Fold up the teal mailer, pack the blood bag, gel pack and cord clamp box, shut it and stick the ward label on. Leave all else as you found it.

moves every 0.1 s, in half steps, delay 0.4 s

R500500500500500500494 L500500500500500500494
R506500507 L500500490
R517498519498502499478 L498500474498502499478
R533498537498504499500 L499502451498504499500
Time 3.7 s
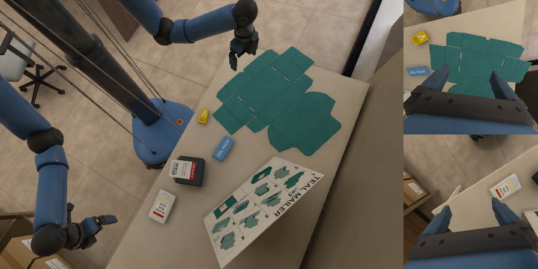C570 R376690225500600500577500564094e344643297 L512685386500600500577500564094e438652403

R548498555498506499461 L497506427498506499461
R556500565495508497500 L498506410495508497500
R563500568495508497471 L496506404495508497471
R563498570497506497500 L496506402495508497500
R564498571497506497481 L496506402493508496481
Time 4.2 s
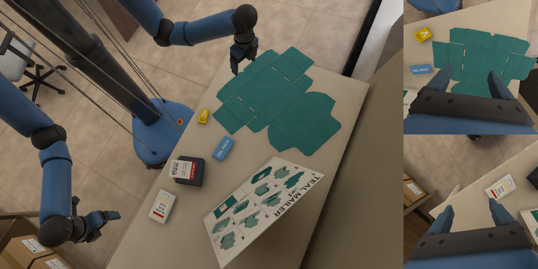C570 R381690231501600499579500562075e345645300 L512686377501600499578500562075e438651401

R562500572495508497500 L496506402493508496500
R561498570495508495483 L496506402495508497483
R561498568497508495500 L497506406495506497500
R560498566497508497491 L497504408493506497491
R549500554498506499500 L497504425493506497500
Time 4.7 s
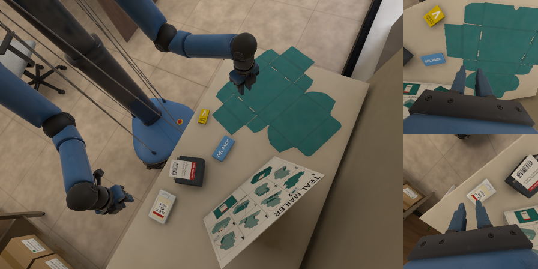C570 R399690250503600494583501556022e347649313 L511688350504600494583500556022e441649393

R533500537498504499500 L498502447
R517498521 L498502472498502499500
R506498509500500498500 L500498490
L498498500500502500500
hold
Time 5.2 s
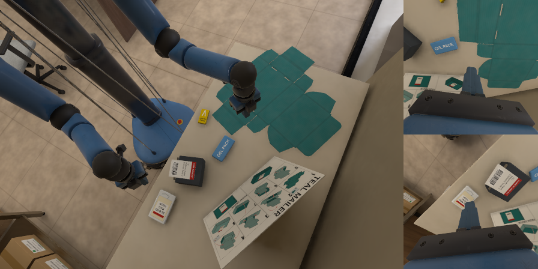C570 R414690268505599490587501550000e350651321 L510690326506599490586500551000e445644382

L500500500
hold
hold
B501505502
B502514504
B503524506
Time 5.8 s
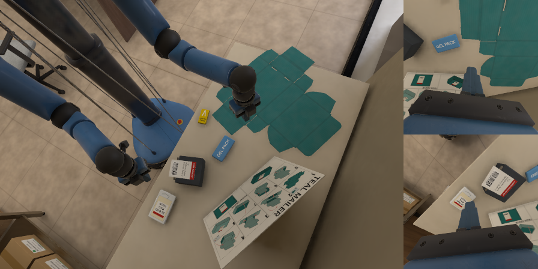C570 R415690269506599489587500550000e350651322 L510689324506599489587500550000e445643380

B503533509
B504540512
B505547513
B506552515
B506556516
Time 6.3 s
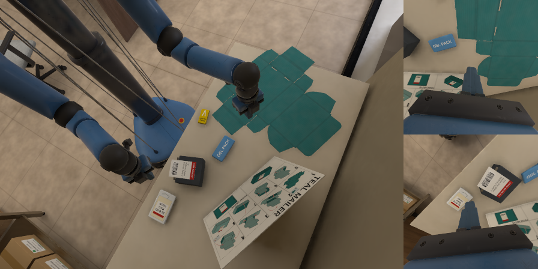C570 R420690272507599490586500551000e355651325 L515689328507599490586499551000e450643384

B506558517
B506559517
B506560517
B506559517
B505556516
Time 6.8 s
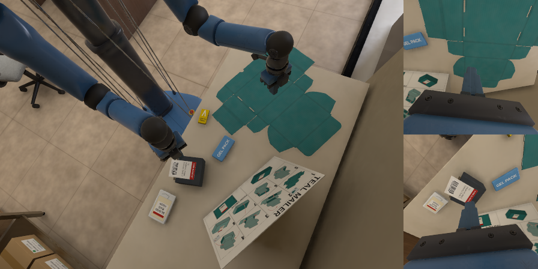C570 R450690292507599490583500555000e382651341 L541690353507599490583500555000e473643404

B505551515
B505546513
B504540511
B503532509
B503524507
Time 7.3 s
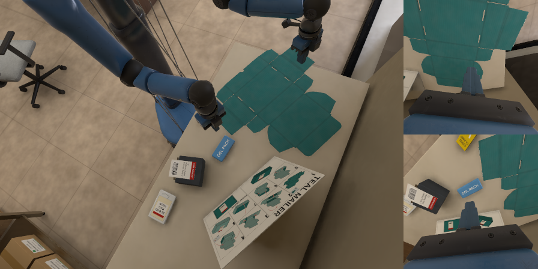C570 R484690318507599490579501561000e412651362 L571690384507599490580500561000e499643431

B502515505
B501506502
hold
hold
hold
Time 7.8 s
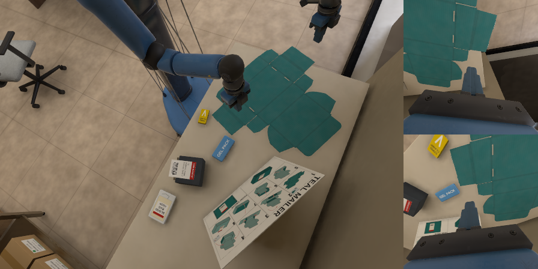C570 R505690335508599490577501564000e431651376 L589690405507599490577501564000e515643449

hold
hold
B500500500
R500506502e500508500 L500506500e500508500
R498520499e500520500 L498518499e500520500
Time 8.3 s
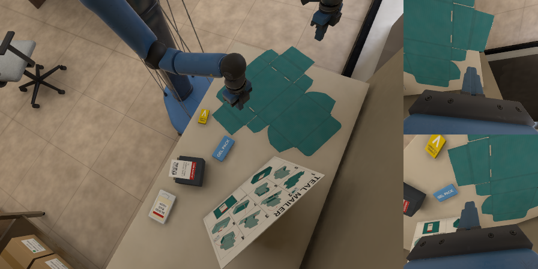C570 R505690336508599490577500564000e432651377 L589689406508599491577500564000e516643450

R497534497e500534500 L497532497e500534500
R500546498e500542500 L500544498e500542500
R500554500e498544500 L500554502e498544500
R500546502e498542500 L500548502e498542500
R500540502e500540500 L500542502e500540500
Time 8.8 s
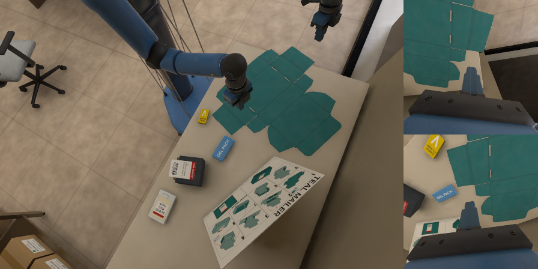C570 R506692336508599490577500564000e432653377 L590692406508599490577500564000e516645450

R500538500e500540500 L500538500e500538500
R498538500e500540500 L500538500e500540500
R498538500e500540500 L500536500e500540500
R500538500e500540500 L500538500e500540500
R500536500e502540500 L500536500e500540500
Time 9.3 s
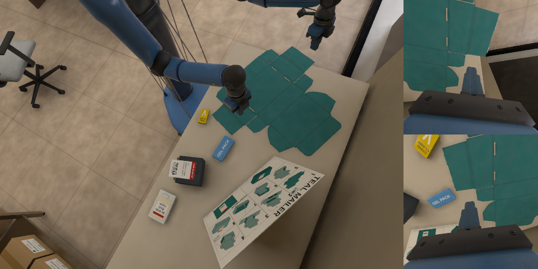C570 R506705336508599490577500564000e431665377 L589705406508599490577500564000e515657450

R500526500e504540499 L500526500e502540500
R500512500 L500512500
hold
hold
hold
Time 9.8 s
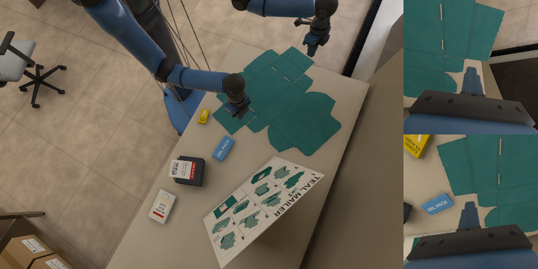C570 R505716336508599490577500564000e431676377 L589716406508599490577500564000e515668450

hold
R506514492499500502500 L504514493501500498500
R513528485 L513530485503500497500
R521548475497500505500 L523550474505500495500
R529564465494500508500 L529564465504500493500
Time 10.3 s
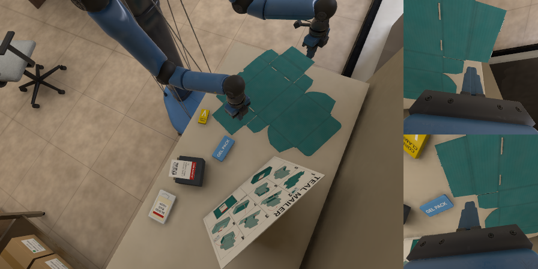C570 R505718336508599490577500564000e432679377 L589717406508599490577500564000e516671450

R531568464494500508500 L527568465504500493500
R526564471495500505500 L524562470504500493500
R518552488 L510550481
R513538503 L495536489
R513520513 L485520487
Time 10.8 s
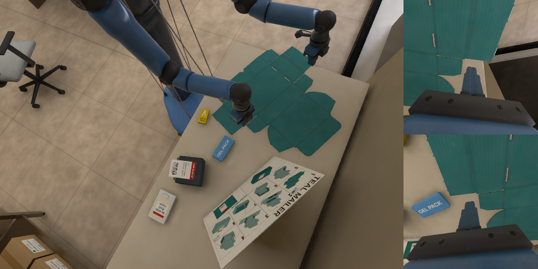C570 R510728331504599487577505564000e437677374 L594728401511599494577495564000e519667446

R516504515 L482504486
R513504511 L486504491
L494504493
hold
hold
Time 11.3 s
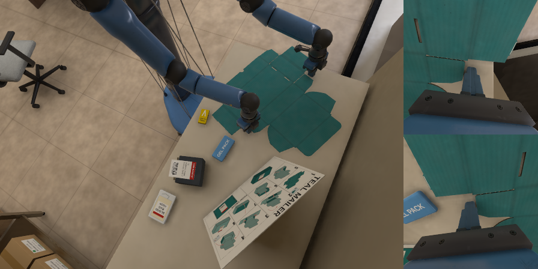C570 R515740328501599485577509564000e443673372 L596740395515599496577491564000e523662440

R510498508501500498500 L495500495
R510492508 L495494495
R510482508 L494484493
R510470508 L490474492
R513462511 L483464488
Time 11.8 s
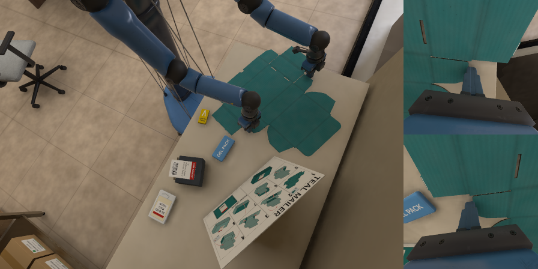C570 R516740328500599484576510564000e444672372 L594740394515599497576490564000e521663440

R518458514 L478462485
R520462516 L478468485
R518472514 L482476486
R503488503505500495500 L497492497496500507500
R485504489508500490500 L513508511492500510500
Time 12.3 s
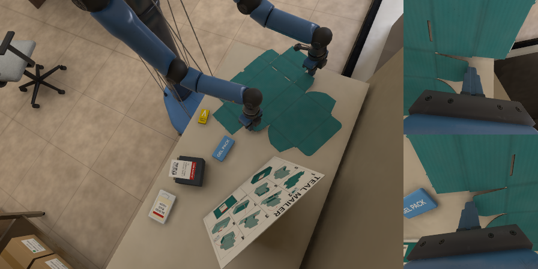C570 R517735329500599484576510564000e445672372 L594734394516599497576490564000e520664441

R474522477508500490500 L526522523492500510500
R469534474506500492500 L531532526492500508500
R480544486505500495500 L518542514495500505500
R498546500 L500544502
R512530509 L487530489
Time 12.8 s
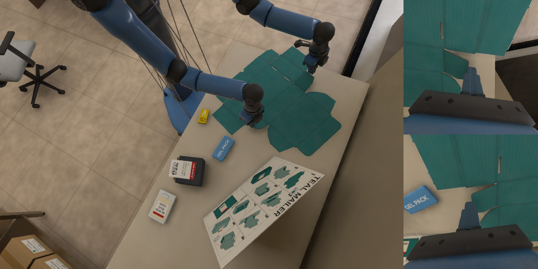C570 R518729330504599487577505564000e443673372 L593729393512599494577495564000e520665441

R520508514 L482506484
R513498511 L482484486
L483468490
L473456482
L462454470
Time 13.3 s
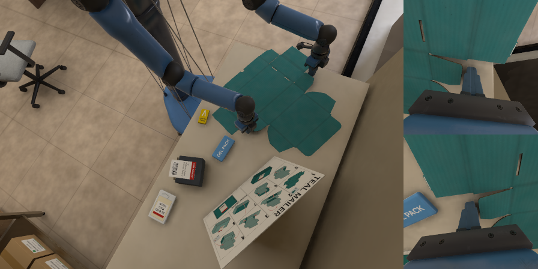C570 R515740328507599491577500564000e441674371 L596739395508599491577500564000e525661441

L449464458
L439482450
L439500450
L442512452
L450532460
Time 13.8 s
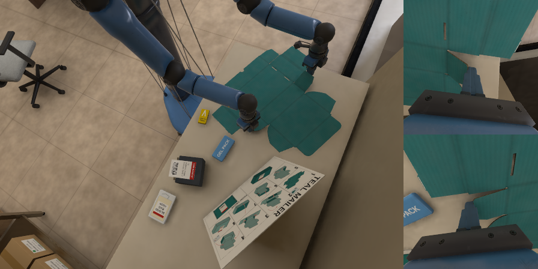C570 R516739329507599490577501564000e442674371 L590730391509599491577499564000e520665441

R500498502 L460546468
R505486503 L475544481
R510470508 L488534491
R520456516 L495518497
R531452526
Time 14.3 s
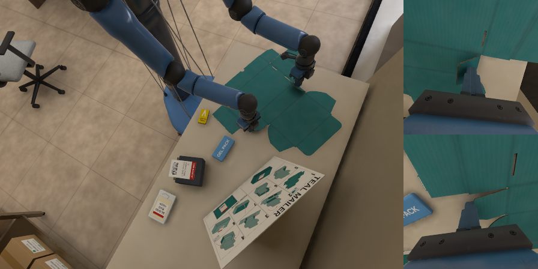C570 R517739329508599491577500564000e442674371 L575731377508599491577500564000e511668437

R545462537
R555478545500500500500
R560496548
R560508548
R553526543
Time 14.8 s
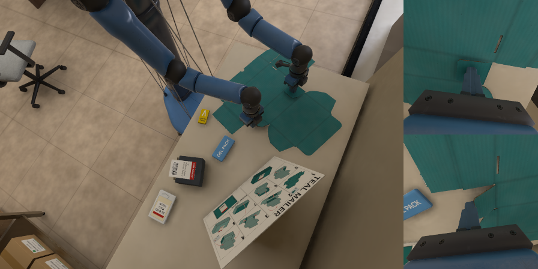C570 R521730332508599490577500564000e444673372 L571738375508599491577499564000e511667436

R543542535
R528544522
R515534511 L498506499
R510504506 L495492497
R509472504 L493474496
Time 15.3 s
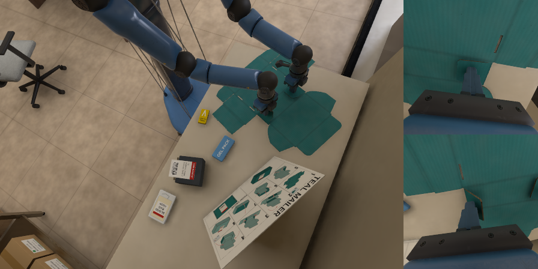C570 R536730345507599490577501564000e456666375 L571738375508599491577500564000e510668436

R508450506 L492450494
R507436511 L488434494
R497440521 L481434505
R483454535 L473446518
R458476549 L461472546
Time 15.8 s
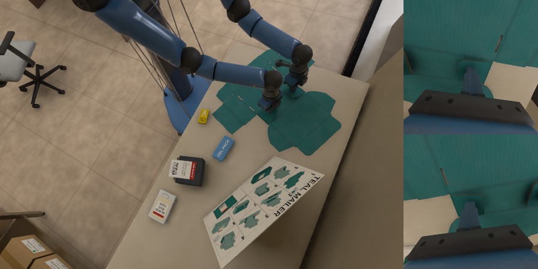C570 R541734349507599490577500564000e460663376 L570735374508599491577500564000e510668436

R436496554 L457496572
R420508527 L484508584
R412512492 L520510586
R412514465 L548512581
R415516454 L561516576
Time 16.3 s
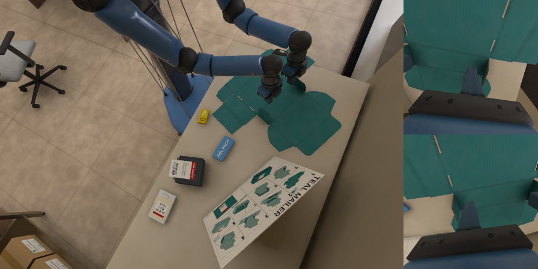C570 R537721357508599490577500564000e455668380 L564721378508599490577500564000e504673441

R417516451 L564514573
R415514454 L564512573
R415512454 L562512574
R415512454 L562512574
R420512455 L560510572
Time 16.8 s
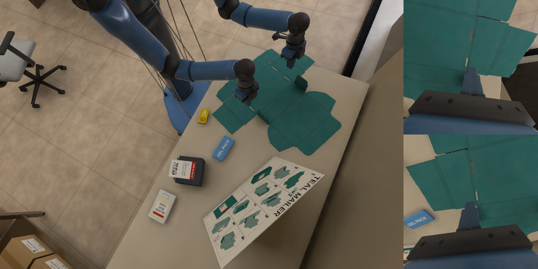C570 R514724354508599490577500564000e434679382 L570724401508599490577500564000e501678453

R427512457 L557510567
R443510468 L545510551
R462506478 L528504533
R481502490 L514502515
hold
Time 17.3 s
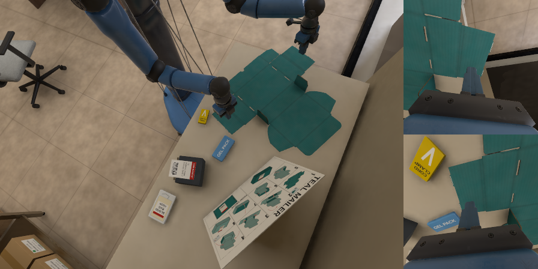C570 R491727341508599491577500564000e417684384 L587727422507599490577500564000e509676458

hold
R500500500 L498498500
hold
R500502498 L500502502
R495512497499500504500 L505512503504500499500
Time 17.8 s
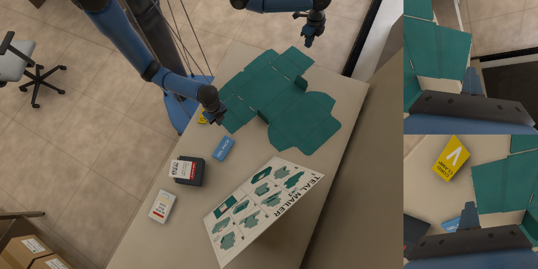C570 R482729336508599490577500564000e412684385 L594729430508599490577500564000e514674460

R493524497498500511500 L508524506509500496500
R493536497497500513500 L508536508511500493500
R496544499496500511500 L508544506511500495500
R502538501 L500540502
R508528506 L493528496
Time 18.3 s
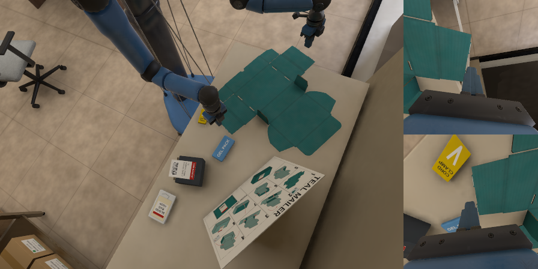C570 R481730335506599490577501564000e412684385 L595730430508599492577499564000e514674460

R513514511500500500500 L485514489
R515502513 L483502488
R513498511 L490494492
R508492506 L497490495500500500500
R507480504 L495484495
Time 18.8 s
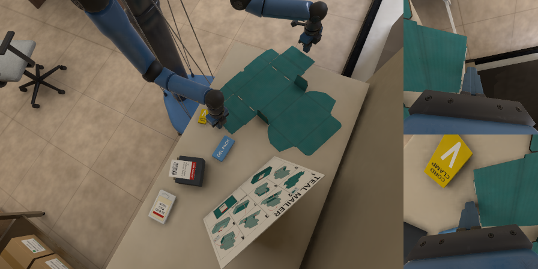C570 R481740335499599488576509564000e414684385 L595740431511599499577492564000e514674459

R508470506 L490474494
R513464511 L486466491
R515462513 L481464488
R518464514 L480468486
R515470513 L485476487
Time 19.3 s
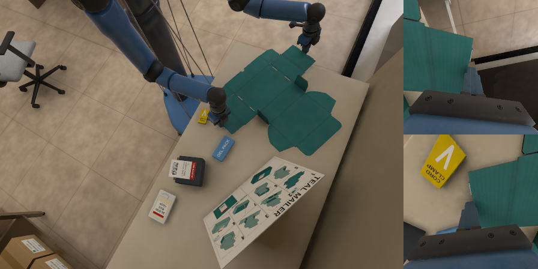C570 R483738337497599488576510564000e415684384 L594738430512599500576491564000e512675458

R502486501505500495500 L498488499495500505500
R486500493506500492500 L509502512494500508500
R475508506506500492500 L498510525494500510500
R474512531504500493500 L475512533496500507500
R481512560501500498500 L444512532498500500500
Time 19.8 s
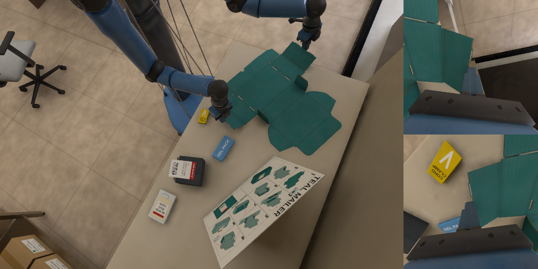C570 R485729339498599488577510564000e417684384 L591729427512599500577491564000e510676458

R489514585499500502500 L420514527501500498500
R496516597499498502500 L403520523504500499500
R496520591497500505500 L410522521503500497500
R498520579497500505500 L424520518503500495500
R498522564499500502500 L438522514
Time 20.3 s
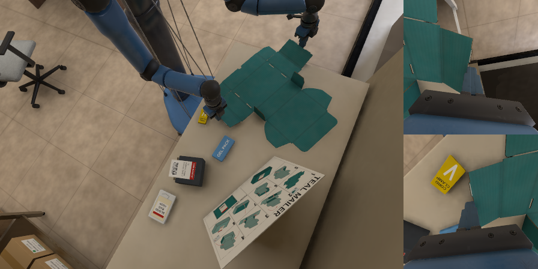C570 R480731345502600491577504564000e409685388 L587731434509600496577496564000e506678462

R501526541500500502500 L460528505502500500500
R509528521 L479530497
R515518513 L485518489
R520508514 L482508486
R515508513 L487506489
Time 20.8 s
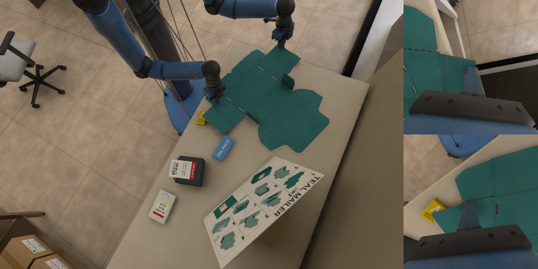C570 R479737368499599488576509564000e402685392 L564736439512599499576492564000e483684469

R510508508
hold
hold
R507502504 L500500498
R507496504 L498492499
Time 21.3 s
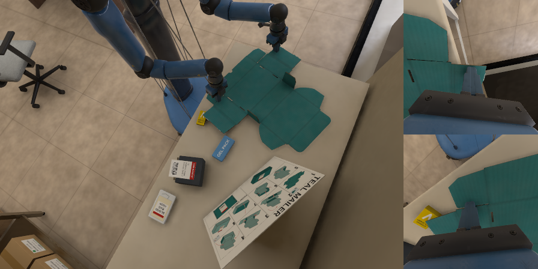C570 R481739372498599488576510564000e404685391 L559740437512599500577490564000e480685470

R507486503 L497484497
R504474501 L497474497
R505464505 L494464493
R508462508 L490460492
R512466509 L488464491
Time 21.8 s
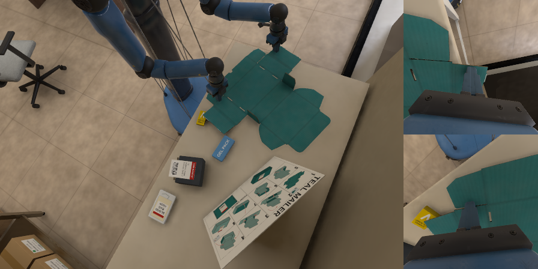C570 R482739372498599488576509564000e404685391 L559739437512599500577491564000e480685470

R510472510 L490474492
R498486499501500498500 L505488503497500503500
R482502484504500493500 L520502516494500508500
R470520476508500490500 L528520522492500510500
R467536475508500492500 L528534524494500508500
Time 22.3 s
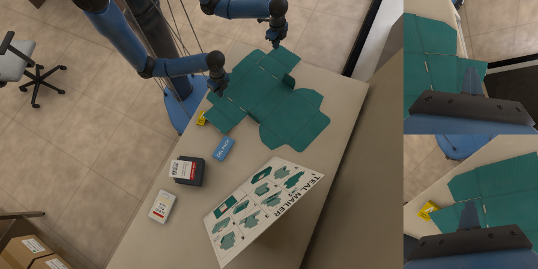C570 R484730374499599489576509564000e407685391 L557730435512599499577491564000e479685470

R482546486 L516544515
R500548500500500498500 L500546500
R513530511 L488532491500500500500
R518508516 L480508484
R513500511 L482484486
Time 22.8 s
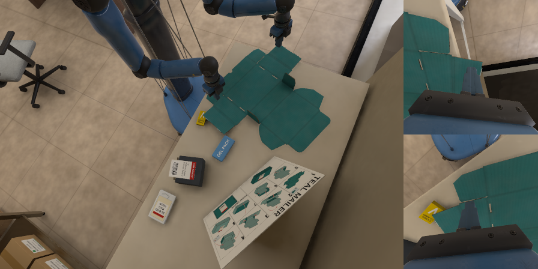C570 R479733370504600494577501564000e400685392 L562733439506600494577499564000e484684469

L485468487
R500500500 L477456481
L467452473
L455462463
L445478455
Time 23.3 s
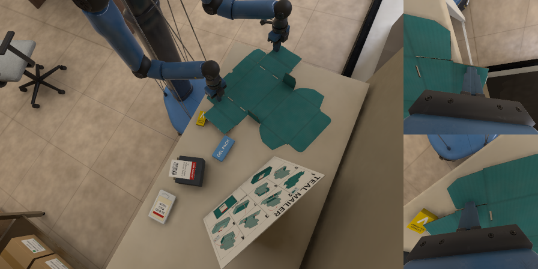C570 R482739372505600493577500564000e400685392 L559738437505600494577500564000e482685470

L442496452
L442512454
L450532460
R500498500 L460548468
R505486503 L477546481
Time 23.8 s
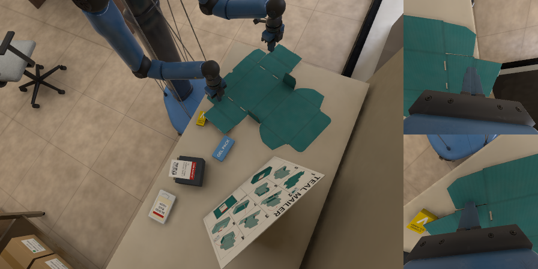C570 R482739372505600494577500564000e400685392 L548728428506600494577499564000e477685471

R510470508 L490534490
R520458516 L495518497
R531452526
R543460535
R553474543
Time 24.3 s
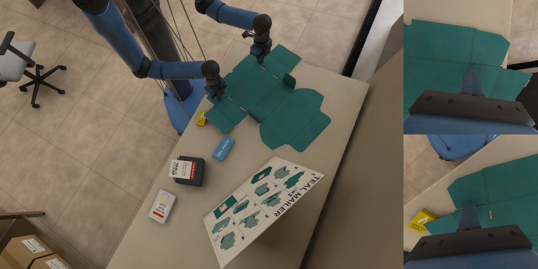C570 R482738372505600494577500564000e401685392 L536737418506600494577499564000e473685473

R556492547
R556506547
R551526542
R543542535 L500500500
R528542522
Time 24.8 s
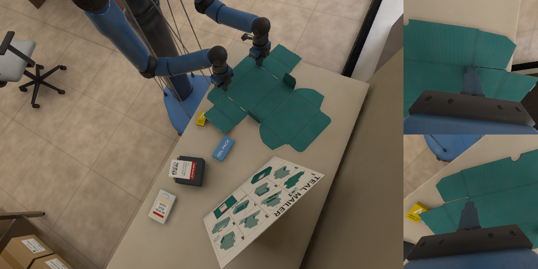C570 R492728380505600493577500564000e411685391 L536739418505600494577500564000e472685474

R515532513 L500498500
R510502506 L498484499
R507468504 L495466495
R508442508 L492448494
R512432506 L488438494
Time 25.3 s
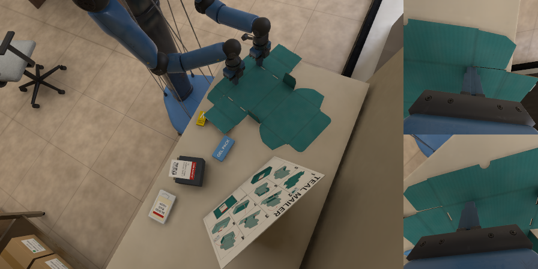C570 R504735391505600493577501564000e422683392 L536739418505600494577500564000e472685474

R525442484 L484438500
R537464457500500502511 L476450512
R542488435 L462478540
R542506425500500500534 L453506562
R525516433 L468522567
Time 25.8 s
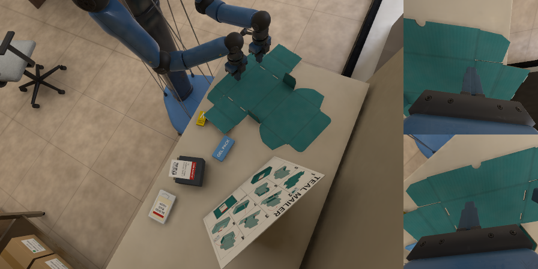C570 R507726393505600494577500564000e425682393 L534728416506600494577500564000e473685473

R510520444500500498540 L494528561
R501524452500500498528 L518532549
R500526457498500500537 L533532537
R501526459 L535528527
R501526459500500500524 L527520520
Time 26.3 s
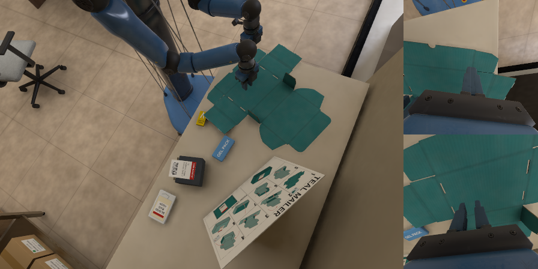C570 R517724376505600494577500564029e436679388 L525724428505600494577500564000e463684482

R501532467 L515510511
R498538476 L503502503500500500500
R497538486
R499534496
R500528500
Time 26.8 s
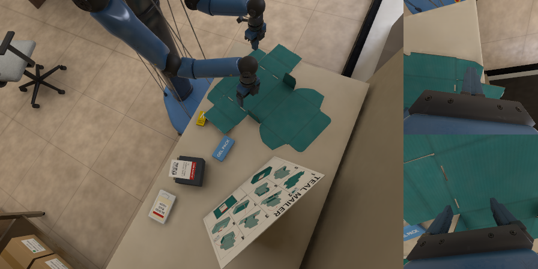C570 R518731364505600494577500564093e437678384 L532732438505600494577500564000e460684481

R500522500
R500522500
hold
hold
hold
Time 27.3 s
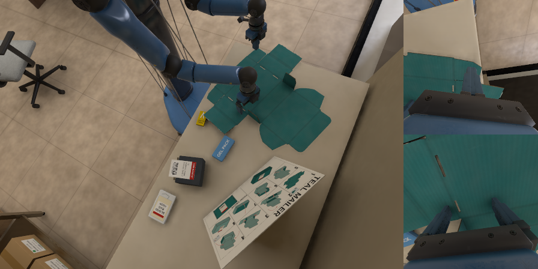C570 R517740360505600494577500564094e437678383 L532732438505600494577500564000e460684480

hold
L505500497
hold
L505502497
hold
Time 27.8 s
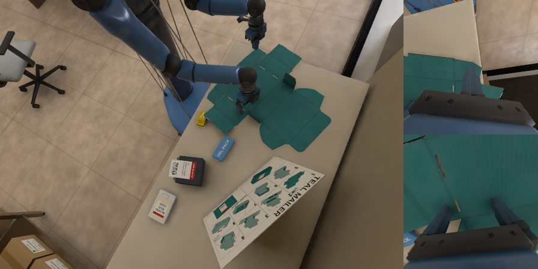C570 R517740360505600494577500564094e438678383 L532732439505600493577500564000e460684480

hold
hold
R500504500 L504484499
R500486500 L503466497
R500460502 L501448496
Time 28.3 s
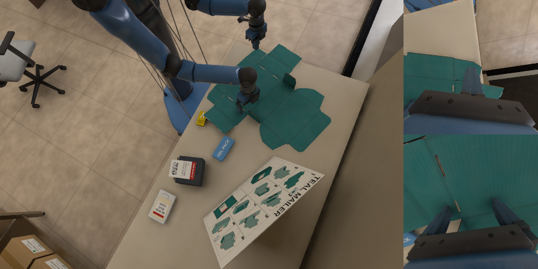C570 R517740360505600494577500564094e438678383 L533732438505600493577500564000e461684480

R500438502 L491440490
R498432500 L471454464500496500500
R494434501500500500487 L455476437500494500500
R472446504 L447492422500494500500
R446460506500498500467 L449504420500494500500
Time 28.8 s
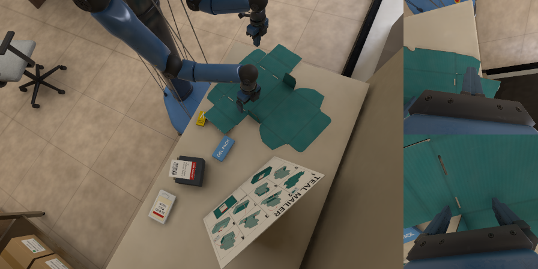C570 R518734360505600494577500564094e437678383 L533724438505600494577500564000e462685480

R422480510 L456530434500494502500
R406494511500498500460 L467554454
R400500513500496500460 L482572475498498500500
R401500515500496502460 L494580493
R403502514500496502467 L500564500
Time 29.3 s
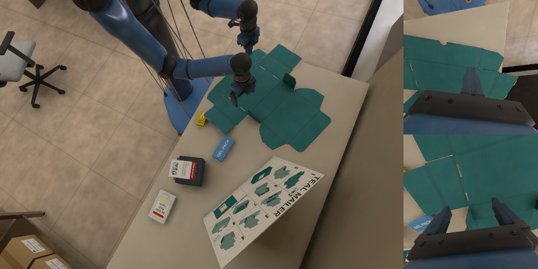C570 R509719361506600494576500565089e433680384 L521720419506600495574499568000e466685480

R405504514500496502461 L500542502
R407510513499496502500 L500528502
R414520512 L500522500
R446550506495498505500 L500518500
R482576500492500510500
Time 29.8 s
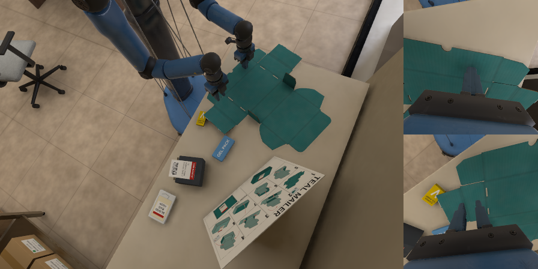C570 R482719365506600494574500568017e408685390 L518738415505600494572500569000e466685481

R500568498494500510500
R504546499496500507500
R504532501
R505526503
R510522506
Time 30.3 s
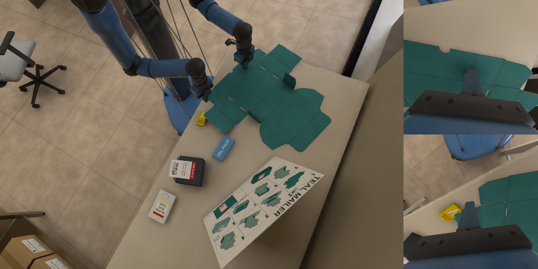C570 R466731367501599490572506569000e390684395 L517739415506600494572500569000e466685482

R514520509
R515512511
R515504513
R512502507
hold
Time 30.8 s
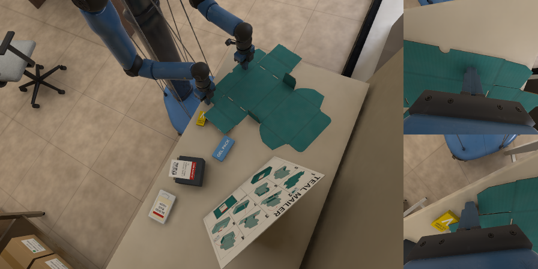C570 R468739368499599488572509569000e391684395 L517739415506600494572500569000e466685481

hold
R509496504
R509488504
R512476506
R515466511
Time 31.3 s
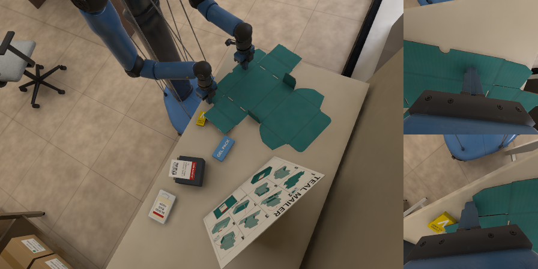C570 R469740370498599487572510568000e393685394 L517739415506600495572499569000e466685481

R520458516
R522456517
R525462521
R522470517
R506490501505500495500
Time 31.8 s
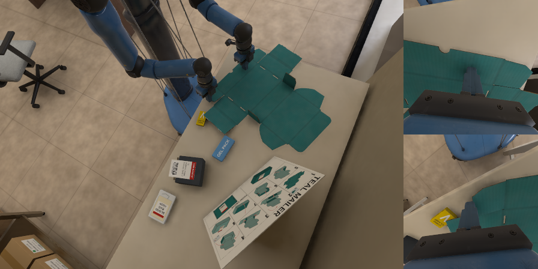C570 R470734370498599487572510568000e393685393 L517739415506600495572499569000e466685481

R486510483506500492500
R470524470508500492500
R465536465508500492500
R478550476505500495500
R496556493
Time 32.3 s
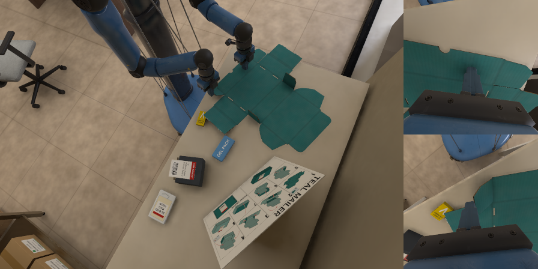C570 R473727373501599489573507568000e397685393 L517739415505600494572500569000e466685482

R512536507
R521510518
R520486516
R517470512
R524458517
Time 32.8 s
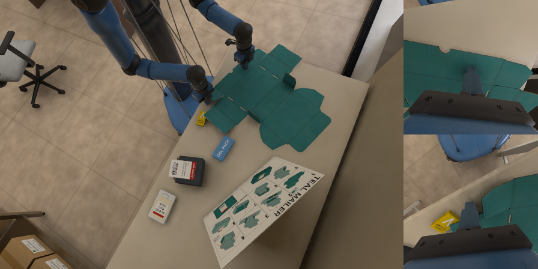C570 R467739368505600494573500569000e389684396 L517739415505600494572500569000e466685482

R533454527
R546462539
R556476549
R559494552
R559512550
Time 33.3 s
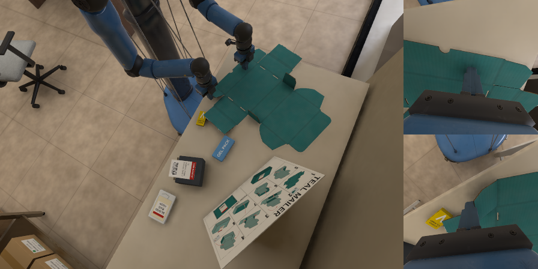C570 R473732373505600494573501569000e392685394 L517739415506600494572500569000e466685481

R551532544
R541546534
R525546521
R513532511
R508502506
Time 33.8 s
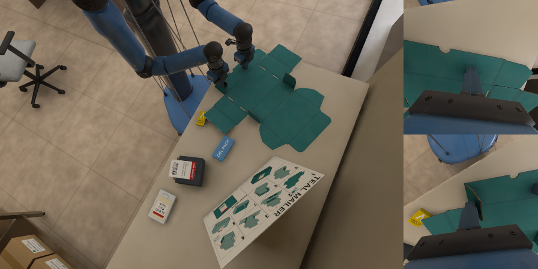C570 R487730386505600494573501569000e405685392 L517739415505600494572500569000e466685481

R507470504
R512444506
R514432507 L500516500
R512440507 L502502501
R509458504 L502482501
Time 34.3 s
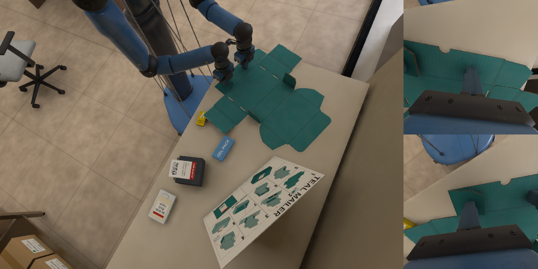C570 R492736391505600494573501569000e410685392 L517739415505600494572500569000e466685481

R514478491 L505452503
R520494473500500500510 L503430505
R534502453500500500506 L499426513
R543506437500500500522 L490436521
R538512434 L469468542
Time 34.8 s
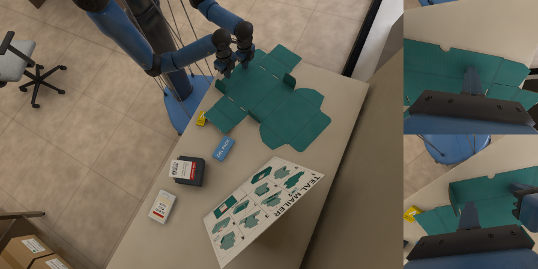C570 R495721393505600494573500569000e415685392 L518736415505600494572500569000e466685482

R527520438500500500540 L450504561
R513522450500500498536 L462522568
R505520458498500499540 L486528563
R499522461498500500529 L512532553
R501524461500500500536 L532534540
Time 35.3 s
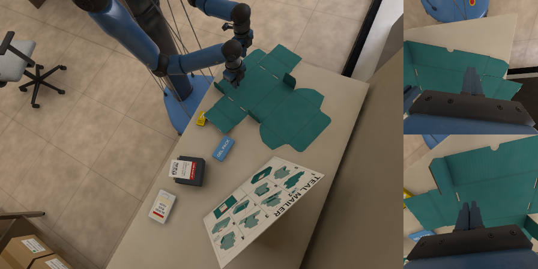C570 R505723378505600495573500569014e424683390 L514722422505600494572500569000e464684485

R504524462 L533530529
R504526464500500500516 L525522521
R502532473 L513510511
R500538484 L503502505
R498536492 L500500502
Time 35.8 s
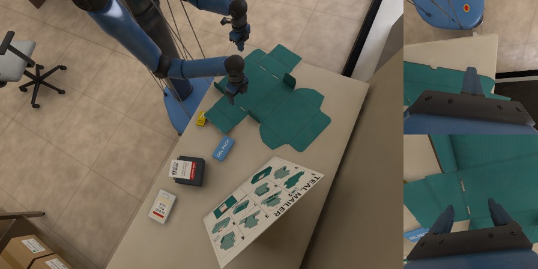C570 R506729366505600495573500569085e426682387 L514730437505600494572501569000e451681493

R500530498
R500526500
R500520502
R500520500
hold
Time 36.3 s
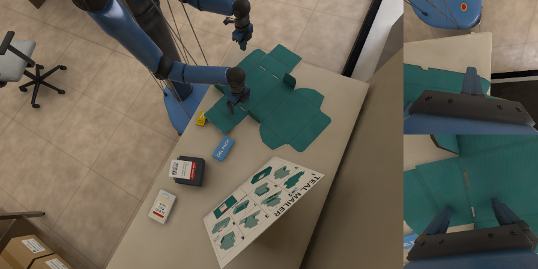C570 R506739361505600495573500569094e426682385 L517732439505600494572500569000e450681490

hold
R500504500 L503486497
R500486500 L503466497
R500458500 L504450499
R499436502 L509444502
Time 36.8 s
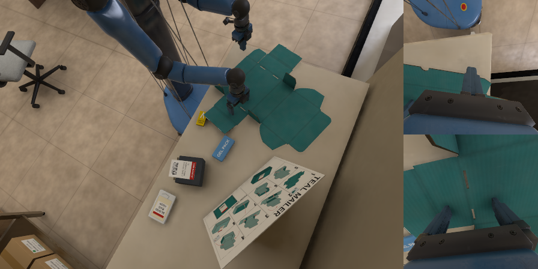C570 R506740361505600495573500569094e427681385 L516732439506600494572500569000e450681490

R499432502 L536456506
R499434504498500500483 L567474507
R495448524 L588488508
R488464546500500500461 L596498508
R483480559 L591510510502500500500
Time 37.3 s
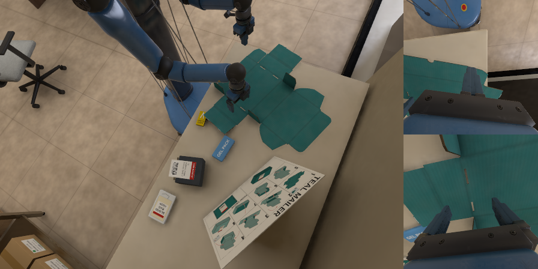C570 R506730361505600494573500569094e427682385 L519721439505600494572500569000e452682489

R479492569500500500460 L578524509503500497500
R478500573500500500472 L546550506506500492500
R480500572502500500465 L517570502508500490500
R477500571 L500564500506500490500
R479504569500500502480 L498544500504500493500
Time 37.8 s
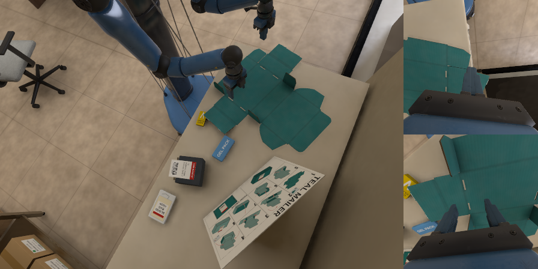C570 R504719371506600494573500569054e425682387 L543721442505600495572500569000e468685476

R484528557 L498522500
R489556542
R495574522502500500500
R497576507
R500560500
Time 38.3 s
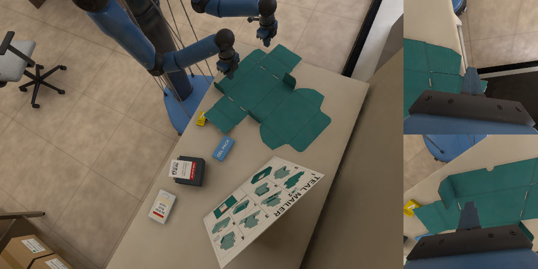C570 R497720391505600493573501569000e418684392 L547735443512599500572492569000e468685475

R500540498 L500502498
R500528500 L498510499
R500522500 L495520497
R498516500 L492524494
L491520490
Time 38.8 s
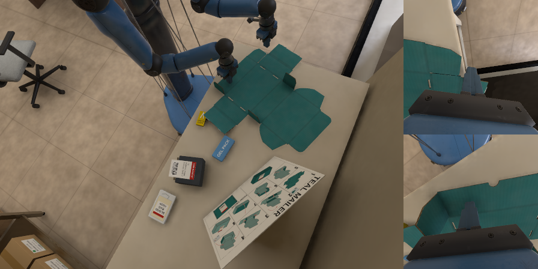C570 R496738395505600494573500569000e414684393 L547735443512599500572491569000e468685476

L491512486
L489504486
hold
hold
L497504495
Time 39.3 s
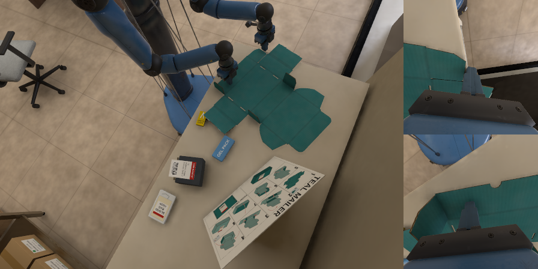C570 R496740395506600494573500569000e414684392 L545740441512599500572491569000e467685476

hold
L497502495
L497498495
L494490493
L494476491
L491466490
L486460485
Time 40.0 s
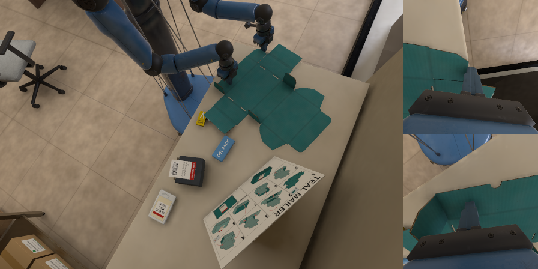C570 R496740395505600494573500569000e414684393 L544740440513599501572490569000e466685477

L481458480
L479462478
L481472482
L499492496495500505500
L518510514492500508500
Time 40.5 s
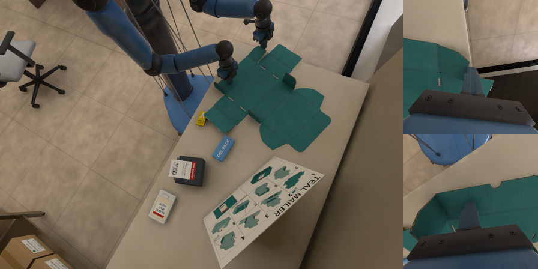C570 R496740395505600494573500569000e414684393 L542731439513599501572490569000e466685477

L533524529492500510500
R498516500 L538534532492500508500
L525548521495500505500
L507556504
L491538490
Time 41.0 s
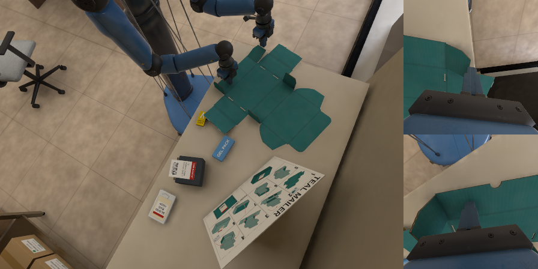C570 R496740395506600494573500569000e414684392 L542728438509600497573496569000e467685476

L481510482
L484486483
L487470487
L481458482
L471454472
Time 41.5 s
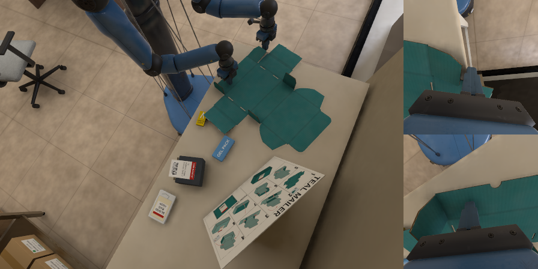C570 R496740395505600494573500569000e414684392 L545739441505600494573500569000e469685475

L458464458
L448480451
L445498447
L447512449
L455532455
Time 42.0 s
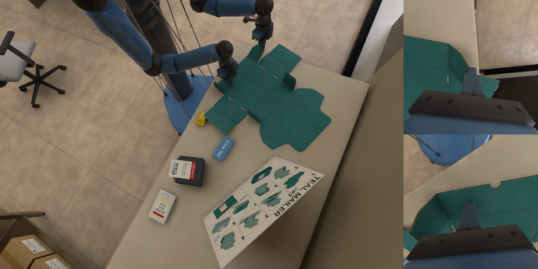C570 R496740395505600494573500569000e414684393 L539729435506600494573499569000e467685476

L463546463
L476546477
L489534488
L494502493
L497470495
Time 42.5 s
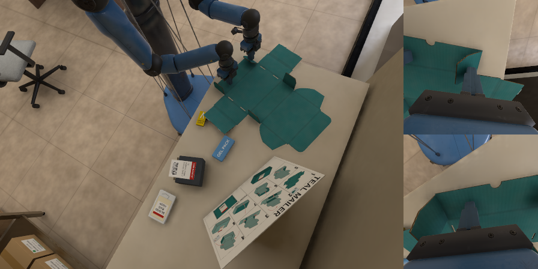C570 R496740395505600494573500569000e414684393 L524732421506600495573499569000e465685480

L494446491
R498514500 L491432490
R498500500 L494440491
R498480499 L495456495
R497450497 L487478507
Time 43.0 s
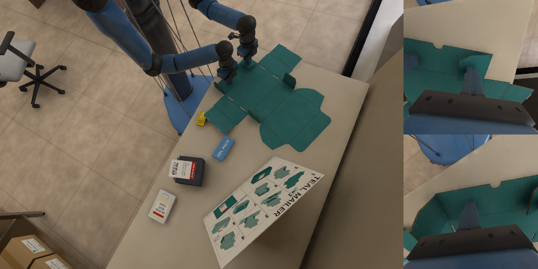C570 R496740395505600494573500569000e414684393 L521733418506600494573500569000e466685481

R495428495 L477498524
R499424488 L461510544
R509432475 L452514558
R530462452 L469522561
R548494433500500500521 L495530557
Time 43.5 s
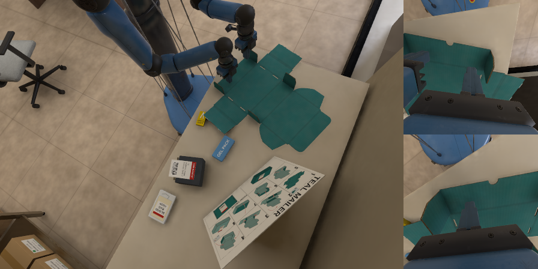C570 R496732394505600494573500569000e414685392 L518721418505600494573500569000e467685480

R543514428 L520534549
R530520434498500500540 L533532537
R516522445498500500540 L531528528
R507522457500500498540 L523520521
R500522463500500500535 L511510514
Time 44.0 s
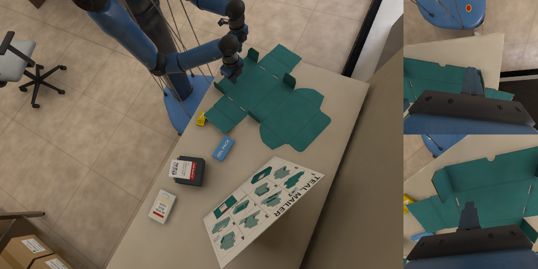C570 R503722383505600495573500569000e421683391 L511727434505600494573500569000e454681493

R500522463500500500540
R504522462500500498528
R502526463498500500522
R501534471
R500540482
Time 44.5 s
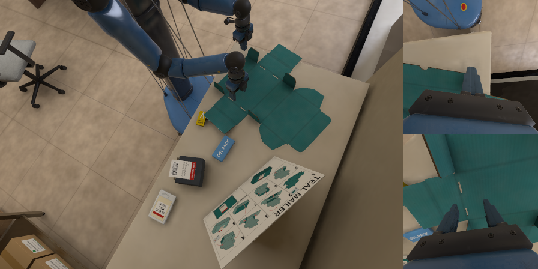C570 R506728369505600495573500569065e426682387 L517732440505600494573500569000e450681490

R500536492
R500530498
R500524500
R500520500
R498520500500500500500
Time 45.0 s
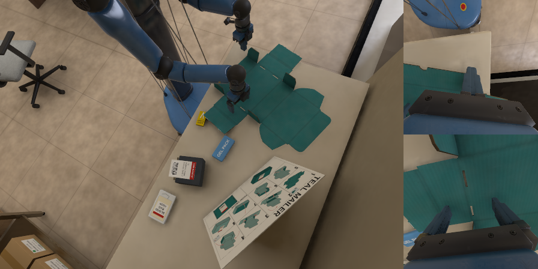C570 R507737361505600494573501569094e427682385 L517732439505600494573500569000e450681490

R498520500
hold
hold
R498526500 L507500494
R498532500 L510500490
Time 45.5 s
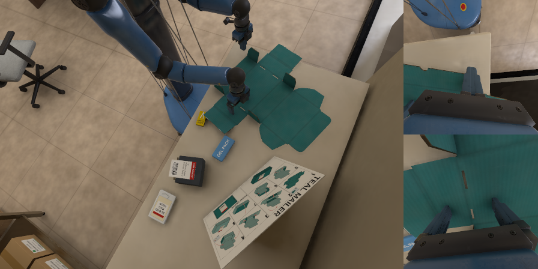C570 R507740361506600494573500569094e427681385 L517732440506600494573500569000e450681490

L513500487
L515500486
L517498484
L517494484
L517486484
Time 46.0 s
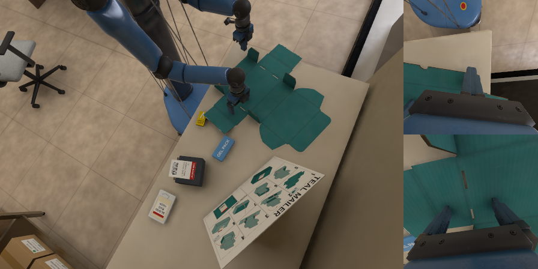C570 R507740361506600494573500569094e427681385 L518732439506600494573500569000e451681489

L517480484
L519478483
L520478481
L523478476
L528476471
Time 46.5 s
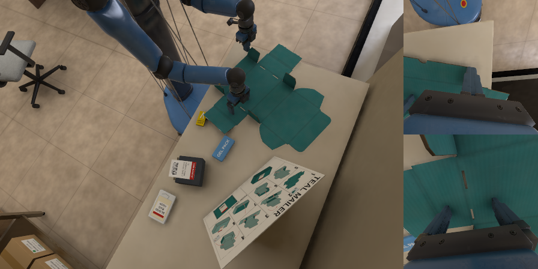C570 R507740361506600494573500569094e427681385 L521730435505600494573500569000e455683487

L533476466
L536480461
L540486458
L542494458
L542502458
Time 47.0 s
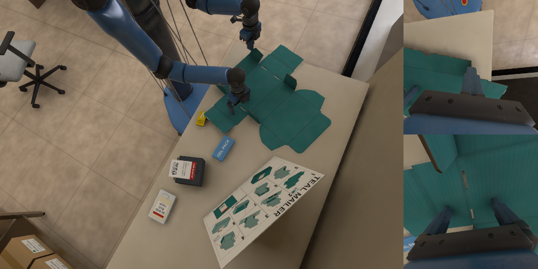C570 R507740361506600494574500568094e427681385 L525723431505600495573500569000e462684482

L540510458
L538522460
R496532501500496500500 L535528463
R496532501492496494500 L528532469
R496530501485496487500 L523534474
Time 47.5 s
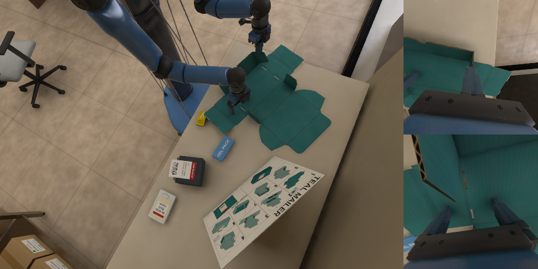C570 R507740361506600494574500568094e427681385 L535719421506600494573500569000e473685473

R496530501479496482500 L511532487
R496530501477496481500 L501526498
R496530501477496481500
R496530501477496481500 L499522502
R497530503479496482500 L500508500
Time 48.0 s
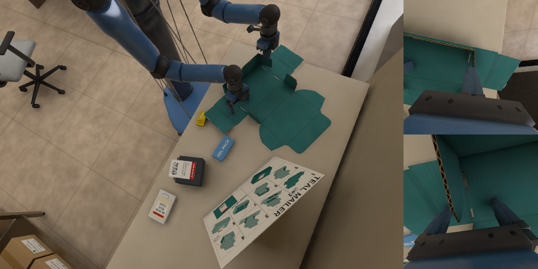C570 R507739361513598486574500568094e424682387 L543721413507600494573499569000e481684466

R495530503484496485500 L507492494
R493532504487498489500 L527480473496500499500
L546474450493500496500
L561482435492500494500
L569494427490500492500
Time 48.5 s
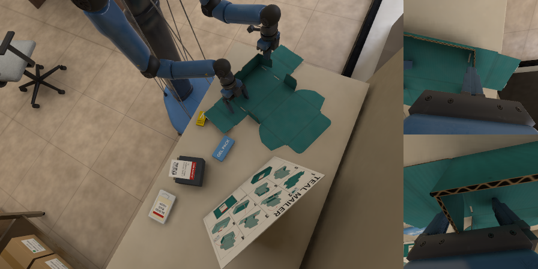C570 R507738361531589468573500569094e411685390 L543721413506600495573499569000e481684466

L573500424490500490500
L573500424490500490500
L571500424490500490500
L571500424490500490500
L562512432490500490500
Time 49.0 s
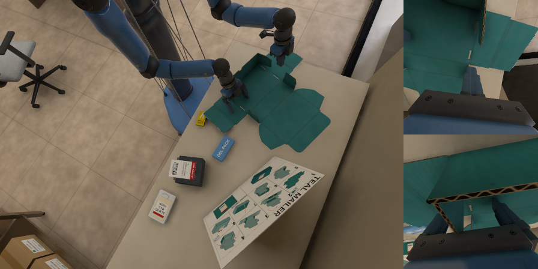C570 R508738361532588466572500569094e410685391 L558717397511599487573500569000e492681456

L551526445492500492500
L530546469495500495500
L512558489
L502558500
L500544500
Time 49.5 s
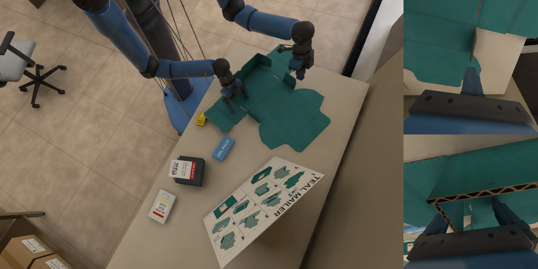C570 R508738361532588466572500569094e410685391 L576718377520596479573500569000e505673444

L500524500
hold
hold
hold
hold
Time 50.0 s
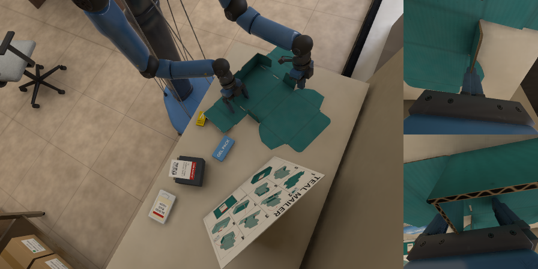C570 R508738361532588466572500569094e410685391 L579731375521595477573500569000e508672441

L500502500
hold
L500502500
L500502500
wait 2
R490538500 L494500508500502500500
R490542500 L487498515500504500500
L486494518
L487490515
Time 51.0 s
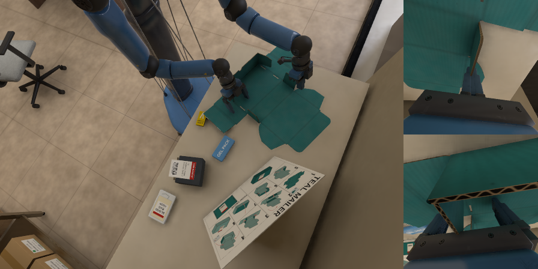C570 R508738361532588466572500569094e410685391 L579732375521595477573500569000e507672442

L487488515
L487484515
L485482516
L483482516
L480480521
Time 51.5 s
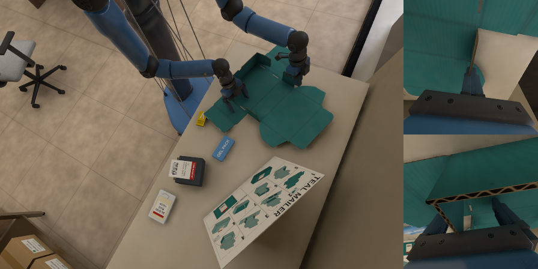C570 R508738362533588467571500570094e410685391 L575729378522595476574500567000e504675445

R487542497493506496500 L477478524
L474480529500500500500
R487542495 L470484531500500500500
L467494536500500502500
L466502539500500502500
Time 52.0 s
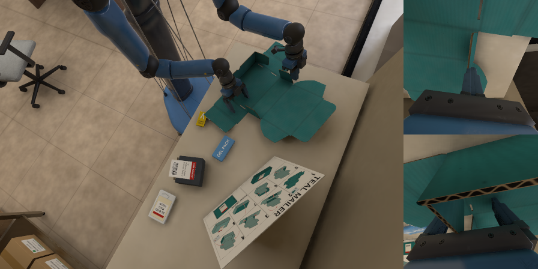C570 R508738362533588467571500570092e409685391 L571723384522595476574500567000e500677449

L464510539500500502500
L464516539500500500500
L466522539
L469530536502500501500
L474532531500500500500
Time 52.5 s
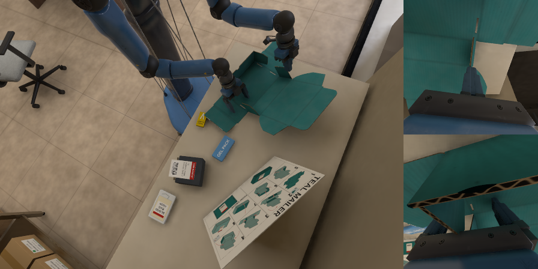C570 R508738362533588466571500570093e409685391 L563717392524593473574500567000e492681457

L481534523
L492528510
hold
hold
R487544495 L502518501502494500500
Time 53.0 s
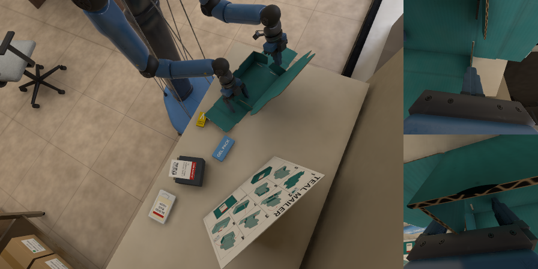C570 R508738362534588466571500570093e410685391 L554719402526592471574500567000e481685467

R487546495 L496520507500490500500
L492520508500490500500
R487548495 L492518508500490500500
hold
hold
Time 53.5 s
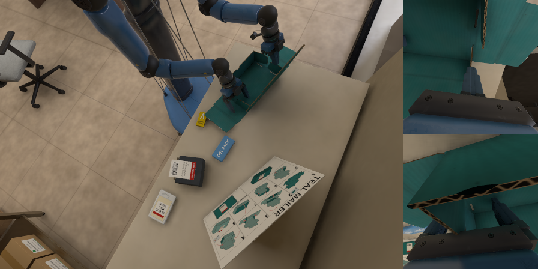C570 R508738362534588466571500570093e410685391 L552721404526593473572500569000e478685469

hold
R487538495
R487530495
R487522495
R487514497495504495460 L501508498
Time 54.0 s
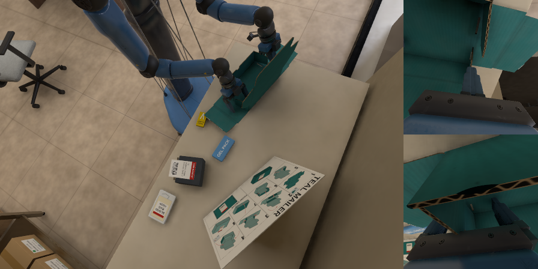C570 R508738362534588466571500570093e410685391 L550722406528592473569500573000e475685472

R489514498495502495460
R493514497495500495460
R496514499495500495460
R498514500495500495460
R497514503497500497460
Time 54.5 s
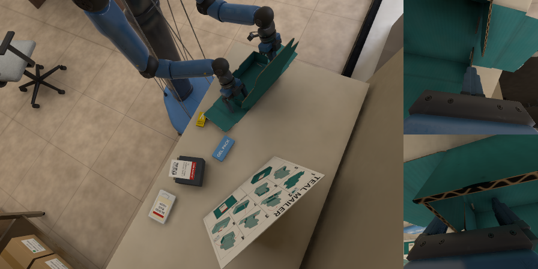C570 R507738362533588466573500569094e409685391 L550722405528592473569500573000e475685472

R497514503497500497460
R499514502497500497468
hold
hold
R493516497
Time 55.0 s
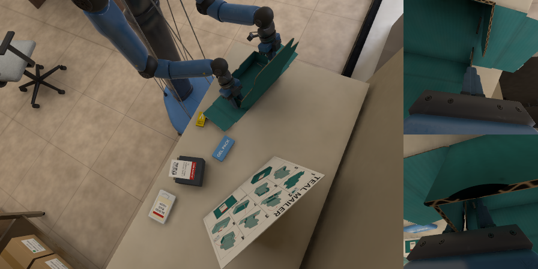C570 R507738361533587464573500569026e408685391 L550722405528592473569500573000e475685472

hold
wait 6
R493520497 L502496508508500506500
R493524497 L503484522513502513500
R493528496 L516478542516504517500
R493530496 L530484561516504517500
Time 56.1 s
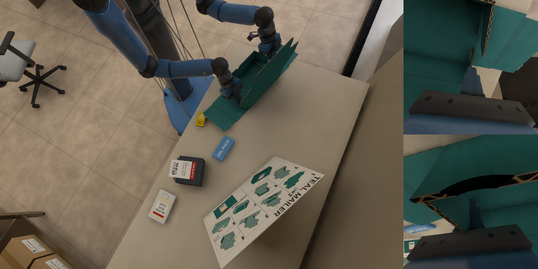C570 R507738362534587465572500569007e408685391 L550722406528592473568500573000e475685472

L543498572514502515500
R493530496 L553512576511500512500
L558520575508500506500
L559524570507500504500
L560528564
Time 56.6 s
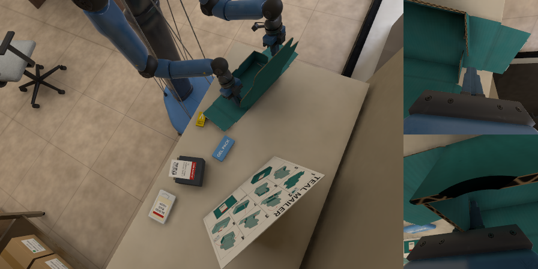C570 R507738362534587465572500569007e408685391 L553718415517597483570500571000e481685468

L559530558
R493530496 L547524543
L533516525
L517510512
hold
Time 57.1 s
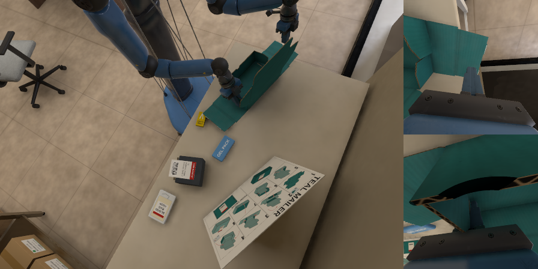C570 R507738362534587465572500569007e408685391 L568724436509599489570501571000e489683468

hold
hold
hold
hold
L503502495
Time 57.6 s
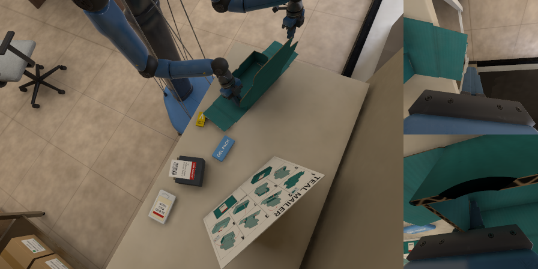C570 R507738362534587465572500569007e408685391 L575727444510599490570501571000e493683468

L503502493
hold
L503500497
hold
L501504498
L501516498
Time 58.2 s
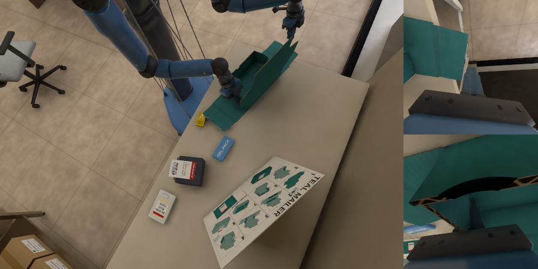C570 R507738362534587465572500569007e408685391 L575727443510599490570500571000e493683468

L503532497
L501544498
L501550498
L499542494
L494528491
L489516486
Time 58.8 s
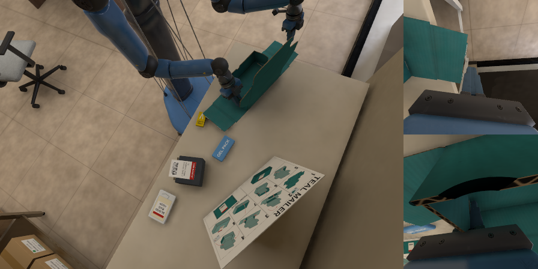C570 R507738362534587465572500569007e408685391 L576732443510599490570500571000e493683468

L486504483
L491492488
L496484491499500502500
L494478491494500508500
L493468489488500511500
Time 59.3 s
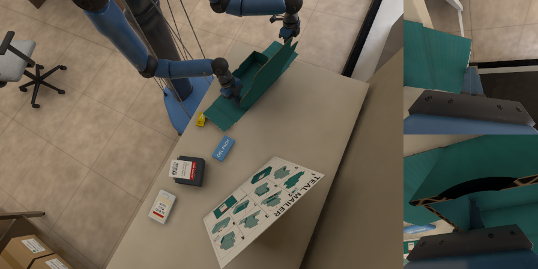C570 R507738362534587465572500569007e408685391 L574740441510599490570500571000e491683468

L491462486483500516500
L488456482480500521500
L482458477477500524500
L480460474477500526514
L472462469477500526500
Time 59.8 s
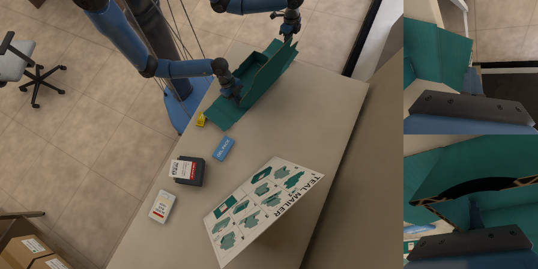C570 R507738362534587465572500569007e408685391 L572733440505599484570508571000e492683469

L467468463477500524533
L464476459478500521500
L464482461484500518538
L469488464489500513500
L474492469492500508500
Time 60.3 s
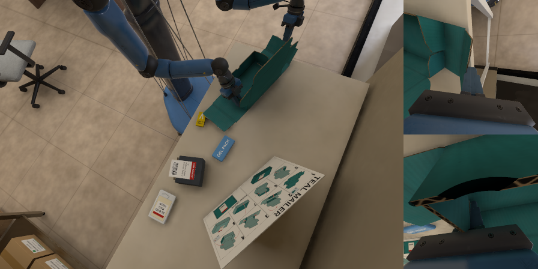C570 R507738362534587465572500569007e408685391 L566722434484592464565537566000e498681469

L485496481
hold
hold
hold
L496502491499500502520
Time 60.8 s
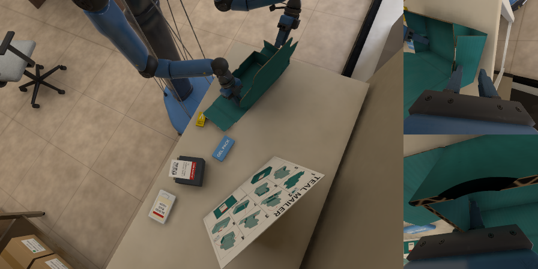C570 R507738362534587465572500569007e408685391 L557717425474584453559553561038e496682469

L488502484499500502539
L485504479
L480504474499500502500
L472508467
L467512463499500502509
L466514461
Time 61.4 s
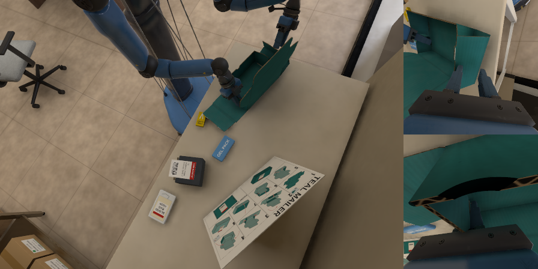C570 R507738362534587465572500569007e408685391 L556717423473583452559554560038e495682469

L469512462501502498480
L472512467506500492500
L477512472513500487473
L485510481518500481500
L491510488521498475493
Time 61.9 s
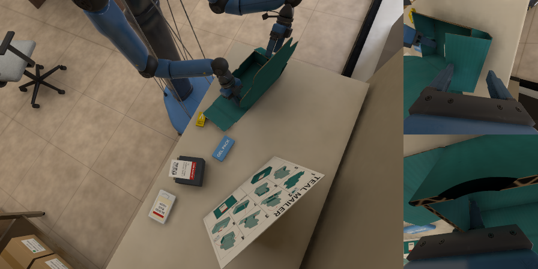C570 R507738362534587465572500569007e408685391 L548719415471582451558556559077e490683468

L498512492520498471500
L503516495518498471500
L511518487512496473500
L522520479504496474497
L527526475495496477500
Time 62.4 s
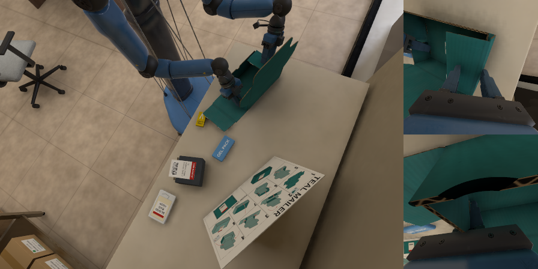C570 R507738362534587465572500569007e408685391 L542722409485591462565538566046e482684468

L530532477487496478496
L528536481484496477500
L525538484485496479497
L520534487487496480500
L517530492492496483488
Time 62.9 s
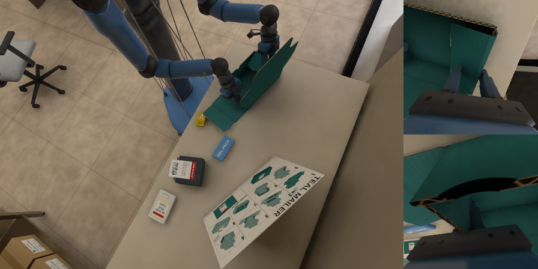C570 R507738362534587465572500569007e409685391 L545726405510595469569516570043e477685471

L516520498499498488500
L510512500503500493490
L511504504507500494486
L514504507508500492490
L516504509508500492490
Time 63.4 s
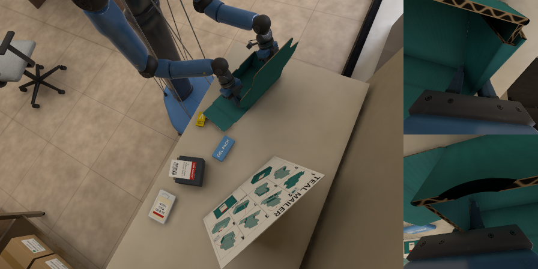C570 R507738362534587465572500569007e408685391 L550734402529587459569511571027e471685475

L517506510508498492491
L516506509507498494491
L514506507505500497491
L514506507
L514506507504498499492
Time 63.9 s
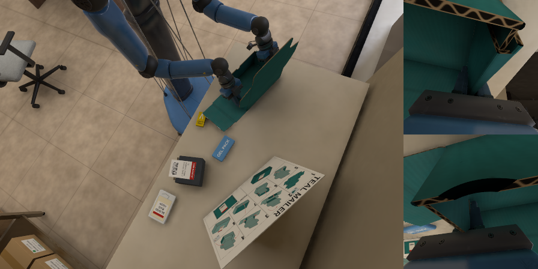C570 R507738362534587465573500569007e409685391 L552734403533586462571504571017e470685475

L511508504504498499492
L506508501504500499493
L506508501502500500500
L506508501
hold
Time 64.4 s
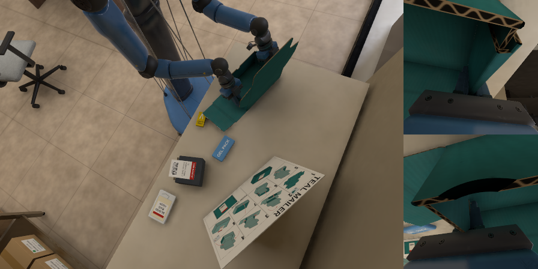C570 R507738362534587465573499569007e409685391 L552734403535586464570501571015e470685475

hold
hold
hold
L503502497500500500500
hold
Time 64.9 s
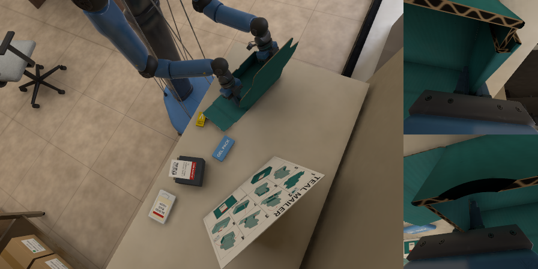C570 R507738362534587465572500569007e409685391 L552734404535586464570501571014e470685476

hold
hold
L503504497500500502508
L503506497
L503510497502498500510
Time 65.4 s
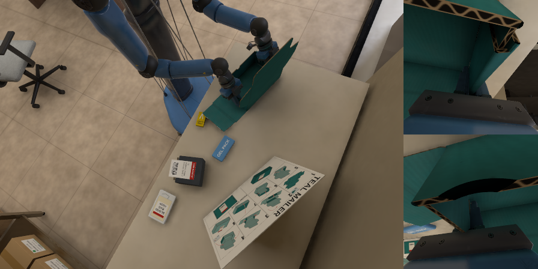C570 R507738362534587465572500569007e408685391 L552734404536586464571500571013e470685476

hold
hold
hold
hold
hold
L504502499500500500488
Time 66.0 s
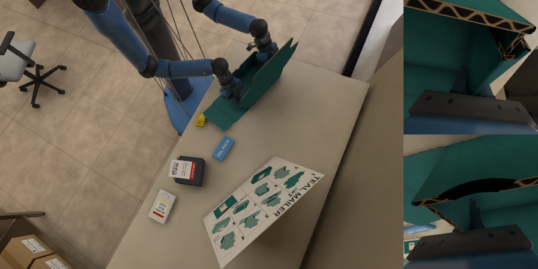C570 R507738362534587465572500569007e408685391 L552735403536586465570500571023e470685475

L506500501
L507500503500500500476
L509500504
L510500506
L512498506
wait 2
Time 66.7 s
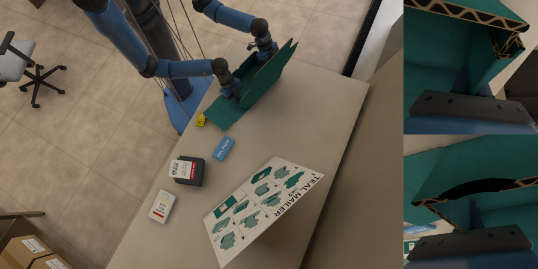C570 R507738362534587465572499569007e408685391 L552735404536586464570501571016e470685475

L511498502
L506500499
L505500497
L503500497
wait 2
L505502497500500500507
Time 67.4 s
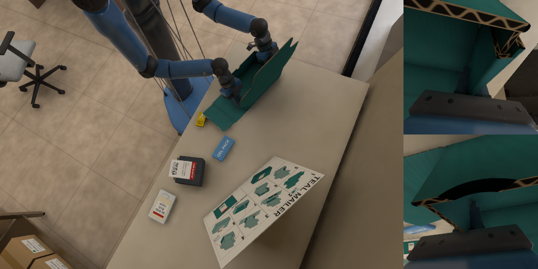C570 R507738362534587465572499569007e408685391 L552735404536586465570500571013e470685476

hold
L505510497
L503522497
L504532499
L502538500500498502507
L502536500500498502500
hold
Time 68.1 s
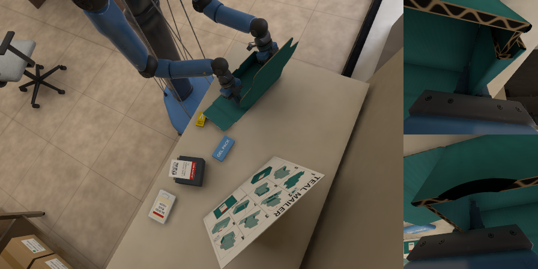C570 R507738362534587465572500569007e408685391 L552735404536586464571500571014e470685475

hold
R495524497498500499510 L503526497498498499490
R498518499498500499517 L503522495
R500512500498500500500 L503520495
R502506501500500500500
R500506500
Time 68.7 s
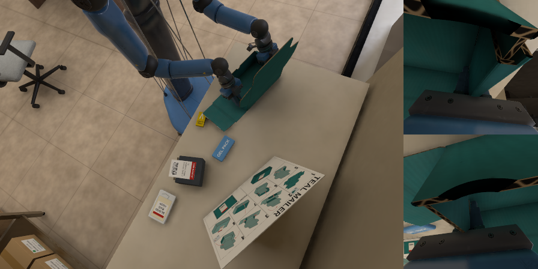C570 R507738362534587465572499569007e409685391 L552737404535587465570500571014e471685475

R498502499
R495492503
R490478510
R487460515
R482448519
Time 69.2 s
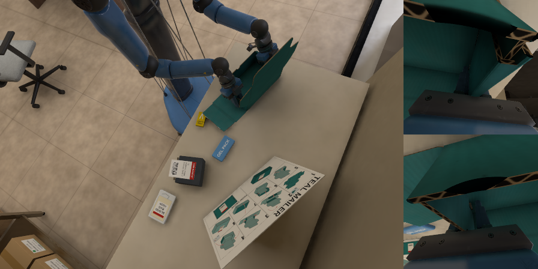C570 R508738362534588466572499569024e409685391 L552737404535587465570500571013e471685475

R474436522500500502500
R467432518503500503491
R454456486511500512500
R442484452519498522484
R440500434524496525500
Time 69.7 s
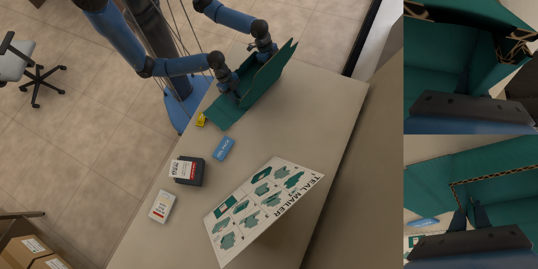C570 R504729366534587465572499569024e405685392 L552737404535587465571500571013e471685475

R441508430524496523495
R440514428522498524500
R443520429521500522500
R449530430517500519500
R454534435512500516500
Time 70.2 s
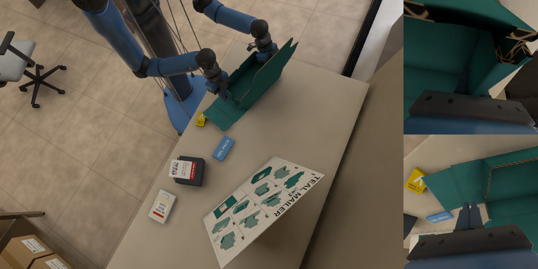C570 R489719360523595477571500570006e402685392 L552737404535587465570500571013e471685475

R468528450509500510500
R480520466506500507500
R492512483
R501506494
R503502497
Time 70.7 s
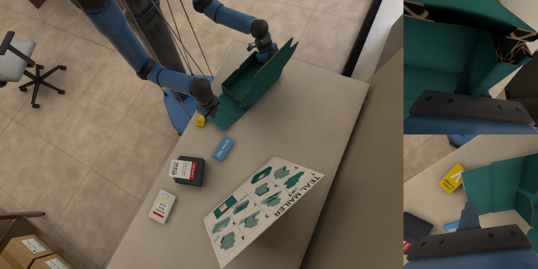C570 R474725341506600495570500571000e407685388 L552737404535587465570500571013e471685475

hold
hold
hold
R506504499
R507504496
R507502496
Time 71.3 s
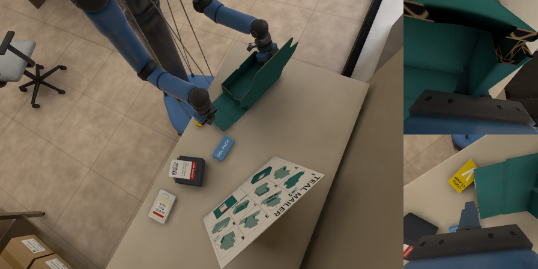C570 R470727336503600497570500571000e408685387 L552737404535587465570500571013e471685475

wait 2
R503504497
R501516498
R498528499
R498540499500502500500
R500544498
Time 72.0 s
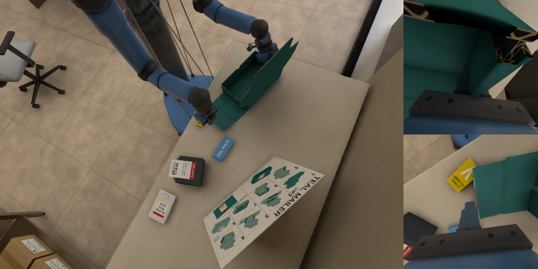C570 R471727336503600497570500571000e409685387 L552737404535587465570500571013e471685475

R505536503
R510526508
R515514511
R517502512
R514488509503500497500
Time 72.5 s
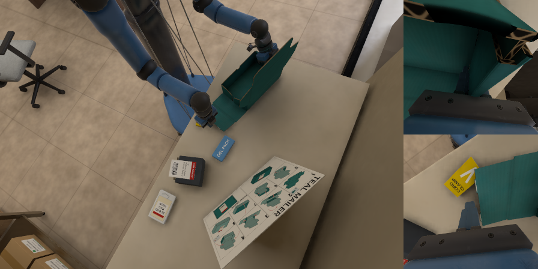C570 R470735336503600497571500571000e407685388 L552737404535587465570500571013e471685475

R512476506510500491500
R514464507515500486500
R517456510520500481500
R522456515523500476500
R525458521525500476512
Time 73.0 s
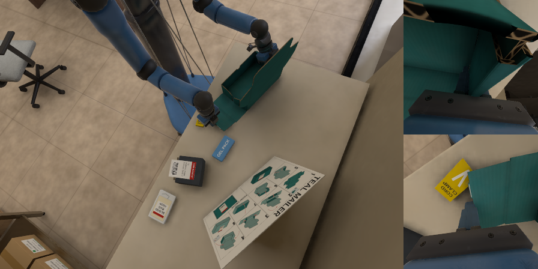C570 R473737339504600498571499570000e407685388 L552737404535587466570500571013e471685475

R531460526525500476500
R538464532523500476533
R543472537520500479500
R543480537518500481536
R538488532513500487500
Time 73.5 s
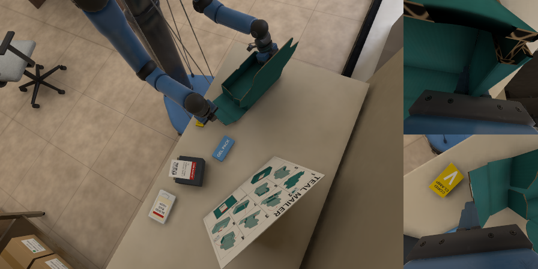C570 R476726343522596516568473568000e407685387 L552737404535587466570500571013e471685475

R531492526506502490500
R520496514
R509500504501500498500
hold
hold
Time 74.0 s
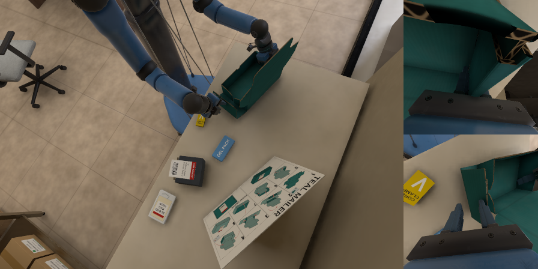C570 R486718352539586533561449561038e408685387 L552737404535587466570500571013e471685475

R510504506500500500520
R517504512500502498539
R522502517501502498500
R525502521501502498500
R533508527501502496500
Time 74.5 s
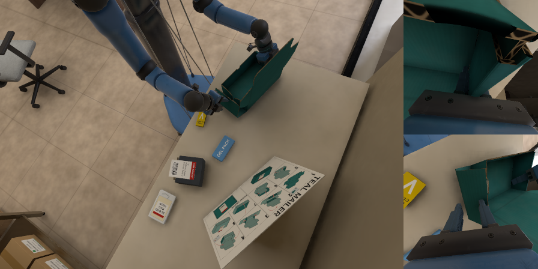C570 R488717354542585533560447560038e407685387 L552737404535587466570500571013e471685475

R538512532499502496496
R541514534497502497500
R538512532496502499480
R533512527489502505500
R528510522484502510492
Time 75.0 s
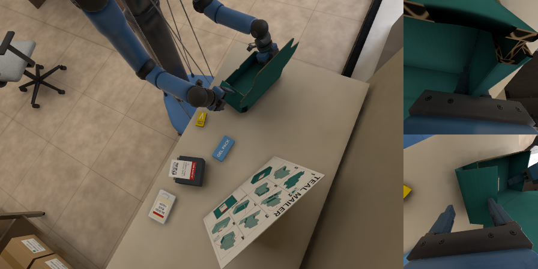C570 R494718360545583533559445558077e406685389 L552737404535587466570500571013e471685475

R522510515479502515500
R514510507474502520495
R507512503470502521500
R505514497469504517500
R514518489474504512500
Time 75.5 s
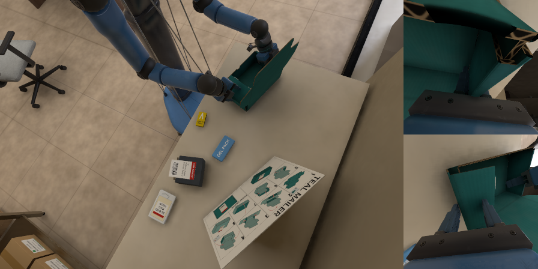C570 R503721369544586524562451562050e407685389 L552737404535587466570500571013e471685475

R522522479477504505497
R525526474476504495500
R524530472477504489496
R518534473478504485500
R515538478480504484497
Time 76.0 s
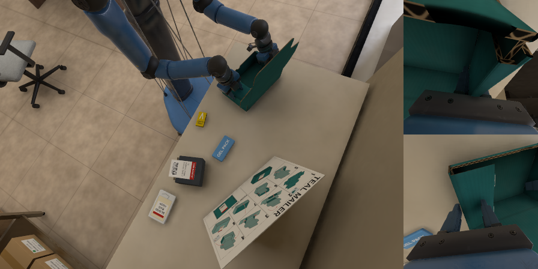C570 R505724369530595499569479569045e412685389 L552737404535587466570500571013e471685475

R512536481483502488500
R510530483484500493488
R503520485487502499500
R498510490493502504490
R493508487494500508490
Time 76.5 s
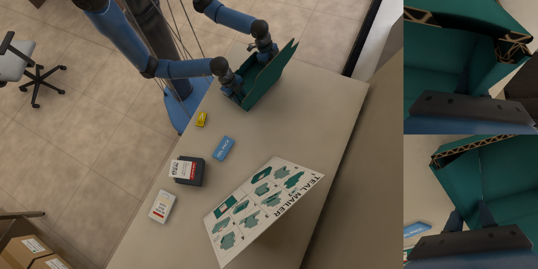C570 R510731363539589477571487570037e409685390 L552737404535587466570500572013e471685475

R490508484492500510490
R487508480491502512490
R485508481491502512490
R488510484494502510490
R491510486496502507490
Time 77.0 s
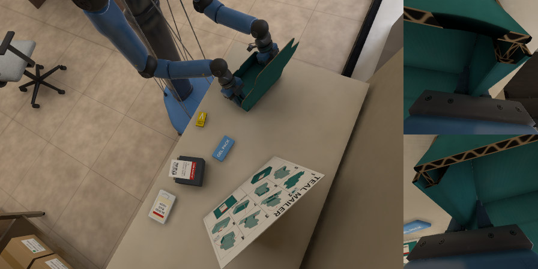C570 R511734361541586469570492571026e408685391 L552737404535587466569500572013e471685475

R491512488496502507490
R493512489496502507491
R496514493497502507491
R499514496497502507491
R501514496497502507492
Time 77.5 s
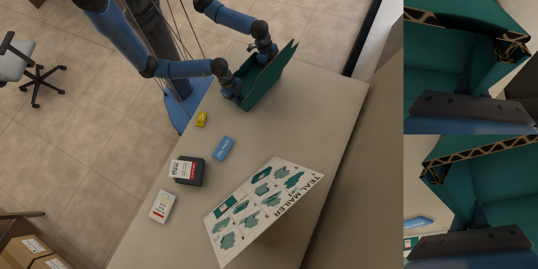C570 R509733360538586466570497571019e409685391 L552737403535587466570500572013e471685475

R499514496
hold
hold
hold
hold
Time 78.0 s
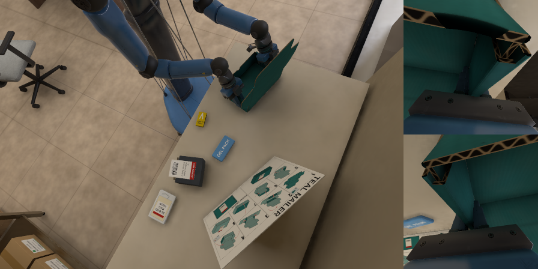C570 R509733360537586465571498571016e409685391 L552737403535587466570500572013e471685474

R504502499500500500500
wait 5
L502520500497502497500
hold
R504502499500500502505
R502508500499500502500
R502514500497502505510
R502516500497502505507
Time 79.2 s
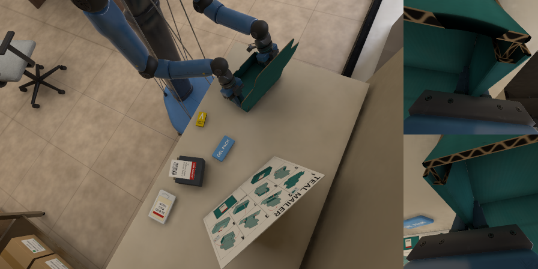C570 R509733360538586465570498571016e409685391 L552737403535587466570500572013e471685475

hold
R504502499500500502500
R504502499500500502486
R501500496
R496500493500500500490
R496500491499500502491
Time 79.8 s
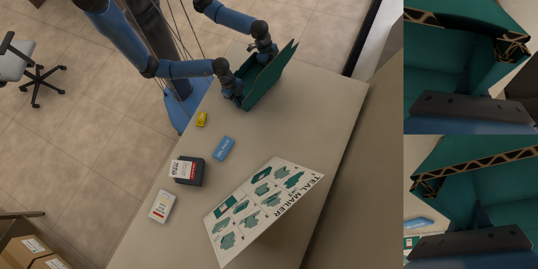C570 R509735360536586464571500570026e410685391 L552737403535587466570500572013e471685475

R496500491499502502492
R496500493499502502493 L502520501
R496502493499502502493
R498502492500502500493
R499502494
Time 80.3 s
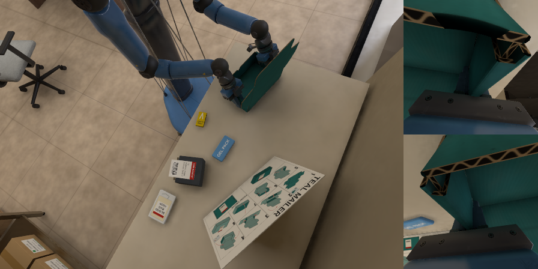C570 R509735359536586465570499571014e409685391 L552737403535587466570500572013e471685475

R501502498
R504502499
R504502499
hold
R504500499
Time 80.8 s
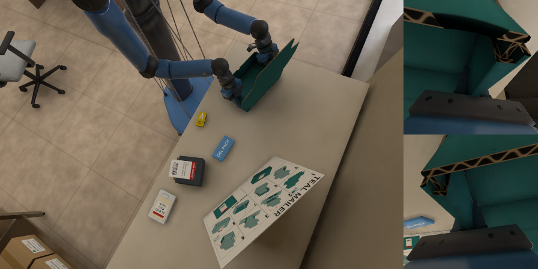C570 R509735359536586464570500571013e409685391 L552737403535587466570500572013e471685475

hold
hold
R504502499500502500507
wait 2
R504512499
R504522499
R504530499
R504536499500500502507
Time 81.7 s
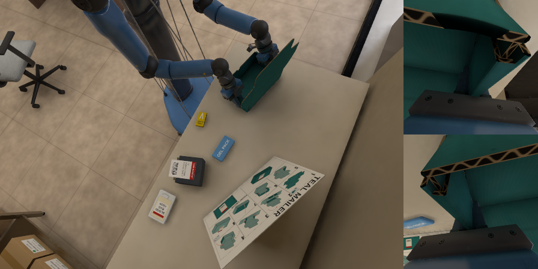C570 R509735359536586465570500571013e409685391 L552737403535587466570500572013e471685475

R502534500
hold
hold
hold
R505522497 L502514500498502499510
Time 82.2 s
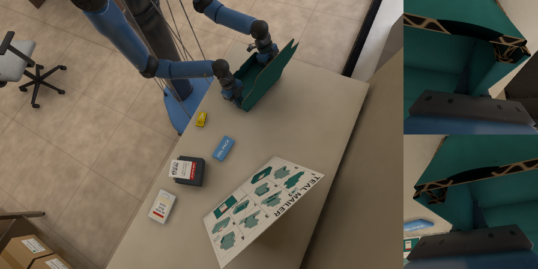C570 R509737359535587465571500571014e410685391 L552737403535587466570500572013e471685474

R506516499496502499510 L501508498498502499511
R506508499496502499508 L501504496
R506500501497500497512 L501500496497504497508
R506496501 L501500496
R504494499 L501498498
R500492500 L497490503
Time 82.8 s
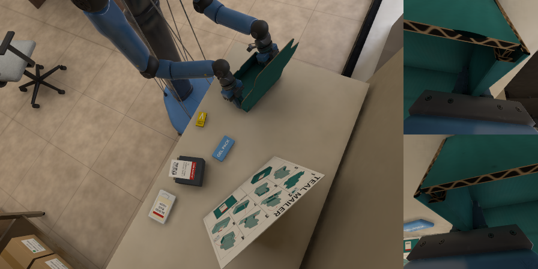C570 R509737360534588466571500571014e410685391 L552737403535587466570500571024e471685475

R495482505 L492478508
R485462514 L483462514
R476444522 L478446521
R472432529 L475438526
R469426524500502500503 L475438526
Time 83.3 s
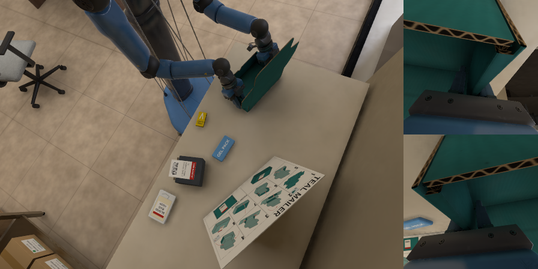C570 R510735360535587465571500571026e410685391 L552735403535587465571500570026e470685475

R459434493500506502500 L480452521
R449442458502512501507 L487468513
R443452433504516501500 L493484506
R442464419504518501505
R441472415505522503500
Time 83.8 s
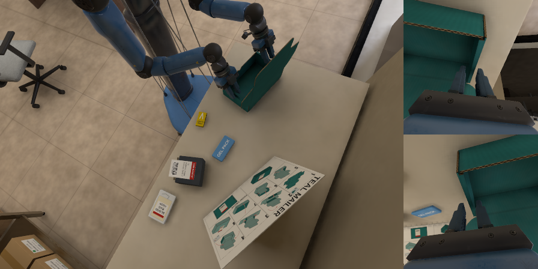C570 R502718365535586464571500570026e404685392 L546719409536586464571500570026e465685480

R439476415507526503506
R441480413507526503500
R440484411507526503506
R438486412506528501500
R437490412506528501506
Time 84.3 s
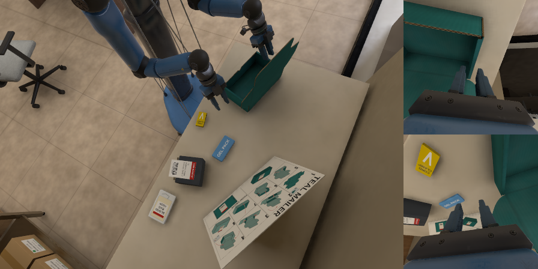C570 R486706345528589463582498557044e401685392 L544716410536586464571500570026e464685481

R438494412507526503500
R438496410507526503505
R438500410505526503500
R438504412505526503506
R437506414507526503500
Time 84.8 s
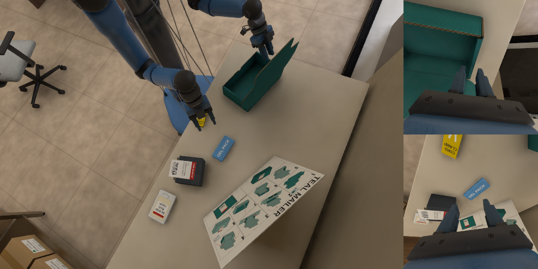C570 R469702321518592464594495534056e405685390 L544716410536586464571500570026e464685481

R437510412507526503506
R438512412507526503500
R439514414506526501505
R439518414506526501500
R439522415507526503506
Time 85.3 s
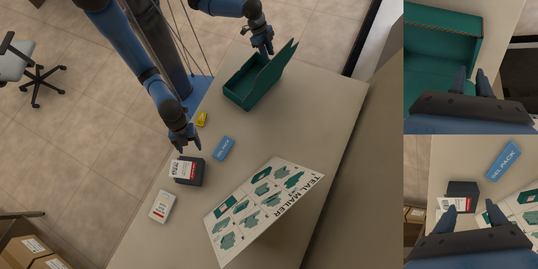C570 R452703296508594467599495510073e411684378 L544716410535586464571500570026e464685481

R441524415505528503500
R441526415505528503505
R442532417506524501500
R442536419504522501504
R445540422504520501500
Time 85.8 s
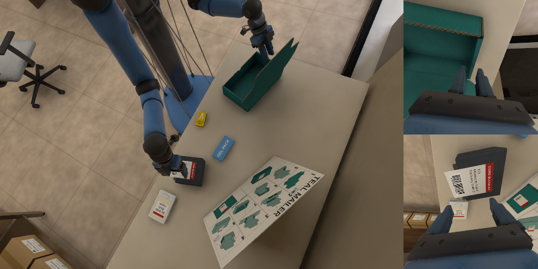C570 R435708272499596473599497484084e413679361 L544716410536586464571500570026e464685481

R450540427504516501500
R462532443502512501500
R475524463
R488512482498502500500
R497502495498502500500
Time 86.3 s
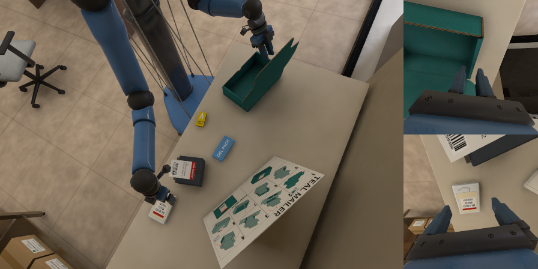C570 R420718250493598480593499463093e411670342 L544716410536586464571500570026e464685481

hold
hold
hold
hold
hold
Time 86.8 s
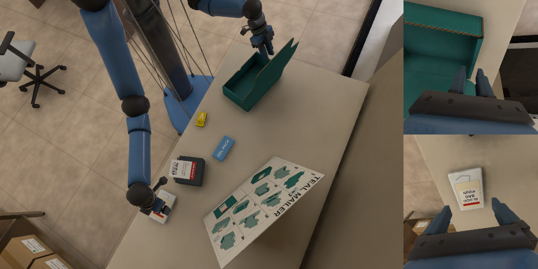C570 R415722243491598481591500459093e410664333 L544716410536586464571500570026e464685481

R496498501 L499498502
hold
hold
hold
R500514500
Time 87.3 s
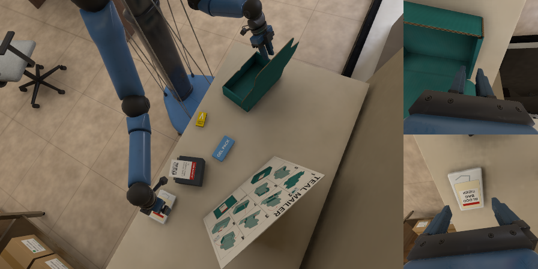C570 R415722243491598481591500459093e410664333 L544716410536586464571500570026e464685481

R498530500
R498540500
R498546500500498500500
R500544500
R500538500
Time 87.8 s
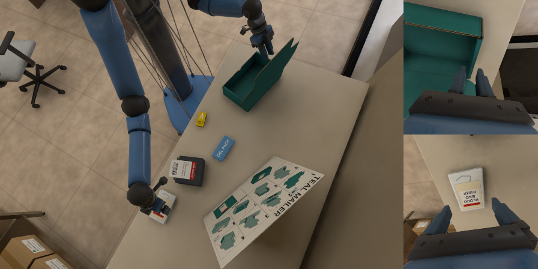C570 R414725243491598481591500459093e410664333 L544716410536586464571500570026e464684481

R500532500
R500526500
R500514500
hold
hold
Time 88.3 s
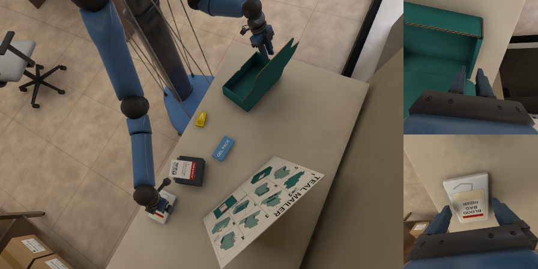C570 R414736243491598481591500460093e410663332 L544716410536586464571500570026e464684481

R500500502500500500496
hold
R500500500500500500496
hold
R500498500500500500496
hold
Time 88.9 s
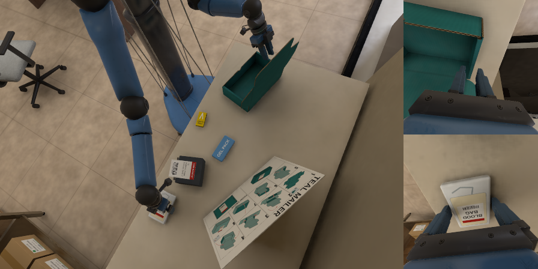C570 R414739243491598481591500460093e410662331 L544716410536586464571500570026e464684481

R500500500500500500496
hold
hold
R500500500500500500496
R500500500500500500496
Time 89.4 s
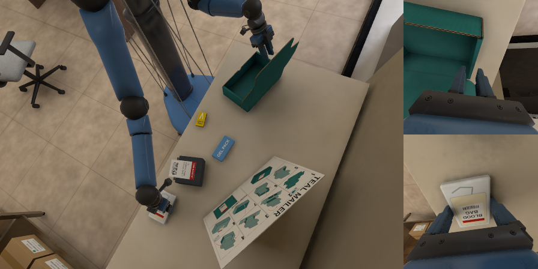C570 R414739243491598481591500460085e410662331 L544716410536586464571500570026e464684481

R500500500500500500505
hold
R500498500500500500505 L498498500
R500482500 L498488500
R500462500500500500505 L500476500
R509442502498498500500 L500470502
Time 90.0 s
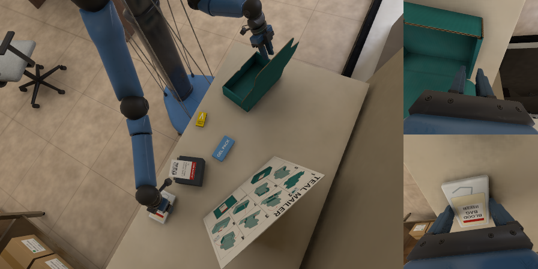C570 R414739243491598481591500460080e410662331 L544716410536586464571500570026e464684481

R522428505498496500500 L500474502
R540422513497492503505 L500484502
R559424525493488506500
R567434540491486504500 L500500500
R567442552493486504500
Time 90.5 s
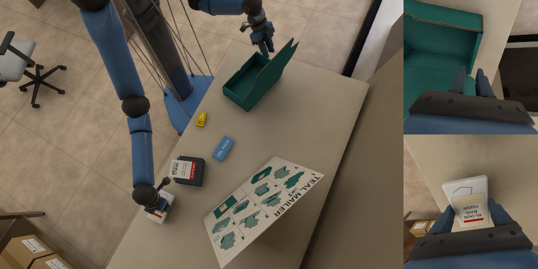C570 R416729243491598480592500461077e410664333 L544711411536586464571500570026e464685480

R566454565494486501500
R564466573494484499500
R562480580496484499505
R559488587496484499500
R554494590498484499500
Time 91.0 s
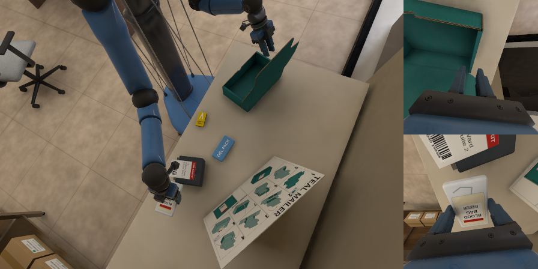C570 R432711254491596472596501472076e415670344 L544710411536586464571500570026e465685480

R552498593500484498500
R549502595500482498500
R545504596501480498500
R543506597501480498500
R541508597501480498500
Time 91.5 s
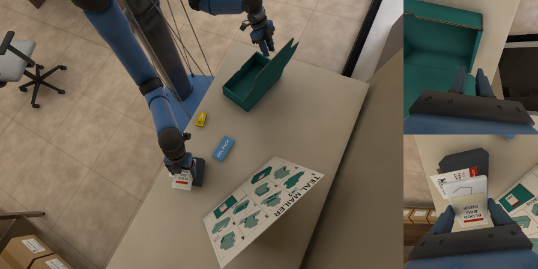C570 R448706277497594467599499487076e417679362 L544710411536586464571500570026e465685480

R539510600503478497500
R538508600504476499500
R536508601504474499500
R538508600504472499500
R539506600502470500500
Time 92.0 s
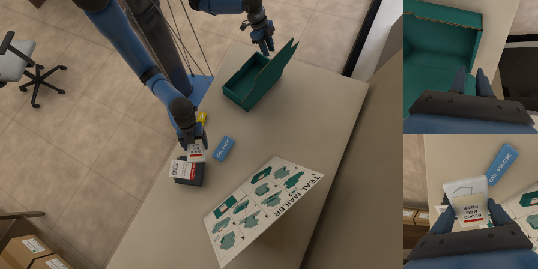C570 R460707304505594467600497506076e412684379 L544710411536586464571500570026e465685480

R539504600501468498500
R545504598501466496500
R553504597501464496500
R560502593501464494500
R569498585498464492500
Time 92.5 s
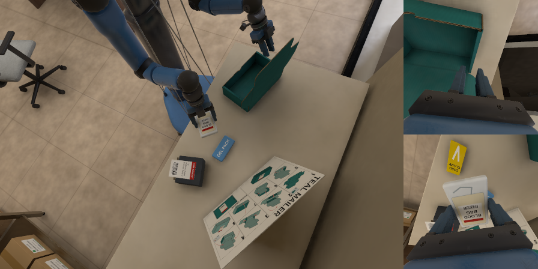C570 R470709332513595471595497531076e404685391 L544710411536586464571500570026e465685480

R575494577497466488500
R577492568497470486500
R563492551497478488500
R545494533498486492500
R524496515499494494500
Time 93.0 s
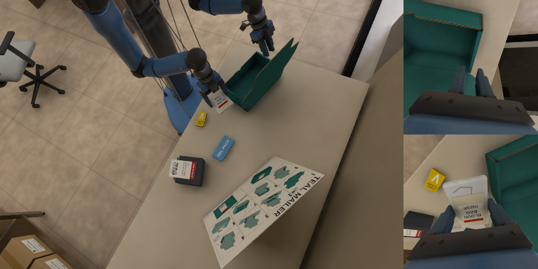C570 R486709358527593477579493561076e399685393 L544710411536586464571500570026e465685480

R507500504
hold
hold
hold
B495504500
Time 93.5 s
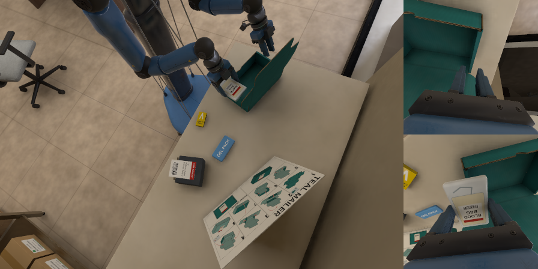C570 R498707368537590479569488572076e403685392 L544710411536586464571500570026e465685480

B488512500
B480520500
L498498511498500500500 B474526500
L500498510 B470529500
B471529500
B474526500
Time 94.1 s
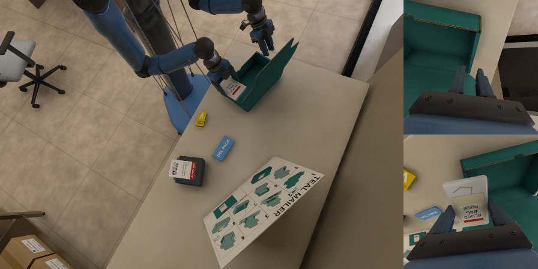C570 R498708370537591480569488572076e403685395 L544710413535587465571499570026e465685483

B479521499
B486513499
B495505500
hold
hold
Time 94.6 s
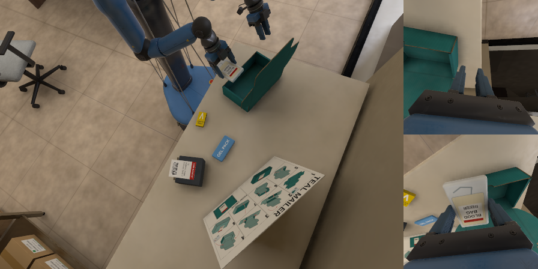C570 R496707393537590479569489572076e401685416 L542710436535586464571500570026e463685505

hold
hold
hold
hold
hold
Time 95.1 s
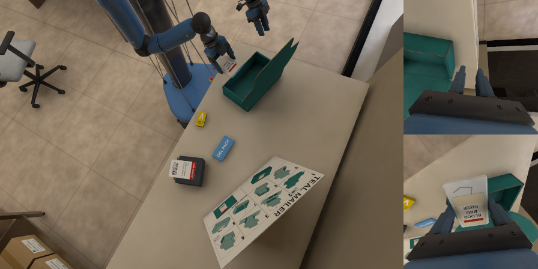C570 R495707397537590479569488572076e401685421 L541710440535586464571500570026e462685509

L500500498
hold
hold
R510500498500500502500
R525504492501500506500
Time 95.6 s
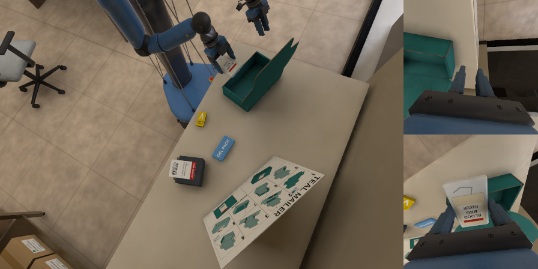C570 R495707398537590479569488572076e401685421 L541710440535586464571500570026e462685509

R544508486502500510500
R561514478503500514500
R572516473504500516500
R574516475506500517500
R572514475506498517500
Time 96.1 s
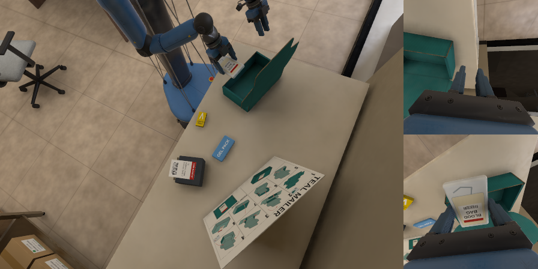C570 R498708397536591480569489572076e404685421 L541710440535586464571500570026e462685509

R566510476503498514500
R552508484502500510500
R533506490502500508500
R515502494
hold
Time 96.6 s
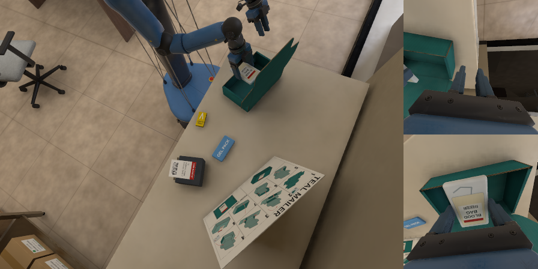C570 R517713390521596484570497572076e430680415 L542710440535586464571500570026e462685509

hold
hold
R500498500
hold
R500498502
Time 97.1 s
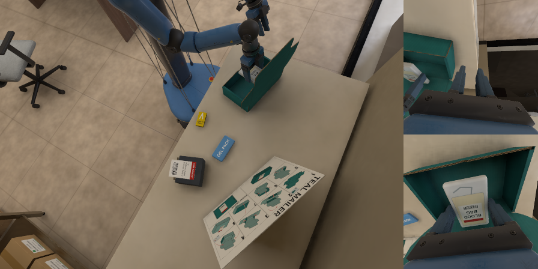C570 R525714387515598485569501572076e441675412 L541710440535586464571500570026e462685509

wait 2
R500498500
hold
R500506500
R498520500
R498536500
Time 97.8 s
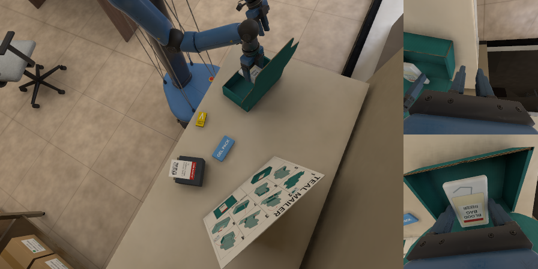C570 R525714387515598485570500572076e441675413 L541710440535586464571500570026e462685509

R498550500
R500556500
R500560502
R500556502
R498546500
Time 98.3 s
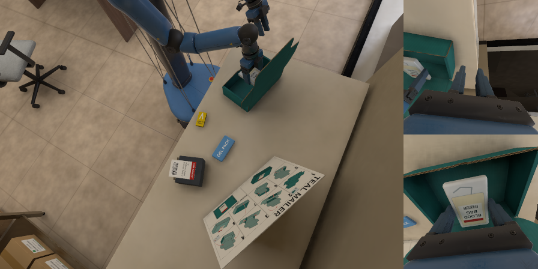C570 R525720387515598485570501572076e440675413 L541710440535586464571500570026e462685509

R498534500
R500524500
R500516500500500500518
hold
hold
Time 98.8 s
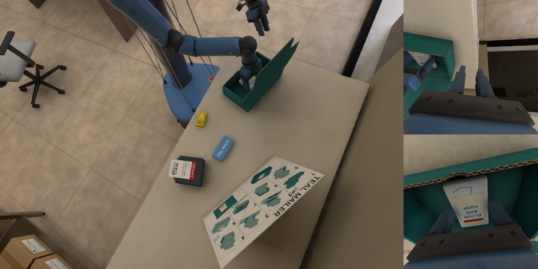C570 R525735387515598485569501572076e438676413 L541710440535586464571500570026e462685509

hold
hold
hold
hold
hold
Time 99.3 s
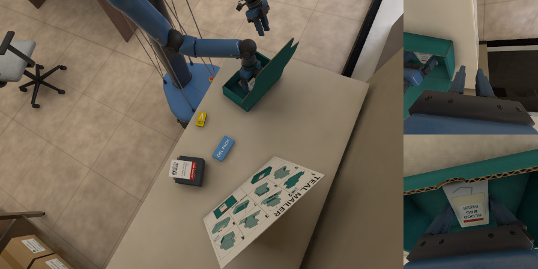C570 R525738387515598485570500572093e439676413 L541710440535586464571500570026e462685509

R500482500
R500460500
R500434500
R498416500
R494412491500502498500
R487420478499508494500
R464448453498518490500
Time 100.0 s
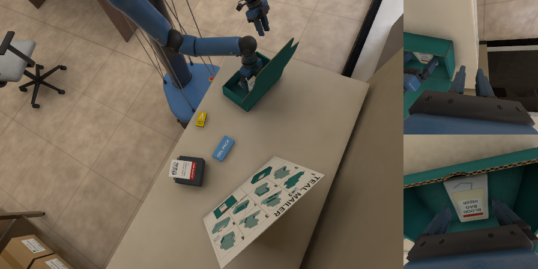C570 R525732387515598485569500572094e438676413 L541710440535586464571500570026e462685509

R441474430497526486500
R424486427499532488500
R417490433502536491500
R421496442503536497500
R428502447503536505497
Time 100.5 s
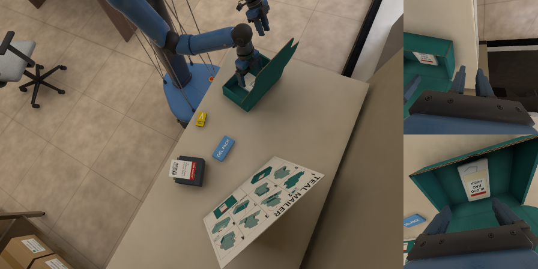C570 R520713380519597482576497565094e436677412 L542710440535586464571500570026e462685509

R439508448504536509500
R445516449507536511496
R451520446507536511500
R456520442504536509500
R460520442504536509500
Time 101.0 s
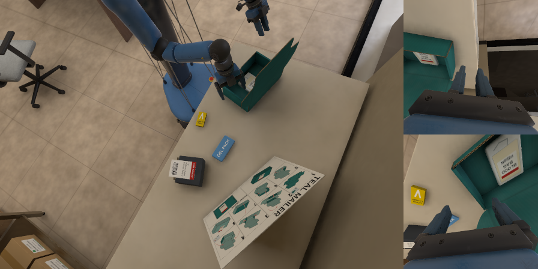C570 R498711362516596478593493536094e423681410 L541710440535586464571500570026e462685509

R463522439504536509500
R464524434502534510500
R468524432500534510500
R471522427500536508497
R472522422497538505500
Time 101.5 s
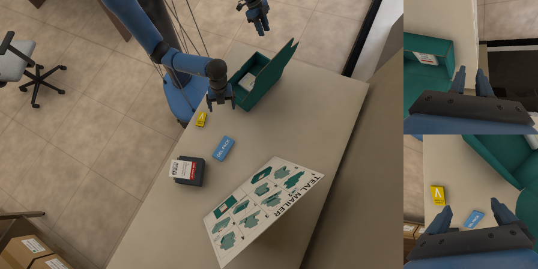C570 R486717347499598481600501501090e424680404 L541710440535586464571500570026e462685509

R479518417495536503500
R490514414494536501497
R516502416493532496500
R538490424494526491500
R546482448494516491500
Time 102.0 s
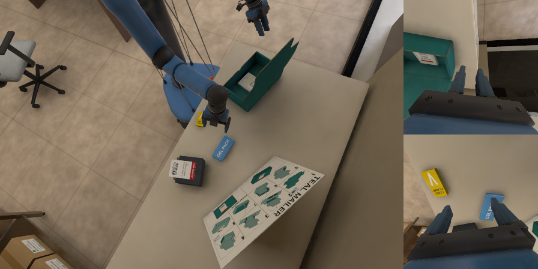C570 R477724326486598484594508466087e429676393 L541710440535586464571500570026e462685509

R541482474496508493500
R525490492
R508494500
R500498502500500498500
hold
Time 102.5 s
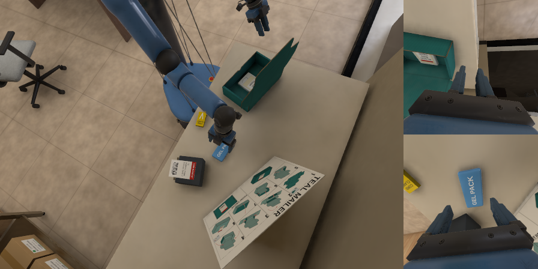C570 R484723307486598483583502444086e439664377 L541710440535586464571500570026e462685509

R500504500
R498516500
R497528503
R495540503498498499500
R495548503
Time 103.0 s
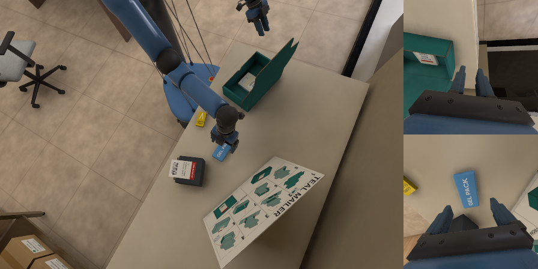C570 R486722306488598483583500444086e440662376 L541710440535586464571500570026e462685509

R496546501
R498540499
R500534500
R500528502
R500514500
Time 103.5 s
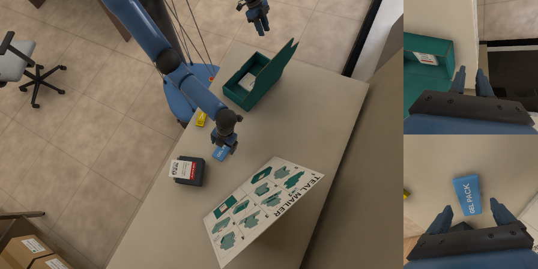C570 R485732307489598482583499444086e439663377 L541710440535586464571500570026e462685509

hold
R500498500
R500500502500500500495
hold
R500500500500500500495
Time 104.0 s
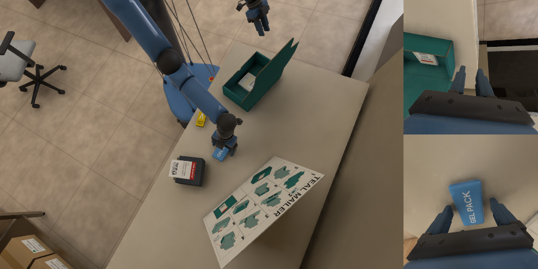C570 R485739307489598482583499444086e441661375 L541710440535586464571500570026e462685509

R500498500500500500495
hold
R498500500500500500495
hold
R500500500500500500495
hold
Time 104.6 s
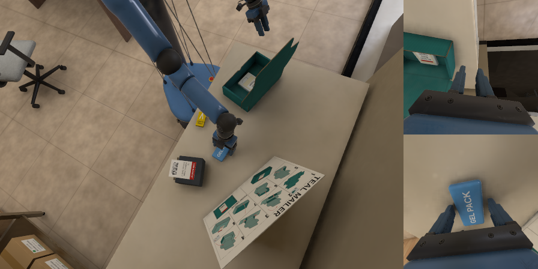C570 R485739307489598482583499444077e441661375 L541710440535586464571500570026e462685509

R500498500500500500495
hold
R500500500500500500495
hold
R500500500500500500495
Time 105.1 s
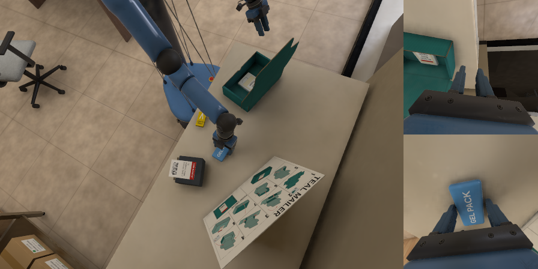C570 R485740307489598482583499444067e441661375 L541710440535586464571500570026e462685509

hold
R500500500500500500495
hold
R500500500500500500504
hold
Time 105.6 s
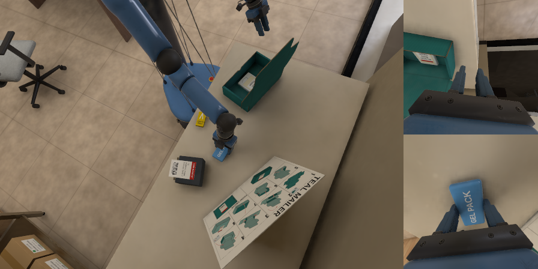C570 R485739307489598482583499444058e441661375 L541710440535586464571500570026e462685509

hold
R500480500
R502458500
R508438492497500497500
R517424484494498493500
R529412473489494488500
R539408464486492485500
R539404466482490486500
R535400475479486488500
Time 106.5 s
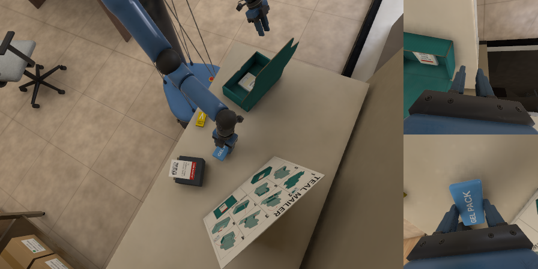C570 R487729306491598481583497445057e440663377 L541710440535586464571500570026e462685509

R524402498476482493500
R512412524473480500500
R495442559475480508500
R485472586478480513500
R480496599485482516500
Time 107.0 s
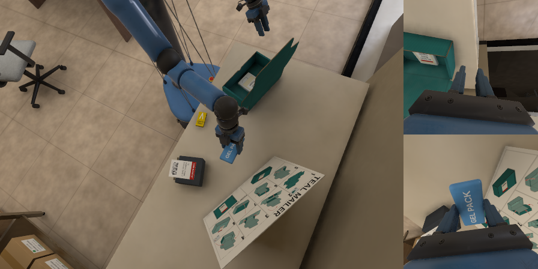C570 R497702298506593465587478456057e440662376 L541710440535586464571500570026e462685509

R481510603491482514500
R481518603494480512500
R481520603496480511500
R483522604500478510500
R488522607502476510500
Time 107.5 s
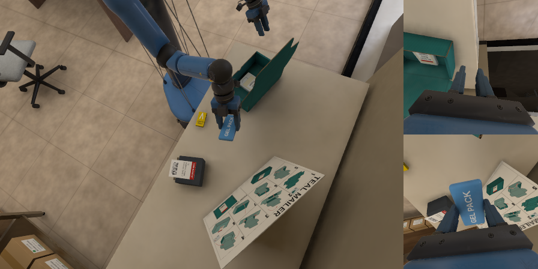C570 R494692318507585448595479478057e434673392 L541710440535586464571500570026e462685509

R492522609504472507500
R498524607508468506500
R507526601510466508500
R516526595510466508500
R526526586510464508500
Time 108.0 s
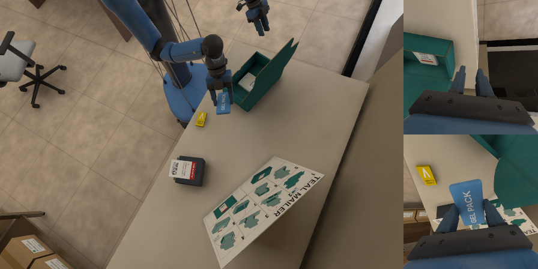C570 R490697347510585448599488500057e421682409 L541710440535586464571500570026e462685509

R535526578512464507500
R544528568514464507500
R554528557512464507500
R566528546512466509500
R576528538513466511500
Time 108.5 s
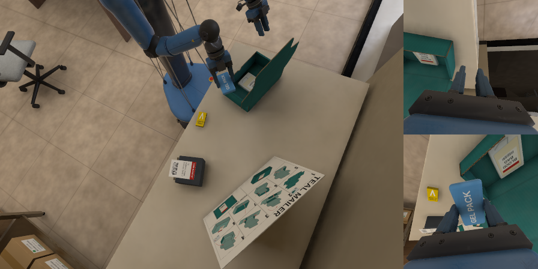C570 R493703373520590461595494532057e413684417 L541710440535586464571500570026e462685509

R586526525511468514500
R587522513509470512500
R570512502507478511500
R546506495506486507500
R522502497503494503500
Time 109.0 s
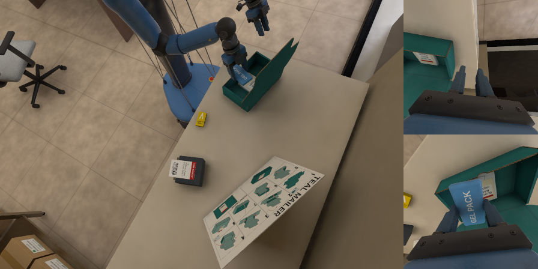C570 R511711387520596478579497561057e423682416 L541710440535586464571500570026e462685509

R506498499500498500500
hold
hold
R500518500
R500538500
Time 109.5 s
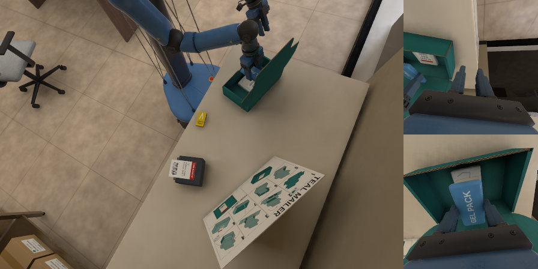C570 R525714388515598486569499572057e440675413 L542710440535586464571500570026e462685509

R498552500
R500560498
R500558500
R498548500
R498536500
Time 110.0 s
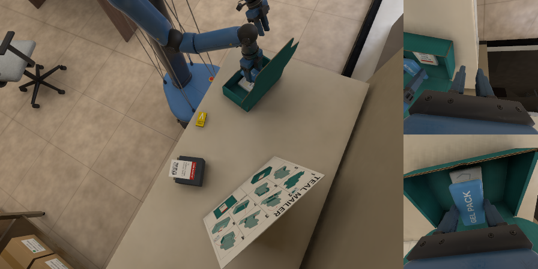C570 R525720388516598486569499572057e439676413 L541710440535586464571500570026e462685509

R500524500500500500516
R500512500
hold
hold
hold
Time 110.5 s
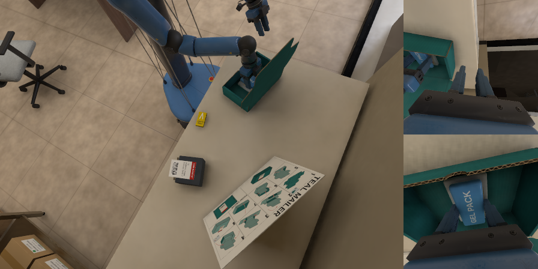C570 R525734388516598486569499572057e438676413 L541710440535586464571500570026e462685509

hold
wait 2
R500484500
R500464500
R500442500
R498426499
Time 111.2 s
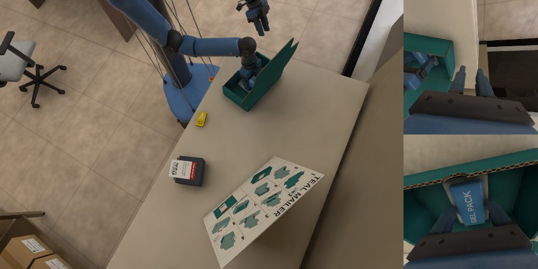C570 R525735387516598486569499572073e438676413 L541710440535586464571500570026e462685509

R486422485500508500500
R472430467500516500500
R455454447500524502500
R442478433500532502500
R435492431500534500500
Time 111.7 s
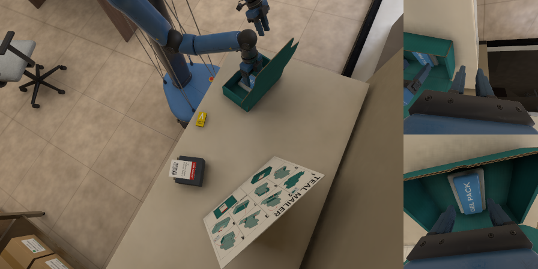C570 R525723387516598486569499572073e438676413 L541710440535586464571500570026e462685509

R432496436500534500497
R429500441500534502500
R428502445500534502500
R425506450498534500500
R423510452498534500500
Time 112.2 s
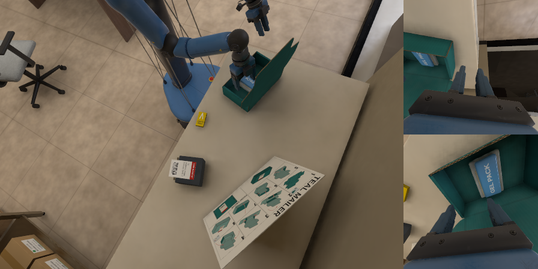C570 R512712373512598483585499553073e433678409 L541710440535586464571500570026e462685509

R424512456500534500500
R423514460500536500500
R421518467499536502500
R421520471499534502497
R422524475500532500500
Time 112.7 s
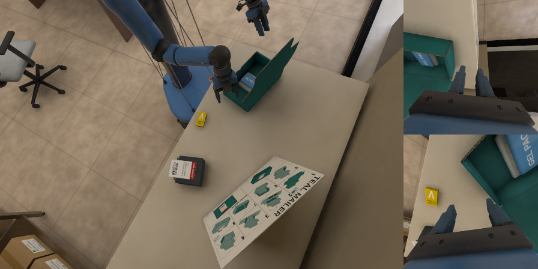C570 R492713357505598480597499522070e423681407 L541710440535586464571500570026e462685509

R425528478500532500500
R441524485498526500500
R461516491498516500500
R481508496
R496502499500502502500
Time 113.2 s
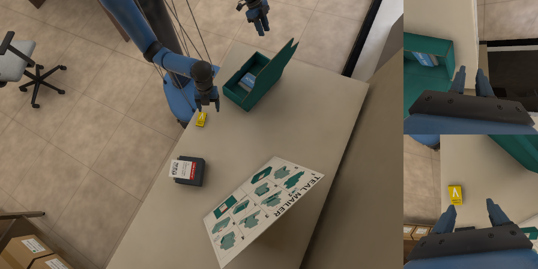C570 R470718348499598480599499489070e413684410 L541710440535586464571500570026e462685509

hold
hold
R500500500
hold
hold
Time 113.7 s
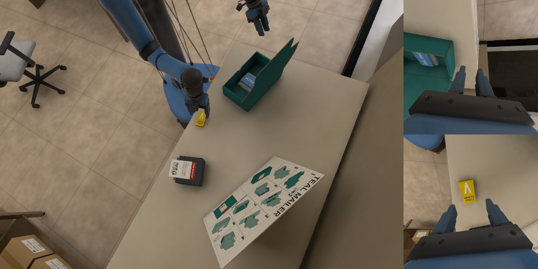C570 R460722345495598480597499475067e409684412 L541710440535586464571500570026e462685509

R499514502
R499530502
R497540505
R495546505500498500500
R497546503
R500540500
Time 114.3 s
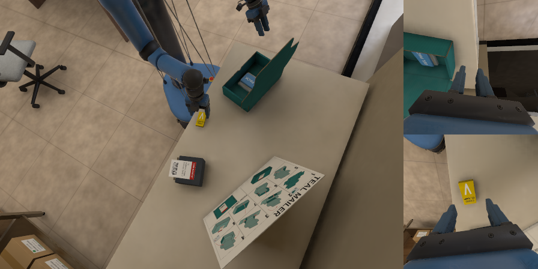C570 R460725345495598480597500475067e408684413 L541710440535586464571500570026e462685509

R500532500
R500526502
R500514500
R500504500
hold
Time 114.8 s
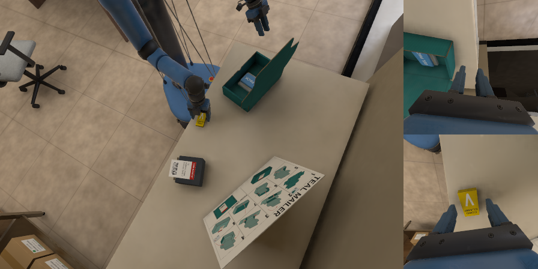C570 R460737346495598480597500476067e406685415 L541710440535586464571500570026e462685509

R500500500500500500496
hold
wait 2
R498498500500500500496
hold
R500500500500500500496
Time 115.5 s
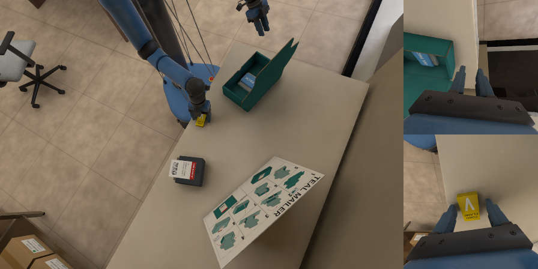C570 R460739346495598480597500476067e406685415 L541710440535586464571500570026e462685509

hold
R500500500500500500496
hold
R500498502500500500496
hold
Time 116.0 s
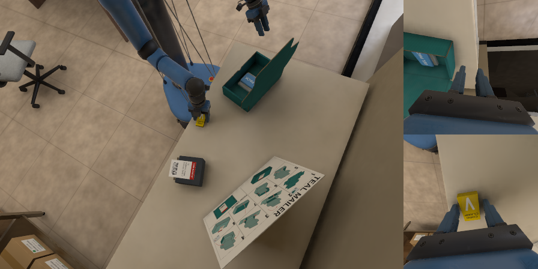C570 R460739346495598480597500476055e406685415 L541710440535586464571500570026e462685509

R500500500500500500496
hold
R500500500500500500496
hold
R500500500500500500496
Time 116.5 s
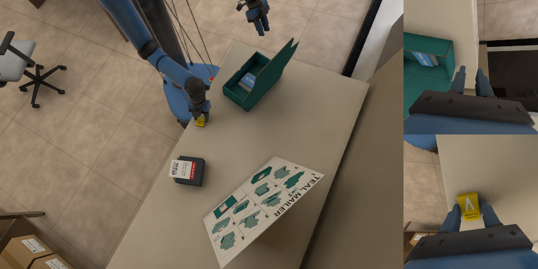C570 R460739346495598480597500476043e406685415 L541710440535586464571500570026e462685509

hold
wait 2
R500480500
R502460500
R511442504500496500500
R524428507500488500500
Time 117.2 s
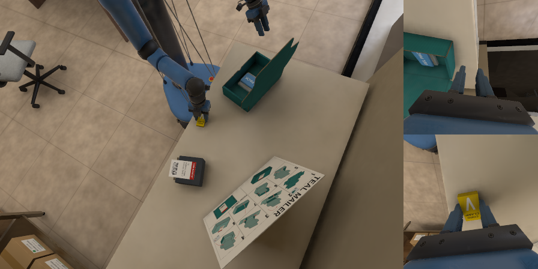C570 R460739346495598480597500476039e406685415 L541710440535586464571500570026e462685509

R547424510500480500500
R567426515500474500500
R577434523500468500500
R582444528502464500500
R586454534502464500500
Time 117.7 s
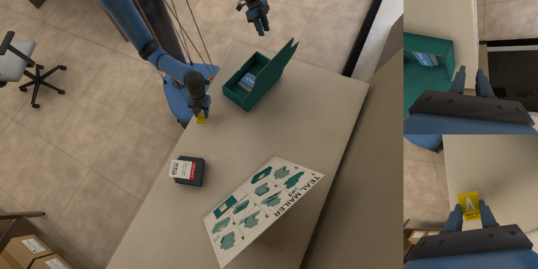C570 R462727347496598479598499480039e408684414 L541710440535586464571500570026e462685509

R585462538500464500500
R584470544500464500500
R583480549502464500500
R580488553502464500500
R577496558500464498500
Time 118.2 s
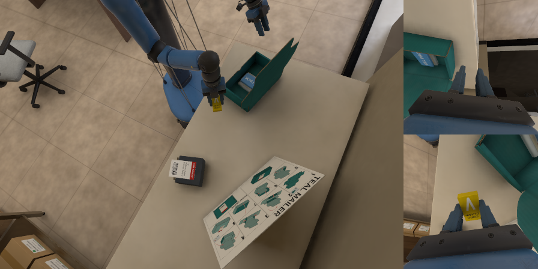C570 R484710354503598479599500511039e420682407 L541710440535586464571500570026e462685509

R576506562500464498500
R573514565500464500500
R567528569500466500500
R560536564501468498500
R542532550501476498500
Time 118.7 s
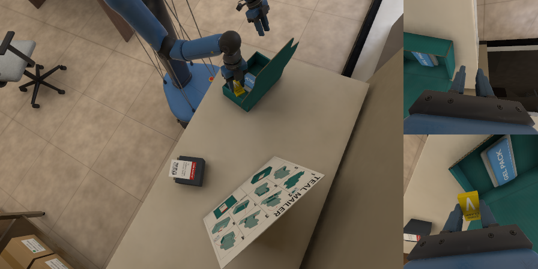C570 R506705368509598481589500545039e433678408 L541710440535586464571500570026e462685509

R526524533500484498500
R512512516
R503502503
hold
hold
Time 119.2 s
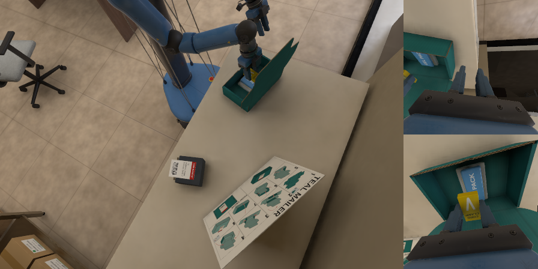C570 R524712385515598485572500569039e440675412 L542710440535586464571500570026e462685509

R500514500
R500530500
R500544500
R500552500
R498548500
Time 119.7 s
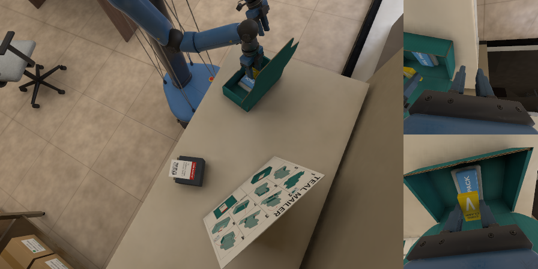C570 R525714387516598485570500572039e440675413 L541710440535586464571500570026e462685509

R498538500
R500528500
R500520500500500500517
hold
hold
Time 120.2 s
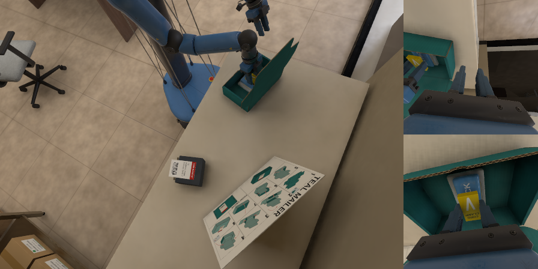C570 R525727388515598485570500572039e438676413 L541710440535586464571500570026e462685509

R500500500
hold
hold
hold
R500480500 L517492504498506500500
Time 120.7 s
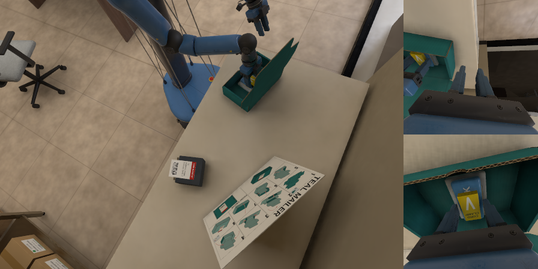C570 R525731388515598485570500572056e438676413 L541710440535586464571500570026e462685509

R500458500 L535484508496514501500
R500436500 L549478507494524501500
R497420497500498500500 L557474507492532502503
R483428479501486496500 L556474503490536500500
R464444461504474489497 L549476497490536500504
R448458453503470487500 L541478492490534500500
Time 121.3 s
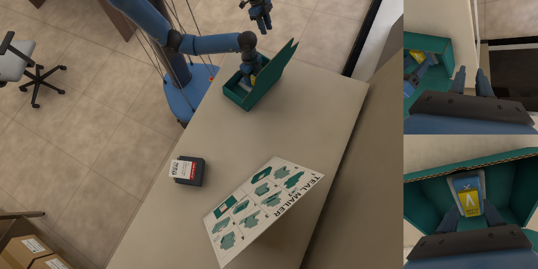C570 R525726387516598485570500572056e438676413 L545708441533586461575501566026e464685507

R439464448503468485500 L537478489492534500500
R435470449503466485500 L534480486492536502500
R435476451503466487496 L533482484490536502503
R439484450503466487500 L533482482490536502500
R446490451506466488500 L532484478490536500500
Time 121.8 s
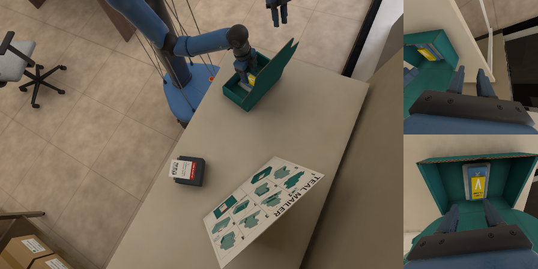C570 R518709380525596490557494582056e432678410 L560702441516582445592507538030e481684499

R456494451507466488500 L527486475490536500500
R466496450506466488497 L523486474492534502500
R476496450506466488500 L520486471492534502500
R485496452505468487500 L519488467490536500504
R492496455505468485500 L515490466490536500500
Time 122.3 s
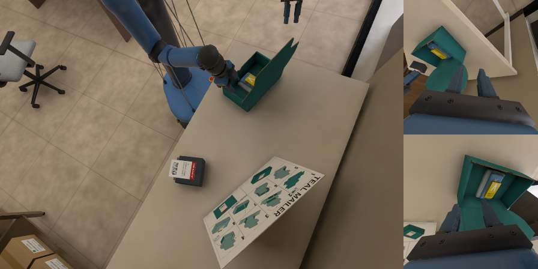C570 R501702366539592505525484595049e420682406 L569697437494576436599510503033e500680495

R498494457503468485497 L510490465490534502505
R501490459503468485500 L507492461490536502500
R504488462502468483500 L507494459492536500500
R508488465502468481500 L503496450492534500500
R513488468501468479500 L497498443492532500500
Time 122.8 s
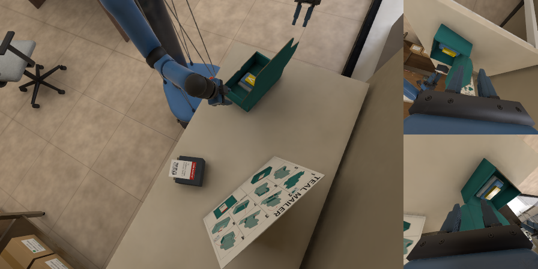C570 R495701353546586524491478597046e421679396 L574693428470570435594510467037e517670489

R516484472499470480500 L494500448494526501500
R517482476499472480497 L494500458496518501500
R520482481501472477500 L497500478
R521480485501472477500
R522480491499474480500 L499500502500500500500
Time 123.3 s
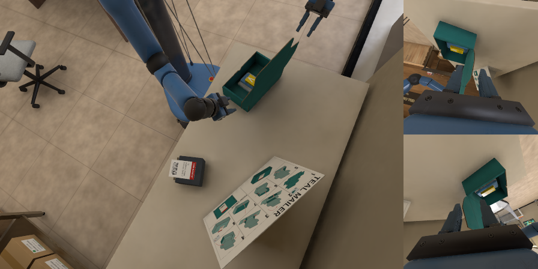C570 R497698342550576541457480588043e425673383 L576692415448564443577507437038e532656478

R521482495500480482500
R512490497502490489500
R503496497501496496500
hold
hold
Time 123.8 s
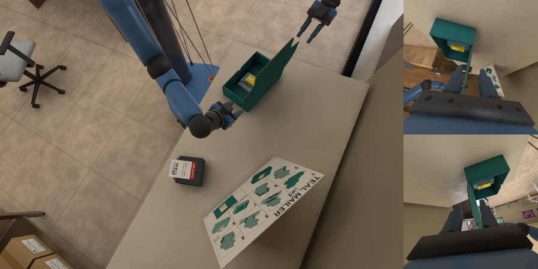C570 R503694337551565556432491573040e431664372 L575692409443563447572506431038e535650473

hold
hold
hold
hold
hold
hold
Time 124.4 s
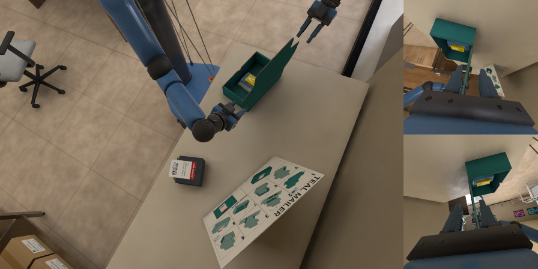C570 R505692337552562559428494569040e432662370 L575692409443563447572506431038e535650473

L499500502
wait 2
L500498500
R503504505498502500500 L495502497498500499500
R508512515498502499500 L488510493
R513518522498500499497 L481518488498498499500
R518520525498500499497 L478522485497498497500
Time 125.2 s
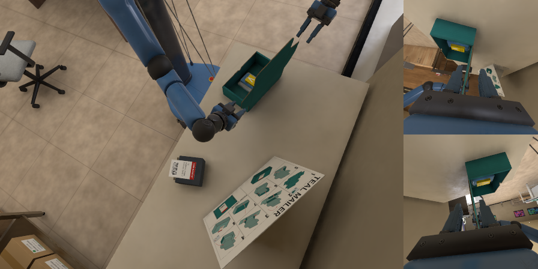C570 R505692337552562559428494569040e432662370 L575692409443563447572506431038e535650474

R520522526 L478524483498498499495
R518524523500502498496 L477524481
R519522518500500498493 L481522482500500500492
R517518519 L482518484
R511512514 L487512489
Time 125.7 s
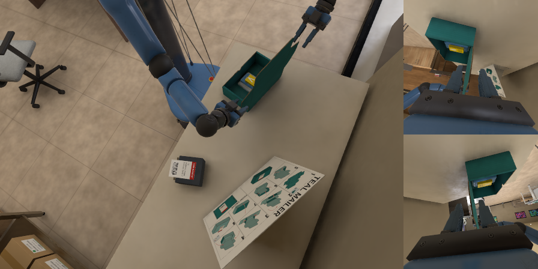C570 R508697342553563557428496570037e432664373 L571697406445563445572503431038e532654474

L495506495
R500500502
R500500500
R500500500500500500470 L500498502500500500470
hold
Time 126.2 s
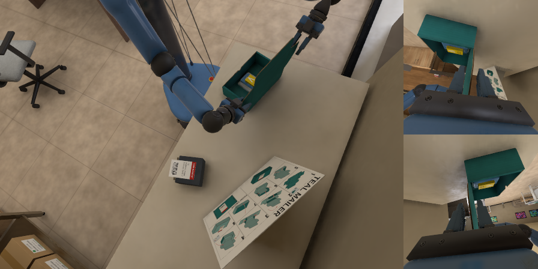C570 R512702346553563557428497570030e433666377 L566702402445563445573503431030e528657472

hold
hold
hold
hold
hold
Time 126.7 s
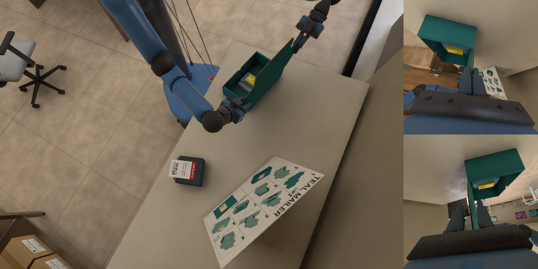C570 R512702346553563557428497570028e433666377 L566702402445563445573503431006e528656472

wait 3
R497500503498512499500 L495500503500488498500
R492500508498524499500 L491500506497474497500
R489500513497532497500 L486500509497468495500
R489500515497534497500 L482500512495464495500
R490500517497534497500 L482502510495462497500
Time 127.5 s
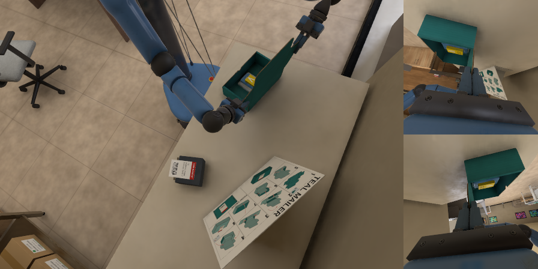C570 R512702346554563556429497571006e433666377 L566702402446563444573503432006e528656472

R491502516497534495500 L483502508495462497500
R493502516497536495500 L483502506495464497500
R495502515497536497500 L482502504493464497500
R496502517499534494500 L482502504493462496500
R496502517499534494500 L482502502493462497500
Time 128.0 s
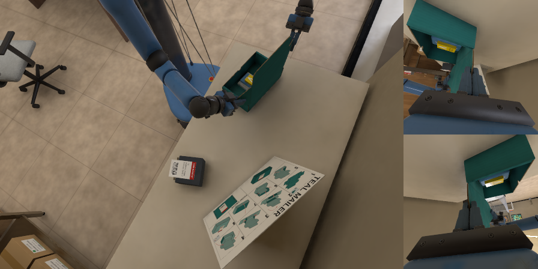C570 R509702349570562535454502589006e422677391 L563702405470562428591498460006e511672482

R498502517499534494500 L482504502493462497500
R500504516499534494500 L484504500493464497500
R500504516499534494500 L484504500493464497500
R500504518499534494500 L483506498494462499500
R500504518498534492500 L483506498494462499500
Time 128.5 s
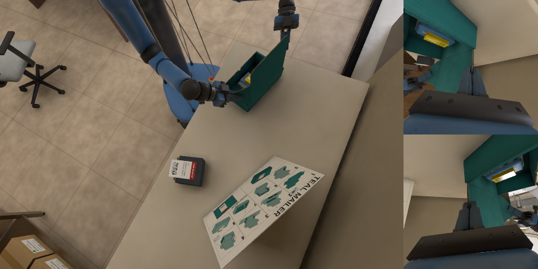C570 R508702353581559507487506599006e411683408 L558702407499558419600494495006e491682492

R502506516498532492500 L483506498494464499500
R504506516501532494500 L485506495492464500500
R504506516501534494500 L487506495492464500500
R504506516501534494500 L487508495492464500500
R506506515500532492500 L486508493492464500500
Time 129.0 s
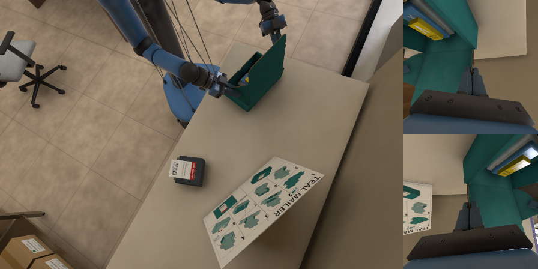C570 R507703358582553479521507598006e400685421 L553703407530552420595493531006e474685500

R508506515502532491500 L486508491492464502500
R508506515503532493500 L488508493490464502500
R509506514503532493500 L488510494487468499500
R509506514502532491500 L487514497484474493500
R507508513497526488500 L489518505482486486500
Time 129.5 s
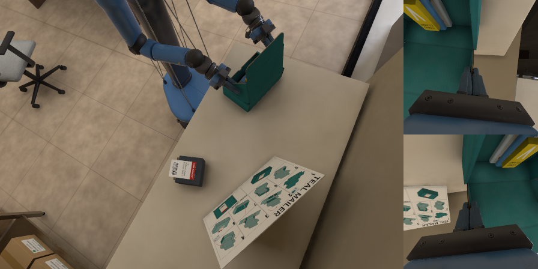C570 R507704361575547453552504586006e393685425 L549704406556546431578497562006e466685507

R503508514492520485500 L490524510481496480500
R496512511488512482500 L490526510483502479500
R492516510483504481500 L492526510486506483500
R490516509479498482500 L494524508488506484500
R489518507478494483500 L497522505492506485500
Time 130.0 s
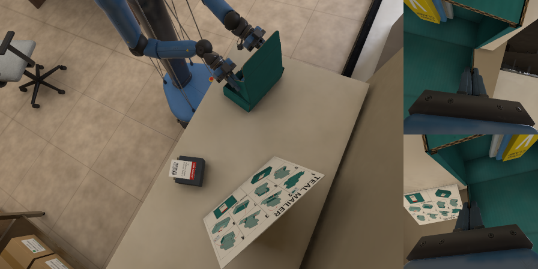C570 R509705365563539433574498567006e394685423 L546705406574530440562504578006e466685511

R491520506478490483500 L499520504495508487500
R491518506478488487500 L502518508495506487500
R491518506479488490500 L501516506495506489500
R495514503 L498508500499506494500
R498508500498498500500 L500502500500502498500
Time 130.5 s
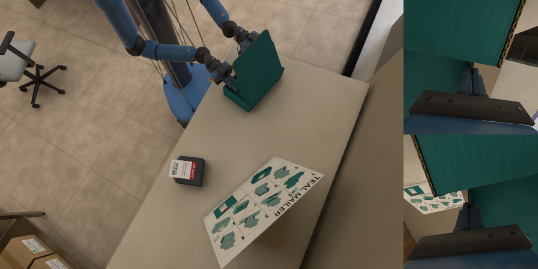C570 R506710367567514427574497567006e390685423 L544710408574508433567502574006e464684515

hold
hold
hold
hold
L501498498
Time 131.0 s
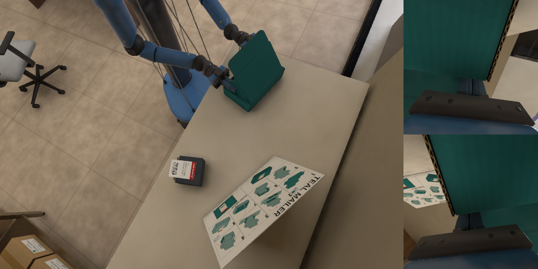C570 R505712368572501431569500572006e389684424 L544713409571502430570500571006e463684514

hold
L501498498
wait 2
L497498503500500500512
L490498510
L476500522
L465498535502500500505
L459486546503498495500
L461472554504496489503
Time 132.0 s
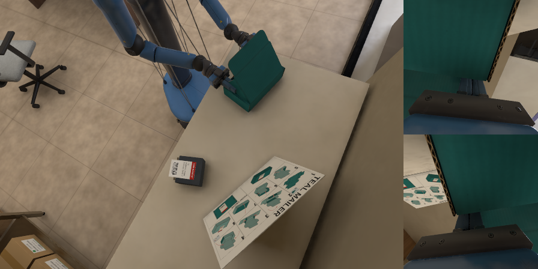C570 R505712368572501431569500572006e389684424 L544712409572501430570500572006e463684514

L468448559506490480500
L479424558508484473504
L493412551510480471500
L503408540510476473504
L511408528511472477500
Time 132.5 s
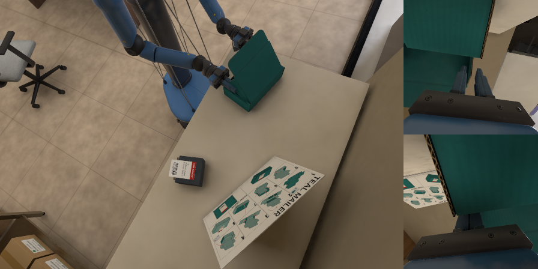C570 R505712368573501431569500573006e389684424 L535709420573500431569495573022e458681527

L518410516514470482505
L525414500516470488500
L525420486519470495505
L524432470523474503500
L521444456527478508505
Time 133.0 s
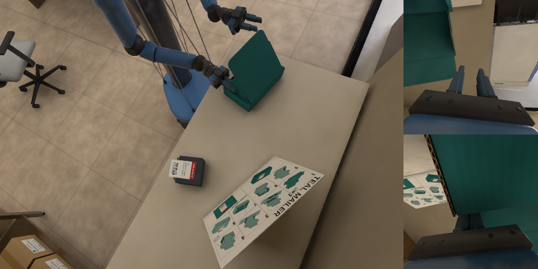C570 R505712368573501431569500573006e389684424 L533685433584487447549473583030e458678538

L514458445532486513500
L506468439533496517504
L500476438532504515500
L496482439534508515503
L493486442532512513500
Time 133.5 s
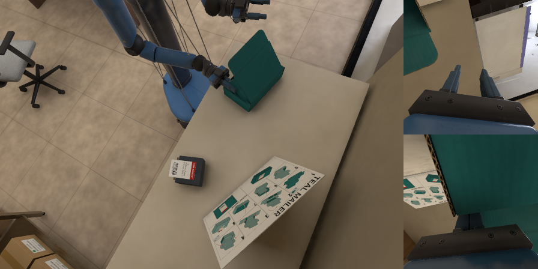C570 R505712368573501431569500573006e389684424 L539665428595495468526455585045e465683523

L491492445532514513503
L488496449531516511500
L486498450531518509500
L485502452529520510500
L481504455529522510504
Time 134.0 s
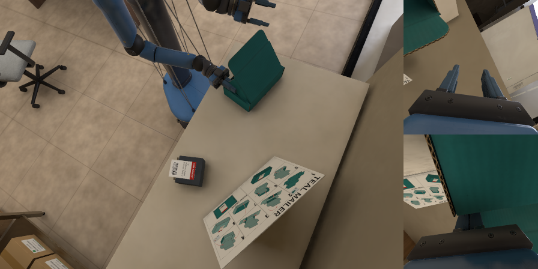C570 R505712368573501431569500573006e388684424 L539659411592519467537435567052e471685499

L480504459528522508500
L480508459528522506500
L479510462528524506500
L477512464527524508504
L478514466526524506500
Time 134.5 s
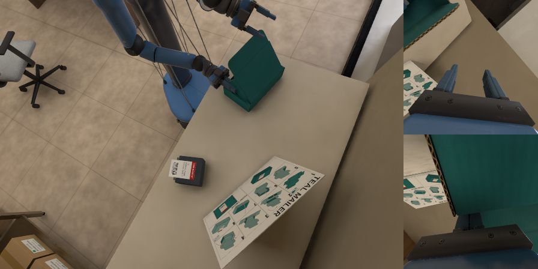C570 R505713368573501431569500573006e388684424 L535659397583539460554424537059e474683484

L476514469526526506500
L475516471526526506500
L473516473526526506504
L472516476526526506500
L472518478526526506500
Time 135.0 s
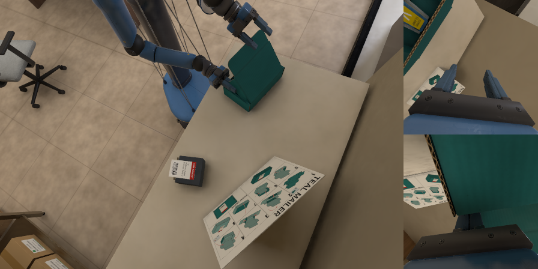C570 R505713368573501431569500573006e388684424 L529662386570555455563422503063e476680473

L472520478524526507500
L471518480522526507503
L472516484522524505500
L476514487518520506500
L488508493511512504500
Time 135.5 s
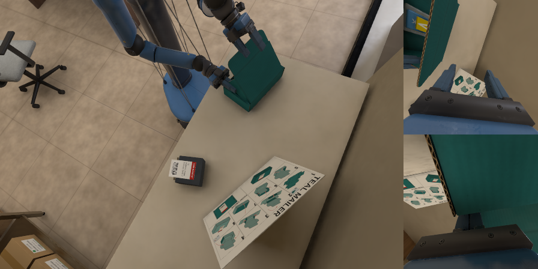C570 R505713368573501431569500573006e388684424 L521667379555571455564430468067e477676465

L498502499
hold
hold
hold
hold
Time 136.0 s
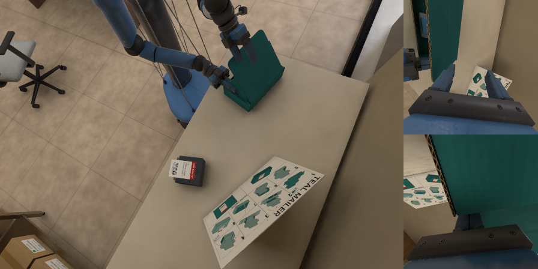C570 R505713368573501431569500573006e388684424 L515671374542581459558441444070e478673459

hold
R500502500500500500500 L500502500
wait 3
L494508510
L486518520
L483528522503500505500
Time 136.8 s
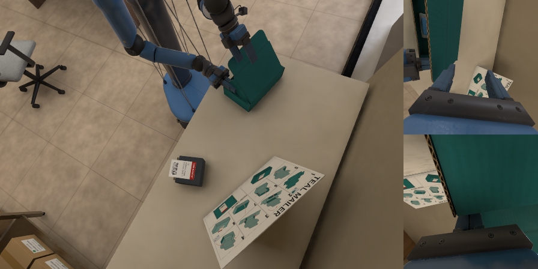C570 R505713368573501431569500573006e388684424 L515671375542581459558441444070e478674460

L483534522509500510497
L484538518513500511500
L487544513513500513495
L492550508513500513500
L497554505513500511500
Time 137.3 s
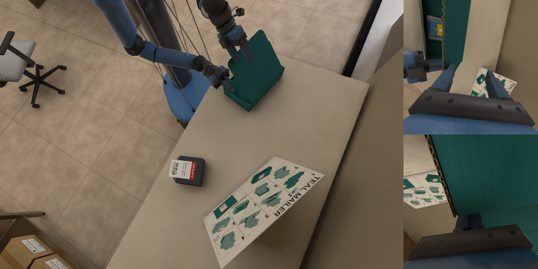C570 R505713368573501431569500573006e389684424 L512676379540583461560444443070e477676463

L500554502511500512497
L502554500511500512494
L505550497510500510500
L508546492510500510493
L513542487511500512500
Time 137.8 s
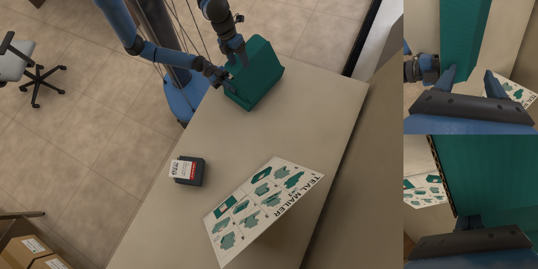C570 R505713368573501431569500573006e389684424 L509687382529591472566459437062e478676464

L519534483508500508490
L515524486498500499500
L512514489489500488500
L507508494491500490500
hold
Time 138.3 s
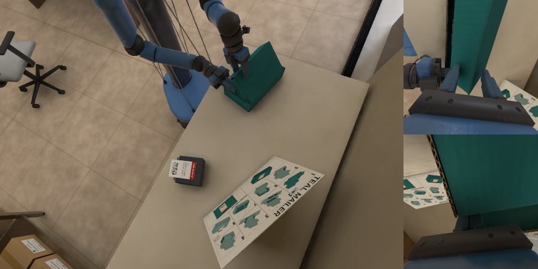C570 R505713368573501431569500573006e389684424 L511698380518597482570474433045e481674461

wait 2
R497500503500500500511
R492500508
R480500519
R469500528
R464498531
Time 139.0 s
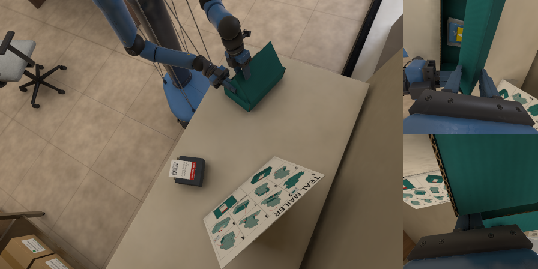C570 R505713368573501431569500573006e389684424 L512701378523595478568468434041e480675463

R460496530
R452494521
R445490511 L500502500498500499500
R453490503 L499508504492500492500
R467492499 L496516507487502487500
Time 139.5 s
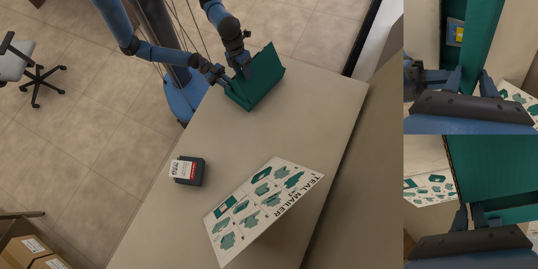C570 R499712373573501431569500573017e382683424 L513701378523595477568468434042e480675463

R482494500 L492524510481502482500
L491528512479500478500
L491532512479500478500
L491532512479500478500
L490532510481500482500
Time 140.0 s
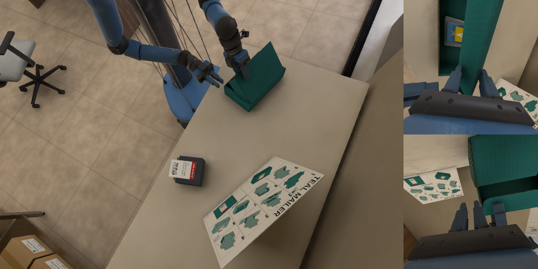C570 R486710376573501431569500573017e370680425 L512702379528592472566461436042e478677467

L490532510484500483506
L490532510489500488500
L492528510495500495513
L492516508506500507500
L491506506514500515509
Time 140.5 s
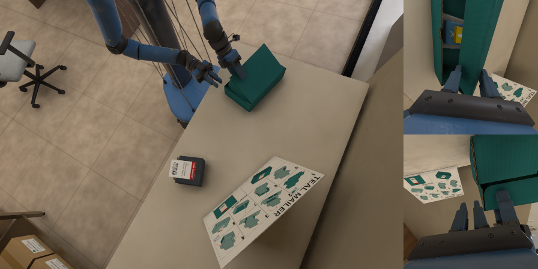C570 R485710376573501431569500573017e369680425 L509710382545577455555437446043e472683485

L492504508519500520500
L490504510523500521511
L488504511524500523500
L488502511524500523504
L488510511521500522500
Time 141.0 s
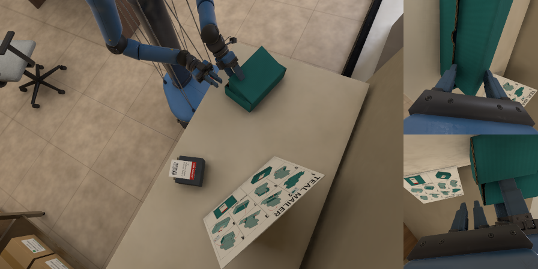C570 R485710376573501431569500573017e369680425 L507715384545577455555436446065e471684489

L490520510519500520500
L492528508516500515500
L493530506510500508500
L495526505505500505500
L499522502
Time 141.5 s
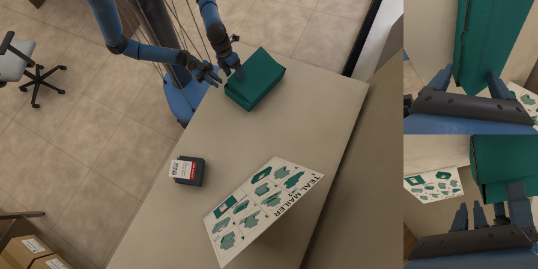C570 R485710376573501431569500573017e369680425 L504716387527592473566461435081e474682479

L499522502
L498518500
L500510500
hold
L500506500
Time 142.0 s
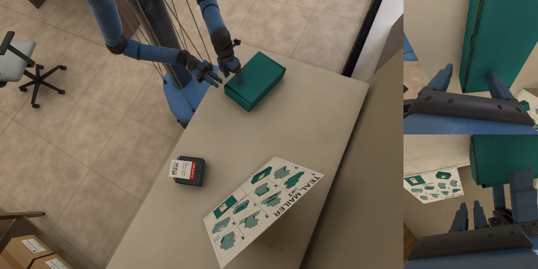C570 R485710376573501431569500573017e369680425 L502723388520596480568472432080e475681477

hold
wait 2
R496490482503508497500 L500490500
R489480463507518496503 L500472500
R482474449509526496500 L500450500
R475470438511530493504 L500440500
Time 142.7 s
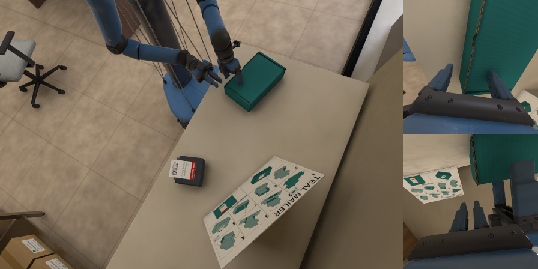C570 R485710376573501431569500573017e369680425 L502725388520596480568471433080e475681478

R473472436515532494500 L500446500
R471478437517534494500 L500458500
R471484435518532496500 L500478500
R469488435519532495503
R469490437521532495500
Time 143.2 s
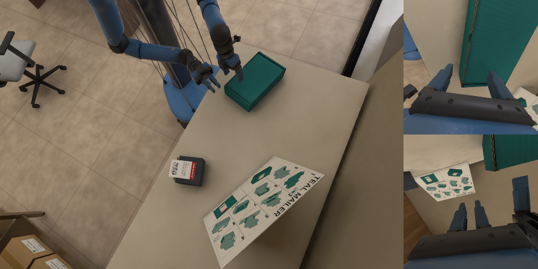C570 R482705365559504420580493559021e371680427 L502715389520596480568472432080e475681476

R467494438522530497500
R465500436524526497500 L500498500
R467502436526526496504
R466504434526524496500
R463508430528522496500
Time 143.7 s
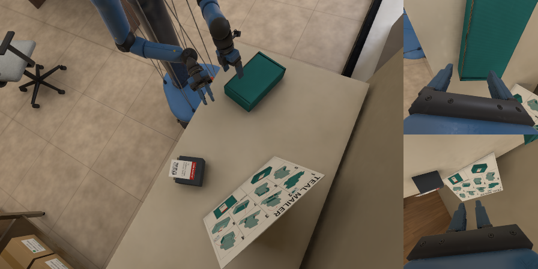C570 R474700347533518407594480529024e379683429 L502710389520596481568472432080e476680474

R462510427530522495500
R460512425531518493504
R457516422533514490500
R454516416533512490500
R452516415533506490500
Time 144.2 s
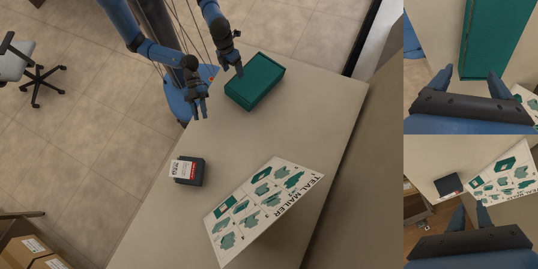C570 R464701328512541409596473501028e392685427 L502710389520596480568472432080e476680474

R448518418530502489505
R445518422527498485500
R444518427527494483500
R441518432527492482500
R438520436526488480504
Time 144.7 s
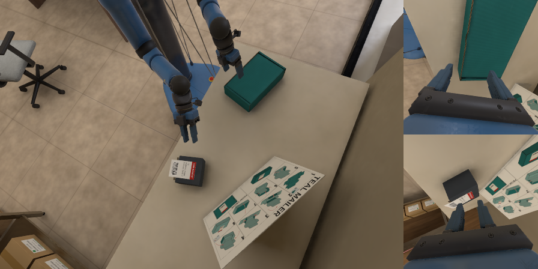C570 R452706305506566425593469480032e405685414 L502710389520596480568472432080e476680474

R439520448524484478500
R446516461521484477500
R453514474516484474500
R459510483514482472504
R468508493512482473500
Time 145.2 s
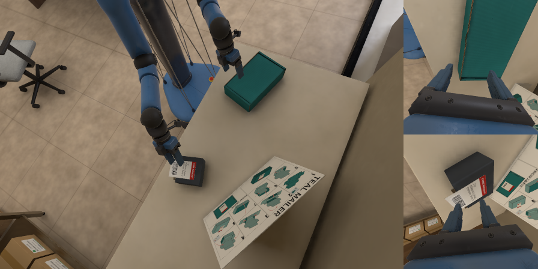C570 R436711285522581446589460476041e406680393 L502710389520596480568472432080e476680474

R475506500512482471500
R481504506509482469500
R486500511507482470503
R493496516507482470500 L500500500
R499494521505484468500
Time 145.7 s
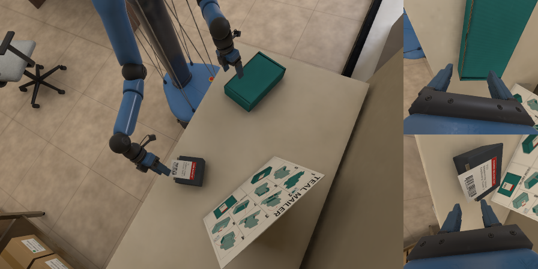C570 R423715278550579465580442483045e398674378 L502710389520596480568472432080e476680474

R503492522503486470500
R505492519503488477500
R502494510501494485500
R501498504501498496500
hold
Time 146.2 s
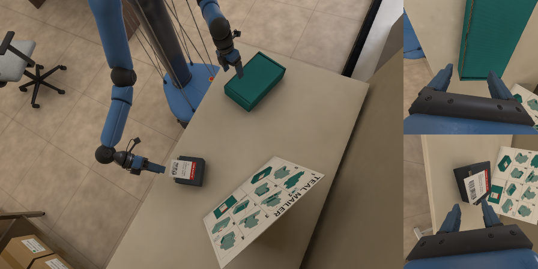C570 R420715281576562482561421490048e390668370 L502710389520596481568472432080e476680474

hold
hold
hold
R500502502
hold
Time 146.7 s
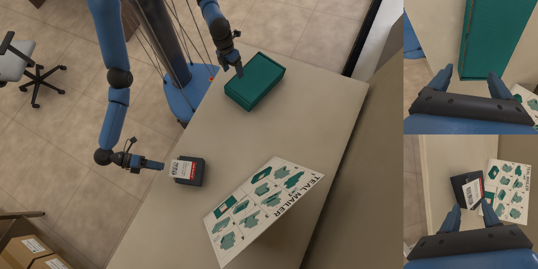C570 R420714284584553487552415492048e388667368 L502710389520596481568472432080e476680474

hold
hold
R508510500
R517522502
R523522501
R525516500
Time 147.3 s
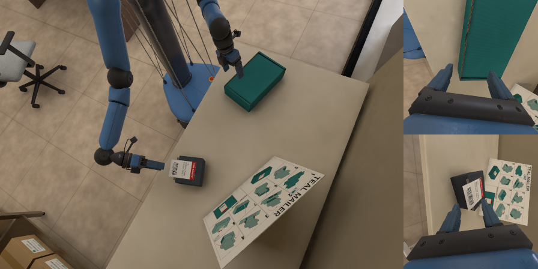C570 R421714284584553487552415492048e388667368 L502710389520596481568472432080e476680474

R526508498
R526502498
R526498496
R522500497
R514500497
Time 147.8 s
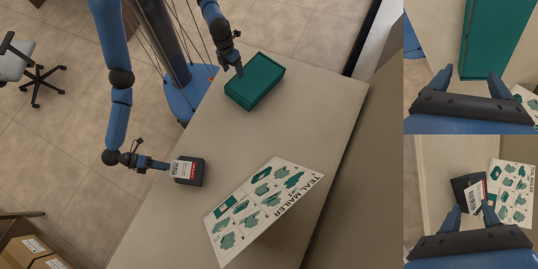C570 R426719284584553487552415492048e390667367 L502710388520596481568472432080e476680474

hold
hold
R499498502500500500493
hold
hold
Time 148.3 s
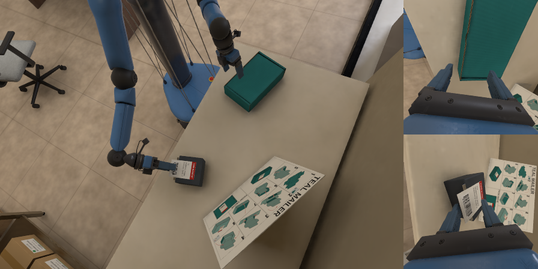C570 R432719283584553487552415492048e392667367 L502710389520596481568472432080e476680474

R500500500500500500493
hold
R500500500500500500493
hold
R500498500500500500493
hold
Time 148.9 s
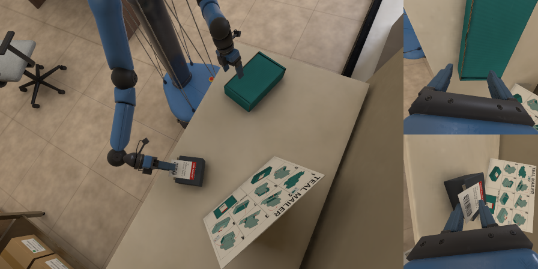C570 R431719283584553487552415492036e392667367 L502710389520596480568472432080e476680474

R500500500500500500493
hold
R500498500500500500494
hold
R500500502500500500497
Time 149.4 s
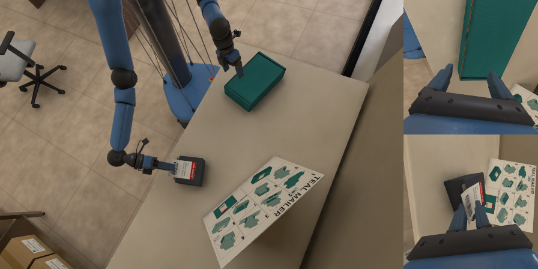C570 R431719283584553487552415492022e392667367 L502710389520596481568472432080e476680474

hold
R500500500500500500497
hold
hold
hold
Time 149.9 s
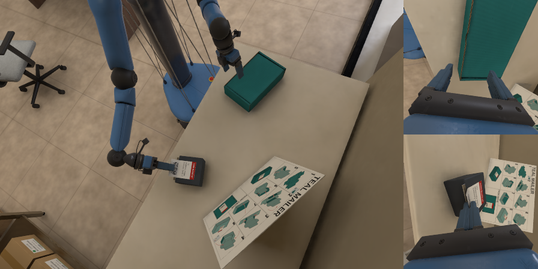C570 R431719283584553487552415492002e392667367 L502710389520596481568472432080e476680474

hold
R494486501 L515496494497490505492
R490472500 L530494489494478510481
R486458501 L538494485493472512500
R489448505 L543494484491468512478
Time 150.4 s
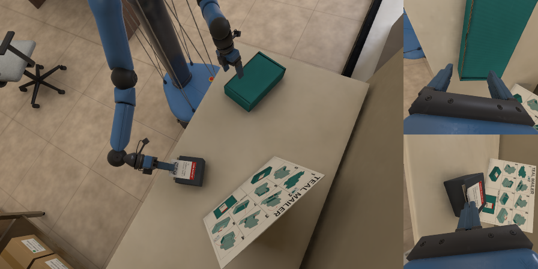C570 R432719283584553487552415492000e392667367 L502710389520596480568472432080e476680474

R499440513 L545492483491466512500
R511434522500500498500 L543490484491466512490
R538444540499502496500 L545490483491468512500
R563456559499504494500 L545492483491468512489
R573466569498506492500 L545492483491466512500
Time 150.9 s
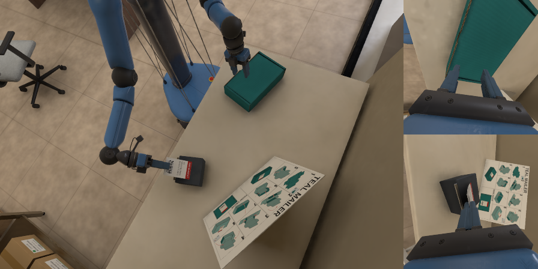C570 R429709284584553487552415492000e392668369 L512708385515596478585476453050e480678470

R576470571498508490500 L546492485491466512490
R576474571498508490500 L545490483491468512500
R576476571498508490500 L545492483491468512490
R576478571495506489500 L545492481490468510500
R576482573495506489500 L543492484490468510493
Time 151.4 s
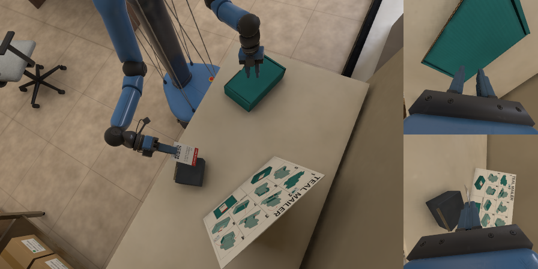C570 R443696298585550483549413491000e397677385 L524706380511596474598485484023e486675465

R574484571498508490500 L540490485492470510500
R574486571498508490500 L534492488494476510500
R574488571498508490500 L521496493495486505500
R574490571498510490500
R574494571497510488500 L498500500500500500500
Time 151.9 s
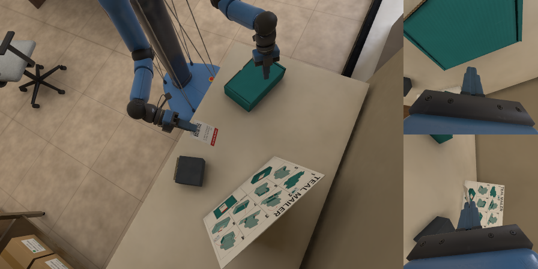C570 R464690318588541475540409490000e401684408 L537704375509594468599496516000e493671461

R574496571495508489500 L498498500
R574498571496508491500
R576502571498508490500
R573508569498506492500
R569512566499506494500
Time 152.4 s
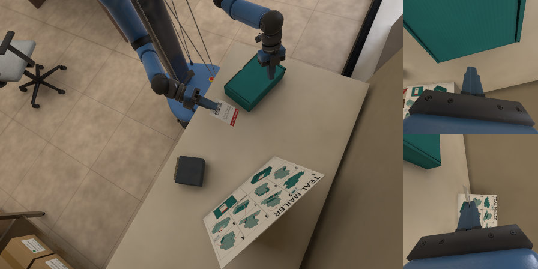C570 R485687338588532466530405489000e397685426 L541704374509594467597500525000e496670460

R555510551499504494500
R537508535
R518504516
hold
hold
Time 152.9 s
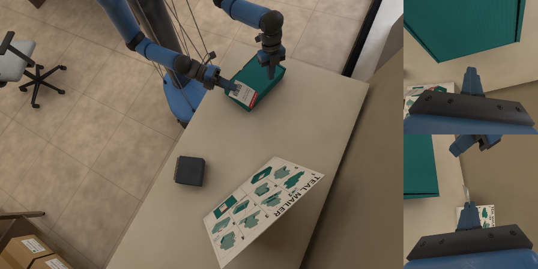C570 R504689357588525459523403489000e390684429 L541703374509594467597500525000e496670460

hold
hold
B500501500
B499505496
B498514489
B497524481
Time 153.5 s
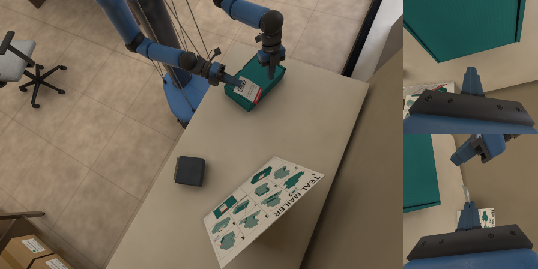C570 R508689360588524459522403490000e390684428 L541703374509594467597500525000e496670460

B496533475
B495541469
B495547464
B495550461
B495552459
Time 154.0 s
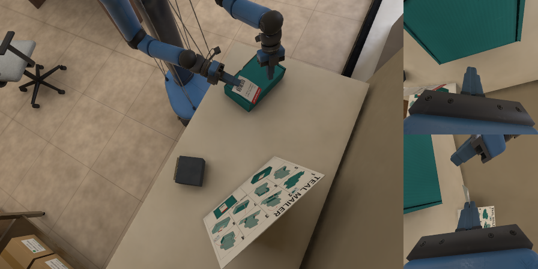C570 R506690362586524455521403488000e391684434 L540703375507594467598500521000e499670462

B495553458
B495552459
B495549462
B496544466
B496537470
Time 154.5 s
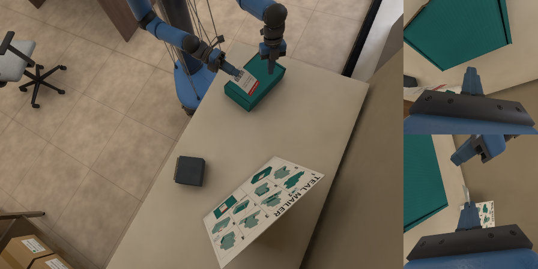C570 R506689373578524443519403486000e401684459 L541703381502594466600500506000e512670472

B497529476
B497521483
B498511491
hold
hold
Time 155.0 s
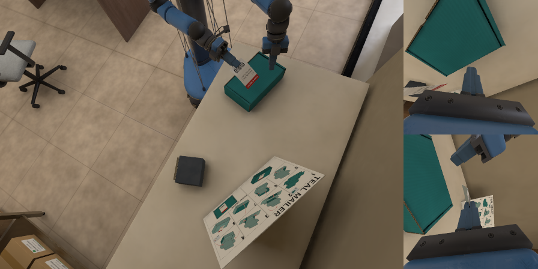C570 R507689383570524433518403483000e415684483 L542703386497594465600500493000e526670480

hold
hold
hold
hold
hold
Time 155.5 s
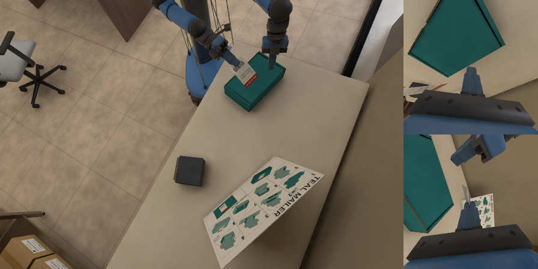C570 R506690384568524431517403483000e418684488 L542703386497594466600500490000e529670482

hold
hold
R510514506 L496500501500498500500
R522530513 L495500503500496500500
R534548521500498500500 L497500505500496500500
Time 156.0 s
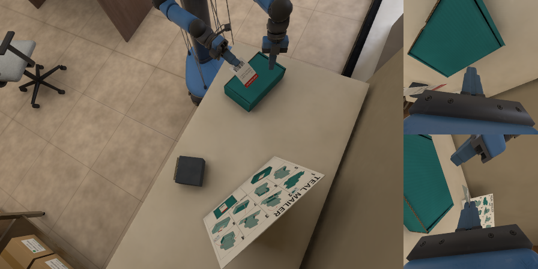C570 R507689384568524431517403483000e418684488 L542703386497594466600500491000e529670482

R541560525
R536552524500498500500
R524536517
R512518509500498500500
hold
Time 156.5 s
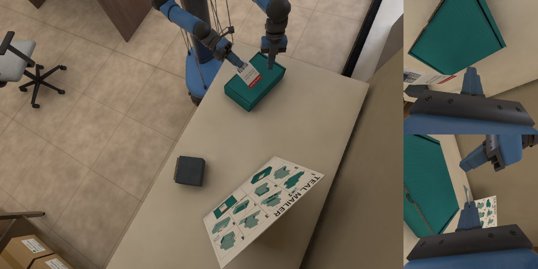C570 R512698388569524432517403483000e418684487 L541703387498594466600500493000e529670482

hold
hold
hold
hold
R500514500500500502500 L491502490
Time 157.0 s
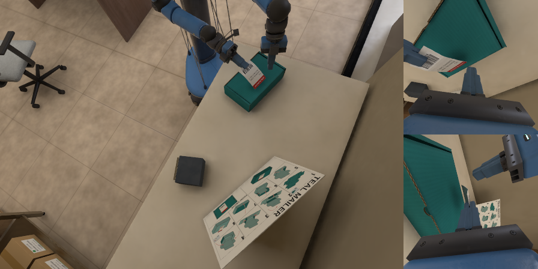C570 R517705391570524433517403483000e418685486 L541704387498594466600500493000e529670482

R500528500503500503500 L481506482
R500530500503500503500 L473510473
R500530500505500503500 L468512468
R500530502505500505500 L466514467
R499530502506500507500 L466512467
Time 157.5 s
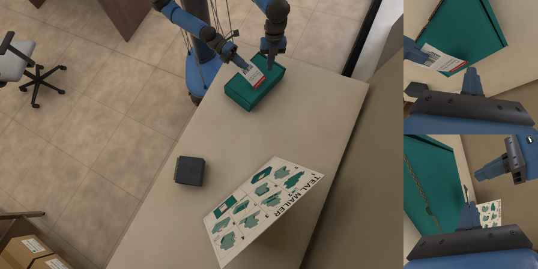C570 R517707391570525433518403483000e418685486 L540704385497594466600500493000e528670482

R498528500506500507500 L473510473
R500522500505500505500 L479510480
R500512500 L489520488
L497532497
L500540502
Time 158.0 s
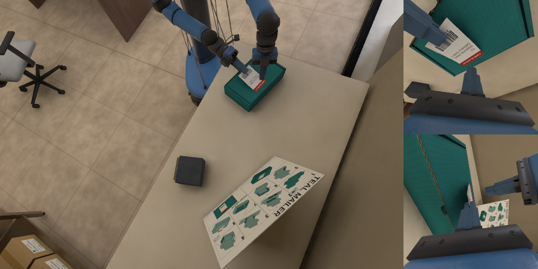C570 R517715391568532434523405478000e419685485 L531708376498594466600500493000e525666476

L500540502
L500532500
L500524500
L498518500
L498516500
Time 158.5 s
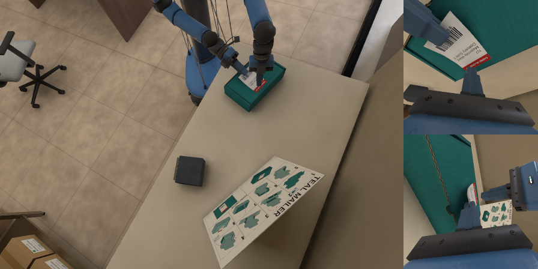C570 R517718391568534435524406477000e420685484 L529716374498594466600500493000e524664474

L500518500
hold
hold
hold
R500498500500500502510
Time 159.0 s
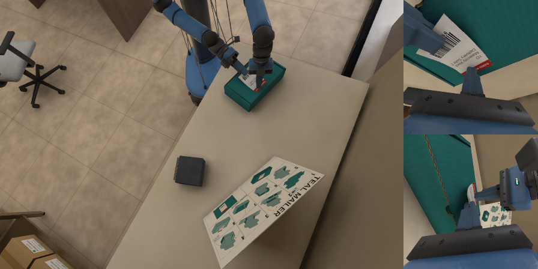C570 R517717391568533434524406477000e420685484 L529720374498594465600500493000e524664474

R500496500500500502512
R500496500
R501496498
hold
R500498498
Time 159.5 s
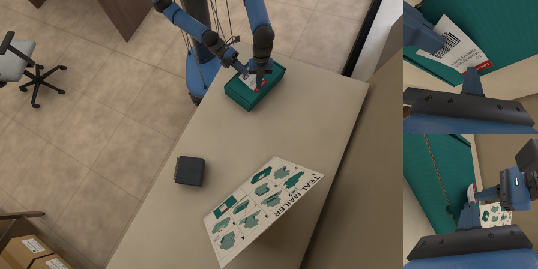C570 R517717391567534434525406477001e420685484 L529720374498594465600500493000e524664474

R491494506
R481490517 L498514500
R471488525 L499500502
R464482531500500500509 L495488505
R452468532 L481482517
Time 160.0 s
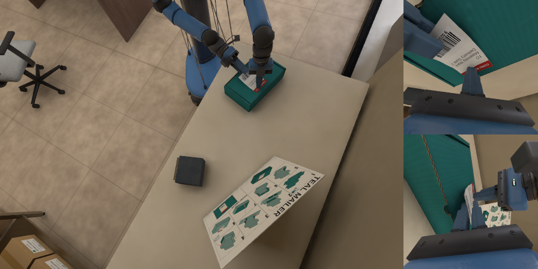C570 R516716391567534434525406477012e420685484 L529720374498594465600500493000e524664474

R442456532500500498520 L466486532
R435450531 L469502534
R433446530500500500523 L479512523
R434450526 L490520510
R441456522500500500504 L499524502
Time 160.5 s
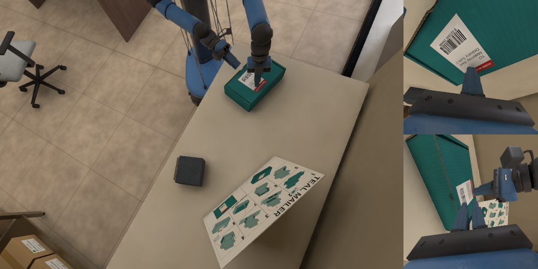C570 R506710399567534435525406476013e411683493 L526718377497594466600500493000e523666476

R457466516 L501514498
R471478509 L500512500
R488490501 L500498500
R497498497 L497486503
L483480516
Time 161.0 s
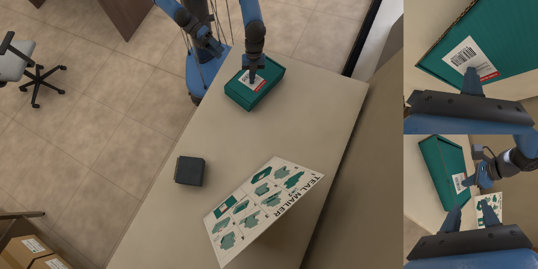C570 R488696407568534435525406476047e404677510 L522720381498594465600500493000e521670481

L468486532
L468502532
L478514521
L490522510
L498522500
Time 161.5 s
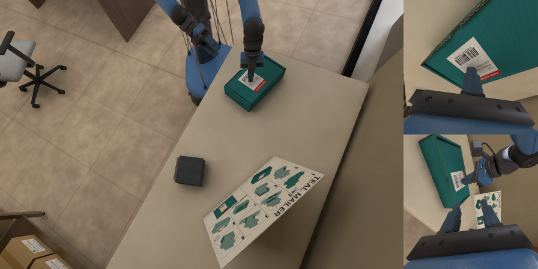C570 R486694407568534435525406476047e404675514 L520718383497594466600500493000e520671482

L500514500
hold
hold
hold
hold
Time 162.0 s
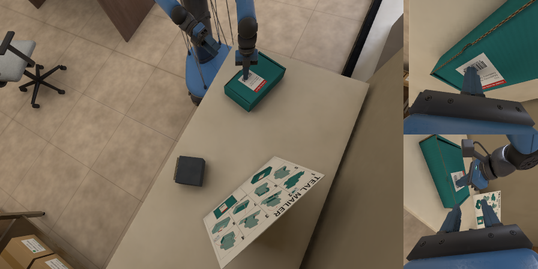C570 R485694407568534435525406476047e404675514 L516720387498594465600500493000e519674487

hold
hold
R499500496
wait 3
R502502500500500500515 L500494500
R502500500500500500531 L500476502500500500512
L502452508496500501500
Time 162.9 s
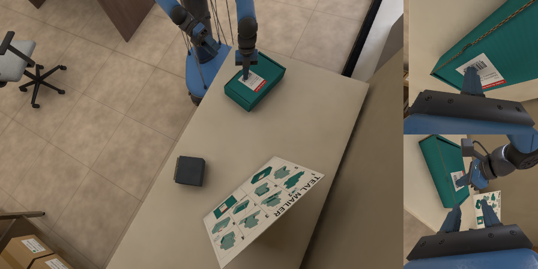C570 R485694407568534435525406476047e404675514 L516720387498594465600500493000e519674487

R500498500500500500540 L503442520494500501534
R499500502500500500530 L503448530490500500500
L505460540487500499538
R500500500 L506466542485500499500
L505466540486500501531
L505466540486500501500
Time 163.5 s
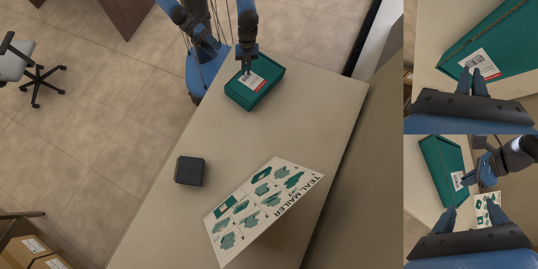C570 R486694407568534435525406476078e404675514 L516712390497593463600500493019e519675489

L505468540486500501524
L504472536486500501500
L503478530490500500500
L502488516496500499500
hold
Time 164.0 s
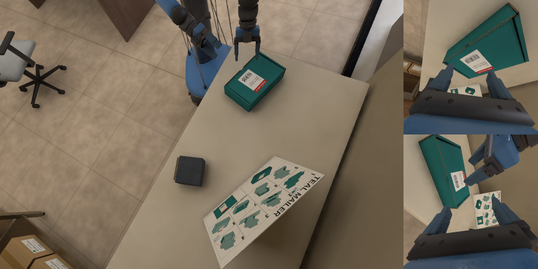C570 R485694407568534435525406476094e404675514 L517701401497587451600499493078e519681504

L500500498500500500500
hold
hold
L500500502
R501498504
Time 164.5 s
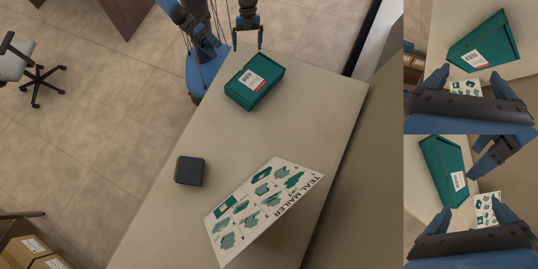C570 R485694407568534435525406476094e404675514 L518696407497583444600499493094e519683512

L500500502
hold
R498500500
hold
hold
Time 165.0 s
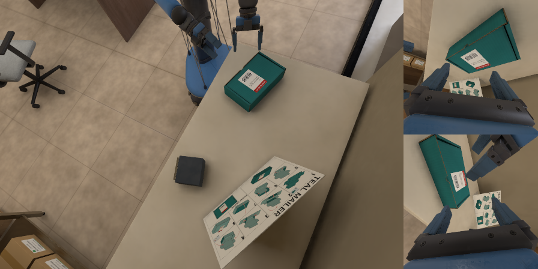C570 R486694407568534435525406476094e404675514 L518696407497583444600499493094e519683512

hold
hold
hold
hold
hold
hold
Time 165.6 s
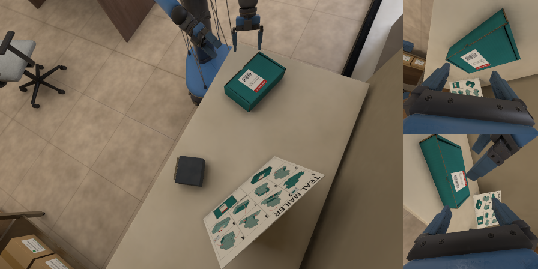C570 R485694407568534435525406476094e404675514 L518696407497583444600499493094e519683512

hold
hold
hold
hold
hold
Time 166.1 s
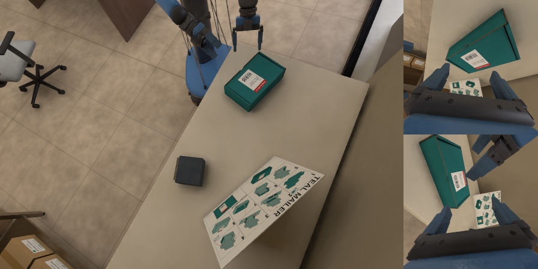C570 R485694407568534435525406476094e404675514 L518696407497583444600499493094e519683512

done
